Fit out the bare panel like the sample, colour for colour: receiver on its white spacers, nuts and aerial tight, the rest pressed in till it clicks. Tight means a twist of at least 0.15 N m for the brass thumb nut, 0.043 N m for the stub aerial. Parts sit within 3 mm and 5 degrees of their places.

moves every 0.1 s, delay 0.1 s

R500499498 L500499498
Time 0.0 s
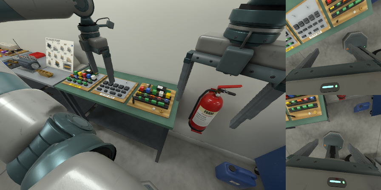C542 R541555295500600500576500435128e607478242 L453568358500600500576500435128e377505320 E541542

B500502501
B501508503
B501516506
B502524510
B502532513
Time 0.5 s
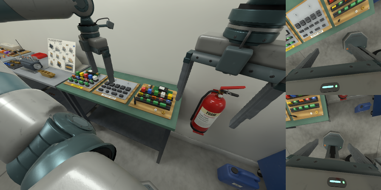C542 R541555295500600500576500435128e606478243 L452568358500600500576500435128e376505321 E541542

B503539516
B503546519
B504551521
B504555523
B504559524
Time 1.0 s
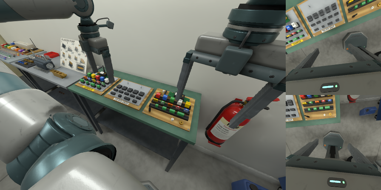C542 R541555295500600500576500435128e606478242 L453568358500600500576500435128e376505321 E541542

B504563526
B504565526
B504565527
B504565527
B504564527
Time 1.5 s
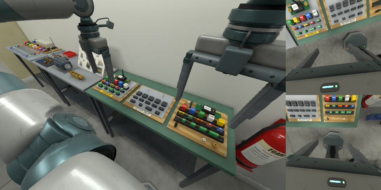C542 R541555295500600500576500435128e607478241 L453568358500600500576500435128e377505320 E541542

B504562525
B504559524
B503555523
B503549521
B503544518
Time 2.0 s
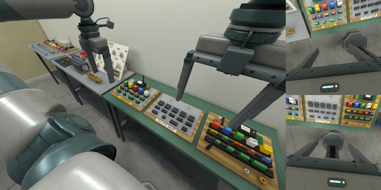C542 R542555295500600499576500435128e608478241 L453568357500600499576499435128e377505320 E541542

B503537515
B502530513
B502523510
B501515506
B501507502
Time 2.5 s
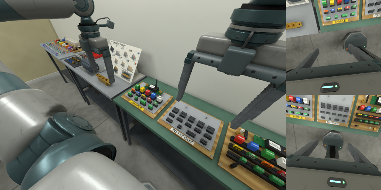C542 R542555295500600500576500435128e608478241 L453568357500600499576499435128e378505320 E541542

hold
hold
hold
hold
hold
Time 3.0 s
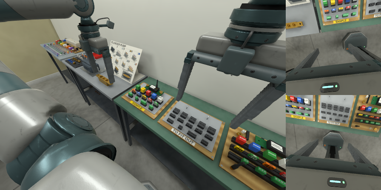C542 R541555295500600500576500435128e607478242 L453568358500600500576500435128e376505321 E541542

hold
hold
hold
E495500
E477502
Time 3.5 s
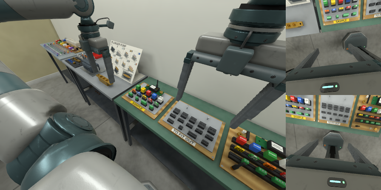C542 R541555295500600500576500435128e607478242 L452568358500600500576500435128e376505320 E540542

E447505
E412509
E383511
E363513
E356514
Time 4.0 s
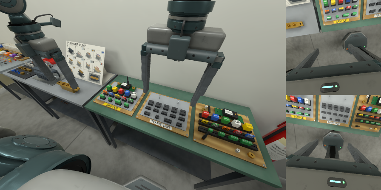C544 R508554307500600500597500475128e591477288 L401567324500600500597500475128e349504257 E514544

E362513
E381511
E411508
E447505
hold
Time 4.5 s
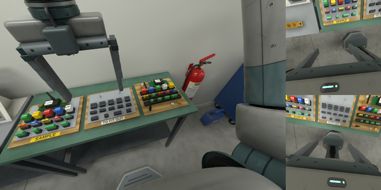C547 R464553299500600500594500533128e543476329 L366566253500600500594500533128e360503168 E480548

hold
hold
hold
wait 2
R505505517500508500500
R510511535500517500460
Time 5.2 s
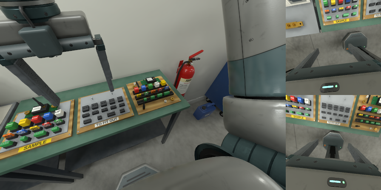C548 R462553298500600500593500536128e540476331 L365566249500600500593500536128e362503164 E478548

R514517552500524500460e523511515
R516519558500527500460e525511514
R516521560500528500460e523512514
R515522560501528500460e521514514
R515523559501528500472e518514513
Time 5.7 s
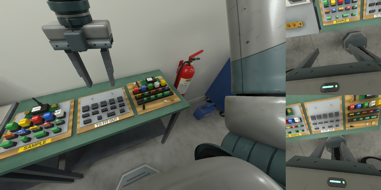C548 R467561321500600499600500499039e551482337 L365566249500600500593500536128e362503164 E478548

R515524560501528500500
R516525560501529500500
R516525559501529500500
R515526558501529500500e508515512
R515528557501528500500e505516511
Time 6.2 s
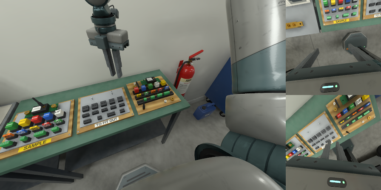C548 R473572347500600499590499456021e557489343 L365566248500600500593500536128e362503163 E478548

R515529557502528500500e502517512
R515531556502528500500e501520513
R514533555501528500500e498521514
R514536554501528500500e497525515
R513538552501528500500e498534519
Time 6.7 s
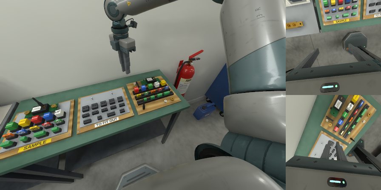C548 R479587373501600499563499422021e558498349 L365566248500600500593500536128e362503163 E478548

R513542549501528500500e498538520
R511546544501528500500e498543520
R510551538501528501500e497544519
R507556526501525500500e495542516
R505558516501520500500
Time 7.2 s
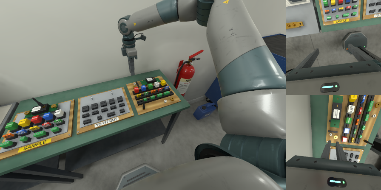C548 R484607393500600499524499403021e557516357 L365566248500600500593500536128e362503163 E478548

R502553506501512500500e497537511
R501542502e500534509
R501525500
R501511500
hold
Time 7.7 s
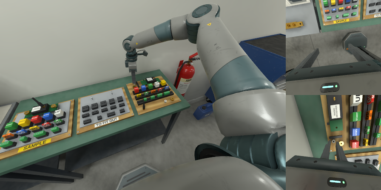C548 R485626396501600499510499401021e556528361 L365566248500600500593500536128e362503163 E478548

R501499499
hold
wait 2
R502499499
R502498499
hold
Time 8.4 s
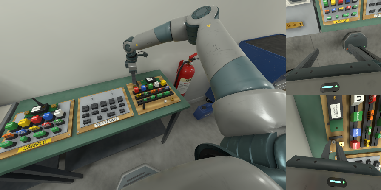C548 R485626396500600500510500401021e556528361 L365566248500600500593500536128e362503163 E478548

hold
R502499499
hold
hold
R501499499
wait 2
R499501499
R498504499
R498510499501500501500
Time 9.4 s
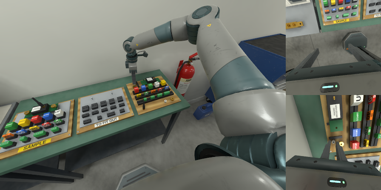C548 R485627395500600500510500401021e556528361 L365566248500600500593500536128e362503163 E478548

R500515499
R502513499
hold
hold
R501499499
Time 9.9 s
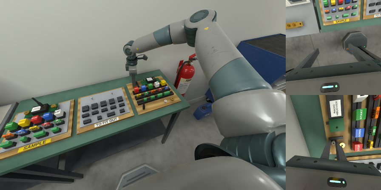C548 R484631395500600501510501401021e556530361 L365566248500600500593500536128e362503163 E478548

R501499499500500500478
hold
hold
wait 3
R497480497500495500500
R491463493500489500500
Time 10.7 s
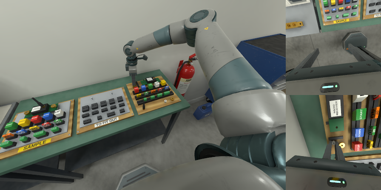C548 R484631395500600501511501401013e556530361 L365566248500600500593500536128e362503163 E478548

R476456485500483500500
R463465475500479500500
R452478469500477500500e461491496
R447489466500477500500e455497496
R445496466500477500500e452501495
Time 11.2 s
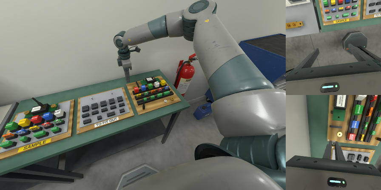C548 R470617387500600501538501408013e545523359 L365566248500600500593500536128e362503163 E478548

R445499465500477500500e451506494
R445499465500476501500e451507492
R445499465500476501500e451508490
R444499465500476501500e449508487
R444499465500477501500
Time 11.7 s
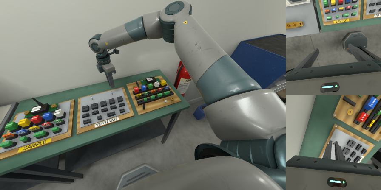C548 R445616372500600500569500427013e524525355 L365566248500600500593500536128e362503163 E478548

R445501465500477500500
R447502466500478500500
R456507471500480501500
R467511478500485501500
R482509488500491501500
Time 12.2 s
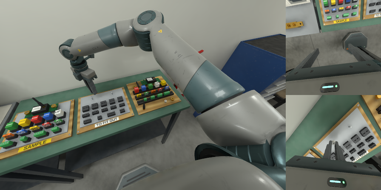C548 R422618358500600500589500454013e504531348 L365566248500600500593500536128e363503164 E478548

R493504495
hold
hold
hold
R501499499
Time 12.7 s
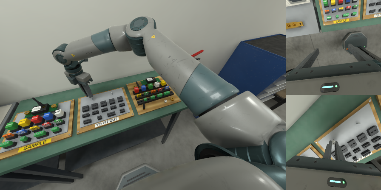C548 R419620356500600500591500459013e502533347 L365566248500600500593500536128e363503163 E478548

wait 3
R502500499
R502501499
R501503499
R501504500
R501506500
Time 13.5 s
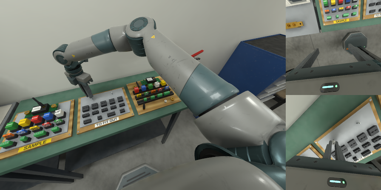C548 R419621355500600500591500459013e502533347 L365566248500600500593500536128e363503163 E478548

R501506499
R502506499
R502506499
R502506499
R501506499
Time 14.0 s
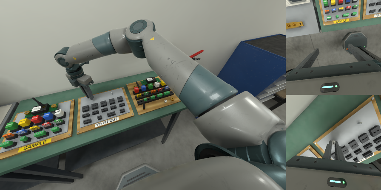C548 R419624355500600500591500459013e501535348 L365566248500600500593500536128e363503163 E478548

R501506500
R501506500
R501506499
R501506499
R501506499
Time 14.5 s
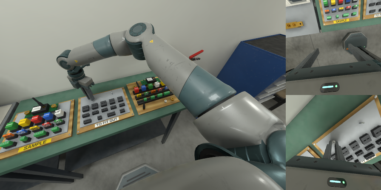C548 R419627356500600500591500459013e501537348 L365566248500600500593500536128e363503163 E478548

R501506499
hold
hold
R501499499
hold
hold
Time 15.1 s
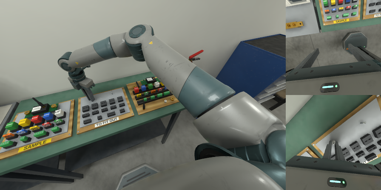C548 R418629356500600500591500459013e501538348 L365566248500600500593500536128e363503164 E478548

hold
hold
hold
hold
hold
R501499499500500500510
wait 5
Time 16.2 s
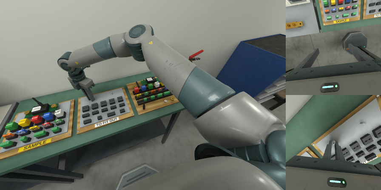C548 R418629355500600500591500459023e501538348 L365566248500600500593500536128e363503163 E478548

R502498500
R502484500
R503468500
R519463499
R540470498
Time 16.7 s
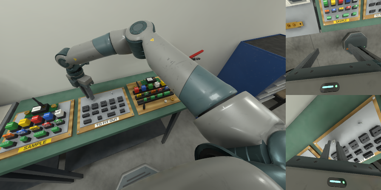C548 R420621355500600500591500459023e503533348 L365566248500600500593500536128e363503163 E478548

R558483499
R566491499
R569497499e558483517
R569499498
R569499498
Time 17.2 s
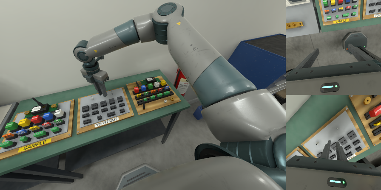C548 R447616355499600501591501459023e529523356 L365566248500600500593500536128e362503163 E478548

R569499498
R569499498
R569500498e561495503
R568500498e561495500
R568500498e561497497
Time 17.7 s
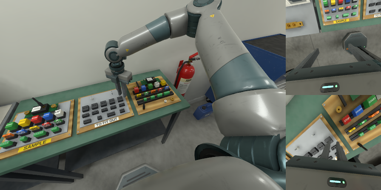C548 R476616354499600500591501459023e557520359 L365566248500600500593500536128e362503163 E478548

R568499498e563499494
R568500498e564503491
R568500497e565504487
R568500498e566505483
R568500498e566507479
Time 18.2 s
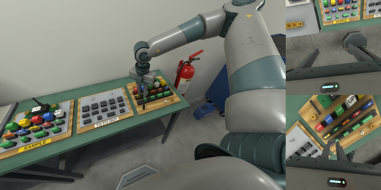C548 R506617354499600500591501459023e587521354 L365566248500600500593500536128e362503163 E478548

R568500498e566509475
R566506498
R563512498
R549521498e545530480
R532526498e528531489
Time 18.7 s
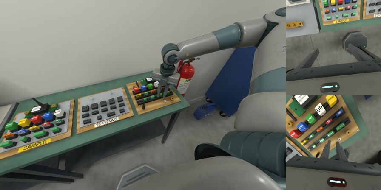C548 R533620353499600500591501459023e615528342 L365566248500600500593500536128e362503164 E478548

R515522499
R506512499
hold
hold
R500499499
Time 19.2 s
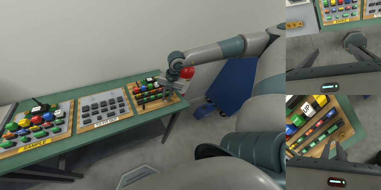C548 R538626353500600500591500459023e618534341 L365566248500600500593500536128e362503164 E478548

hold
hold
hold
R499500500
hold
hold
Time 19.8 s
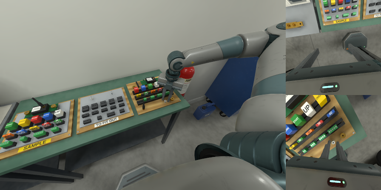C548 R537626353500600500591500459023e618534342 L365566248500600500593500536128e362503164 E478548

hold
R501499499
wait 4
R501499499
hold
hold
R502509499500499500500
R502517499
R502516499
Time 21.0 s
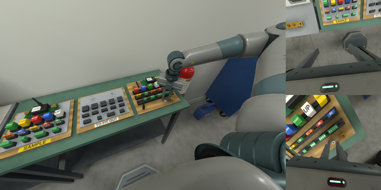C548 R537628353500600500591500459023e618535342 L365566248500600500593500536128e362503164 E478548

R501508499
hold
hold
hold
R500499499500500500477
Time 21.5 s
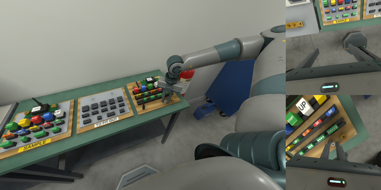C548 R537631353500600500591500460023e617536342 L365566248500600500593500536128e362503164 E478548

hold
hold
hold
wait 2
R497481501
R490464502
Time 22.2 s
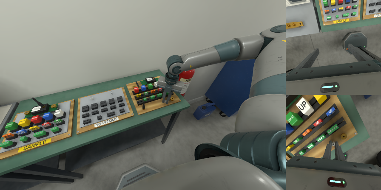C548 R537631353500600500591500460013e617536342 L365566248500600500593500536128e362503164 E478548

R473457504e476473510
R456464506
R442478509
R435489510
R434496510e432488526
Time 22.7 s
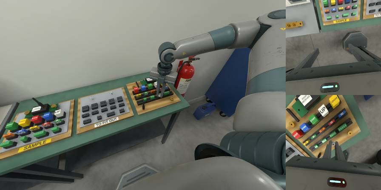C548 R521617356501600500591499460013e599526351 L365566249500600500593500536128e362503164 E478548

R434498510501500501500
R434498510
R434499510
R434500510
R434500511e434502508
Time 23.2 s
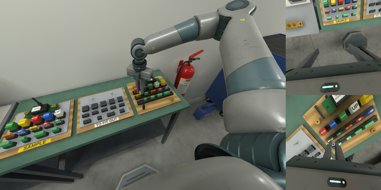C548 R491616361501600500591499460013e569524359 L365566248500600500593500536128e362503163 E478548

R434499511
R435499511
R435500510
R438503510
R449507508
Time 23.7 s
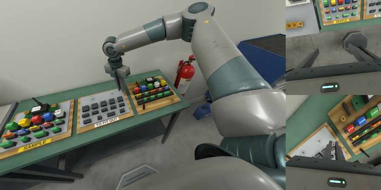C548 R462616366501600500591499459013e541527360 L365566248500600500593500536128e362503163 E478548

R463511506
R480509504
R493505502
hold
hold
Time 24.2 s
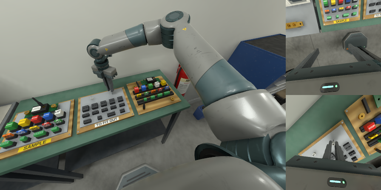C548 R449620368500600500591500460013e531531359 L365566248500600500593500536128e363503163 E478548

hold
hold
hold
hold
hold
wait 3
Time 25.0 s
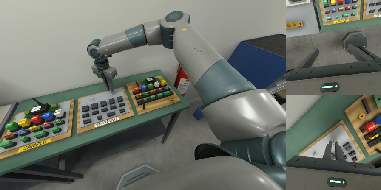C548 R449620368500600500591500460013e531531359 L365566248500600500593500536128e363503163 E478548

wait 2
R502499500
R502501501
R502503501
R501505500
R501505499500501500500
R501506499
R501506499
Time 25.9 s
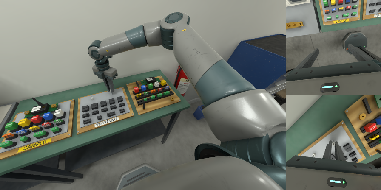C548 R449622368500600500591500459013e531532359 L365566248500600500593500536128e363503163 E478548

R501506499
R501506499e497503500
R501506500e497503500
R501506500e496504500
R501506500e497504500
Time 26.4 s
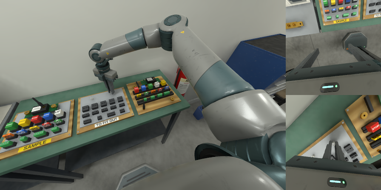C548 R449625368500600500591500459013e530534359 L365566248500600500593500536128e362503163 E478548

R502506500
R502506499
R502506499
R501506499
R501504500
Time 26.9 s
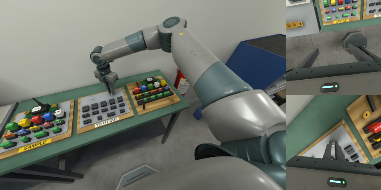C548 R449628368500600500591500459013e530535359 L365566248500600500593500536128e362503163 E478548

hold
hold
hold
R501499500
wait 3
R501499499500500500510
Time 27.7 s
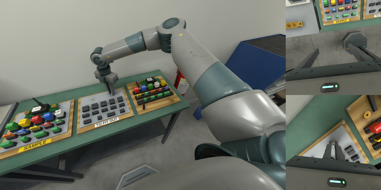C548 R449629368500600500591500459013e530535359 L365566248500600500593500536128e362503163 E478548

hold
R502496499
R503481500500498500500
R507466502500496500500
R523462511500491501500
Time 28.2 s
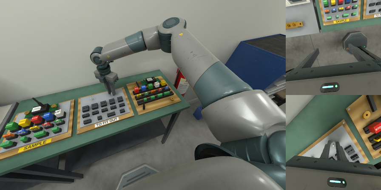C548 R449626368500600500592500460023e531533359 L365566248500600500593500536128e363503163 E478548

R541470519500486502540
R555483526500483502540
R560492529500481502540e557501506
R561497530500481502500e556502503
R560498530500481502500
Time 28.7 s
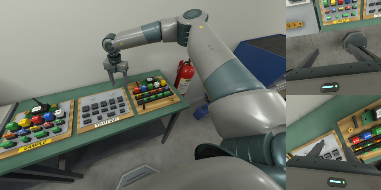C548 R468616378497600500598503482081e554530361 L365566248500600500593500536128e362503163 E478548

R560499529500481502500
R561499529500481502500
R561500529500481502500
R561500529500481501500e545509493
R560501529500482501500e541509492
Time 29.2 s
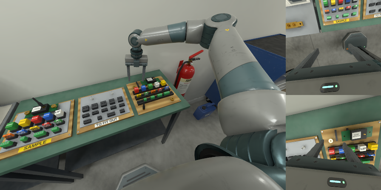C548 R495616391494600499599506511081e579534360 L365566248500600500593500536128e362503163 E478548

R558503528500482501500e538510491
R548508523500485502500e529510493
R535512517500488501500e519510495
R519510509e509509498
R509505504501497500500e503506500
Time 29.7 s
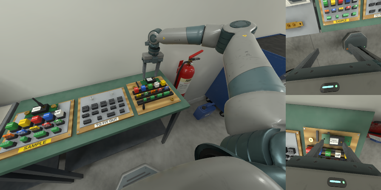C548 R516619402492600497594509534081e591538357 L365566248500600500593500536128e362503163 E478548

R502500500
hold
hold
hold
hold
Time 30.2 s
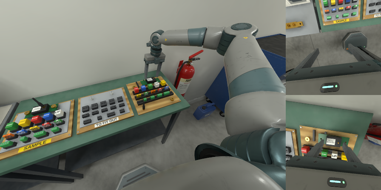C548 R517620402492600497593508535081e592539356 L365566248500600500593500536128e362503163 E478548

hold
R499499499
hold
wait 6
R501511500
R501521500
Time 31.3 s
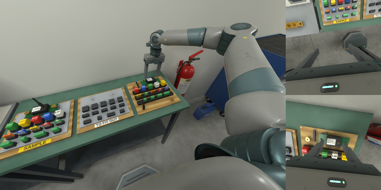C548 R516620402492600497593508535081e591539357 L365566248500600500593500536128e362503163 E478548

R501525499499500500500
R501520499
R501511499
hold
hold
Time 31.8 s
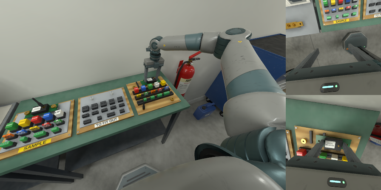C548 R516629402492600496593509535081e591543357 L365566248500600500593500536128e362503163 E478548

hold
R501499500500500500460
R501499500500500500460
R500499499500500500460
hold
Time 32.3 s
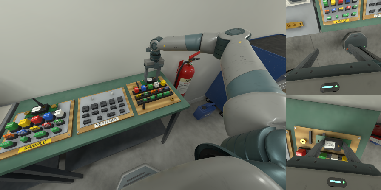C548 R517629402492600496593509535081e590543357 L365566248500600500593500536128e362503163 E478548

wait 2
R501499500500500500490
R501499500500500500490
R501499499501500500490
R501499499
hold
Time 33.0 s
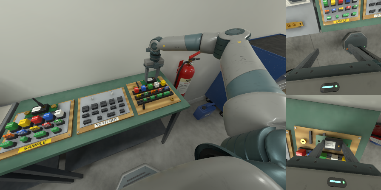C548 R516629402492600497593508535071e591543357 L365566248500600500593500536128e362503163 E478548

hold
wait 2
R496481497
R488465493500500499500e490480501
R471459486
R457468478500500498500
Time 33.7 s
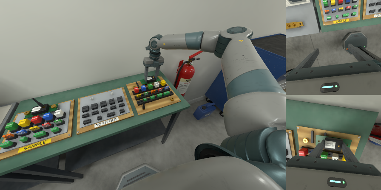C548 R514621401492600497593508535071e588538357 L365566248500600500593500536128e362503163 E478548

R445482472500500498500
R441491470501500498500
R440497470e451491508
R440498470501500499500 L501499499
R440499469
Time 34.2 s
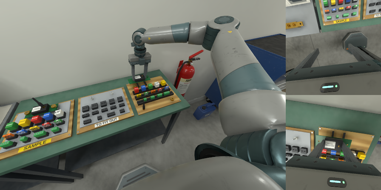C548 R489615389496600498593505535071e569533361 L365566248500600500593500536128e362503163 E478548

R440499469500500499500
R440499470500500499500
R440499470501500499500
R440499470501500499500e439498494
R441499470501500499500e438498491
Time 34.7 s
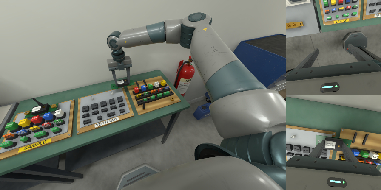C548 R462615376498600499594502535071e543532361 L365566248500600500593500536128e362503163 E478548

R441500470e438500488
R443502471501500499500
R453507475
R466510482
R482509490
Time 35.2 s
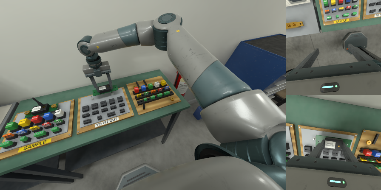C548 R438617364501600500594499535071e520533356 L365566248500600500593500536128e363503163 E478548

R493504496
hold
hold
hold
hold
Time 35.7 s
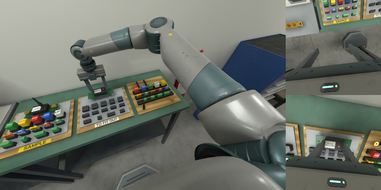C548 R434619363500600500594500535071e517534355 L365566248500600500593500536128e362503163 E478548

hold
hold
R503499500
hold
hold
hold
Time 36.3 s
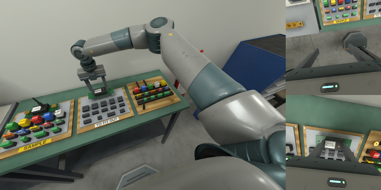C548 R434619363500600500594500535071e518534355 L365566248500600500593500536128e363503163 E478548

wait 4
R501499499
R501500498
R501502498
R501504499
R501505499
R501506499
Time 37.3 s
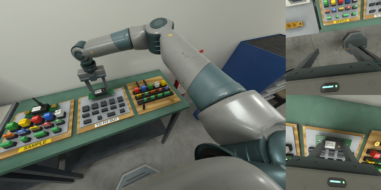C548 R434620362500600500594500535071e518535355 L365566248500600500593500536128e363503163 E478548

R501506499
R501505499
R501505500
R501505500
R501505500
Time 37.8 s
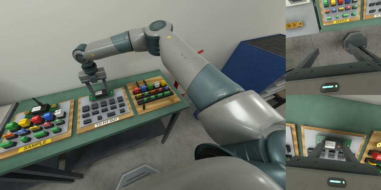C548 R434623362500600500594500535071e517537356 L365566248500600500593500536128e363503163 E478548

hold
hold
hold
R502501499500500500510
R502501499500500500509
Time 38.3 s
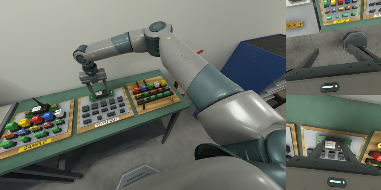C548 R434624363500600500594500535081e517537356 L365566248500600500593500536128e362503163 E478548

R502499499
R501483500
R501463500
R504445501500506500500
R509437503500514500460e508463495
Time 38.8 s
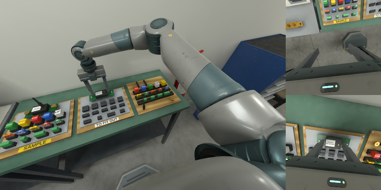C548 R434614363500600500594500534080e518532355 L365566248500600500593500536128e363503163 E478548

R523445509500521500460e520464498
R539459516500524500484
R554477523500525499500
R560489527500525500500
R563497528500525500500
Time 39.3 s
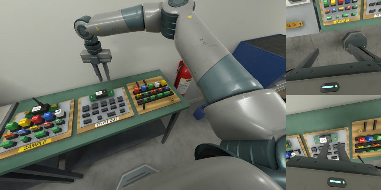C548 R451598370500600500600500499033e535520357 L365566248500600500593500536128e362503163 E478548

R563499528500524500500e554497507
R563499528500524499500e551497504
R562501527500525499500e550497501
R556516524500525499500e543506502
R546533520500525500500e533515504
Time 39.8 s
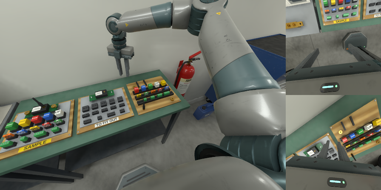C548 R478600383500600500592500462033e559519359 L365566248500600500593500536128e362503163 E478548

R530550513500523500500e518524506
R517559507500522500500e506528507
R507557502500515500500
R503547500500508500500
R502530499
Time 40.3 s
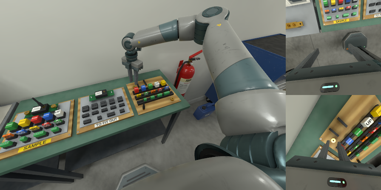C548 R486623386500600500578500437033e563530361 L365566248500600500593500536128e362503163 E478548

hold
R501503499
hold
hold
hold
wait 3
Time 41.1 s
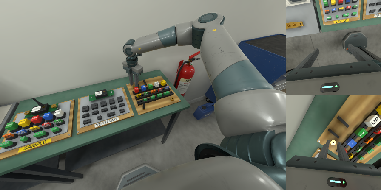C548 R486627386500600500578500437033e563532362 L365566248500600500593500536128e362503163 E478548

R501508500
R501516500
R501516500
hold
hold
hold
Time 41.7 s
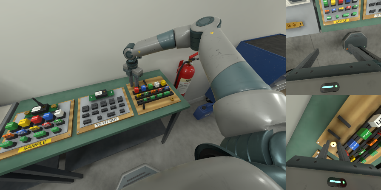C548 R485631386500600500578500437033e562535362 L365566248500600500593500536128e362503163 E478548

R501499499500501500485
hold
hold
hold
hold
R501500499501500500496
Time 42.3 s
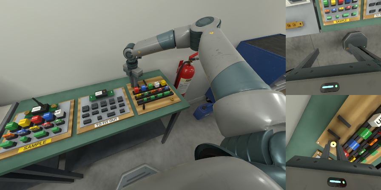C548 R485631386500600500577500436022e562535362 L365566248500600500593500536128e362503163 E478548

hold
hold
hold
R499481499499490501500
R494463496499479500500
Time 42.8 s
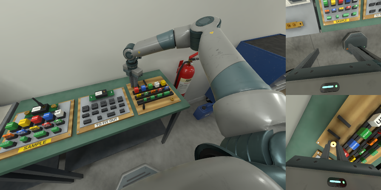C548 R485631386501600501578500437022e562535362 L365566248500600500593500536128e362503163 E478548

R480451491500467500500e487477496
R466455483500460500500e472480497
R451468477500456500500e459489498
R444482474500455500500e451497498
R440493473500455500500
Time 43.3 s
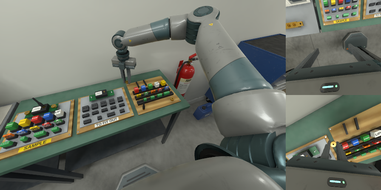C548 R469614379500600500600500493022e550528361 L365566248500600500593500536128e362503163 E478548

R440497472500454500500
R440499472500454501500
R440499471500454501500
R440500472500455501500
R440500472500455500500e440510482
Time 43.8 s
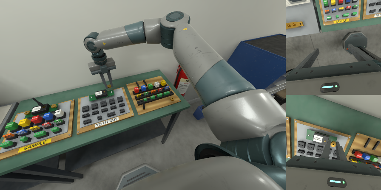C548 R442613367501600500580500560022e526532358 L365566248500600500593500536128e362503163 E478548

R440502472500455501500
R443505473500457501500
R458513480501467501500
R475520488501478501500
R490517495501489501500
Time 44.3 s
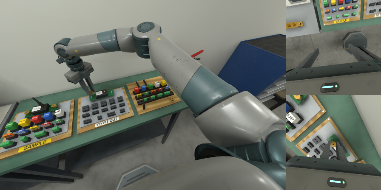C548 R420617357501600500535500594022e505538350 L365566248500600500593500536128e363503164 E478548

hold
hold
hold
hold
hold
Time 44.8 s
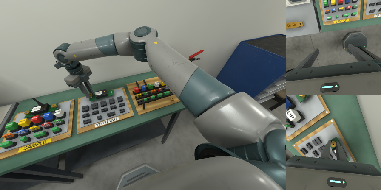C548 R419620357500600500532500595022e503540350 L365566248500600500593500536128e363503163 E478548

hold
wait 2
R502501499
R502503499
R502505500
R501505500
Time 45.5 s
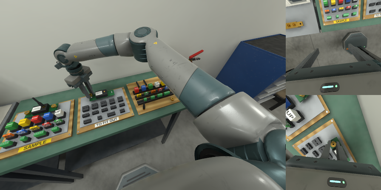C548 R419621357500600500532500595022e504540350 L365566248500600500593500536128e363503163 E478548

R501506500
R501506499
R501506499
R501505499
R501499499
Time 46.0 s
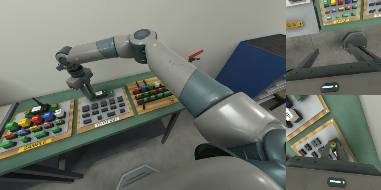C548 R419623357500600500532500595022e503542350 L365566248500600500593500536128e363503164 E478548

hold
hold
hold
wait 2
R501499500500523500500
R501499500500546500500
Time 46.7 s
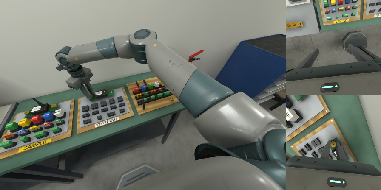C548 R419623357500600500533500595022e503542350 L365566248500600500593500536128e363503163 E478548

R501499500500562500500
R501499499500565500500
R501499499500566500500e497494497
R501499499500567500500
R501499499500567500500
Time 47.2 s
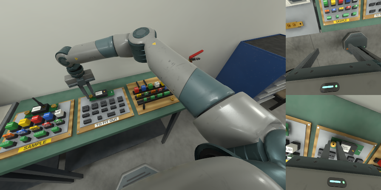C548 R419623357501600500595499530022e502539349 L365566248500600500593500536128e363503163 E478548

R501499499500567501500e496492497
R501499500501566500500
R501499500501566500500
R501499500501567500500
R501499500501567501500e495489495
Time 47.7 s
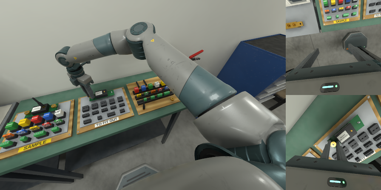C548 R419623357501600500576499435022e501535348 L365566248500600500593500536128e363503163 E478548

R501499500501567500500
R501499499501566500500
R501499499501566500500
R501499499501567500500
R501499500501567500500
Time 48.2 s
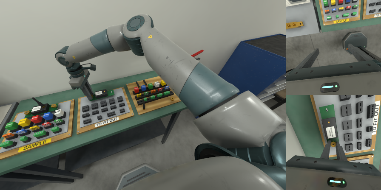C548 R419623357501600500484500401022e500530345 L365566248500600500593500536128e363503163 E478548

R501499500501567500500e492489492
R501499500501566500500
R501499500501566500500
R501499500501567500500
R501499500501567500500e489488489
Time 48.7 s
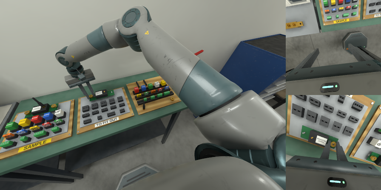C548 R419624357500600499407500463022e497525343 L365566248500600500593500536128e363503164 E478548

R501499500501567500500
R501499499501566499500
R501499499501566499500
R501499499500566499500
R501499499500567500500
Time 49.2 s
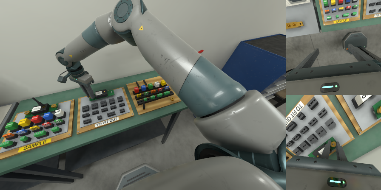C548 R419623357500600500420500560022e493519337 L365566248500600500593500536128e363503164 E478548

R501499499500563500500e486489484
R501499500500544500500
R501499500500522500500
hold
hold
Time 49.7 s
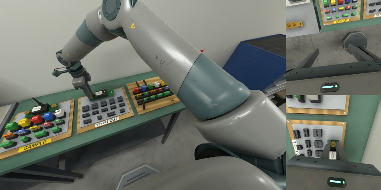C548 R419624357500600500477500597022e491515333 L365566248500600500593500536128e363503164 E478548

hold
R501499499500500500510
R501499499500500500506
hold
hold
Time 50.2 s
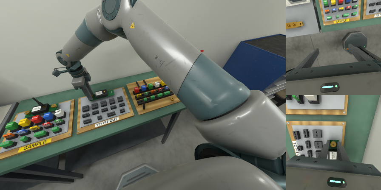C548 R419624357500600500477500597028e490515333 L365566248500600500593500536128e363503163 E478548

R502499499500488500500e504510508
R502499499500467500500e515525523
R502499500500449500500e523539533
R502499502500440500500e520539529
R502499502500437500500
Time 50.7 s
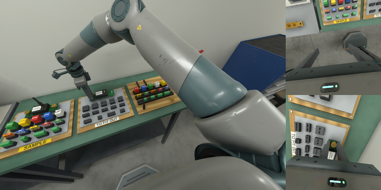C548 R419623357501600499440501580028e497524342 L365566248500600500593500536128e363503164 E478548

R501499500500436500500
R501499498500436501500
R501499498500437501500
R502499499500437501500
R502499500500436500500
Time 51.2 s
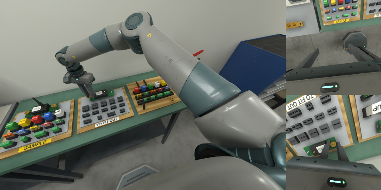C548 R419624357501600500400501495028e500531346 L365566248500600500593500536128e363503164 E478548

R501499500500436500500
R501499500500436500500
R501499499500436500500
R501499499500436500500
R501499499500436500500
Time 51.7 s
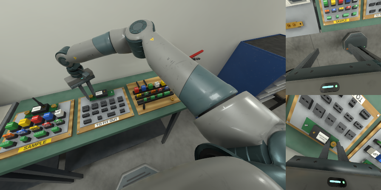C548 R419623357501600500449501414028e502536348 L365566248500600500593500536128e363503163 E478548

R501499500500437500500
R501499500499437500500e500506500
R502499499499436500500
R502499499500436500500
R501499499500436500500
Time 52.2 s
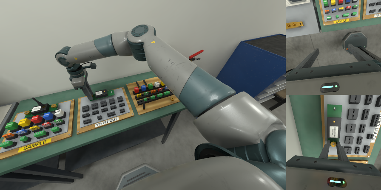C548 R419623357501600500543500410028e503539349 L365566248500600500593500536128e363503163 E478548

R501499500500436500500
R501499500499436500500
R501499499499436500500
R502499499500436500500
R501499499500436501500
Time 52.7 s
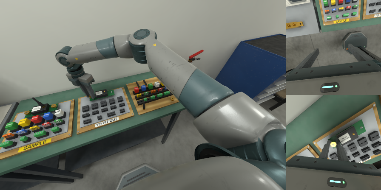C548 R419624357501600500599499486028e503543350 L365566248500600500593500536128e363503163 E478548

R502499499500437500500
R501499499500437500500
R501499500500436500500
R501499499500448500500
R502499500500469500500
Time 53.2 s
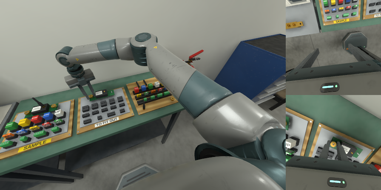C548 R419623357500600500574500567028e504545350 L365566248500600500593500536128e363503163 E478548

hold
R502499500500497500500
R501499499500500500490
R501499499500500500500
hold
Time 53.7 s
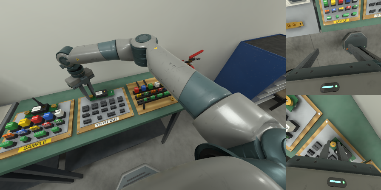C548 R419623357500600500553500585022e504546350 L365566248500600500593500536128e363503163 E478548

hold
R501499500500512500500
R501499500500534500500e498496498
R501499500501554500500
R501499500501564500500
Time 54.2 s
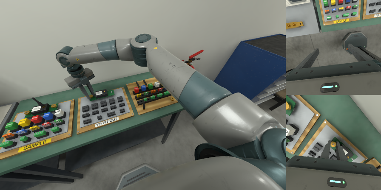C548 R419624357500600500571500570022e504545350 L365566248500600500593500536128e363503163 E478548

R501499499501567500500
R501499499501567500500
R501499499500567500500
R501499499500567500500e496494497
R501499500500567500500
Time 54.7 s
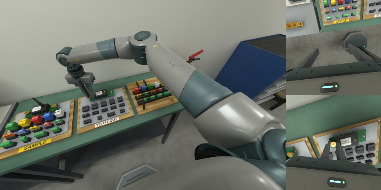C548 R419624357500600500597500476022e503542350 L365566248500600500593500536128e363503163 E478548

R501499500500567500500
R501499500500567500500
R501499500500567500500
R501499500501567500500e495492496
R501499500501568500500
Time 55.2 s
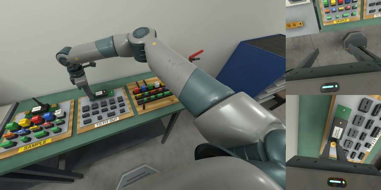C548 R419624357500600500530500404022e502539349 L365566248500600500593500536128e362503164 E478548

R501499500500568500500
R501499500500568500500
R501499500501567500500e494489494
R501499500501567500500
R501499500501567500500
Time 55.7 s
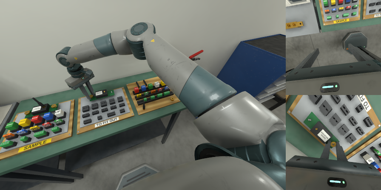C548 R419624357500600500433500426022e501534347 L365566248500600500593500536128e362503164 E478548

R501499500501567500500
R501499500500567499500
R501499500500567499500
R501499500500567499500
R501499500501567500500
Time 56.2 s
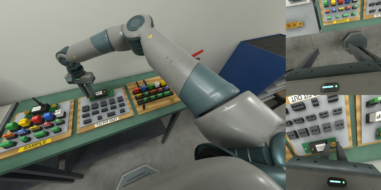C548 R419624357500600499402500520022e499530345 L365566248500600500593500536128e363503164 E478548

R501499500501567500500e491485490
R501499499501567499500
R501499499501562499500
R501499499501551499500
R501499499500542500500
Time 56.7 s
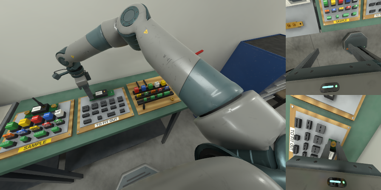C548 R419624357500600500456500590022e497524342 L365566248500600500593500536128e363503164 E478548

R501499499500536500500e490490489
R501499499500527500500e488487486
hold
hold
hold
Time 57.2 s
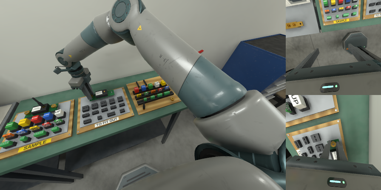C548 R419624357500600500505500600022e494519338 L365566248500600500593500536128e363503164 E478548

R501499500500500500510
R501499500500500500506
R502499499500499500500
R502499499500484500500
R502499499500463500500
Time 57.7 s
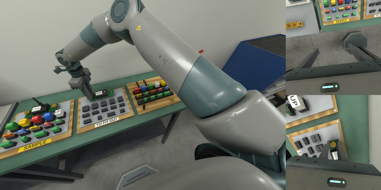C548 R419624357501600499504500600028e494519338 L365566248500600500593500536128e363503163 E478548

R502499500500446500500e508519513
R502499500500438500500
R501499500500437501500
R501499500500436501500
R501499499500436500500
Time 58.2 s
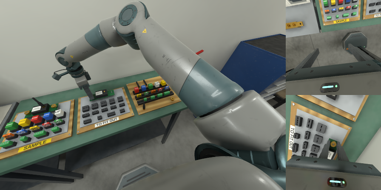C548 R419624357501600500429501570028e498526343 L365566248500600500593500536128e363503163 E478548

R502499499500436500500
R501499499500437500500
R501499499500437500500
R501499499500436500500
R502499500500436500500
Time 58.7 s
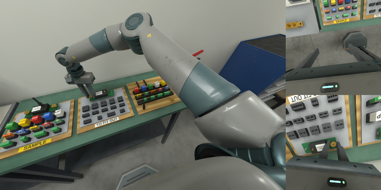C548 R419624357501600500402501480028e500531346 L365566248500600500593500536128e363503163 E478548

R501499500499436500500
R501499500499436500500
R501499499499436500500
R501499499500436501500
R502499499500436501500
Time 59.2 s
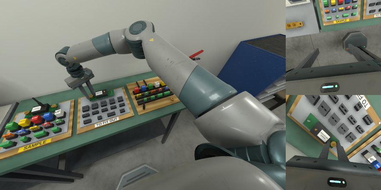C548 R419624357501600500462500407028e502537348 L365566248500600500593500536128e363503163 E478548

R502499500500437500500
R501499500500437500500
R501500499500436500500e499506500
R501499499500436500500
R502498499500436500500
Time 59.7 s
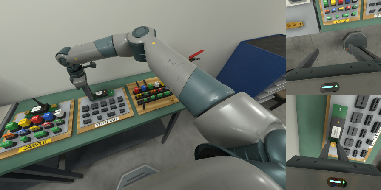C548 R419624357500600500556500417028e503539349 L365566248500600500593500536128e363503163 E478548

R502498499499436500500
R501499500499436500500
R501500500500436500500
R501500499500436500500
R501499499500436500500
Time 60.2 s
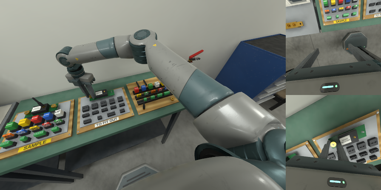C548 R419624357500600500600500501028e503543350 L365566248500600500593500536128e363503163 E478548

R501499499500437500500
R501499500500452500500
R502499499500473500500
hold
R501498499500498500490
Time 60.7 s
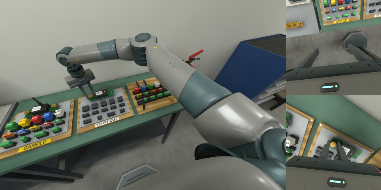C548 R419624357500600500574500567028e504545350 L365566248500600500593500536128e363503163 E478548

hold
R501498500500501500500
R501498500500517500500
R501498500500540500500e498496498
R501498500501558500500
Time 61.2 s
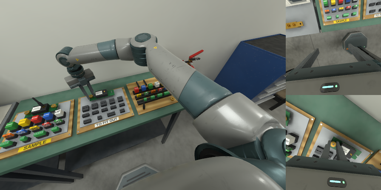C548 R419624357501600500581500559022e503544350 L365566248500600500593500536128e363503163 E478548

R501498500501566500500
R501498500501568500500
R501498500501568500500
R501498500501568500500e497493497
R501498500501568500500
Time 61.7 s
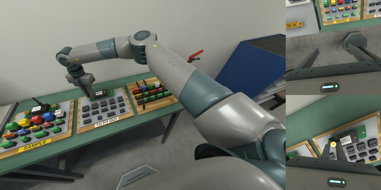C548 R419624357500600500593500464022e503542350 L365566248500600500593500536128e363503163 E478548

R501498500501568500500
R501498500501568500500e495492496
R501498500501568500500
R502498500501568500500
R502498500501568500500
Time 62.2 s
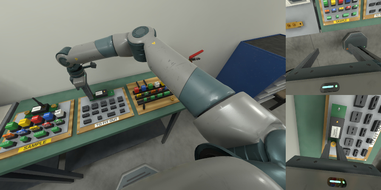C548 R419624357500600500516500401022e502538349 L365566248500600500593500536128e363503163 E478548

R502499500501567500500e495489495
R502498500501567500500
R502498499501568500500
R501498499501568500500
R501498499501568499500
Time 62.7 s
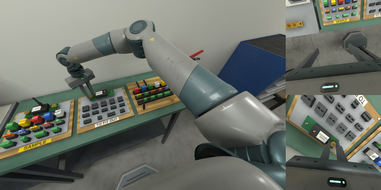C548 R419624357500600500423500436022e501533347 L365566248500600500593500536128e363503163 E478548

R501499499500568499500
R501499499500568499500
R501499499500568500500
R501499499501567500500e492487491
R501499499501567500500
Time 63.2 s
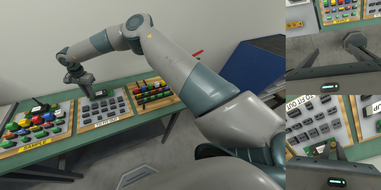C548 R419624357500600500406500535022e499529345 L365566248500600500593500536128e363503163 E478548

R501499499501568499500
R501499499500568500500
R501499499500567500500
R501499499500551500500
R501499499500529500500
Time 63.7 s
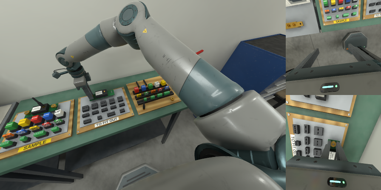C548 R419624357500600500481500598022e496523341 L365566248500600500593500536128e363503163 E478548

hold
hold
hold
R501498499500499500510
R501498499500499500506
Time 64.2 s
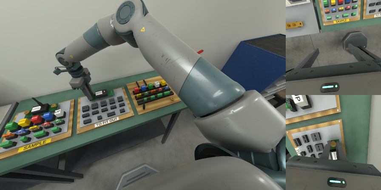C548 R419624357500600500498500600025e496522340 L365566248500600500593500536128e363503163 E478548

hold
R502499500
hold
R502499500500484500500
R501499500500463500500
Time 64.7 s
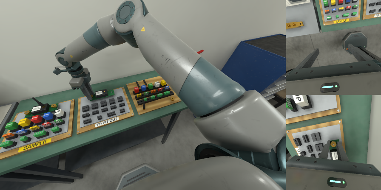C548 R419624357500600500493500600028e496522341 L365566248500600500593500536128e363503163 E478548

R501499500500446500500
R501499500500439500500
R502499499500437500500
R502499499500436500500
R501499499500436501500
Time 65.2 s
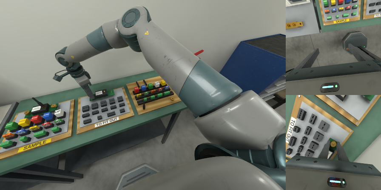C548 R419624357501600500417501556028e499528344 L365566248500600500593500536128e363503163 E478548

R501500499500436500500
R501499500500436500500
R501499500500436500500
R501499500499436500500e501509502
R502499499499437500500
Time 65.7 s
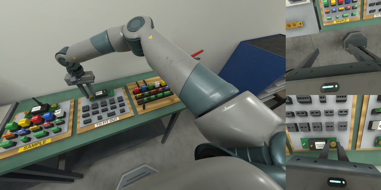C548 R419624357501600500407501462028e500533347 L365566248500600500593500536128e363503163 E478548

R501499499500452500500
R501499499500473501500
hold
R502499500500498500490
hold
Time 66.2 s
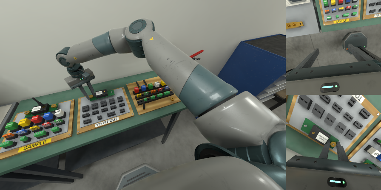C548 R419624357500600500432500427023e501534347 L365566248500600500593500536128e363503163 E478548

R501499499
hold
R501499499500501500500
R501499499500517500500
R501499499500539500500
R501499499500557500500
R501499499501564500500
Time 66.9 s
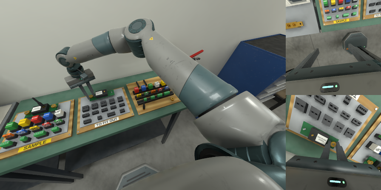C548 R419624357501600500414500449022e500533347 L365566248500600500593500536128e363503163 E478548

R501499499501566500500
R501499499501567500500
R501499499500567500500
R501499499500567500500
R501499499500559500500
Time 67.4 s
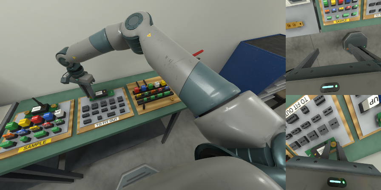C548 R419624357500600500411500546022e499528344 L365566248500600500593500536128e363503163 E478548

R501499499500548500500
R501499499500539500500
R501499499500535500500
R501499500500527500500
hold
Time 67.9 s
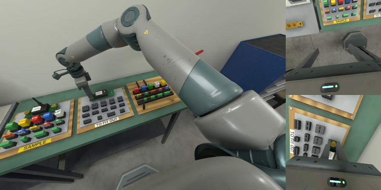C548 R419624357500600500460500592022e497525342 L365566248500600500593500536128e363503163 E478548

R502499500
hold
hold
hold
R502499500500501500510
R502499500500501500506
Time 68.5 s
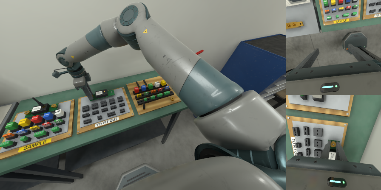C548 R419624357500600500467500595023e497525342 L365566248500600500593500536128e363503163 E478548

R502498499
R505487499500497500500
R510471499500492500504
R525465500500483500500
R545472500500474500500
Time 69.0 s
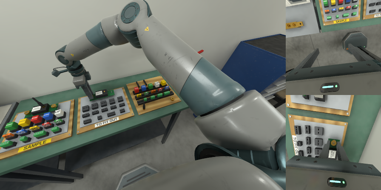C548 R421619357500600500463500593033e502519343 L365566248500600500593500536128e363503163 E478548

R560484500500467500500e553476519
R567493500500464500500
R568497500500464500500
R568499499499464499500
R567498500499464499500
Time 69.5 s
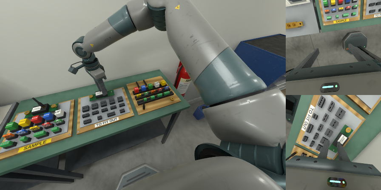C548 R447613357500600501422500563033e528511351 L365566248500600500593500536128e362503163 E478548

R567499500499464499500
R568499500500464500500
R568499500500464500500
R568499499500463500500
R567499499500463499500e564505499
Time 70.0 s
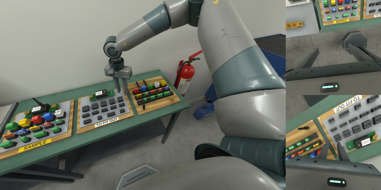C548 R477613357500600500401500512033e558511356 L365566248500600500593500536128e362503163 E478548

R567500500499464499500e564505495
R567500500499464499500
R568500500499464499500
R568499500500464499500
R568499500500464499500
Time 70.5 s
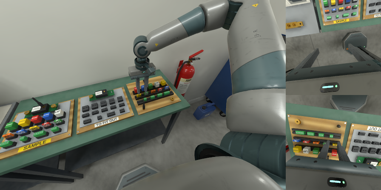C548 R506613358500600500410500457033e588515351 L365566248501600500593500536128e362503163 E478548

R567499500500464500500
R567501500500463500500e569530474
R567503500500463500500
R564512500500464499500
R558522500500465499500
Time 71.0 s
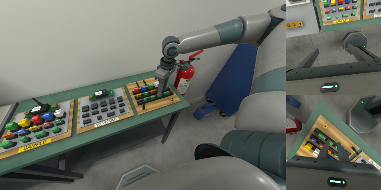C548 R535614358499600500447500415033e619527339 L365566248500600500593500536128e362503163 E478548

R543531499500469499500e533535480
R526534499500475499500e519530490
R511526499500484499500
R504514500
hold
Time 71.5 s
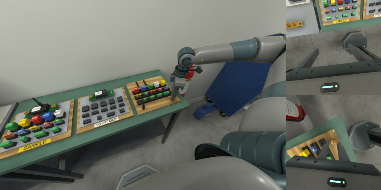C548 R550626358500600500483500401033e628538334 L364566249500600500593500536128e361503164 E478548

hold
hold
hold
hold
R499500499
hold
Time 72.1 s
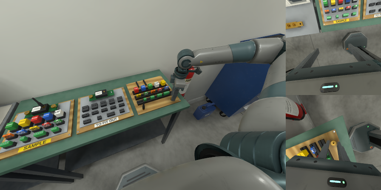C548 R550627358501600500483500401033e628538334 L364566248500600500593500536128e362503164 E478548

hold
hold
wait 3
R500507499500499501500
R500515499
R501515499
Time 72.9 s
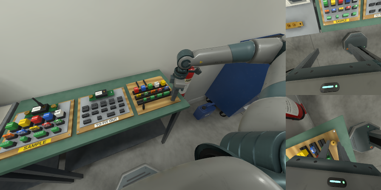C548 R549628358500600500484500401033e628540334 L364566248500600500593500536128e362503164 E478548

R501508499
hold
hold
R501499499500500500486
hold
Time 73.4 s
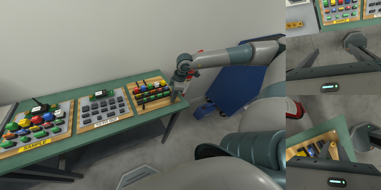C548 R549631358500600500484500401030e628540334 L364566248500600500593500536128e362503164 E478548

hold
hold
R500499499500500500495
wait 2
R496481500500489500500
R489464500500476500500
R472457502501462500500e479476514
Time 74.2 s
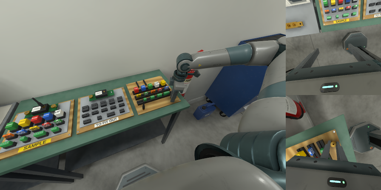C548 R549628358500600500491500400023e627539334 L364566248500600500593500536128e361503163 E478548

R456464503500454500500e461473526
R442477505500449500500e446475535
R436488506500448500500e439483537
R434496506500447500500e437488535
R434498506500447501500e436492531
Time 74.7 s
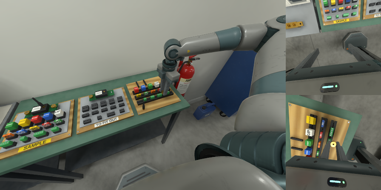C548 R527616360501600500559499420023e605529348 L365566249500600500593500536128e362503164 E478548

R433499505500447501500
R433499505500447501500
R433499505501447501500
R434500506500447501500e436504517
R434499506500447501500e436505513
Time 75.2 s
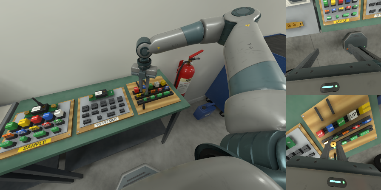C548 R497616363501600500599499488023e576528359 L365566248500600500593500536128e362503163 E478548

R434499506500447501500e436507510
R435500506501447501500e437509506
R435499506501447501500
R436501506501448501500
R437502506501450501500
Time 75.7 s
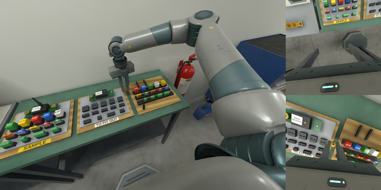C548 R468616366501600499576500565023e548532362 L365566248500600500593500536128e362503163 E478548

R448507505501457501500
R463511504501467501500
R480509502501480501500
hold
hold
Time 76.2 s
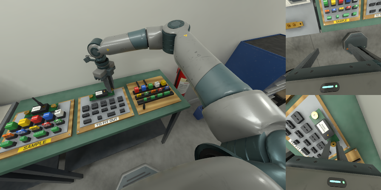C548 R449619368500600500533500594023e533538360 L365566248500600500593500536128e363503163 E478548

R502499500
hold
hold
hold
R502499500
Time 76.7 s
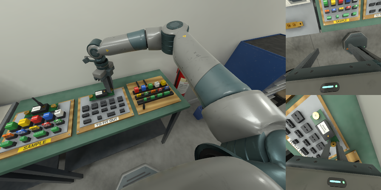C548 R449620368500600500532500595023e533538360 L365566248500600500593500536128e363503163 E478548

R503499500
hold
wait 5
R501500499
R501501499
R501503499
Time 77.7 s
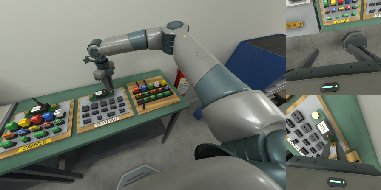C548 R449620368500600500532500595023e533538360 L365565248500600500593500536128e362503163 E478548

R501505499
R501506500
R501506500
R501505500
R501506499
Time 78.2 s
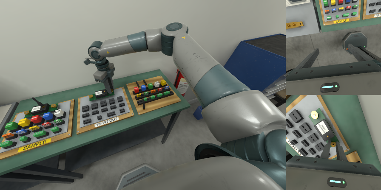C548 R449622368500600500532500595023e533540361 L365565248500600500593500536128e363503163 E478548

R501506499e497503500
R501499499e498502500
Re499503500
hold
hold
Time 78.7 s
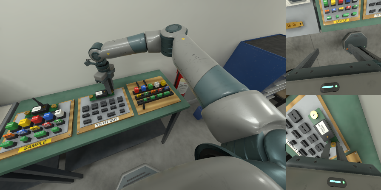C548 R449623368500600500532500595022e533541361 L365566248500600500593500536128e362503163 E478548

hold
hold
R502499499499522500500
R502499499499545500500
R502499499499562500500e497495499
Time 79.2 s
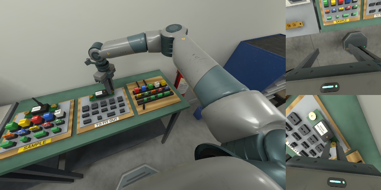C548 R449623368500600500553500585022e533540361 L365566248500600500593500536128e362503163 E478548

R501499499499566500500
R501499499500566500500
R501499499500566500500e496493498
R501499499500567500500
R501499498500567500500
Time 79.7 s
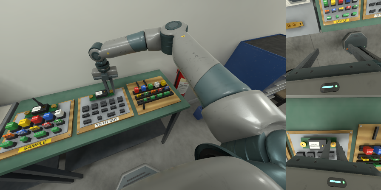C548 R449624368500600500599500510022e532538360 L365566248500600500593500536128e362503163 E478548

R501499499500567500500e496491497
R501499499500566500500
R501499499500566500500
R501499499500566500500
R501499499500567500500e496490497
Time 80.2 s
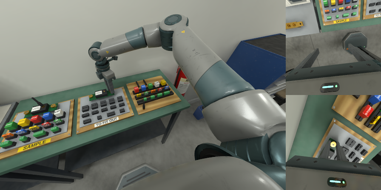C548 R449623368500600500552500415022e531532359 L365565248500600500593500536128e362503163 E478548

R500499499500567500500
R500499499500567500500
R500499499500566500500e493488495
R500499499500566500500
R500499499500567500500
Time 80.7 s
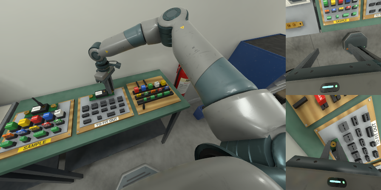C548 R449623368500600500454500411022e528527357 L365565248500600500593500536128e362503163 E478548

R500499499500567500500
R501499500500567500500
R501499500500566500500e490485493
R501499500500566500500
R501499500500567500500
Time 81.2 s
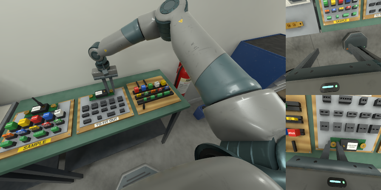C548 R449623368500600500400500492022e526520355 L365565248500600500593500536128e362503163 E478548

R501499500500567500500
R501499500500567500500
R501499500500566499500
R501499500500566499500
R501499500500563499500
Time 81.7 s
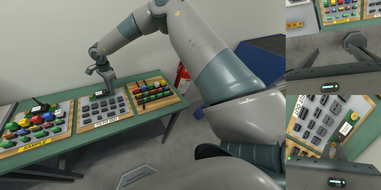C548 R449623368500600499442500581022e521514351 L365565248500600500593500536128e362503163 E478548

R501499499500544499500
hold
R502499499500506500500
R502499499500501500500
hold
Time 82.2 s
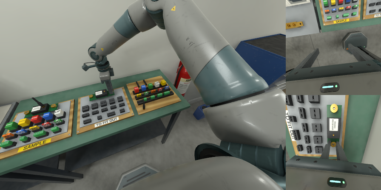C548 R449623368500600500477500597022e519511348 L365565248500600500593500536128e363503163 E478548

R502499499500500500510
R502499499500500500506
R501499500500497500500
R501499500500478500500
R501499499500457500500e511519512
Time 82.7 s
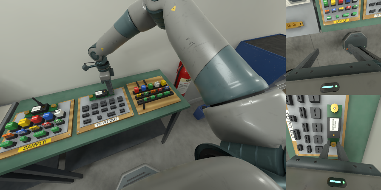C548 R449623368500600500470501595028e519511349 L365565248500600500593500536128e363503163 E478548

R501499499500442500500
R501499500500438501500
R501499500500437501500
R501499500500437501500
R501500499500436500500
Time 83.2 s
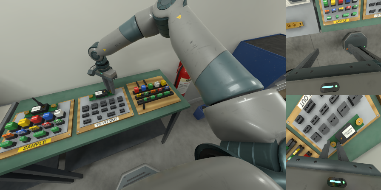C548 R449623368500600499406500533028e525520354 L365565248500600500593500536128e363503163 E478548

R501499500500436500500
R501499499500436501500
R501499499500436501500
R502499499500436501500
R501499500500436500500
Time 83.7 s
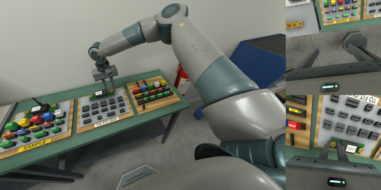C548 R449623368500600500415500448028e528526357 L365565248500600500593500536128e363503163 E478548

R501500499500436500500e502511503
R501499499501436500500
R501499499500437501500
R501499499500437501500
R502499500500436500500
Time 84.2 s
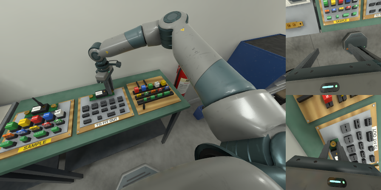C548 R449623368500600500505500400028e531532359 L365566248500600500593500536128e363503163 E478548

R502500500500436500500
R501499499500436500500e500508501
R501499499500436500500
R501499499500436500500
R501499499500436500500
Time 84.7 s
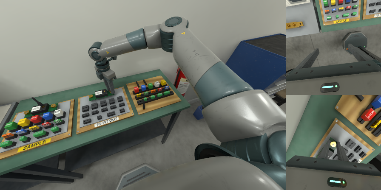C548 R449623368500600500586500449028e532535360 L365565248500600500593500536128e363503163 E478548

R502500500500437500500
R501499500500436501500e500509502
R501499499500436500500
R501499499500436500500
R501499499500436500500
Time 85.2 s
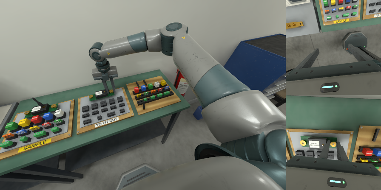C548 R449624368500600500590500543028e532540361 L365566248500600500593500536128e362503163 E478548

R501499499500440500500
R501499499500458500500
R501499499500479500500e497499499
hold
R501499500500499501490
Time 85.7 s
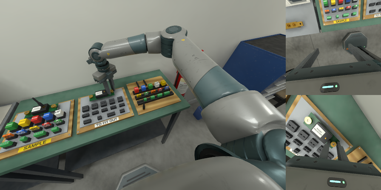C548 R449623368500600500553500585028e532541361 L365566248500600500593500536128e362503163 E478548

hold
hold
hold
R501500499500504500500
R501500499500523500500
R501500499500544500500
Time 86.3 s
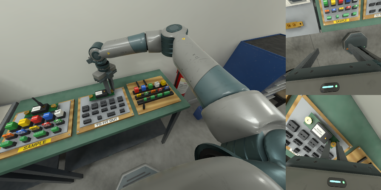C548 R449623368500600500555500584022e533540361 L365565248500600500593500536128e362503163 E478548

R501500499500560500500
R501500499500565500500
R501500499500566500500e496492498
R501500499500566500500
R501500499500566500500
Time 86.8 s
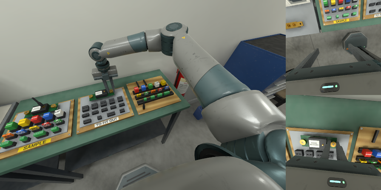C548 R449623368500600500600500508022e532538360 L365565248500600500593500536128e362503163 E478548

R501500499500566500500
R501500499500567500500
R501500499500567500500e495491497
R501500499500566500500
R500500499500566500500
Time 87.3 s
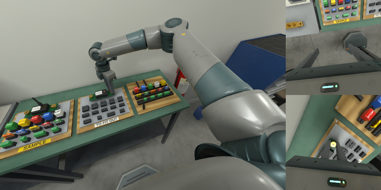C548 R449623368500600500559500419022e531534359 L365565248500600500593500536128e362503163 E478548

R500500499500566500500
R500500499500567500500
R500500499500567501500e495490497
R500500499500566501500
R500500499500566500500
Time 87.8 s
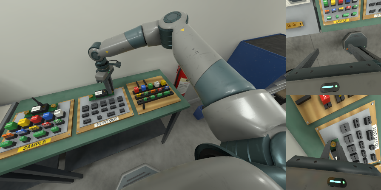C548 R449623368500600500462500408022e529529358 L365565248500600500593500536128e362503163 E478548

R500500499500566500500
R500500500500566500500e493486494
R501500500500566500500
R501500500500567500500
R501500500500567500500
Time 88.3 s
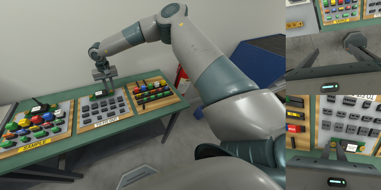C548 R449623368500600500401500483022e527523356 L365566248500600500593500536128e362503164 E478548

R501500500500566500500
R501500500500566500500
R501500500500566500500
R501500500500566500500
R501500499500566500500
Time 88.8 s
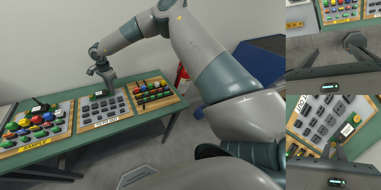C548 R449623368500600499434500575022e524517353 L365566248500600500593500536128e362503164 E478548

R501500499500563499500e485484488
R501500499500544499500
R502500499500522499500
hold
R502500499500501500500
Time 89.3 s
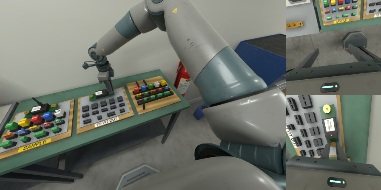C548 R449623368500600500497500600022e520512350 L365566248500600500593500536128e362503164 E478548

hold
hold
R502500499500500500510
R502500499500500500506
hold
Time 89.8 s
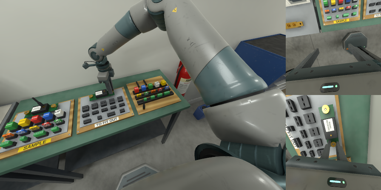C548 R449624368500600500499500600028e520512350 L365565248500600500593500536128e363503163 E478548

R501498500500499500500
R501498500500495500500
R501499499500478500500
R501499499500457500500
R501499500500443501500
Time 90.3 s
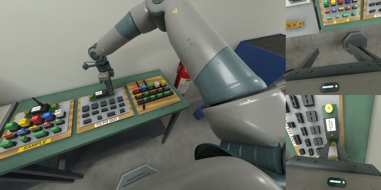C548 R449624368500600500475501597028e521514351 L365565248500600500593500536128e363503163 E478548

R501499500500438501500
R501499500500437501500
R501499499501436500500
R501499500501436500500
R501499499500436500500
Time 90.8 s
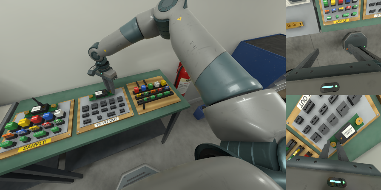C548 R449623368500600500410500544028e525520354 L365565248500600500593500536128e362503163 E478548

R502499500500436500500e505515506
R501499499500436501500
R501499499500436501500
R501499499500436500500
R501500499500436500500e503514504
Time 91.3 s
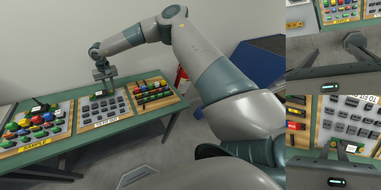C548 R449623368500600500419500441028e529528358 L365566248500600500593500536128e362503163 E478548

R501500499500436500500
R501500499500436500500
R501499499500436500500
R501499499500436501500e502511503
R502499499500437501500
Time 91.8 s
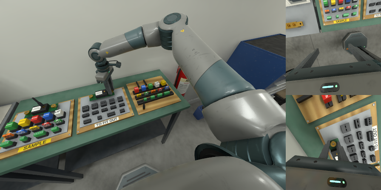C548 R449624368500600500504500400028e531533359 L365566248500600500593500536128e363503163 E478548

R502499500500437500500
R501499500500436500500
R501499499500436500500
R501499499500436500500e500508501
R502499500500436500500
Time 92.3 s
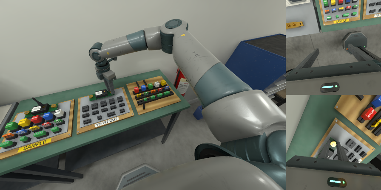C548 R449624368500600500585500448028e532537360 L365566248500600500593500536128e362503163 E478548

R501499499500436500500
R501499499500436500500
R501499499500436500500e499508501
R501499499500436500500
R501499500500440500500
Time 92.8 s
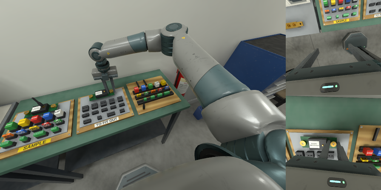C548 R449624368500600500591500542028e533540361 L365566248500600500593500536128e362503163 E478548

R501500499500458500500
hold
hold
R501499499500499500490
hold
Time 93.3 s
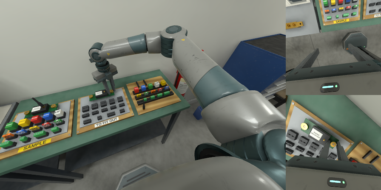C548 R449624368500600500569500572022e533542361 L365566248500600500593500536128e362503163 E478548

hold
hold
R501499499500504501500
R501499499500522501500e498495499
R501499499500542500500
R501499499500557500500
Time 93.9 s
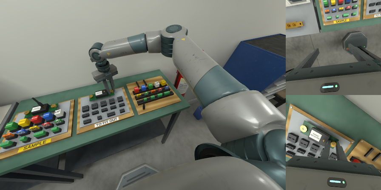C548 R449623368500600500584500555022e532540361 L365565248500600500593500536128e362503163 E478548

R501499499500562500500
R501499499500563500500
R501499499500563500500
R501499499500564500500e496493498
R501499499500564500500
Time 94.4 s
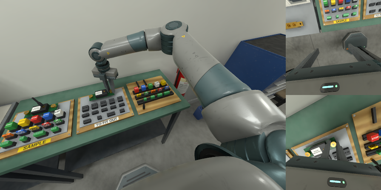C548 R449623368500600500593500463022e532537360 L365565248500600500593500536128e362503163 E478548

R501499499500564500500
R501499499500563500500
R501499499500563500500e494490497
R501499499500564500500
R501499499500564500500
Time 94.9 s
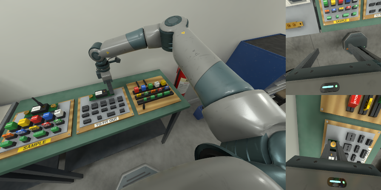C548 R449623368500600500521500402022e531533359 L365565248500600500593500536128e362503163 E478548

R501499499500564500500
R501499499500563500500
R501499499500563500500
R501499499500564500500e494489496
R501499499500564500500
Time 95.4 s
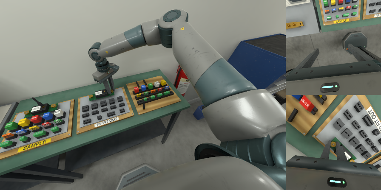C548 R449624368500600500431500428022e529529358 L365565248500600500593500536128e362503163 E478548

R501499499500564500500
R501499499500563500500
R501499499500563500500e492488494
R501499499500564500500
R501499499500564500500
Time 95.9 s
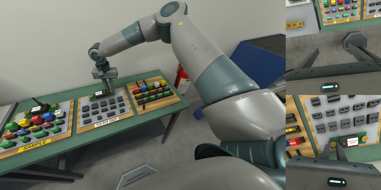C548 R449624368500600500401500517022e526523355 L365565248500600500593500536128e362503163 E478548

R501499499500564500500
R501499499500563500500
R501499499500563500500
R501499499500563500500e487484490
R501499499500560500500
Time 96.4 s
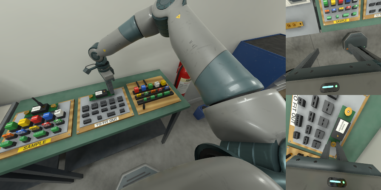C548 R449624368500600500459500591022e523516352 L365565248500600500593500536128e362503163 E478548

R501499499500542500500
R501499499500522500500
hold
R501499499500501500500
hold
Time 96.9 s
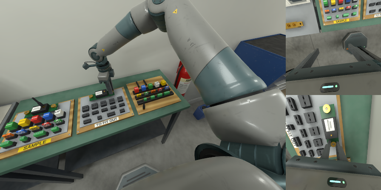C548 R449624368500600500496500600022e521513350 L365566248500600500593500536128e362503163 E478548

R501499499500499500510
R501499499500500500506
hold
R502499500500500500500
R502499500500496500500
R501499500500478500500
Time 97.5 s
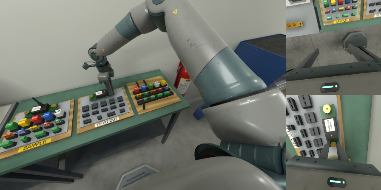C548 R449624368500600500495500600028e521513350 L365566248500600500593500536128e363503163 E478548

R501499500500457500500
R501499500500443500500
R502499499500438501500
R502499499500437501500
R502499499500436501500
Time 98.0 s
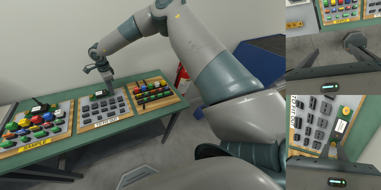C548 R449624368500600499432501573028e525519354 L365566248500600500593500536128e363503163 E478548

R501499499500436500500
R501500500501436500500
R501500500501436500500
R501500499500436501500e504514505
R501499499500436500500
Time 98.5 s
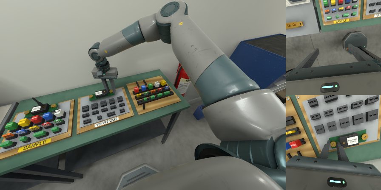C548 R449624368500600500401500483028e528526357 L365566248500600500593500536128e363503163 E478548

R501499499500440500500
R501499500500458500500
hold
hold
R501499498500499500490
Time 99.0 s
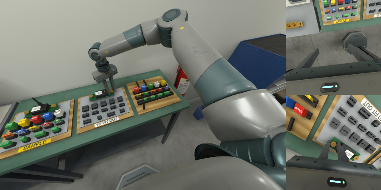C548 R449624368500600500432500426028e529529358 L365565248500600500593500536128e362503163 E478548

hold
hold
hold
R501499499500504500500
R501499499500523500500
R501499499500545500500
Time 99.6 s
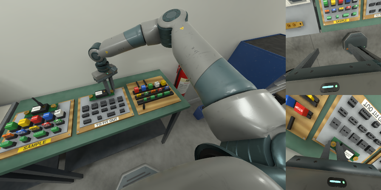C548 R449624368500600500431500428022e529529358 L365566248500600500593500536128e363503163 E478548

R501499499500561500500e494488495
R501499499500566500500
R501499499500567500500
R501499499500568500500
R501499499500568500500
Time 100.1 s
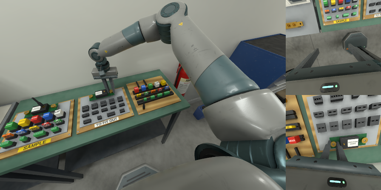C548 R449624368500600500401500512022e527523356 L365565248500600500593500536128e362503163 E478548

R501499499500566500500e489485492
R501499499500556500500
R501499499500545500500
R501499499500538500500
R501499499500534500500
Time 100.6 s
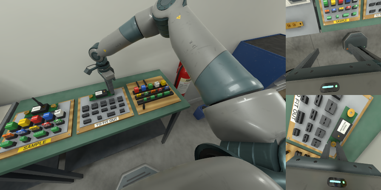C548 R449624368500600500445500584022e523517353 L365565248500600500593500536128e362503163 E478548

R501499499500523500500
R501499499500512500500
hold
hold
hold
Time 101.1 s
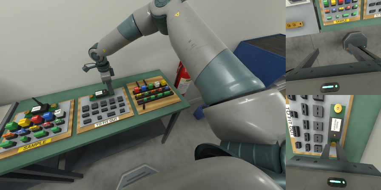C548 R449624368500600500468500595022e523516352 L365566248500600500593500536128e363503163 E478548

R501499499500501500510
R501499499500501500507
hold
hold
R502490500500496500500
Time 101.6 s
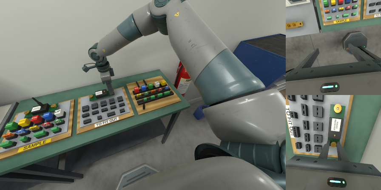C548 R449624368500600500468500595029e522516352 L365565248500600500593500536128e363503163 E478548

R503473499500487500500
R507460497500473500500
R515457492500456500500
R525465486500444500494
R534474482500438501500
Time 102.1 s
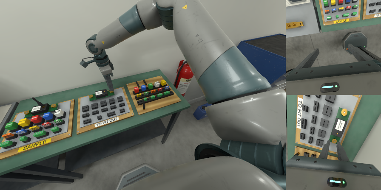C548 R452611367500600500436500577029e531510352 L365566248500600500593500536128e363503163 E478548

R540484479500436500500
R542490478500435500500
R543495477500435500500e543503506
R543498477499436500500
R543499477499436500500
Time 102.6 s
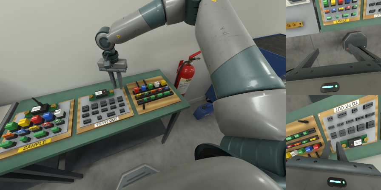C548 R469605357500600501401500488023e552510355 L365565248500600500593500536128e362503163 E478548

R544500477500436499500
R543500477500436500500e541511502
R544500476500436500500e541510500
R543500476499436500500e541511499
R544501476500436499500e540513498
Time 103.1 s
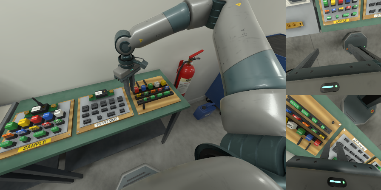C548 R487605347499600500455500411023e571514356 L365565248500600500593500536128e362503163 E478548

R540505479500440499500e535514498
R534511482500447500500e529515498
R524512487499461500500e521515500
R513508493499478500500
hold
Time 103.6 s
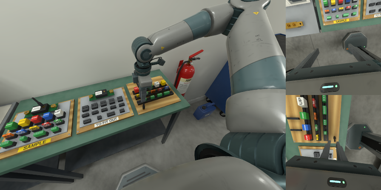C548 R502609340499600500533500405023e583520355 L365565248500600500593500536128e362503164 E478548

hold
hold
hold
hold
hold
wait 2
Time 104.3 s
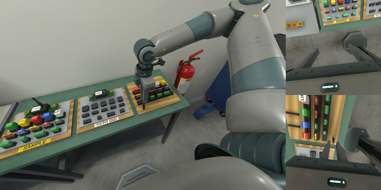C548 R502609339499600500536500407023e583520355 L365565248500600500593500536128e362503163 E478548

R502514499500500499500
R502530499
R502542499
R502543500501500500500e492525509
R501535500e493520507
R501526499e495514505
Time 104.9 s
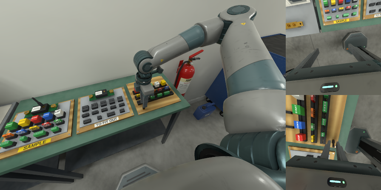C548 R503624339501600500536500407023e580529358 L365566248500600500593500536128e362503163 E478548

R501514499
hold
hold
hold
R501499499500500500486
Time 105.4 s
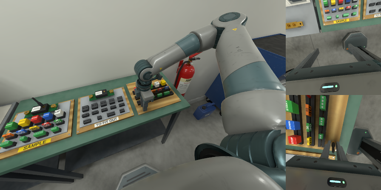C548 R503629339501600500536500407023e579531359 L365566248500600500593500536128e362503163 E478548

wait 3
R501499500500500500496
R501499500500500500505
hold
hold
R499482500500489501500
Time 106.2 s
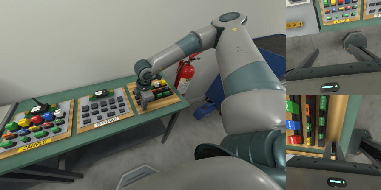C548 R503629339501600500536500407013e579531359 L365566248500600500593500536128e362503163 E478548

R496464501500476501500
R485452505500461500500
R473453510500451500500e481477498
R459465516500446499500e465485503
R449477520500444500500e455493505
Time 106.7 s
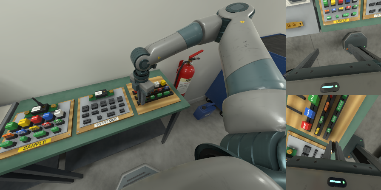C548 R498615341500600500570500428013e577524358 L365565248500600500593500536128e362503164 E478548

R444489522500443500500
R443495522500443500500
R443499522500443501500
R443500522500443501500e446514503
R442500523500443501500
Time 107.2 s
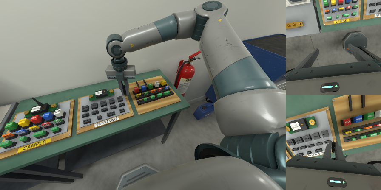C548 R471609352501600499599499515013e552527361 L365565248500600500593500536128e362503163 E478548

R442500523501443501500
R442501523501444501500
R446504522501446501500
R456508518501455501500
R468511513501465501500
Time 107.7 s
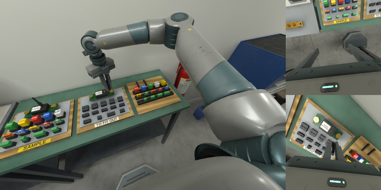C548 R446610362501600499554500584013e528534359 L365565248500600500593500536128e363503163 E478548

R483509508501480501500
R494504504501491501500
hold
hold
hold
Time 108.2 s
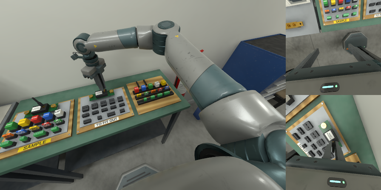C548 R439613364501600500532500595013e524537358 L365565248500600500593500536128e363503163 E478548

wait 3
R502500499
R502501499
R502503499500499500500
R502504500
R501505500
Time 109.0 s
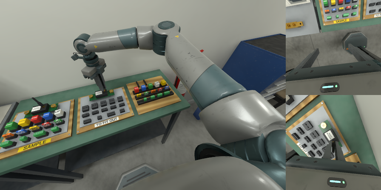C548 R439614364501600500531500595013e524538358 L365565248500600500593500536128e363503163 E478548

R501505500
R501506499
R502506499
R501499499
hold
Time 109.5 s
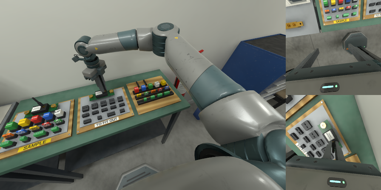C548 R439616365501600500531500595013e523539358 L365565248500600500593500536128e363503163 E478548

hold
hold
hold
hold
R502499499500523501500
R502499499500546501500
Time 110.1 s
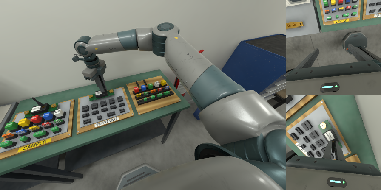C548 R439615365501600500537500593013e524539358 L365565248500600500593500536128e363503163 E478548

R502499499500562501500
R502499499501566500500
R502499499501566500500e497493498
R501499499501567500500
R501499499501567500500
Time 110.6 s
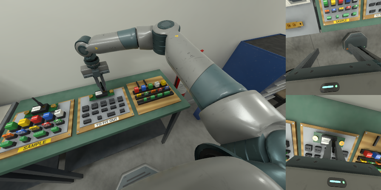C548 R439616365500600500598500521013e524536358 L365565248500600500593500536128e363503163 E478548

R501499499501567500500e496491497
R501499499501566500500
R501499499501566500500
R501499499501566500500e495489496
R501499499501567500500
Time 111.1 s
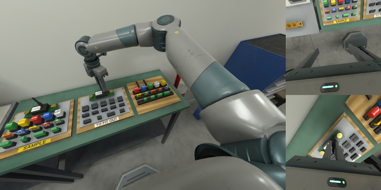C548 R439615365500600500569500427013e523532357 L365565248500600500593500536128e362503163 E478548

R501499499501567500500
R501499499501567500500
R501499499500567500500
R501499499500566500500e493488495
R501499499500566500500
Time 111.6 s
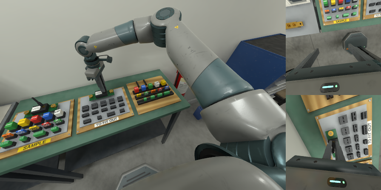C548 R439615364500600500473500404013e522527355 L365565248500600500593500536128e363503163 E478548

R501499500500566500500
R501499500500567500500
R501499500500567500500
R501499500500567500500e490486492
R501499500500567500500
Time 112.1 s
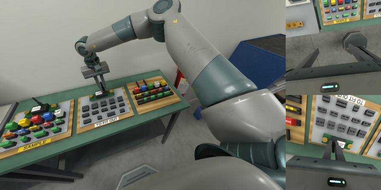C548 R439616365500600500404500472013e520521353 L365565248500600500593500536128e362503163 E478548

R501499500500567500500
R501499500500567500500
R501499500500566500500
R501499500500566500500
R501499500500566500500e487484487
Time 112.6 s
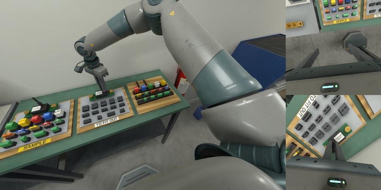C548 R439616365500600500426500568013e516514349 L365565248500600500593500536128e363503164 E478548

R502499500500563500500
R502499500500544500500
R502499500500522500500
hold
hold
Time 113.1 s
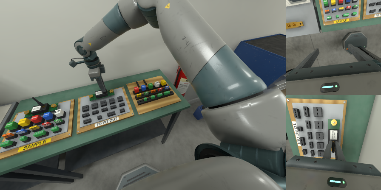C548 R439616365500600500477500597013e513509345 L365565248500600500593500536128e363503164 E478548

hold
R502499499500500500510
R502499499500500500506
hold
hold
R501499499500496500500
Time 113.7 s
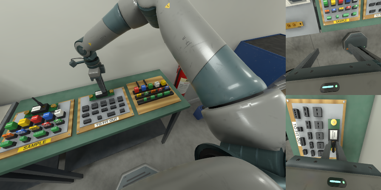C548 R439616365500600500477500597019e513509345 L365565248500600500593500536128e363503163 E478548

R501499499500478500500
R501499500500457500500
R501499500500441500500
R501499500500435500500
R501499499500434500500
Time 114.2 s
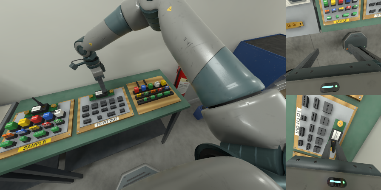C548 R439616365501600500431500573019e516514349 L365565248500600500593500536128e363503163 E478548

R501499499500435500500
R502499499500435500500
R502500500500435500500
R501500500500434500500e504516507
R501500500500434500500
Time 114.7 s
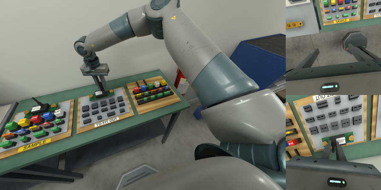C548 R439615365501600500402501481019e519521353 L365565248500600500593500536128e363503163 E478548

R501498500500434500500
R501499499499434500500
R501499499499434500500e502513504
R501499499500435500500
R502499499500435500500
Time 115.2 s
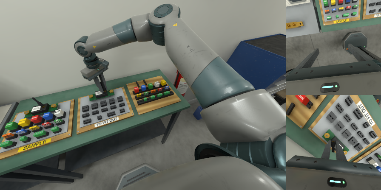C548 R439616365501600500465500406019e521527355 L365565248500600500593500536128e363503163 E478548

R502499499500435500500
R501499500499434500500
R501499500500434500500
R501499500500434500500e501509502
R501500499500434500500
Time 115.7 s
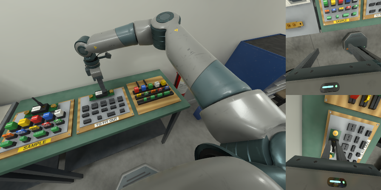C548 R439615365500600501560500420019e523532357 L365565248500600500593500536128e363503163 E478548

R501499499500435500500
R501499499500435500500
R502499500500435500500
R502500499499434500500
R502499500500434500500e498507501
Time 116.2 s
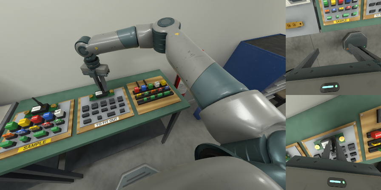C548 R439616364500600500600500508019e524536358 L365565248500600500593500536128e363503163 E478548

R501499499500434500500
R501499499500434500500
R501499499500438500500
R501499500500457500500
R501499500501478500500
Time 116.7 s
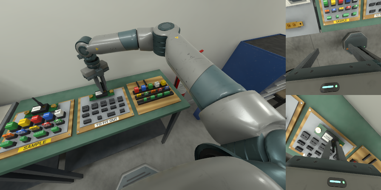C548 R439616365500600500549500587019e524539358 L365566248500600500593500536128e363503163 E478548

hold
R501499499500499500490
hold
R502499499
hold
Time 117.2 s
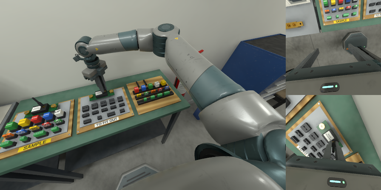C548 R439616365500600500539500592013e524539358 L365566248500600500593500536128e363503163 E478548

R502499499500504500496
R502499499500522500505
R502499499500542500500
R502499499500557500500e496493498
R501499499500562500500
R501499499500563500500
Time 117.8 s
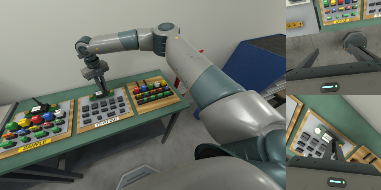C548 R439616365500600500579500562013e524537358 L365566248500600500593500536128e363503163 E478548

R501499499500563500500
R501499499500563500500
R501499499500564500500e496491497
R501499499500564500500
R501499499500564500500
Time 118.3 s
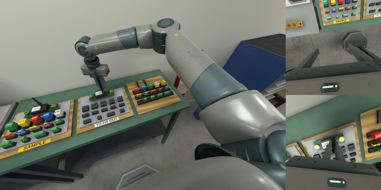C548 R439616365500600500595500470013e523534357 L365565248500600500593500536128e362503163 E478548

R501499499501563500500
R501499499501563500500
R501499499500563500500
R501499499500563500500e495489496
R501499499501563500500
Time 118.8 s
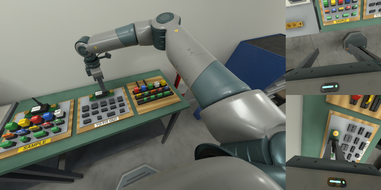C548 R439616365500600500529500404013e522530356 L365565248500600500593500536128e362503163 E478548

R501499499501564500500
R501499499500564500500
R501499499500564500500
R501499500500563500500
R501499500501563500500e492487493
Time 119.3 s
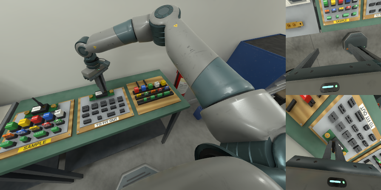C548 R439616364500600500436500423013e521525354 L365566248500600500593500536128e362503163 E478548

R501499500501563500500
R501499500501564500500
R501499500500564500500
R501499500500563500500
R501499500500563500500
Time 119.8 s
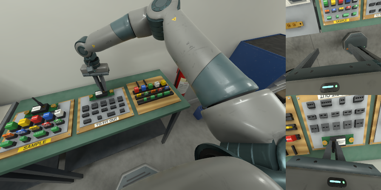C548 R439616365500600500400500509013e518519351 L365565248500600500593500536128e363503163 E478548

R501499500501563500500e489484489
R501499500500564500500
R501499500500564500500
R501499499500564500500
R502499499500560500500
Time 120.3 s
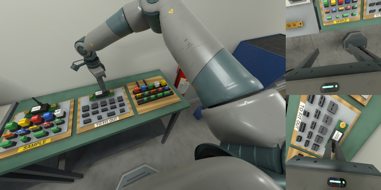C548 R439616365500600500452500588013e514511347 L365565248500600500593500536128e363503164 E478548

R502499499500541500500
R502499499500521500500
R502499499500506500500
hold
hold
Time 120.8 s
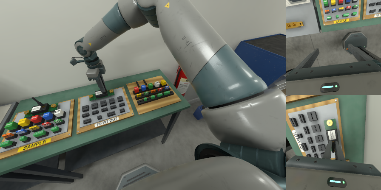C548 R439616365500600500497500600013e513508345 L365565248500600500593500536128e363503163 E478548

R502499499500500500510
R502499499500500500506
hold
hold
R501499500500488500500
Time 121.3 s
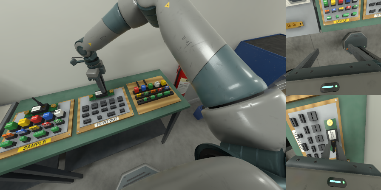C548 R439616364500600500497500600019e513508345 L365565248500600500593500536128e363503163 E478548

R501499500500467500500
R501499500500449500500
R501499500500439500500
R501499499500437500500
R501499499500437500500
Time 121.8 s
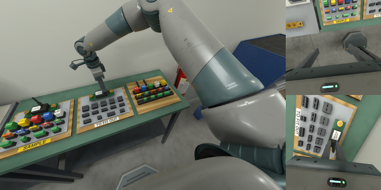C548 R439616365500600500433500574019e516514349 L365565248500600500593500536128e363503163 E478548

R501499499500437500500
R502499500500436500500e506515508
R502500500500436500500
R501499500500436500500
R501500499500437500500
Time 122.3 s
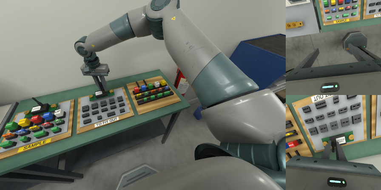C548 R439616365501600500401501485019e519521352 L365566248500600500593500536128e363503163 E478548

R501499499500437501500
R502499499500437501500
R502499500500436500500e503512504
R501499500500436500500
R501499499500437500500
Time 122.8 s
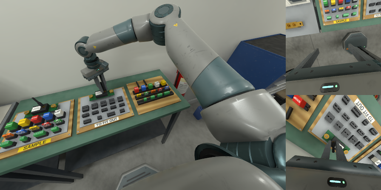C548 R439616365500600500457501410019e521527355 L365565248500600500593500536128e363503163 E478548

R501499499500437500500
R501499499500437500500
R502500500500436500500
R501499500500436500500e500509502
R501499499500436500500
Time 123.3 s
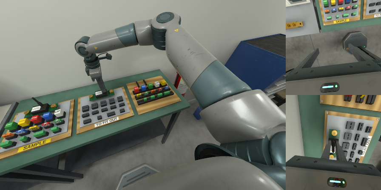C548 R439616365500600501551500414019e523532357 L365565248500600500593500536128e363503163 E478548

R501499499500437500500
R501499499500437500500
R501499500500437500500
R502499500500436499500
R501499500500436500500
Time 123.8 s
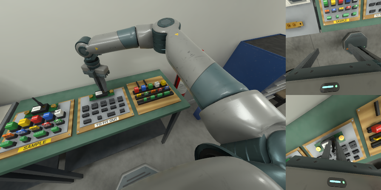C548 R439616365500600500600500493019e524536358 L365565248500600500593500536128e363503163 E478548

R502499499500436500500e498507501
R501499499500437500500
R502499499500437500500
R501499499500437500500
R501499499500448500500
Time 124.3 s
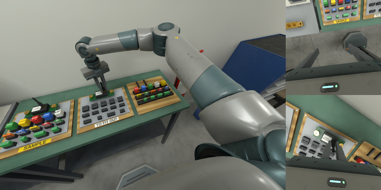C548 R439616365500600500561500579019e524539358 L365566248500600500593500536128e363503163 E478548

R501499499500469500500
R501499499500487500500
hold
R501499500500500500490
hold
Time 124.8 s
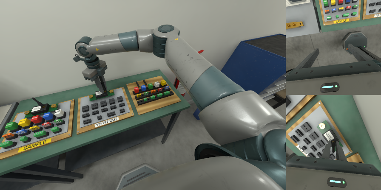C548 R439616365500600500537500593014e524540358 L365566248500600500593500536128e363503163 E478548

hold
hold
R501499499501511500496
R501499499501532500505e497494498
R501500499500551500500
R501499499500561500500
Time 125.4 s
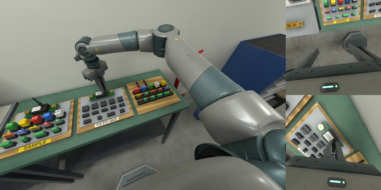C548 R439616364500600500557500582013e524539358 L365566248500600500593500536128e362503163 E478548

R501499499500563500500
R501500499500563500500
R501499499500563500500
R501499499500564500500e497490497
R501499499500564500500
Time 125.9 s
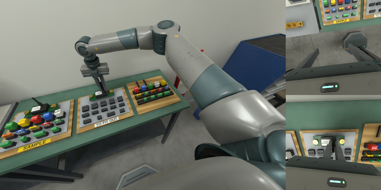C548 R439616365500600500600500500013e523536358 L365565248500600500593500536128e362503163 E478548

R501499499501564500500
R501500499501563500500
R501500499500563500500
R501500499500563500500
R501499499500564500500
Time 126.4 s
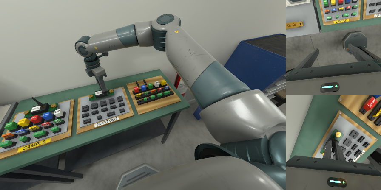C548 R439616365500600500556500417013e523531357 L365565248500600500593500536128e363503163 E478548

R501499499501564500500e495489496
R501500499501564500500
R501500499500563500500
R501500499500563500500
R501500499500564500500e493487494
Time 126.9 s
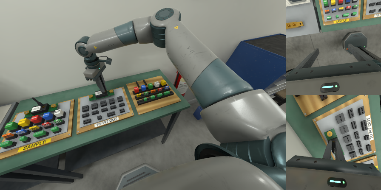C548 R439616365500600500462500407013e521527355 L365565248500600500593500536128e362503163 E478548

R501500499500564500500
R501500499500564500500
R501500499500563500500
R501500499500563500500
R501500499500563500500
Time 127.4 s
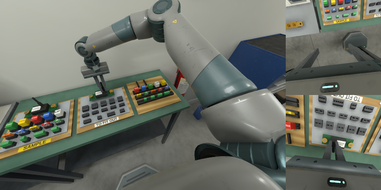C548 R439616365500600500402500480013e519521353 L365565248500600500593500536128e362503163 E478548

R501500499500564500500
R501500499500564500500
R501500499500564500500
R501500499500563500500e488485489
R501500499500563500500
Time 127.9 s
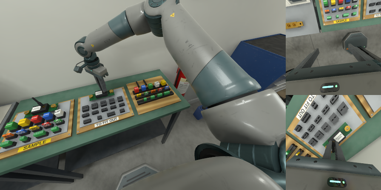C548 R439616365500600500428500570013e516515349 L365565248500600500593500536128e362503163 E478548

R501500499500563500500
R501500499500552500500
R501499499500532500500
hold
hold
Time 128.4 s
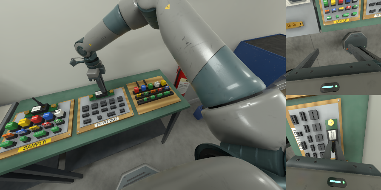C548 R439616365500600500496500600013e513509345 L365565248500600500593500536128e363503163 E478548

hold
hold
R501499499500499500510
R501499499500499500506
hold
R502499500
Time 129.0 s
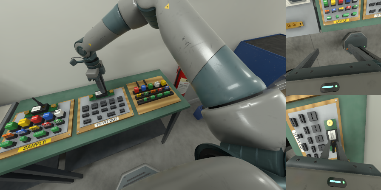C548 R439616364500600500496500600019e513509345 L365565248500600500593500536128e363503163 E478548

R502499500500490500500
R502499500500473500500
R502499500500457500500
R501499500500448500500
R501500500500446500500
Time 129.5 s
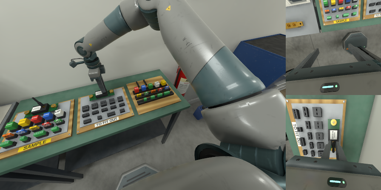C548 R439616365501600500462500593019e515513348 L365565248500600500593500536128e363503163 E478548

R501499500500445500500
R501499499500446500500
R502499499500446500500
R501499499500446501500
R502499499500445500500
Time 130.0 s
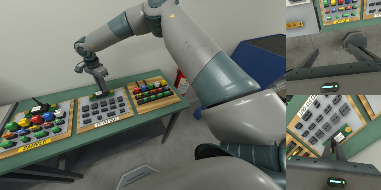C548 R439616365501600500409501542019e518518351 L365565248500600500593500536128e363503163 E478548

R501499500500455500500
R502500500500473500500
R501499500
hold
R501499499500500500490
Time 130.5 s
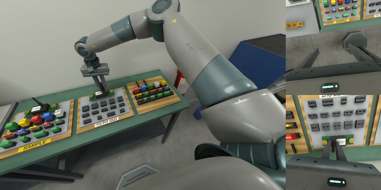C548 R439616365500600500401501486019e520522353 L365565248500600500593500536128e363503163 E478548

hold
hold
hold
R501499499500512500496
R501499499500532500505e494492495
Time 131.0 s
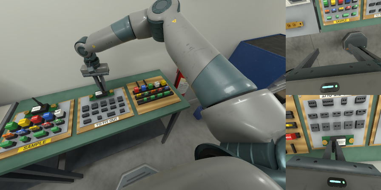C548 R439616365501600500401501489013e519522353 L365565248500600500593500536128e363503163 E478548

R501499499500549500500
R501499499500558500500
R501499499500560500500
R501499499500561500500
R501499499500556500500
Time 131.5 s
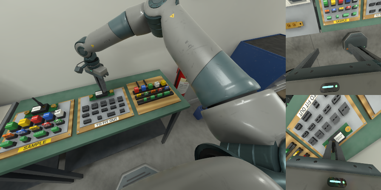C548 R439616365501600500425500566013e517516350 L365566248500600500593500536128e362503163 E478548

R501499499501547500500
R501499499501539500500
R501499499500535500500
R501499499500528500500
R501499499500517500500
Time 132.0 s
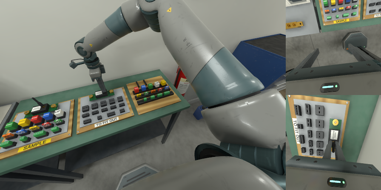C548 R439616364500600500477500597014e514512347 L365566248500600500593500536128e363503163 E478548

hold
hold
hold
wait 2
R502499499500500500510
hold
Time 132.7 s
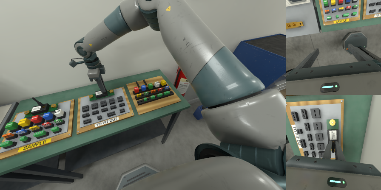C548 R439616364500600500483500599019e514511346 L365566248500600500593500536128e363503163 E478548

hold
hold
R501489500
R501472500
R502454500500497500500
R504444500500491500500
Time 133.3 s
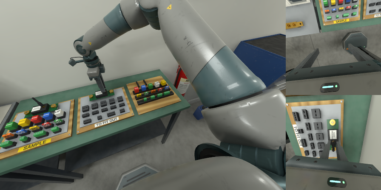C548 R439611365501600500483500599023e515507345 L365566248500600500593500536128e363503163 E478548

R511450501500477500500
R522464505500460500500
R533479508500447500513
R540489510500441500500
R542494509500439500500e542508516
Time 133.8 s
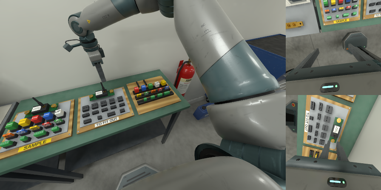C548 R447594367500600501437500578036e529503348 L365566248500600500593500536128e363503164 E478548

R541497509500439500500e541510514
R541498508500439499500
R541499509500439499500
R541499509500439499500
R542499510499439500500
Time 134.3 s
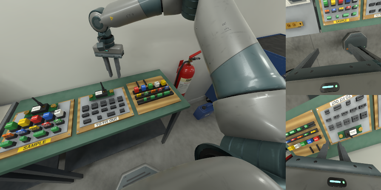C548 R465593371500600501400500495036e549508354 L365565248500600500593500536128e363503163 E478548

R542499510499439500500
R542500510500438500500e540516506
R541499509500438500500e538514504
R541499509500438499500e537514502
R541499509500439499500e537516501
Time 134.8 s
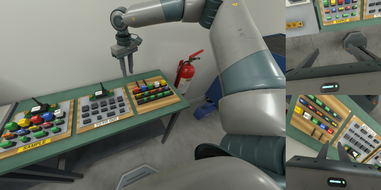C548 R483593375500600501446500416036e567515356 L365565248500600500593500536128e362503163 E478548

R542500509500439500500e536517500
R541501509500439500500e538516498
R541504509500438500500e535518498
R539509509500438499500e531520498
R537516508500439499500e529522498
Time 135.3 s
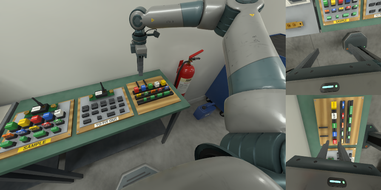C548 R500594380499600501536501407036e584522355 L365565248500600500593500536128e362503163 E478548

R532523507500439499500e525523498
R527529506500439500500e521524499
R521535504500438500500e516525500
R515537503500438500500e509526502
R509538501500442499500e504524503
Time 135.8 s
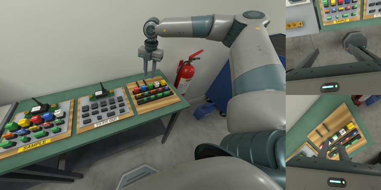C548 R512606383499600500597501475036e593533355 L365565248500600500593500536128e362503163 E478548

R506536500500448499500e502522503
R503528499500462500500e499517503
R502516499500478500500e501509501
R501505500
hold
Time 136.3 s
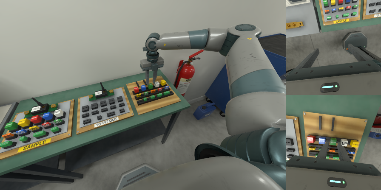C548 R514618383500600499594500535036e594539355 L365565248500600500593500536128e362503163 E478548

hold
hold
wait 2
R500499499
hold
hold
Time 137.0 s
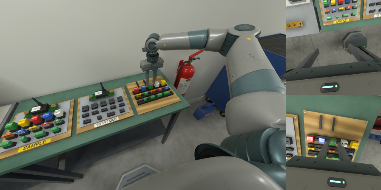C548 R514618383500600500593500536036e594539356 L365565248500600500593500536128e362503163 E478548

hold
R501510499
R501520499501501501500
R501524499
R501519499
R501510499
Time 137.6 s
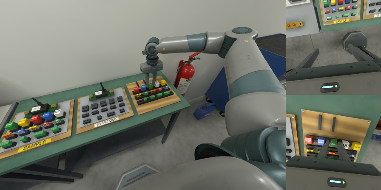C548 R514625383500600500594500535036e594543356 L365565248500600500593500536128e362503163 E478548

R501504499500500500500
hold
R501499499500500500463
hold
hold
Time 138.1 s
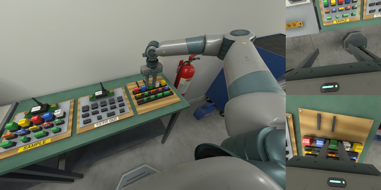C548 R514627383500600500594500535026e594544356 L365565248500600500593500536128e362503163 E478548

R501499500
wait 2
R501492499
R500482499
R496468497
R488460493
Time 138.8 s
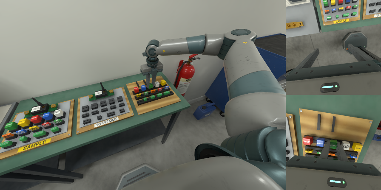C548 R514623383500600500594500535026e594541356 L365565248500600500593500536128e362503163 E478548

R473463486e477477505
R457472479
R447485474
R442493471
R441498471
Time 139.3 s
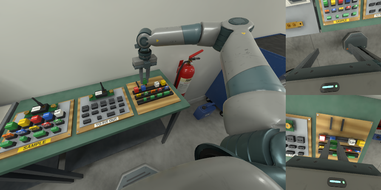C548 R498611376500600500594500535026e579534360 L365565248500600500593500536128e362503163 E478548

R442499471e445495508
R442499471
R442499471
R442499471
R442500471
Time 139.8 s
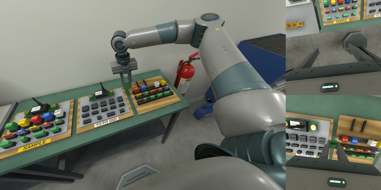C548 R472611363500600500594500535026e554532362 L365565248500600500593500536128e362503163 E478548

R442499471
R442499471e439498491
R442498472
R442499472
R442500471
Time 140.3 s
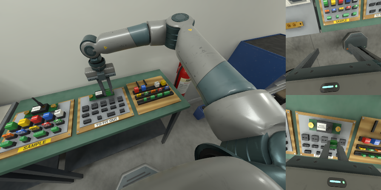C548 R446611351501600500594499535026e527532358 L365565248500600500593500536128e363503163 E478548

R443501471
R444507472
R448513474
R462521481
R477524488
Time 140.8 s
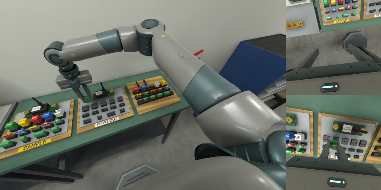C548 R421614339501600500594499535026e503537349 L365565248500600500593500536128e363503164 E478548

R491519495
hold
hold
hold
hold
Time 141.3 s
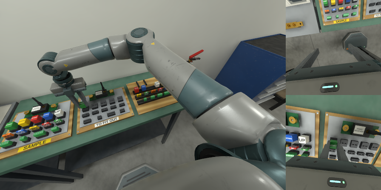C548 R416620337500600500594500535026e500540348 L365565248500600500593500536128e363503163 E478548

R501503499
R501506499
R501511499
R501514499
R501520499
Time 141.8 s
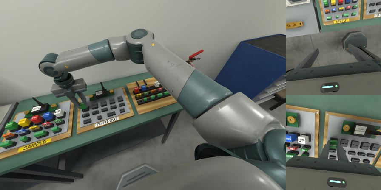C548 R416622337500600500594500535026e500542348 L365565248500600500593500536128e363503164 E478548

R501524499
R501524499
R501518499e495507498
R501509499e498502499
R501499499
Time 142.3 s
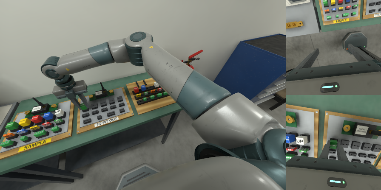C547 R415624338500600501594500535026e498542348 L365566249500600500593500536128e361503165 E478548

R502497499
hold
hold
hold
hold
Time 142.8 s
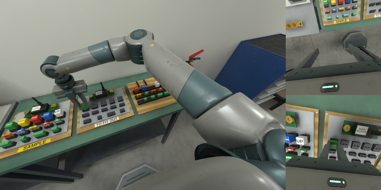C548 R416624337500600500594500535026e500541348 L365565248500600500593500536128e363503163 E478548

R502499499
hold
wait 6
R502499499500500500510
hold
hold
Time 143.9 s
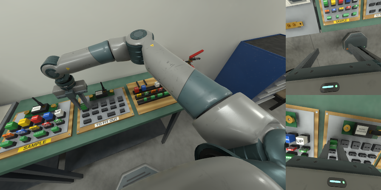C548 R416624337500600500594500535036e500541348 L365565248500600500593500536128e363503163 E478548

R502487501
R505469502
R518461507
R537467515
R553480523
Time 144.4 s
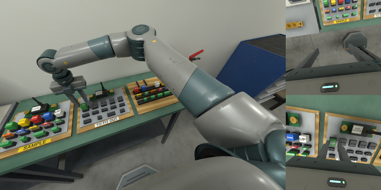C548 R420614338500600501594500535036e506535350 L365565248501600500593500536128e363503164 E478548

R561490527
R562496527
R562499527e558497518
R562500526e556496514
R562499527
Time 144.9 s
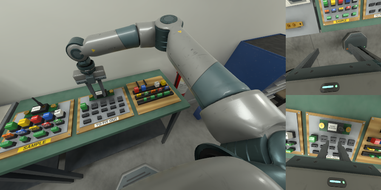C548 R445611350499600501594501535036e533532359 L365565248500600500593500536128e362503163 E478548

R562499527
R562499528
R562500527
R562499527
R562499527e556502497
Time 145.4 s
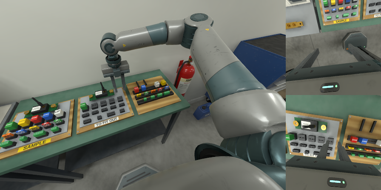C548 R472611362499600501594501535036e560533362 L365565248500600500593500536128e362503163 E478548

R562499527e555501494
R562499527500500499500
R562499526
R562499527
R562500527
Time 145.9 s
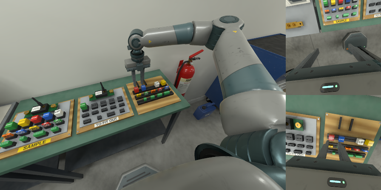C548 R499611374500600500594500535036e585535358 L365565248500600500593500536128e362503163 E478548

R562500527e547505484
R562500527e543503483
R561502527
R560506526
R550513522
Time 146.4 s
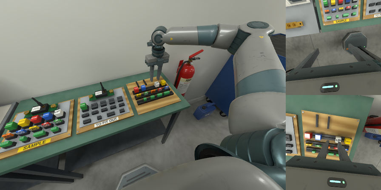C548 R526611387500600500594500535036e605538350 L365565248500600500593500536128e362503163 E478548

R536520515
R520519508
R509512503
hold
hold
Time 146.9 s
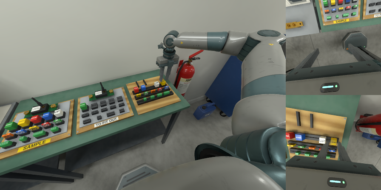C548 R538618392500600500594500535036e611542347 L365565248500600500593500536128e362503163 E478548

hold
R501501499
R500510500
R500520500
R500523500
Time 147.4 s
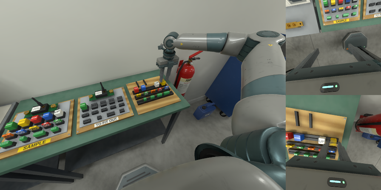C548 R538622392500600500594500535036e610543348 L365565248500600500593500536128e362503163 E478548

R501518499
R501510499
hold
R500500499
R500499499500499500500
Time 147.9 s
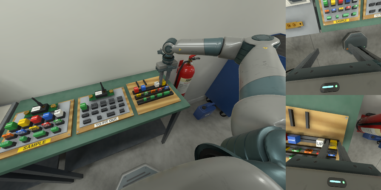C548 R538627392500600500594500535036e610545348 L365565248500600500593500536128e362503163 E478548

R500499499500499500463
hold
hold
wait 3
R501491500e499493500
R500482499
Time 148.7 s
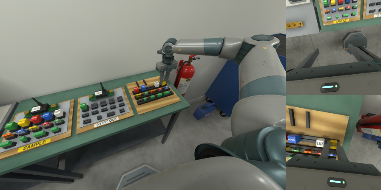C548 R538626392500600500593500536026e610545348 L365565248500600500593500536128e362503163 E478548

R497467498
R490458494
R474462487
R457474479
R445487473e464488517
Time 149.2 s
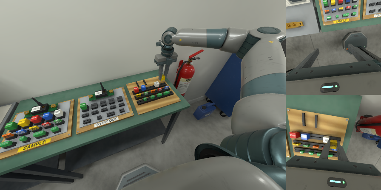C548 R530612389500600500593500536026e606539350 L365565248500600500593500536128e362503163 E478548

R440494472e459489518
R440498471e455491518
R440499471e453494517
R441499471e449495516
R441499471e448496514
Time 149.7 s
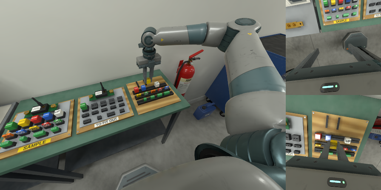C548 R504611376501600500593499536026e586534358 L365565248500600500593500536128e362503163 E478548

R440499471e446496512
R440499471e444498510
R440499471e442496507
R441499471
R441499471
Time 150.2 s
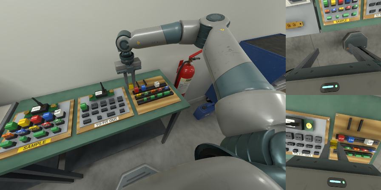C548 R477611364501600500593499536026e561532362 L365565248500600500593500536128e362503163 E478548

R441499472
R441500472
R442500472e440501493
R441499471e439499489
R441500471e439501486
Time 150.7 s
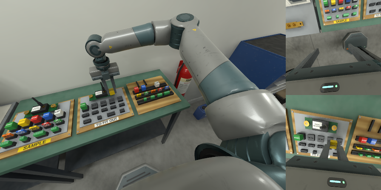C548 R450611352501600500593499536026e534532360 L365565248500600500593500536128e362503163 E478548

R443506472e440506484
R447513474
R460521481
R475525488
R490519494
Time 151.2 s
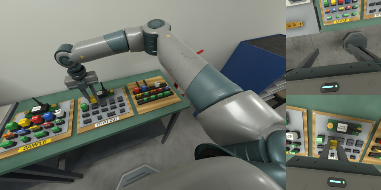C548 R429618342501600500593499536026e513537354 L365566248500600500593500536128e363503164 E478548

hold
hold
hold
hold
R501502500
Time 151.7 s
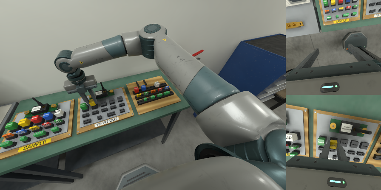C548 R428620341500600500593500536026e511539354 L365566248500600500593500536128e363503163 E478548

R501506500
R501511500
R501514500
R501520500
R501524500
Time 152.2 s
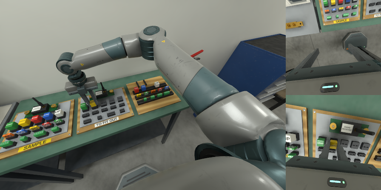C548 R428623342500600501593500536026e511541354 L365566249500600500593500536128e362503164 E478548

R501524500499500500500
R501518500
R501509500
R501499500
R501497500
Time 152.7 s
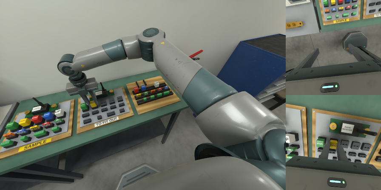C548 R428624342500600500593500536026e510541354 L365566249500600500593500536128e362503165 E478548

hold
R501496499
hold
hold
R501499499
hold
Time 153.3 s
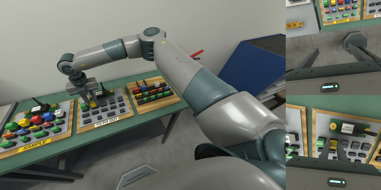C548 R428624341500600500593500536026e511541354 L365565248500600500593500536128e363503163 E478548

hold
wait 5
R501499499500500500510
hold
hold
R503488501
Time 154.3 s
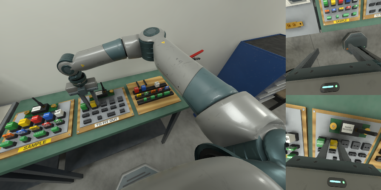C548 R428624341500600500593500536036e511541354 L365566248500600500593500536128e363503163 E478548

R505470502
R516461508
R532467515
R547480523
R555490528
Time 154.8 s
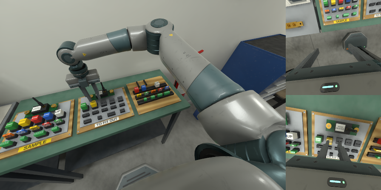C548 R437612346500600500593500536036e522534357 L365566248500600500593500536128e363503164 E478548

R558495529
R558498529e556499512
R557499528e556499509
R557499528e554499506
R557500529e553502504
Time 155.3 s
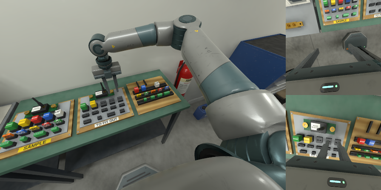C548 R462611359500600500593500536036e547534362 L365566248500600500593500536128e362503163 E478548

R557500529e553501501
R557503529
R555507527
R546514522
R532520515
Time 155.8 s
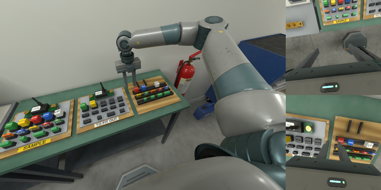C548 R486613372500600500593500536036e570536361 L365565248500600500593500536128e362503163 E478548

R518519508
R508512503
hold
hold
hold
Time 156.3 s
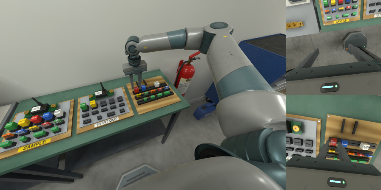C548 R490618374500600500593500536036e573539361 L365565248500600500593500536128e362503163 E478548

R501510500
R501519500501501501500
R501524500
R501519499
R501510499
hold
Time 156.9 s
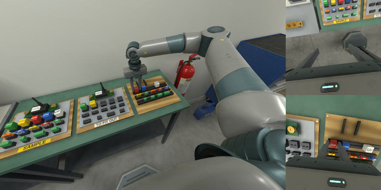C548 R490626374500600500594500535036e573543362 L365565248500600500593500536128e362503163 E478548

hold
R501499500500500500463
hold
hold
hold
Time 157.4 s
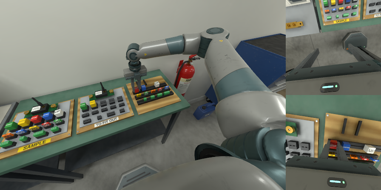C548 R490626374500600500594500535026e573543362 L365565248500600500593500536128e362503163 E478548

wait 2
R501492499
R500483498
R492473494e491484500
R482470488e481482501
R466476480e467483502
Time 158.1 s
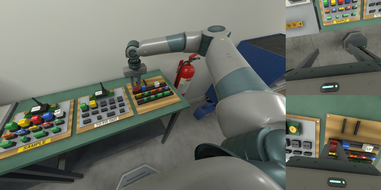C548 R488621373500600500594500535026e571539362 L365566248500600500593500536128e362503163 E478548

R453486473
R445494469
R442497468
R443499467
R444499467
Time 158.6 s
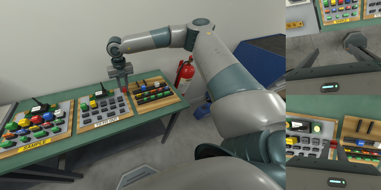C548 R469616362500600500594499535026e553536363 L365566248500600500593500536128e362503163 E478548

R444501467e442501492
R446503469e441501489
R456508474
R468512481
R484510490
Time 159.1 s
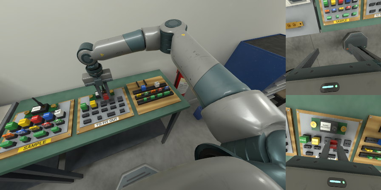C548 R443618348501600500594499535026e526538359 L365566248500600500593500536128e363503163 E478548

R494505496
R500500499
hold
hold
R501502499
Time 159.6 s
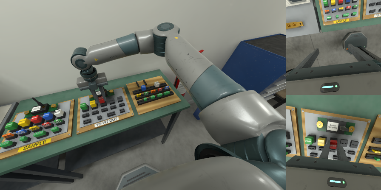C548 R440620346500600500594500535026e524539358 L365566248500600500593500536128e362503163 E478548

R502506499
R502511499
R502514499
R501520500
R501525500
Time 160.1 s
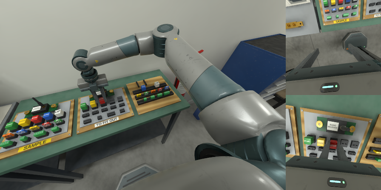C548 R440622347499600501594500535026e523541359 L365566248500600500593500536128e362503164 E478548

R501525500
R501521500
R502508500
R502499500
R502496500
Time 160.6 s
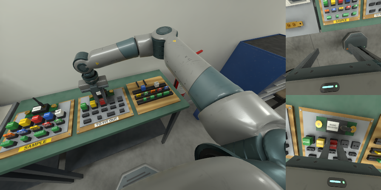C548 R440624347500600501594500535026e523542359 L364566249500600500593500536128e362503165 E478548

hold
hold
hold
hold
R501499499
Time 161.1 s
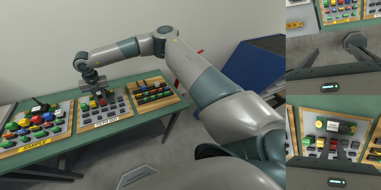C548 R440624346500600500594500535026e524541358 L365565248500600500593500536128e363503163 E478548

hold
hold
hold
R502499499500500500510
hold
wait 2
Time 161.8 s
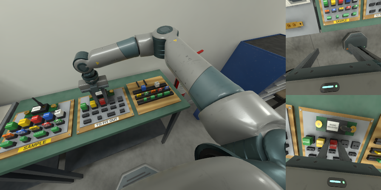C548 R440624346500600500594500535036e524541358 L365566248500600500593500536128e363503163 E478548

R501498500
R502484501
R505467502
R519462509
R536469517
R550482525
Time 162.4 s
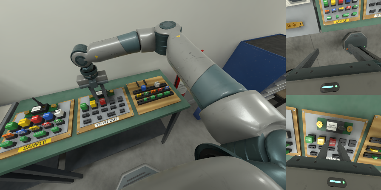C548 R444614348500600501594500535036e530535360 L365566248500600500593500536128e363503163 E478548

R556491528
R558497529e555499507
R557499528e554499504
R557499528
R557499528
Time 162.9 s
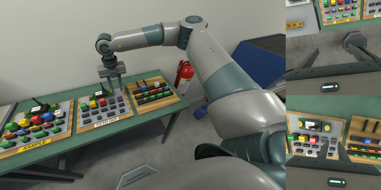C548 R468611361499600500594501535036e555534362 L365565248500600500593500536128e362503163 E478548

R558499529
R557500529
R556504528e547506494
R554509527e543508493
R543516521500500499500e533510494
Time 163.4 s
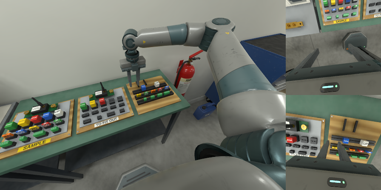C548 R492611373499600500594501535036e579537360 L365565248500600500593500536128e362503163 E478548

R530522514e520514497
R515518507e509510499
R506510503
hold
hold
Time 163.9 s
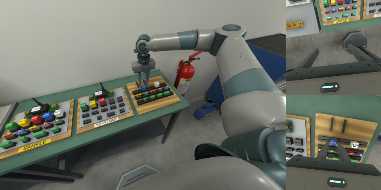C548 R502619379500600500594500535036e584540359 L365566248500600500593500536128e362503163 E478548

hold
R501509499
R501519499500499500500
R501524499
R501519500
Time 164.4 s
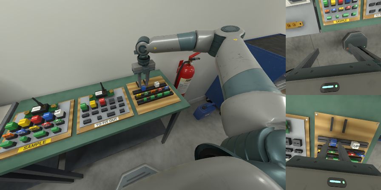C548 R502623378500600500593500536036e584543360 L365566248500600500593500536128e362503163 E478548

R501511499
hold
hold
hold
R501499500500500500463
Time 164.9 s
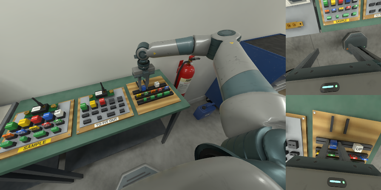C548 R502627378500600500593500536036e584545360 L365566248500600500593500536128e362503163 E478548

hold
hold
hold
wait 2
R501492499
R499484498
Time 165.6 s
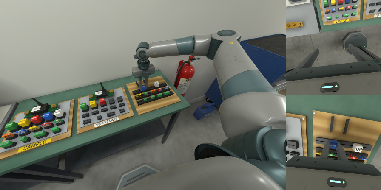C548 R502626378501600500593500536026e584545360 L365566248500600500593500536128e362503163 E478548

R491474494
R480471487
R464477479e467486506
R452486473e457487507
R445494469
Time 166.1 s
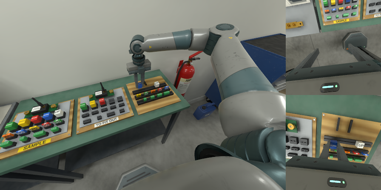C548 R491617372501600500593499536026e574539361 L365565248500600500593500536128e362503163 E478548

R444497468
R444498467
R445499467
R445501467
R447503469e445501496
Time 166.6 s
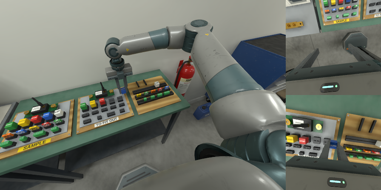C548 R466616358501600500593499536026e549538363 L365565248500600500593500536128e362503163 E478548

R457508474
R469511481
R483509489
hold
hold
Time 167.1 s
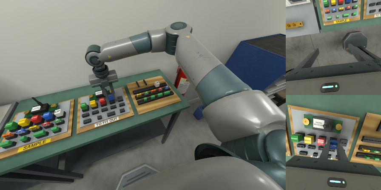C548 R452620351501600500593499536026e536539361 L365565248500600500593500536128e363503163 E478548

hold
hold
R501502500
R501506500
R502511499
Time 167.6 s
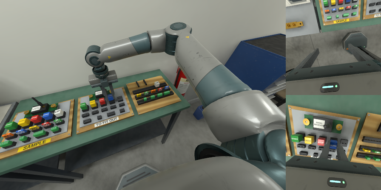C548 R452620351501600500593500536026e536540361 L365565248500600500593500536128e363503163 E478548

R502515499
R502520500
R501525500
R502525500
R502522500
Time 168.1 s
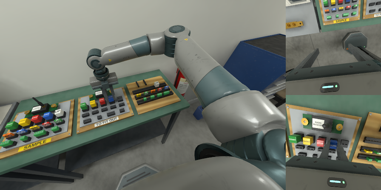C547 R452624352500600501593500536026e535542363 L365565249500600500593500536128e362503165 E478548

R502508500
R502499500
R502497500
hold
hold
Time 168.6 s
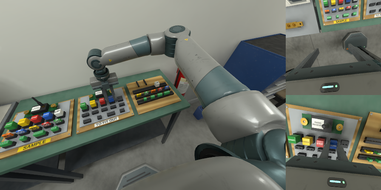C548 R452623351500600500593500536026e536542361 L365565249500600500593500536128e363503164 E478548

hold
hold
R501499499
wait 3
R502499499500500500510
hold
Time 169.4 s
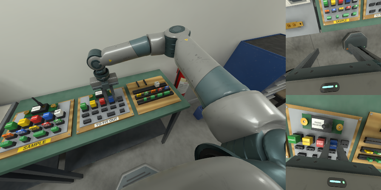C548 R452623351500600500593500536026e536542361 L365565248500600500593500536128e363503163 E478548

hold
hold
R501498500
R502484501
R505467502
R520461509
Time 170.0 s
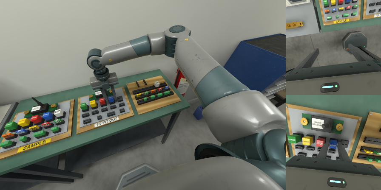C548 R453621351500600500593500536036e537539361 L365565248500600500593500536128e363503163 E478548

R538469517
R552483525
R557492528
R559497528e556499500
R558498528
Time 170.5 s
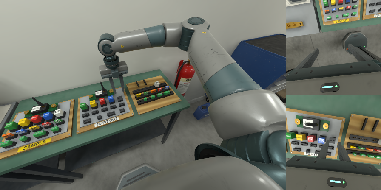C548 R468611359500600500593500536036e553536363 L365565248500600500593500536128e362503163 E478548

R558499528
R558499528
R559500528
R559500528500501500500e551504489
R559500528e549503487
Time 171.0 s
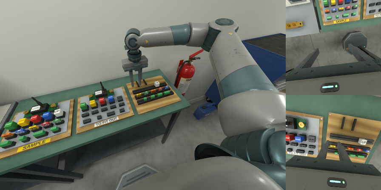C548 R496610373500600500593500536036e582537359 L365565248500600500593500536128e362503163 E478548

R559500528e546504486
R558504527e541507486
R555508526e537508486
R544516521
R530521514
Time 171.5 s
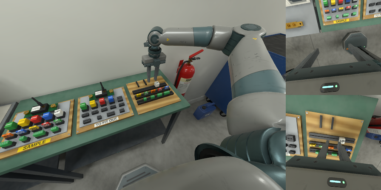C548 R521612385499600500594501535036e601540353 L365565248500600500593500536128e362503163 E478548

R516518507
R507510503
R502502500
hold
hold
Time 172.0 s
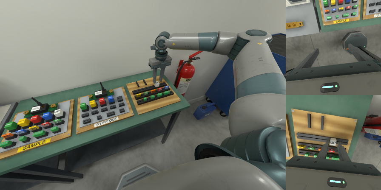C548 R527618388500600500594500535036e603542352 L365565248500600500593500536128e362503163 E478548

R500510499
R500519499
R500524499
R500518500
R500511499
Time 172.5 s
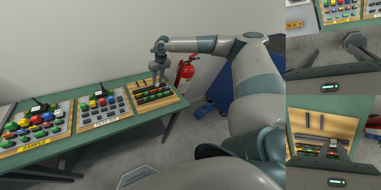C548 R526624388500600500594500535036e603546352 L365565248500600500593500536128e362503163 E478548

hold
hold
hold
R501499499500500500463
hold
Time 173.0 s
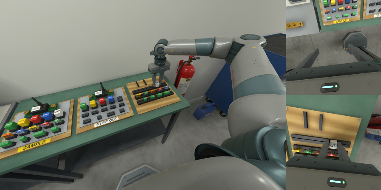C548 R526626388500600500594500535031e603546352 L365565248500600500593500536128e362503163 E478548

hold
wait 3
R500492500
R499484499
R488475493
R476472486
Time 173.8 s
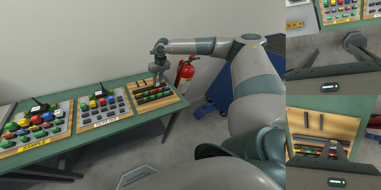C548 R526623387500600500594500535026e602545352 L365565248500600500593500536128e362503163 E478548

R460477478e472484511
R450485473
R444493470
R443497468
R443499468
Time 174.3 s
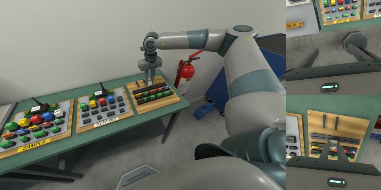C548 R506616378501600500594499535026e586540358 L365565248500600500593500536128e362503163 E478548

R443499468e448496512
R443499469
R443499469
R443501469
R446503470
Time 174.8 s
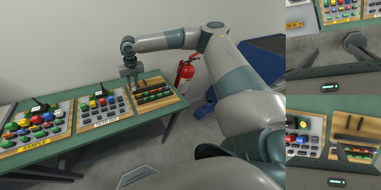C548 R481616364501600500594499535026e562539363 L365565248500600500593500536128e362503163 E478548

R456508476
R468511482e466505500
R483509490
R494504495
hold
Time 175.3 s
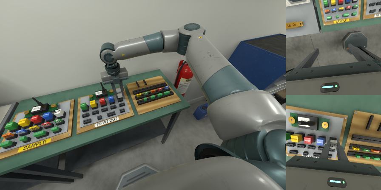C548 R465620355500600500594500535026e549541363 L365566248500600500593500536128e363503163 E478548

hold
hold
R501502499
R501506499501499500500
R501511500
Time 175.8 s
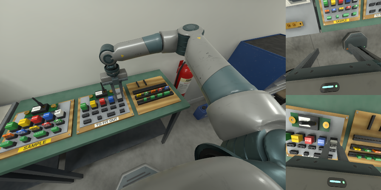C548 R464621355500600500593500535026e548541363 L365566248500600500593500536128e362503163 E478548

R501514500
R501520500
R501525500
R501525500
R501521500499500500500
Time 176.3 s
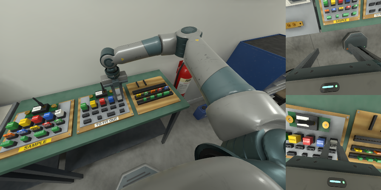C547 R464624357500600501593500536026e547544364 L365566249500600500593500536128e361503165 E478548

R501508500
R501499499
R501497499
R501496499
hold
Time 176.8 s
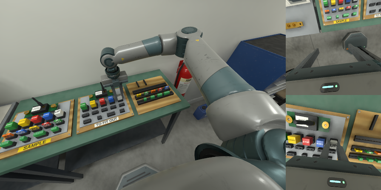C548 R464624355500600500593500536026e548543363 L365566248500600500593500536128e362503163 E478548

hold
hold
R501499499
hold
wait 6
R501499499500500500510
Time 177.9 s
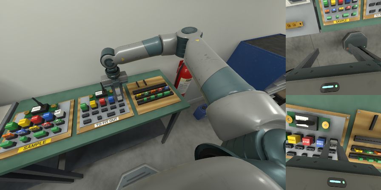C548 R464624355500600500593500536026e548543363 L365566248500600500593500536128e362503163 E478548

hold
hold
R503488500
R504470501
R517462505
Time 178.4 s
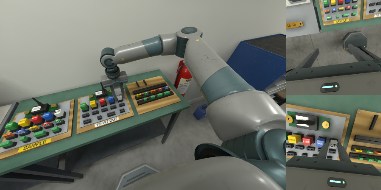C548 R465622355500600500593500536036e549541363 L365566248500600500593500536128e362503163 E478548

R535467510
R552480514
R559489516
R562496517e558499494
R561498517e558500491
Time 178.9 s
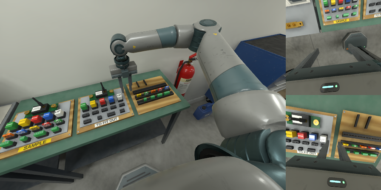C548 R482611361500600501593500536036e570537362 L365566248500600500593500536128e362503163 E478548

R561500517e558501488
R561501516
R560506516
R557512516
R546520513
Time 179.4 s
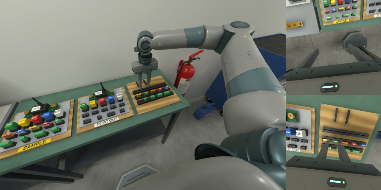C548 R508612368500600500593500536036e595539355 L365565248500600500593500536128e362503163 E478548

R530526508
R515523503
hold
R502503500
hold
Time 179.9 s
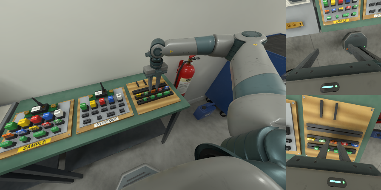C548 R519620371500600500593500536036e601544353 L365565248500600500593500536128e362503163 E478548

hold
R501508499
R501515500e499505501
R501518499e496505502
R500514500
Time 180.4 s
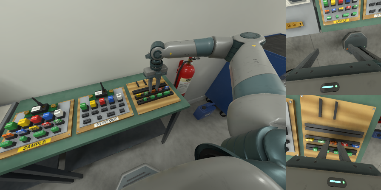C548 R519624371500600500593500536036e601545353 L365565248500600500593500536128e362503163 E478548

R500508499
hold
hold
hold
R501499499500500500463
hold
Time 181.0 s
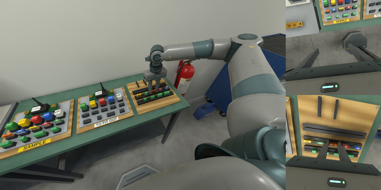C548 R519627371500600500593500536036e601546353 L365565248500600500593500536128e362503163 E478548

hold
hold
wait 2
R501492500
R500483499
R495471497
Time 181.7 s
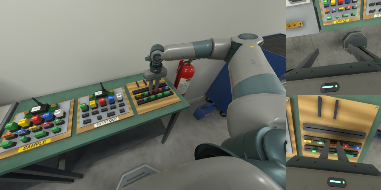C548 R519625371500600500593500536027e601545353 L365565248500600500593500536128e362503163 E478548

R487464493
R471468486
R456478479
R446489474e449488517
R443495472
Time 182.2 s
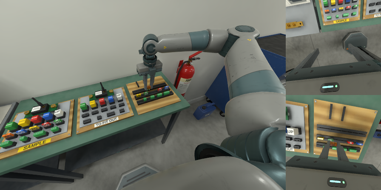C548 R505614365501600501593499536027e589539358 L365565248500600500593500536128e362503163 E478548

R443498472
R443499472
R443500472
R443500472e440498506
R443500472e438496502
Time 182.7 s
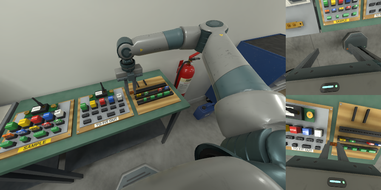C548 R479613353501600500593499536027e562537363 L365566248500600500593500536128e362503163 E478548

R443499472
R443499472
R443498472
R443499472
R443499472
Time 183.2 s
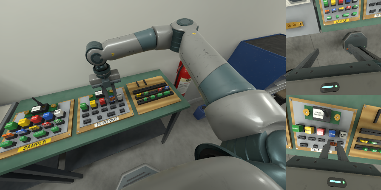C548 R453613341501600500593499536027e535536361 L365565248500600500593500536128e362503163 E478548

R443500472
R444500472e442501481
R445504473e443502478
R448508475
R459515480
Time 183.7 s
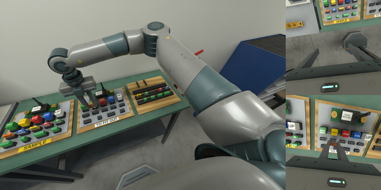C548 R428615329501600500593499536027e509538352 L365566248500600500593500536128e363503164 E478548

R473519486
R487515493
hold
hold
hold
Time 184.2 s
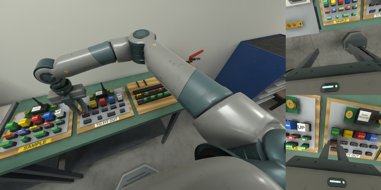C548 R420620325500600500593500536027e502542349 L365566248500600500593500536128e363503163 E478548

hold
R501502500
R501506500
R502511500
R501515500
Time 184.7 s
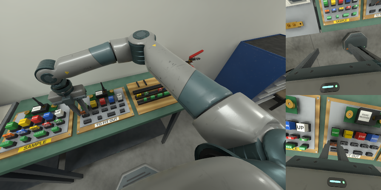C548 R420622326500600500593500536027e501543349 L365566248500600500593500536128e363503164 E478548

R501521500
R501525500
R501525500
R501522500
R501508500
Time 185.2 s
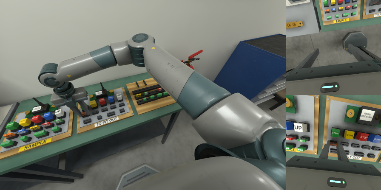C547 R419625327500600501593500536027e500545350 L365566249500600500593500536128e361503165 E478548

R502499500
R502496500
hold
hold
hold
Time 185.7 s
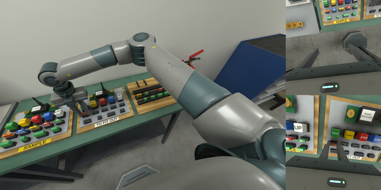C548 R421624326500600500593500536027e502544349 L365565248500600500593500536128e363503164 E478548

hold
R502499499
hold
hold
hold
R501499499500500500500
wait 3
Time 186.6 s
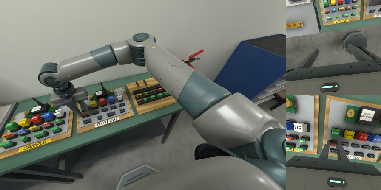C548 R420624326500600501593500536027e501544349 L365566248500600500593500536128e363503163 E478548

R502499500500500500510
hold
hold
R504487500
R507468502
R520459509
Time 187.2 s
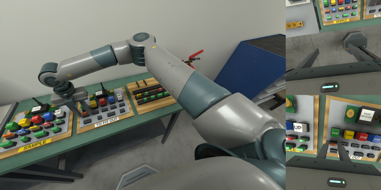C548 R421622326500600500593500536037e503542349 L365566248500600500593500536128e363503163 E478548

R538465516
R554479523
R561490526
R563496527
R562499527
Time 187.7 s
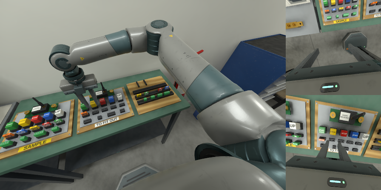C548 R440611334499600501593500536037e524536358 L365566248500600500593500536128e362503163 E478548

R562499527e562499514
R563499526e561498510
R563499526e563499507
R563499527e563502504
R563499527e564504501
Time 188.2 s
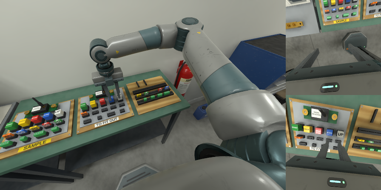C548 R467611346499600501593500536037e553536363 L365566248500600500593500536128e362503163 E478548

R563499527e563503497
R562500527e562505494
R562500527e562503490
R562499527
R563499527
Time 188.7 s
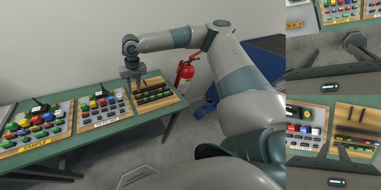C548 R494611359499600500593500536037e582537359 L365566248500600500593500536128e362503163 E478548

R563499527
R563500527
R562500527e551505478
R562501527
R561504526
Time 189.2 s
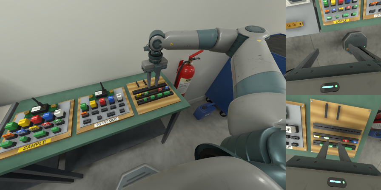C548 R521611371499600500593500536037e606540350 L365565248500600500593500536128e362503163 E478548

R559511525
R548520520
R532527514
R517524507
R506514502
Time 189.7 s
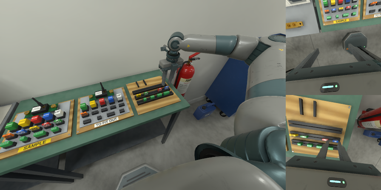C548 R542619380499600500593501536037e618546343 L364566248500600500593500536128e361503163 E478548

hold
hold
hold
hold
hold
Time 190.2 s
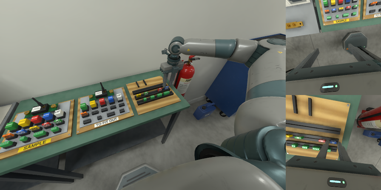C548 R543621380500600500593500536037e619547342 L365566248500600500593500536128e362503163 E478548

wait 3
R500507499
R500515499499500500500e496503503
R500518499
R500514500
hold
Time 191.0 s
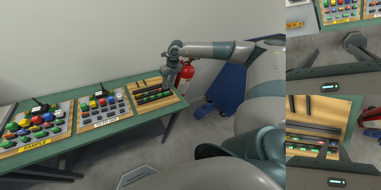C548 R543626380500600499593500536037e618548343 L365566248500600500593500536128e362503163 E478548

R501503499
R501500499
R501500499500500500462
hold
hold
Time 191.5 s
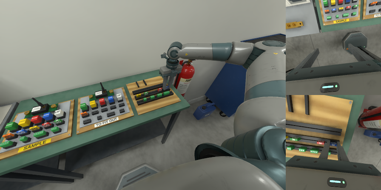C548 R543627381500600499593500536027e618549343 L365566248500600500593500536128e362503163 E478548

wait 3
R500492499
R499483499
R494470497
R486463493
R470467485
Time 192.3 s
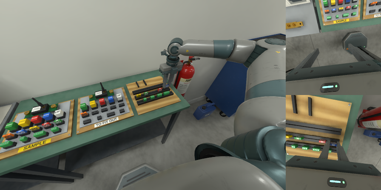C548 R541619380500600499593500536027e617546343 L365566248500600500593500536128e362503163 E478548

R455478478e471485518
R445490474
R442496473
R441498472
R442499472e449495522
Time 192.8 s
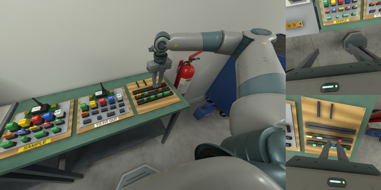C548 R518613369501600500593499536027e601541353 L365566248500600500593500536128e362503163 E478548

R442499472e447494520
R442499472e445494518
R442499472e443497516
R441499472e439496513
R442500472
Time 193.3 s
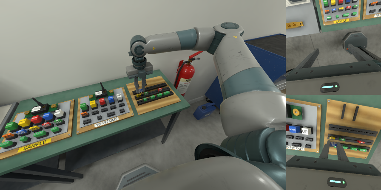C548 R492613357501600499593499536027e576538361 L365566248500600500593500536128e362503163 E478548

R442499473
R442499473
R442499473
R443500472
R443499472e437498494
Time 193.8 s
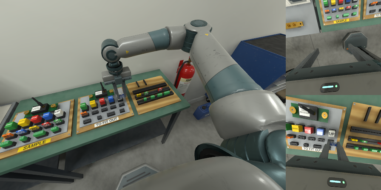C548 R465613346501600499593499536027e548538363 L365565248500600500593500536128e362503163 E478548

R443499472
R442500472
R443504473
R446508475
R459514480501500501500
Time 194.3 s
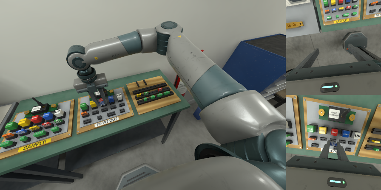C548 R440615334501600499593499536027e521539357 L365566248500600500593500536128e363503163 E478548

R473519486
R487515493
hold
R500501500
hold
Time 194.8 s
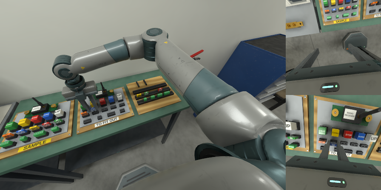C548 R432620330500600500593500536027e513542355 L365565248500600500593500536128e363503163 E478548

hold
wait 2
R502499499
R503499499
hold
hold
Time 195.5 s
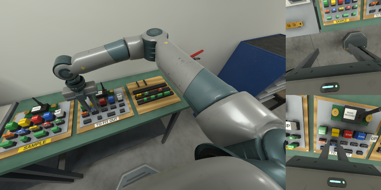C548 R432620330500600500593500536027e513542355 L365566248500600500593500536128e363503163 E478548

hold
R501502500
R501505500
R501511500
R501515500
R502520500
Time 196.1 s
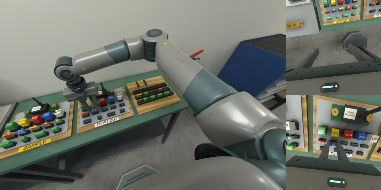C548 R432622330500600500593500536027e513544355 L365565248500600500593500536128e362503164 E478548

R502525500
R502524500
R502520500
R502508500
R502498500
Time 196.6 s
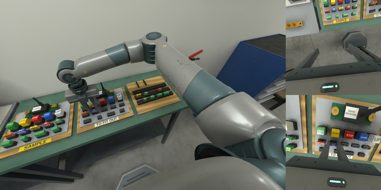C547 R432624331500600500593500536027e512546356 L365566249500600500593500536128e361503165 E478548

R502496500
hold
hold
hold
hold
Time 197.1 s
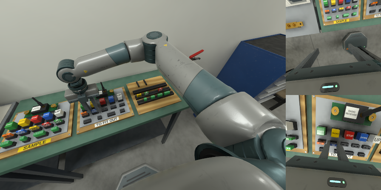C548 R433624330500600500593500536027e514545355 L365565248500600500593500536128e363503163 E478548

R502499499500500500500
hold
hold
hold
R501499499
hold
hold
hold
R502499500500500500510
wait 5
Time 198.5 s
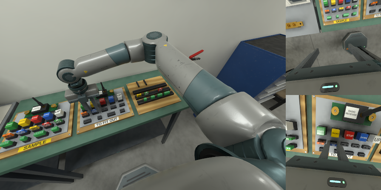C548 R433624330500600500593500536027e514545355 L365566248500600500593500536128e363503164 E478548

R501499499
R503488500
R505471502
R518465509
R535473516
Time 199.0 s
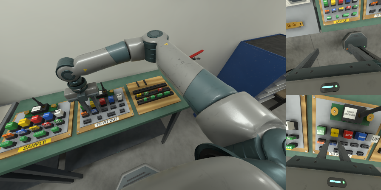C548 R434619331500600500593500536037e516541356 L365566248500600500593500536128e363503163 E478548

R549486523
R556495527
R557498528
R556499528
R556499527e556498507
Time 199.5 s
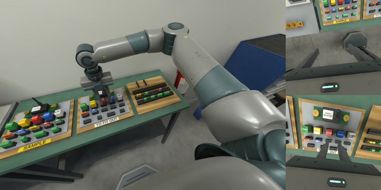C548 R455614342499600500593501536037e540539362 L365565248500600500593500536128e362503163 E478548

R556499527
R557499527
R557500528
R556503528
R554507527
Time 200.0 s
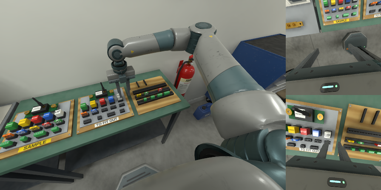C548 R477614353499600500593501536037e561540363 L365566248500600500593500536128e362503163 E478548

R545513521
R532519514e527510496
R518517508
R508510503
hold
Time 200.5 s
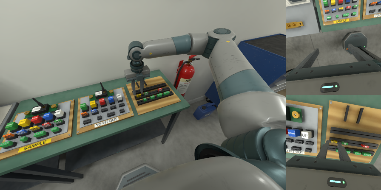C548 R494621362500600499593500536037e579545361 L365566248500600500593500536128e362504163 E478548

hold
hold
R501507500
R501515500
R501518500
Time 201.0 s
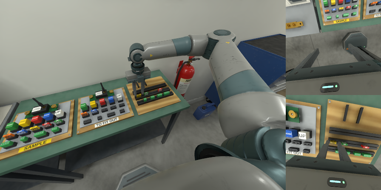C548 R495624362500600500593500536037e579546361 L365566248500600500593500536128e362504163 E478548

R501515499
R501508499501501500500
hold
hold
hold
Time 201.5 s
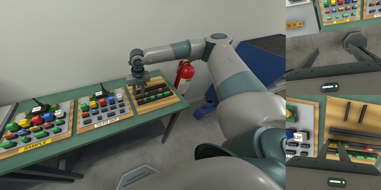C548 R495628362500600500594500535037e579548361 L365566248500600500593500536128e362504163 E478548

R501499500500500500462
hold
hold
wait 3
R501492500
R499483499
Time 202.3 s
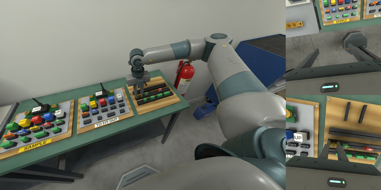C548 R495627362500600500594500535027e579548361 L365566248500600500593500536128e362503163 E478548

R492471494
R481465488
R465469480e464479504
R453480473
R444490469
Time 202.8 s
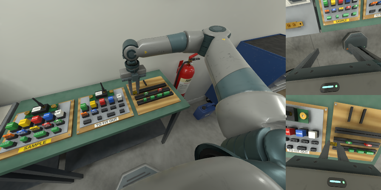C548 R484614356500600500594499535027e568540362 L365565248500600500593500536128e362503163 E478548

R442495467
R442498467
R442500467
R443503468e438500493
R445507469
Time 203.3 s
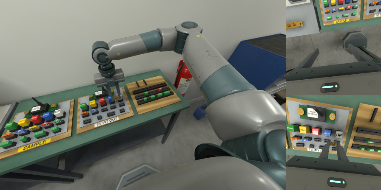C548 R458614342501600500594499535027e539539362 L365565248500600500593500536128e362503163 E478548

R457513475
R470518482
R486515491
R495507496
hold
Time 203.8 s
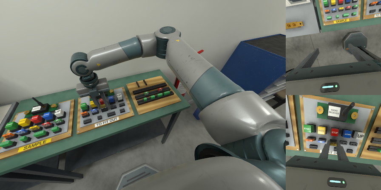C548 R445620335501600500594499535027e526542359 L365566248500600500593500536128e363503163 E478548

R501499499
hold
R501500499
R501503499
R502506499
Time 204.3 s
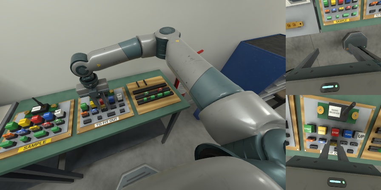C548 R445620335500600500594500535027e525542359 L365566248500600500593500536128e363503163 E478548

R502511499
R502515499
R501520500
R501523500
R501523500
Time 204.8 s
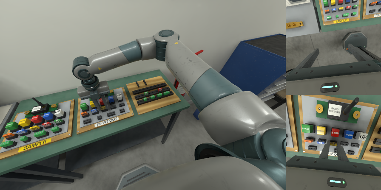C548 R444624335500600501594500535027e525545360 L365566249500600500593500536128e362503164 E478548

R501518500
R501509500
R501499500
R501497500
hold
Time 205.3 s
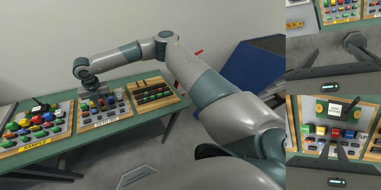C548 R444624335500600500594500535027e525545359 L365566249501600500593500536128e362503164 E478548

hold
hold
hold
R501499499
hold
hold
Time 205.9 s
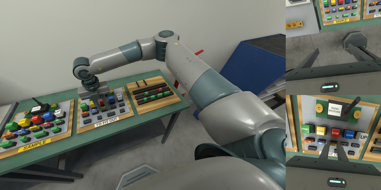C548 R445624335500600500594500535027e525545359 L365565248500600500593500536128e362503163 E478548

hold
R501499499500500500510
hold
R502498500
R504486501
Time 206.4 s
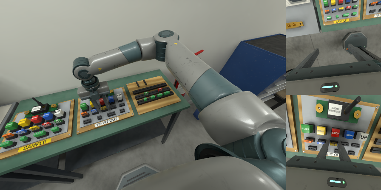C548 R445624335500600500594500535037e525545359 L365566248500600500593500536128e363503163 E478548

R509470504
R523467510
R540476518
R554489524
R559496527
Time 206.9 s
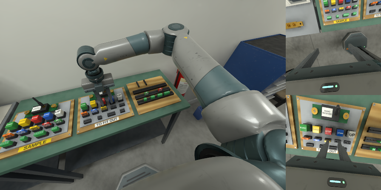C548 R456614341500600501594500535037e539539362 L365566248500600500593500536128e363503164 E478548

R560498527
R559499527e561499502
R559499527
R559499527
R559499527
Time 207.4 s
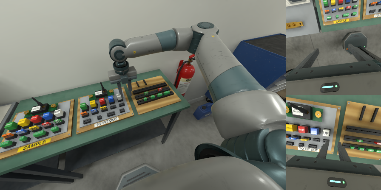C548 R482613353500600500594500535037e566539362 L365565248500600500593500536128e362503163 E478548

R559499527
R559500527e556503488
R559500527e556502485
R559500527500499500500e555502482
R559500527
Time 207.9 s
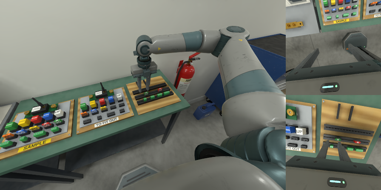C548 R507614365500600500594500535037e592541357 L365566248500600500593500536128e362503163 E478548

R558503526
R557507525
R546514520
R532520514
R516517507
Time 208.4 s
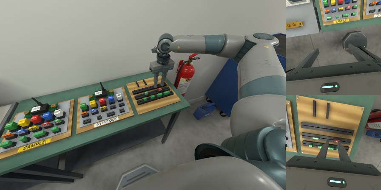C548 R529618375499600500593501536037e610546348 L364565248500600500593500536128e362503163 E478548

hold
hold
R500500499
hold
hold
hold
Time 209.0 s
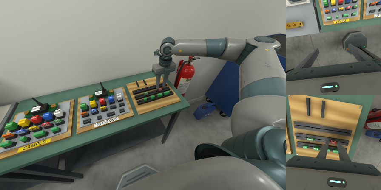C548 R531621376500600500593500536037e611547348 L365565248500600500593500536128e362503163 E478548

hold
R500499499
hold
R500499499
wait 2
R500507499
R501515499
R501518499
R501514500e499503501
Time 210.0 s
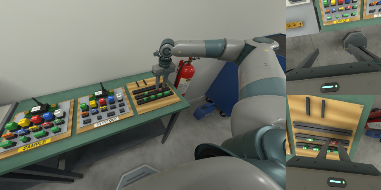C548 R531624376500600500593500536037e611549348 L365565248500600500593500536128e362503163 E478548

R501507500
R500503499
hold
hold
hold
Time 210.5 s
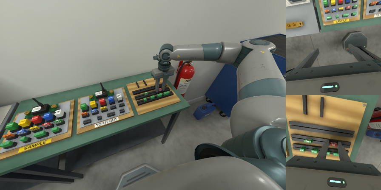C548 R530628376500600500593500536037e610550348 L365566248500600500593500536128e362503163 E478548

R501499499500500500462
hold
hold
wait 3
R501491500
R499482499
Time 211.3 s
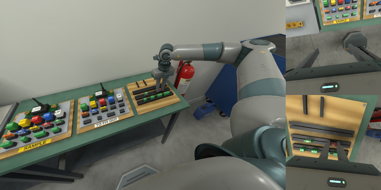C548 R531627376500600500593500536027e611549348 L365566248500600500593500536128e362503163 E478548

R491472495
R480469488
R463475481
R450486474e458489520
R442494471
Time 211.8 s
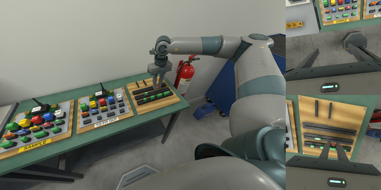C548 R519617370500600500593500536027e602544353 L365566248500600500593500536128e361503164 E478548

R440498469
R440499469500500500500
R440499468
R440499469e437497515
R440499469e437495511
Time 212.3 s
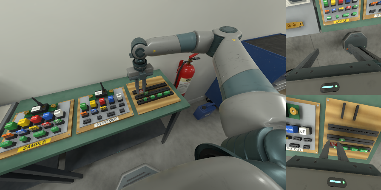C548 R495615358501600500593499536027e582542360 L365565248500600500593500536128e362503163 E478548

R440500469e437497508
R440500469e435498504
R440501470e436500501
R443503471
R454509476
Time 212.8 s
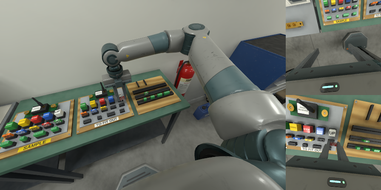C548 R466616344501600500593499536027e547540363 L365565248500600500593500536128e362503163 E478548

R467512482
R482511490
hold
hold
hold
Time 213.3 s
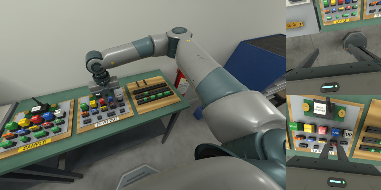C548 R456620339501600500593499536027e538543362 L365565248500600500593500536128e362503163 E478548

hold
hold
hold
R502499500
hold
hold
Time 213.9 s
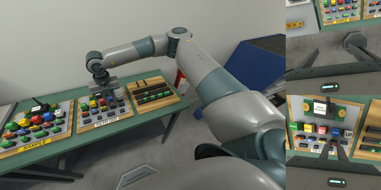C548 R457620339500600500593500536027e538543362 L365565248500600500593500536128e362503163 E478548

R502499499
hold
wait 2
R501502500
R501506500
R501511500
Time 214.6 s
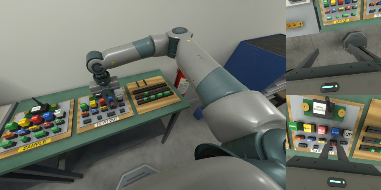C548 R457621340501600500593499536027e538544362 L365565248500600500593500536128e362503163 E478548

R501515500
R501520500
R501525500
R502524500
R502522500
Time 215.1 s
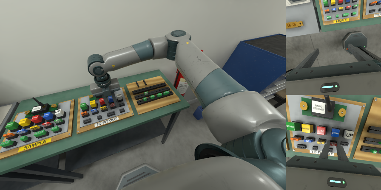C547 R456624341500600501593500536028e537547363 L365566249500600500593500536128e361503165 E478548

R502508500
R502499500
R502497500
hold
hold
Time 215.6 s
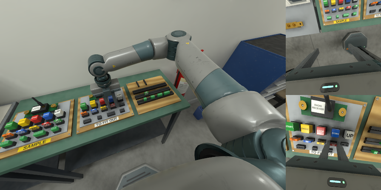C548 R457624339500600500593500536027e538546362 L365565249500600500593500536128e362503164 E478548

hold
hold
R501499499
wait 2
R501499499500500500500
R502499499500500500510
hold
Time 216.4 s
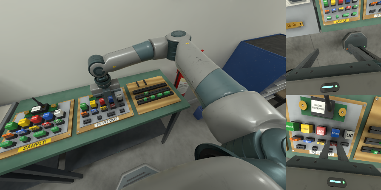C548 R457624339500600500593500536027e538546362 L365565248500600500593500536128e362503163 E478548

hold
hold
R501498500
R503486501
R506470503
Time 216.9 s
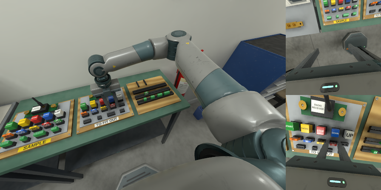C548 R457623339500600500593500536037e538545362 L365565248500600500593500536128e362503163 E478548

R519467510
R536476519
R549489525
R554495528
R555498528e556499499
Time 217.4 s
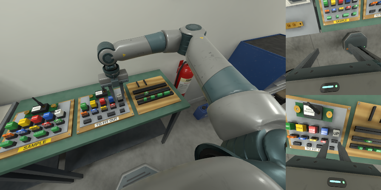C548 R472614348500600500593500536037e555541363 L365565248500600500593500536128e362503163 E478548

R555499528
R554499528
R554500528
R553504528
R552508526
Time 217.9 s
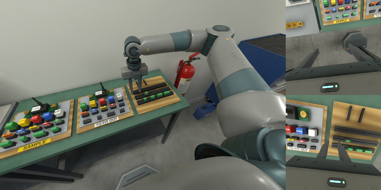C548 R495614360500600500593500536037e580542360 L365565248500600500593500536128e362503163 E478548

R541514521
R528519514e525508493
R514516507e511506497
hold
R502502500
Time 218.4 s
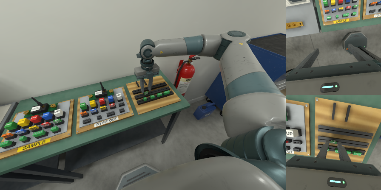C548 R506620367500600500593500536037e591545357 L365565248500600500593500536128e362503163 E478548

R501500499
hold
R501500499
R500506499
R500514499
R501517499
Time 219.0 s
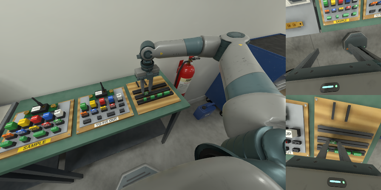C548 R507622367500600500593500536037e591547358 L365565248500600500593500536128e362503163 E478548

R501515500
R501509500
hold
hold
R501499499500501501462
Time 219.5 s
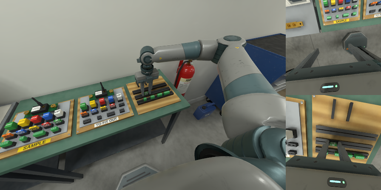C548 R507627367500600500593500536037e590549358 L365565248500600500593500536128e362503163 E478548

hold
hold
R501499499500500500500
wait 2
R501491500
R499483499
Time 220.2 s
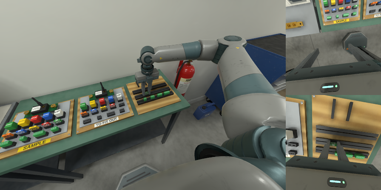C548 R507626366500600500594500535027e591549358 L365565248500600500593500536128e362503163 E478548

R492473495
R483470488
R468475480
R455485472e455487511
R447494467
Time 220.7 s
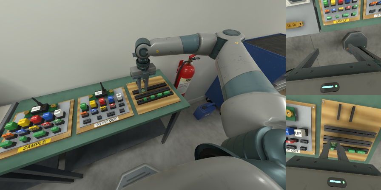C548 R496616361500600500594500535027e581543360 L365565248500600500593500536128e362503163 E478548

R445498466
R446500466
R449504467
R458509473
R469513480
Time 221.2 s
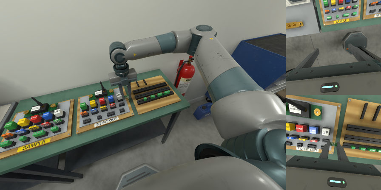C548 R473616347501600500594499535027e556542363 L365565248500600500593500536128e363503163 E478548

R484510489
R494505495
hold
hold
hold
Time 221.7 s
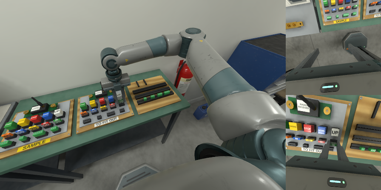C548 R469619344500600500594500535027e551544363 L365565248500600500593500536128e362503163 E478548

R501503499
R501507500501499500500
R502512500
R502515500
R501520500e496508500
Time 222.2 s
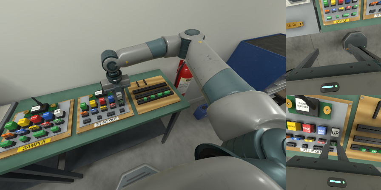C548 R469622344500600501593500536027e551546364 L365565248500600500593500536128e362503164 E478548

R501524500e497511501
R501523500e497513500
R502518499
R502509499
R502500499
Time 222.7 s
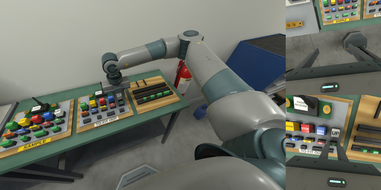C547 R468623345500600501593500536027e550546365 L364565249500600500593500536128e362503165 E478548

R502497499
hold
hold
hold
hold
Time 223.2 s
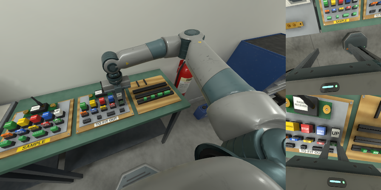C548 R469623344500600501593500536027e551545363 L365564248500600500593500536128e363502163 E478548

R501499499
hold
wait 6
R501499499500500500510
hold
hold
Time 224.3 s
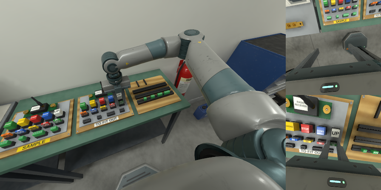C548 R469623344500600501593500536037e551546364 L365564248500600500593500536128e363502163 E478548

hold
hold
R502487500
R503468500
R517461504
R537469509500500500489
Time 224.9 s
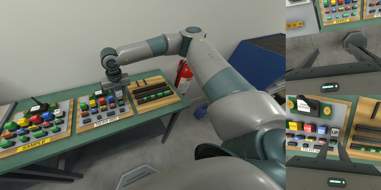C548 R470615344500600501593500536037e553541363 L365564248500600500593500536128e363502163 E478548

R556484514
R564494517e565498494
R565502517
R562509516
R551518512
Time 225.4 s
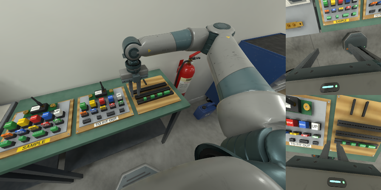C548 R495612351499600501593500536026e580540360 L365564248500600500593500536128e362503163 E478548

R535525508
R518524504
hold
R502505500
hold
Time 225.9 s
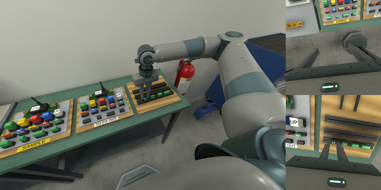C548 R504620354500600500593500536026e589546358 L365564248500600500593500536128e362503163 E478548

hold
R501500499
R501506500499500500500
R501513500
R501516500
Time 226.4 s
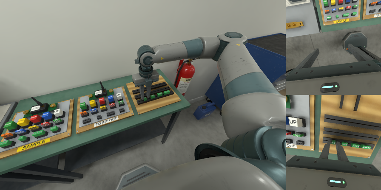C548 R504622354500600500593500536026e589547358 L365564248500600500593500536128e362503163 E478548

R501513500
R501507499
hold
R501500499
R501500499500500500473
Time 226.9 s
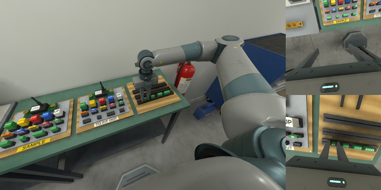C548 R504626354500600500593500536026e589549358 L365564248500600500593500536128e362503163 E478548

hold
hold
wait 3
R502492500
R499484499
R488476493e485485504
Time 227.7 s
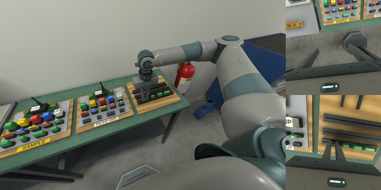C548 R505625354500600499593500536015e589548358 L365564248500600500593500536128e362503163 E478548

R473473485e470482508
R458478478e452483511
R448487473
R443494470
R442498469
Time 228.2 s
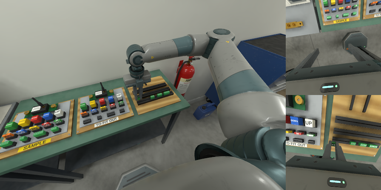C548 R489617346501600500593500536015e569543363 L365565248500600500593500536128e362503164 E478548

R442499469
R442499469
R442499469e434499496
R442500469e434498492
R443501470
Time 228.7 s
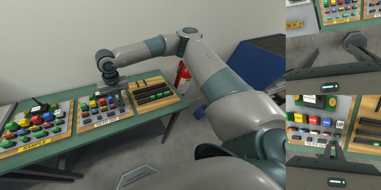C548 R463617333501600499593499536015e539543362 L365566248500600500593500536128e362503163 E478548

R445503471
R455507476
R467510482
R483509490
hold
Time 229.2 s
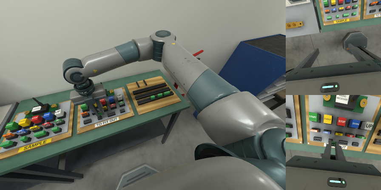C548 R442620322501600499593499536015e519546357 L365566248500600500593500536128e363503164 E478548

hold
hold
hold
R500502500
R500506500501500500500
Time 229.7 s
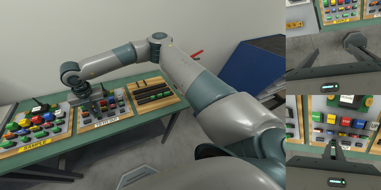C548 R441621322500600499593500536015e518546357 L365566248500600500593500536128e362503163 E478548

R501510500
R502512499
R501517499
R501519500
R501520500
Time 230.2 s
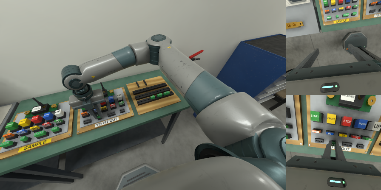C548 R441625322500600500593500536015e517549357 L365566248500600500593500536128e362503164 E478548

R501519500
R501510500
R501500500
R501498500
hold
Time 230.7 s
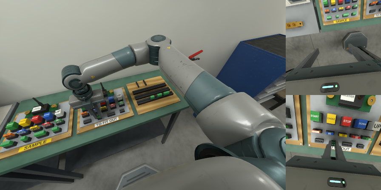C548 R441624322500600500594500535015e518548357 L365566249500600500593500536128e362503164 E478548

hold
hold
hold
R501498499500500500510
hold
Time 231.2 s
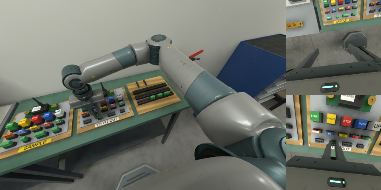C548 R441624322500600500594500535015e518548357 L365566248500600500593500536128e362503163 E478548

hold
hold
R502496500
R505484502
R511471505500500500508
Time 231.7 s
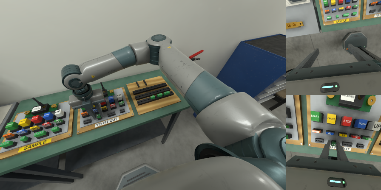C548 R441623322500600500594500535025e518547357 L365566248500600500593500536128e362503163 E478548

R527471512
R544481520
R556491526e557494514
R559496528e561496512
R559499527
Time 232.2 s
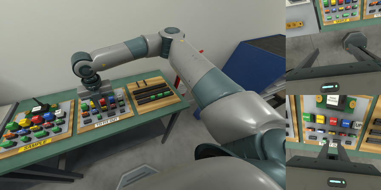C548 R454615328500600500594500535033e533542361 L365566248500600500593500536128e362503164 E478548

R558499526
R558499527
R559499527
R559500527
R559500527e564501492
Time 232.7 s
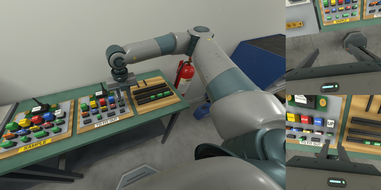C548 R482615342500600500594500535033e567543363 L365566248500600500593500536128e362503163 E478548

R558500527e562501489
R558500527e562500485
R557504526
R555509525
R542514519
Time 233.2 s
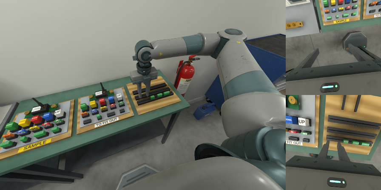C548 R507615354500600500594500535033e594544356 L365565248500600500593500536128e362503163 E478548

R529519513
R514516506
hold
R502502500501500500500
R501499499
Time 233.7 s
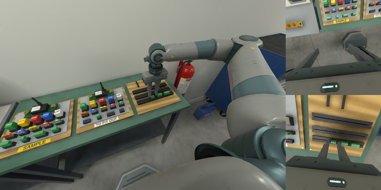C548 R516621358500600499593500536033e601548353 L365565248500600500593500536128e362503163 E478548

hold
R501500499
R500507500
R500514499
R500516499
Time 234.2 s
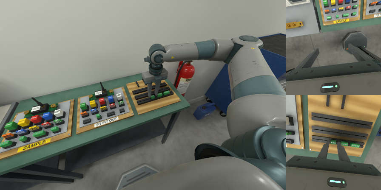C548 R517622359500600500593500535033e601549353 L365565248500600500593500536128e362503163 E478548

R501513499
R501507500
hold
hold
hold
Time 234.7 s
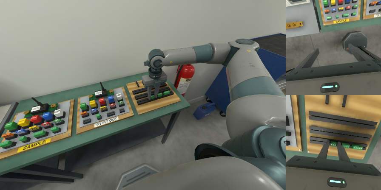C548 R517627358500600500593500535033e601551353 L365565248500600500593500536128e362503163 E478548

R501499499500500500466
hold
hold
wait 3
R500493499
R499486498
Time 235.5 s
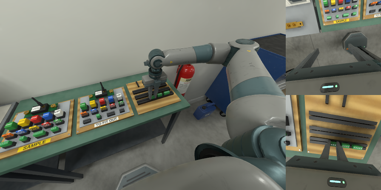C548 R517627358500600500593500535023e601551353 L365565248500600500593500536128e362503163 E478548

R491478494e490485504
R480474488
R466477481
R456485475
R450493472
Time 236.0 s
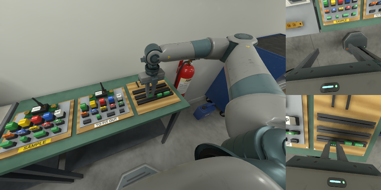C548 R508618354500600501593500535023e590545358 L365566248500600500593500536128e362503164 E478548

R448497470
R447499470e439497513
R448499470e440497510
R449501470e440499507
R452503472e441501503
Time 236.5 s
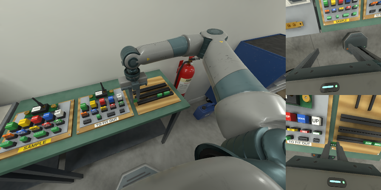C548 R485617341501600500593499535023e564544363 L365566248500600500593500536128e362503163 E478548

R461508477
R472511484
R485508491
hold
hold
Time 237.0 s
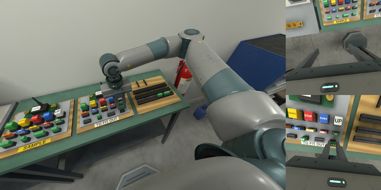C548 R471620333501600500593499536023e550546363 L365565248500600500593500536128e363503163 E478548

hold
hold
R501503500
R501507500
R502510500
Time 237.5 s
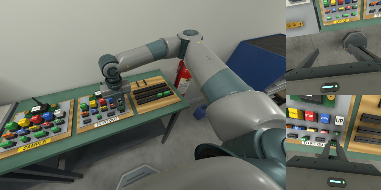C548 R471621333500600500593500535023e550546364 L365565248500600500593500536128e362503163 E478548

R502512500
R501517499
R501519499
R501521499
R501518499
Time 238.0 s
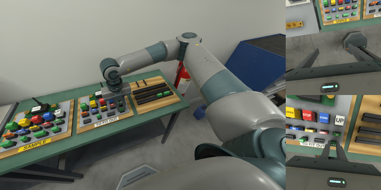C548 R470624334500600501593500535023e549549365 L365565249500600500593500536128e362503165 E478548

R501509499
R501500499
R501498499
R501497499
hold
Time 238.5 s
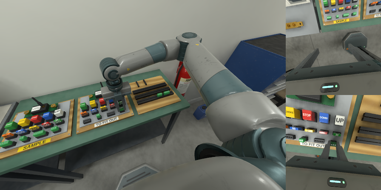C548 R471623333500600500593500536023e549548364 L365565249500600500593500536128e362503164 E478548

hold
hold
R501499499
hold
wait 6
R501499499500500500510
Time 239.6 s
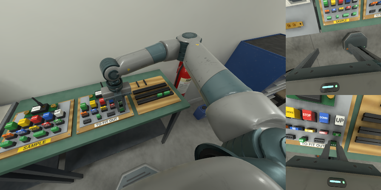C548 R471624333500600500593500536023e550548364 L365565248500600500593500536128e362503163 E478548

hold
hold
R504489502
R509473504500500500504
R523467511
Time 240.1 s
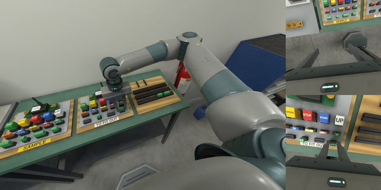C548 R472620334500600500594500535037e551546364 L365565248500600500593500536128e362503163 E478548

R540475519
R554488526
R560496529e567499493
R561499530
R561499530
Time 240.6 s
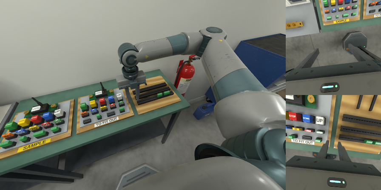C548 R493614345500600500593500536037e576543361 L365565248500600500593500536128e362503163 E478548

R561499530500500500500
R561500530
R561502530e560504476
R559506529
R550512524
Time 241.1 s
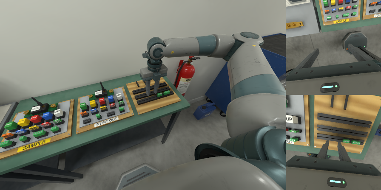C548 R519614358499600500593501536037e604545352 L365565248500600500593500536128e362503163 E478548

R536520517
R521519509
R509512504
hold
hold
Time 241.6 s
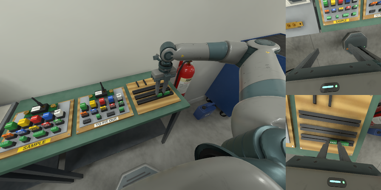C548 R529621363500600500593500536037e612549347 L365565248500600500593500536128e362503163 E478548

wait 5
R500499499
hold
hold
R500501499
R500507500
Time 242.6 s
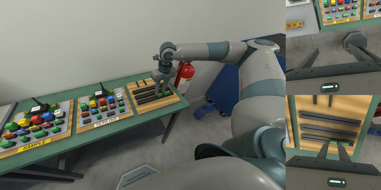C548 R529621363500600500593500536037e612549347 L365565248500600500593500536128e362503163 E478548

R500514500
R501516499
R501513499
R501508499
hold
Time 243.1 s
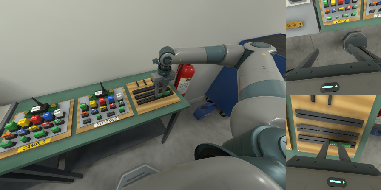C548 R529627363500600500593500536037e612552347 L365565248500600500593500536128e362503163 E478548

hold
hold
R501499499500500500463
hold
hold
hold
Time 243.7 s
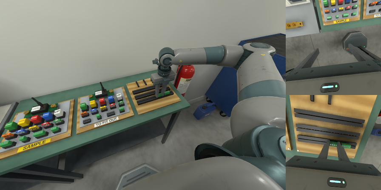C548 R529627363500600500593500536031e612552348 L365565248500600500593500536128e362503163 E478548

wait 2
R500492500
R499483499
R492470496e493485504
R482463490e483479509
R465466483
R452475477
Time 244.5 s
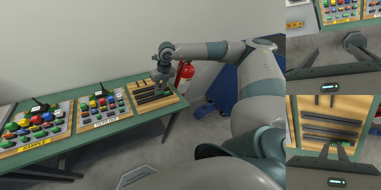C548 R524617361500600500594500535031e607546350 L365565248500600500593500536128e362503163 E478548

R444487473
R441494472
R440498471e437493521
R440499471
R441499471
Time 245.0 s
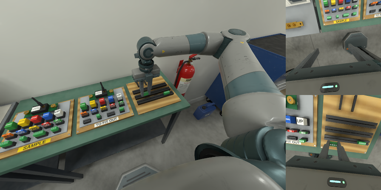C548 R499612350501600500593499535031e580542360 L365565248500600500593500536128e362503163 E478548

R441499472
R441499472
R440499472e433498503
R441499471e433498499
R441499472e433498495
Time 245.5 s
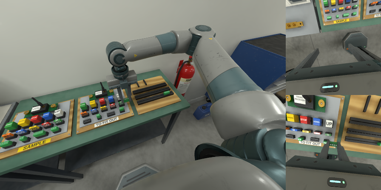C548 R472612338501600500593499535031e550541363 L365565248500600500593500536128e362503163 E478548

R441499471e433498491
R441500472
R441500472
R441501472
R442505472
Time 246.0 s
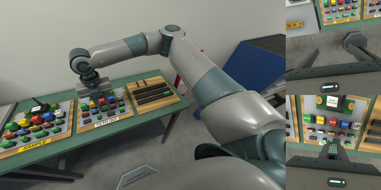C548 R446613325501600500593499536031e521541358 L365566248500600500593500536128e362503163 E478548

R446511474
R460519480
R475524487
R489519494
hold
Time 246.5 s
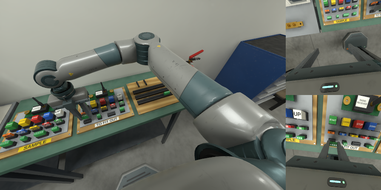C548 R427619317501600500593499536031e505545351 L365566248500600500593500536128e363503164 E478548

hold
hold
R501499500
R501500500
R501502500
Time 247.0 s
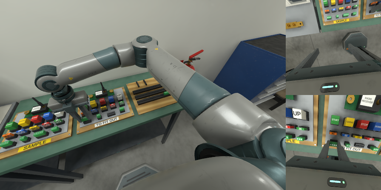C548 R426621316500600500593500536031e504547351 L365565248500600500593500536128e363503164 E478548

R502505500
R502509500
R502512500
R501517499
R501520499
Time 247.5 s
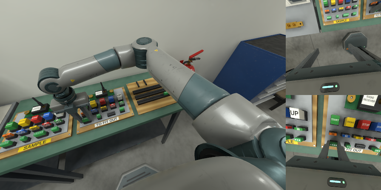C548 R426624317500600500593500536031e504549351 L365565248500600500593500536128e362503164 E478548

R501521499
R501519500
R501509500
R501500500
R501498500
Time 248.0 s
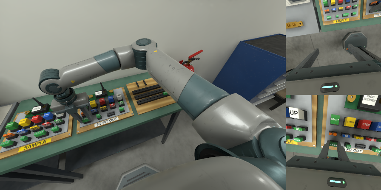C548 R425624317500600500593500536031e503549351 L364566249500600500593500536128e361503165 E478548

hold
hold
hold
hold
R500497500500500500510
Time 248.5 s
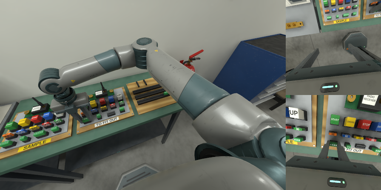C548 R426624316500600500593500535031e504549351 L365565248500600500593500536128e362503164 E478548

hold
R502495499
R506482501
R513469504500500500508
R530470513
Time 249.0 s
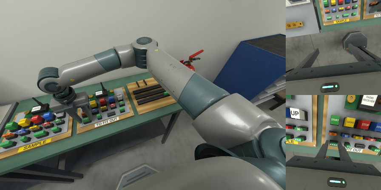C548 R427621317500600500593500535049e506546351 L365565248500600500593500536128e363503164 E478548

R548482520
R560493526e558492523
R564498528
R564499528
R563499527
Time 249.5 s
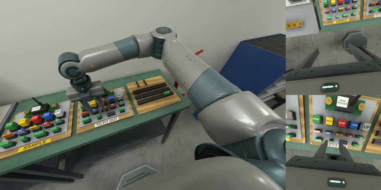C548 R448614326499600500593501536049e530542360 L365565248500600500593500536128e362503163 E478548

R563499527
R563499527
R563500527
R563500527e567499499
R563500527e567499495
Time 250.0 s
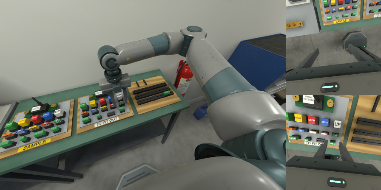C548 R476614339500600500593500536049e561543363 L365565248500600500593500536128e362503163 E478548

R563499527
R564499527
R564499527
R563499527
R563499527e562502477
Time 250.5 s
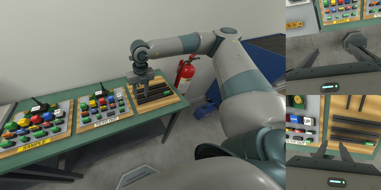C548 R503614351500600500593501536049e591544357 L365565248500600500593500536128e362503163 E478548

R563500527
R563500527
R562502527
R559505525
R545514519
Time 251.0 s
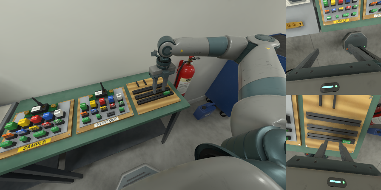C548 R531614363500600500593501536049e616547345 L365565248500600500593500536128e362503163 E478548

R530521512
R514519505
hold
R501502500
hold
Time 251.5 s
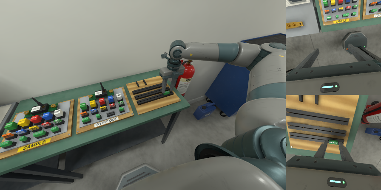C548 R541621368500600499593500536049e621550341 L364565248500600500593500536128e362503163 E478548

hold
R500506499e499500501
R500513499e499501501
R500516499
R500513499
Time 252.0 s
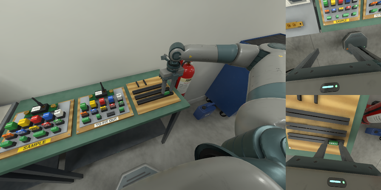C548 R541625368500600500593500536049e621550341 L365565248500600500593500536128e362503164 E478548

R501507499
R501503499
hold
hold
R500499499501500500460
R500499499501500500460
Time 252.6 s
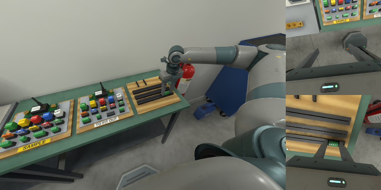C548 R541627368500600500593500536049e621551341 L365565248500600500593500536128e362503164 E478548

R500499499500500500460
hold
hold
hold
R501491500
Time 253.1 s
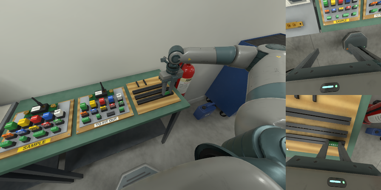C548 R541626368500600500593500536038e621551341 L365565248500600500593500536128e362503163 E478548

R499482499
R491469495
R479462489
R462465481
R449475475e460484526
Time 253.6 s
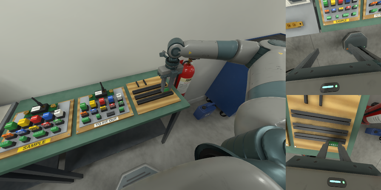C548 R534615365500600500594500535038e616546344 L364565248500600500593500536128e362503164 E478548

R441487471
R439494470
R438498469
R438499469e437495525
R438500469e435495522
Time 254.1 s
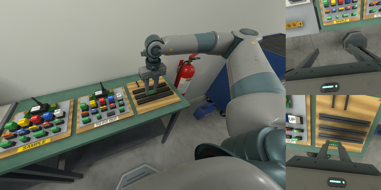C548 R507611352501600500593499535038e591542357 L365565248500600500593500536128e362503163 E478548

R438500469e432495518
R438500470e431496514
R439500470
R439499470
R439500469
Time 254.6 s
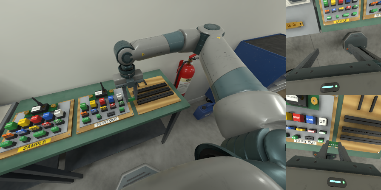C548 R479612339501600500593499535038e560540363 L365565248500600500593500536128e362503163 E478548

R440505470
R444511472e434505494
R457519478
R472524486
R488519493
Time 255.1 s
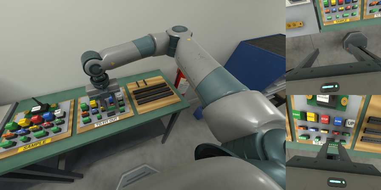C548 R457618328501600500593499536038e535543362 L365565248500600500593500536128e363503164 E478548

R497510498
hold
hold
R501499499
hold
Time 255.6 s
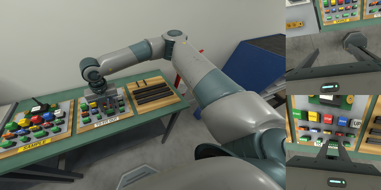C548 R456620328500600500593500536038e533545361 L365565248500600500593500536128e362503163 E478548

hold
hold
R502499499
hold
hold
R502499500
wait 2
R501502499
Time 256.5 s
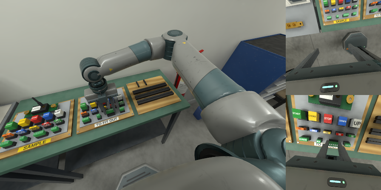C548 R456620328500600500593500536038e534545361 L365565248500600500593500536128e362503163 E478548

R501506499
R501510499
R501513500
R501516500
R501519500
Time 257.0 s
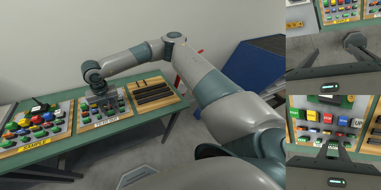C548 R456624328500600500593500535038e533548362 L365565248500600500593500536128e362503164 E478548

R501520500
R502518500
R502508500
R502499500
R502497499
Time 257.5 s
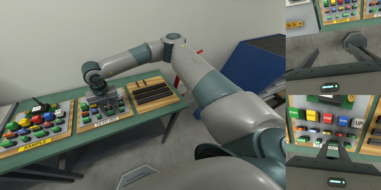C548 R456624328500600500593500536038e533548362 L364566249500600500593500536128e362503165 E478548

R502496499
hold
hold
hold
R502499499
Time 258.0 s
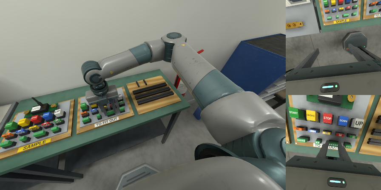C548 R456624327500600500593500536038e534548361 L365565248500600500593500536128e363503163 E478548

hold
hold
hold
R501499499
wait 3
R502499499500500500510
hold
hold
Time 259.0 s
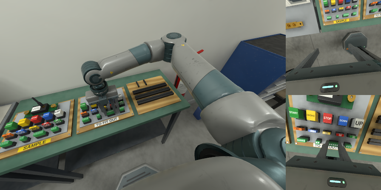C548 R456624327500600500593500536048e533548361 L365565248500600500593500536128e362503163 E478548

R501499500
hold
R500487501
R498468501
R492452506
R483446511500500500521
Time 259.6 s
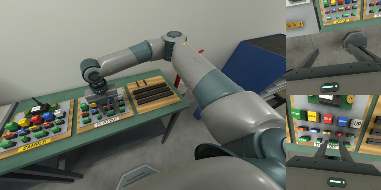C548 R455617328500600500593500536048e533542361 L365565248500600500593500536128e362503163 E478548

R474448518
R467452523
R462457526
R459460529
R458463530
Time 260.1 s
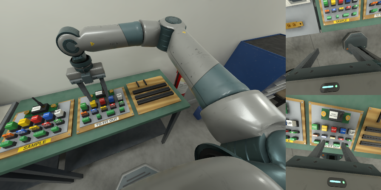C548 R442596337501600500593499536069e523532357 L365565248500600500593500536128e362503163 E478548

R457466530501500501500
R461471527
R467477523
R478486516
R489493509
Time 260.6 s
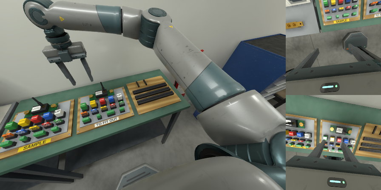C548 R425583350501600499593500536069e508527349 L365565248500600500593500536128e363503163 E478548

hold
hold
hold
hold
hold
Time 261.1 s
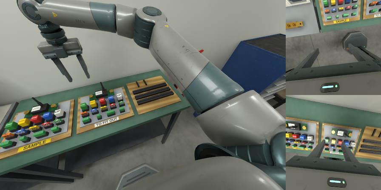C548 R423582351500600500593500536069e507526349 L365565248500600500593500536128e363503163 E478548

hold
hold
hold
hold
hold
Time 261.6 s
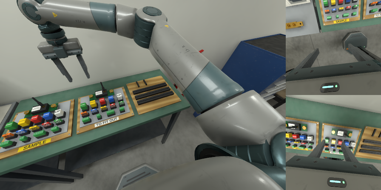C548 R423582351500600500593500536069e507526349 L365565248500600500593500536128e363503163 E478548

hold
hold
hold
hold
hold
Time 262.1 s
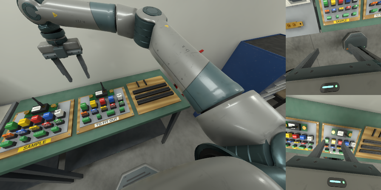C548 R423582351500600500593500536069e507526349 L365565248500600500593500536128e363503163 E478548

done
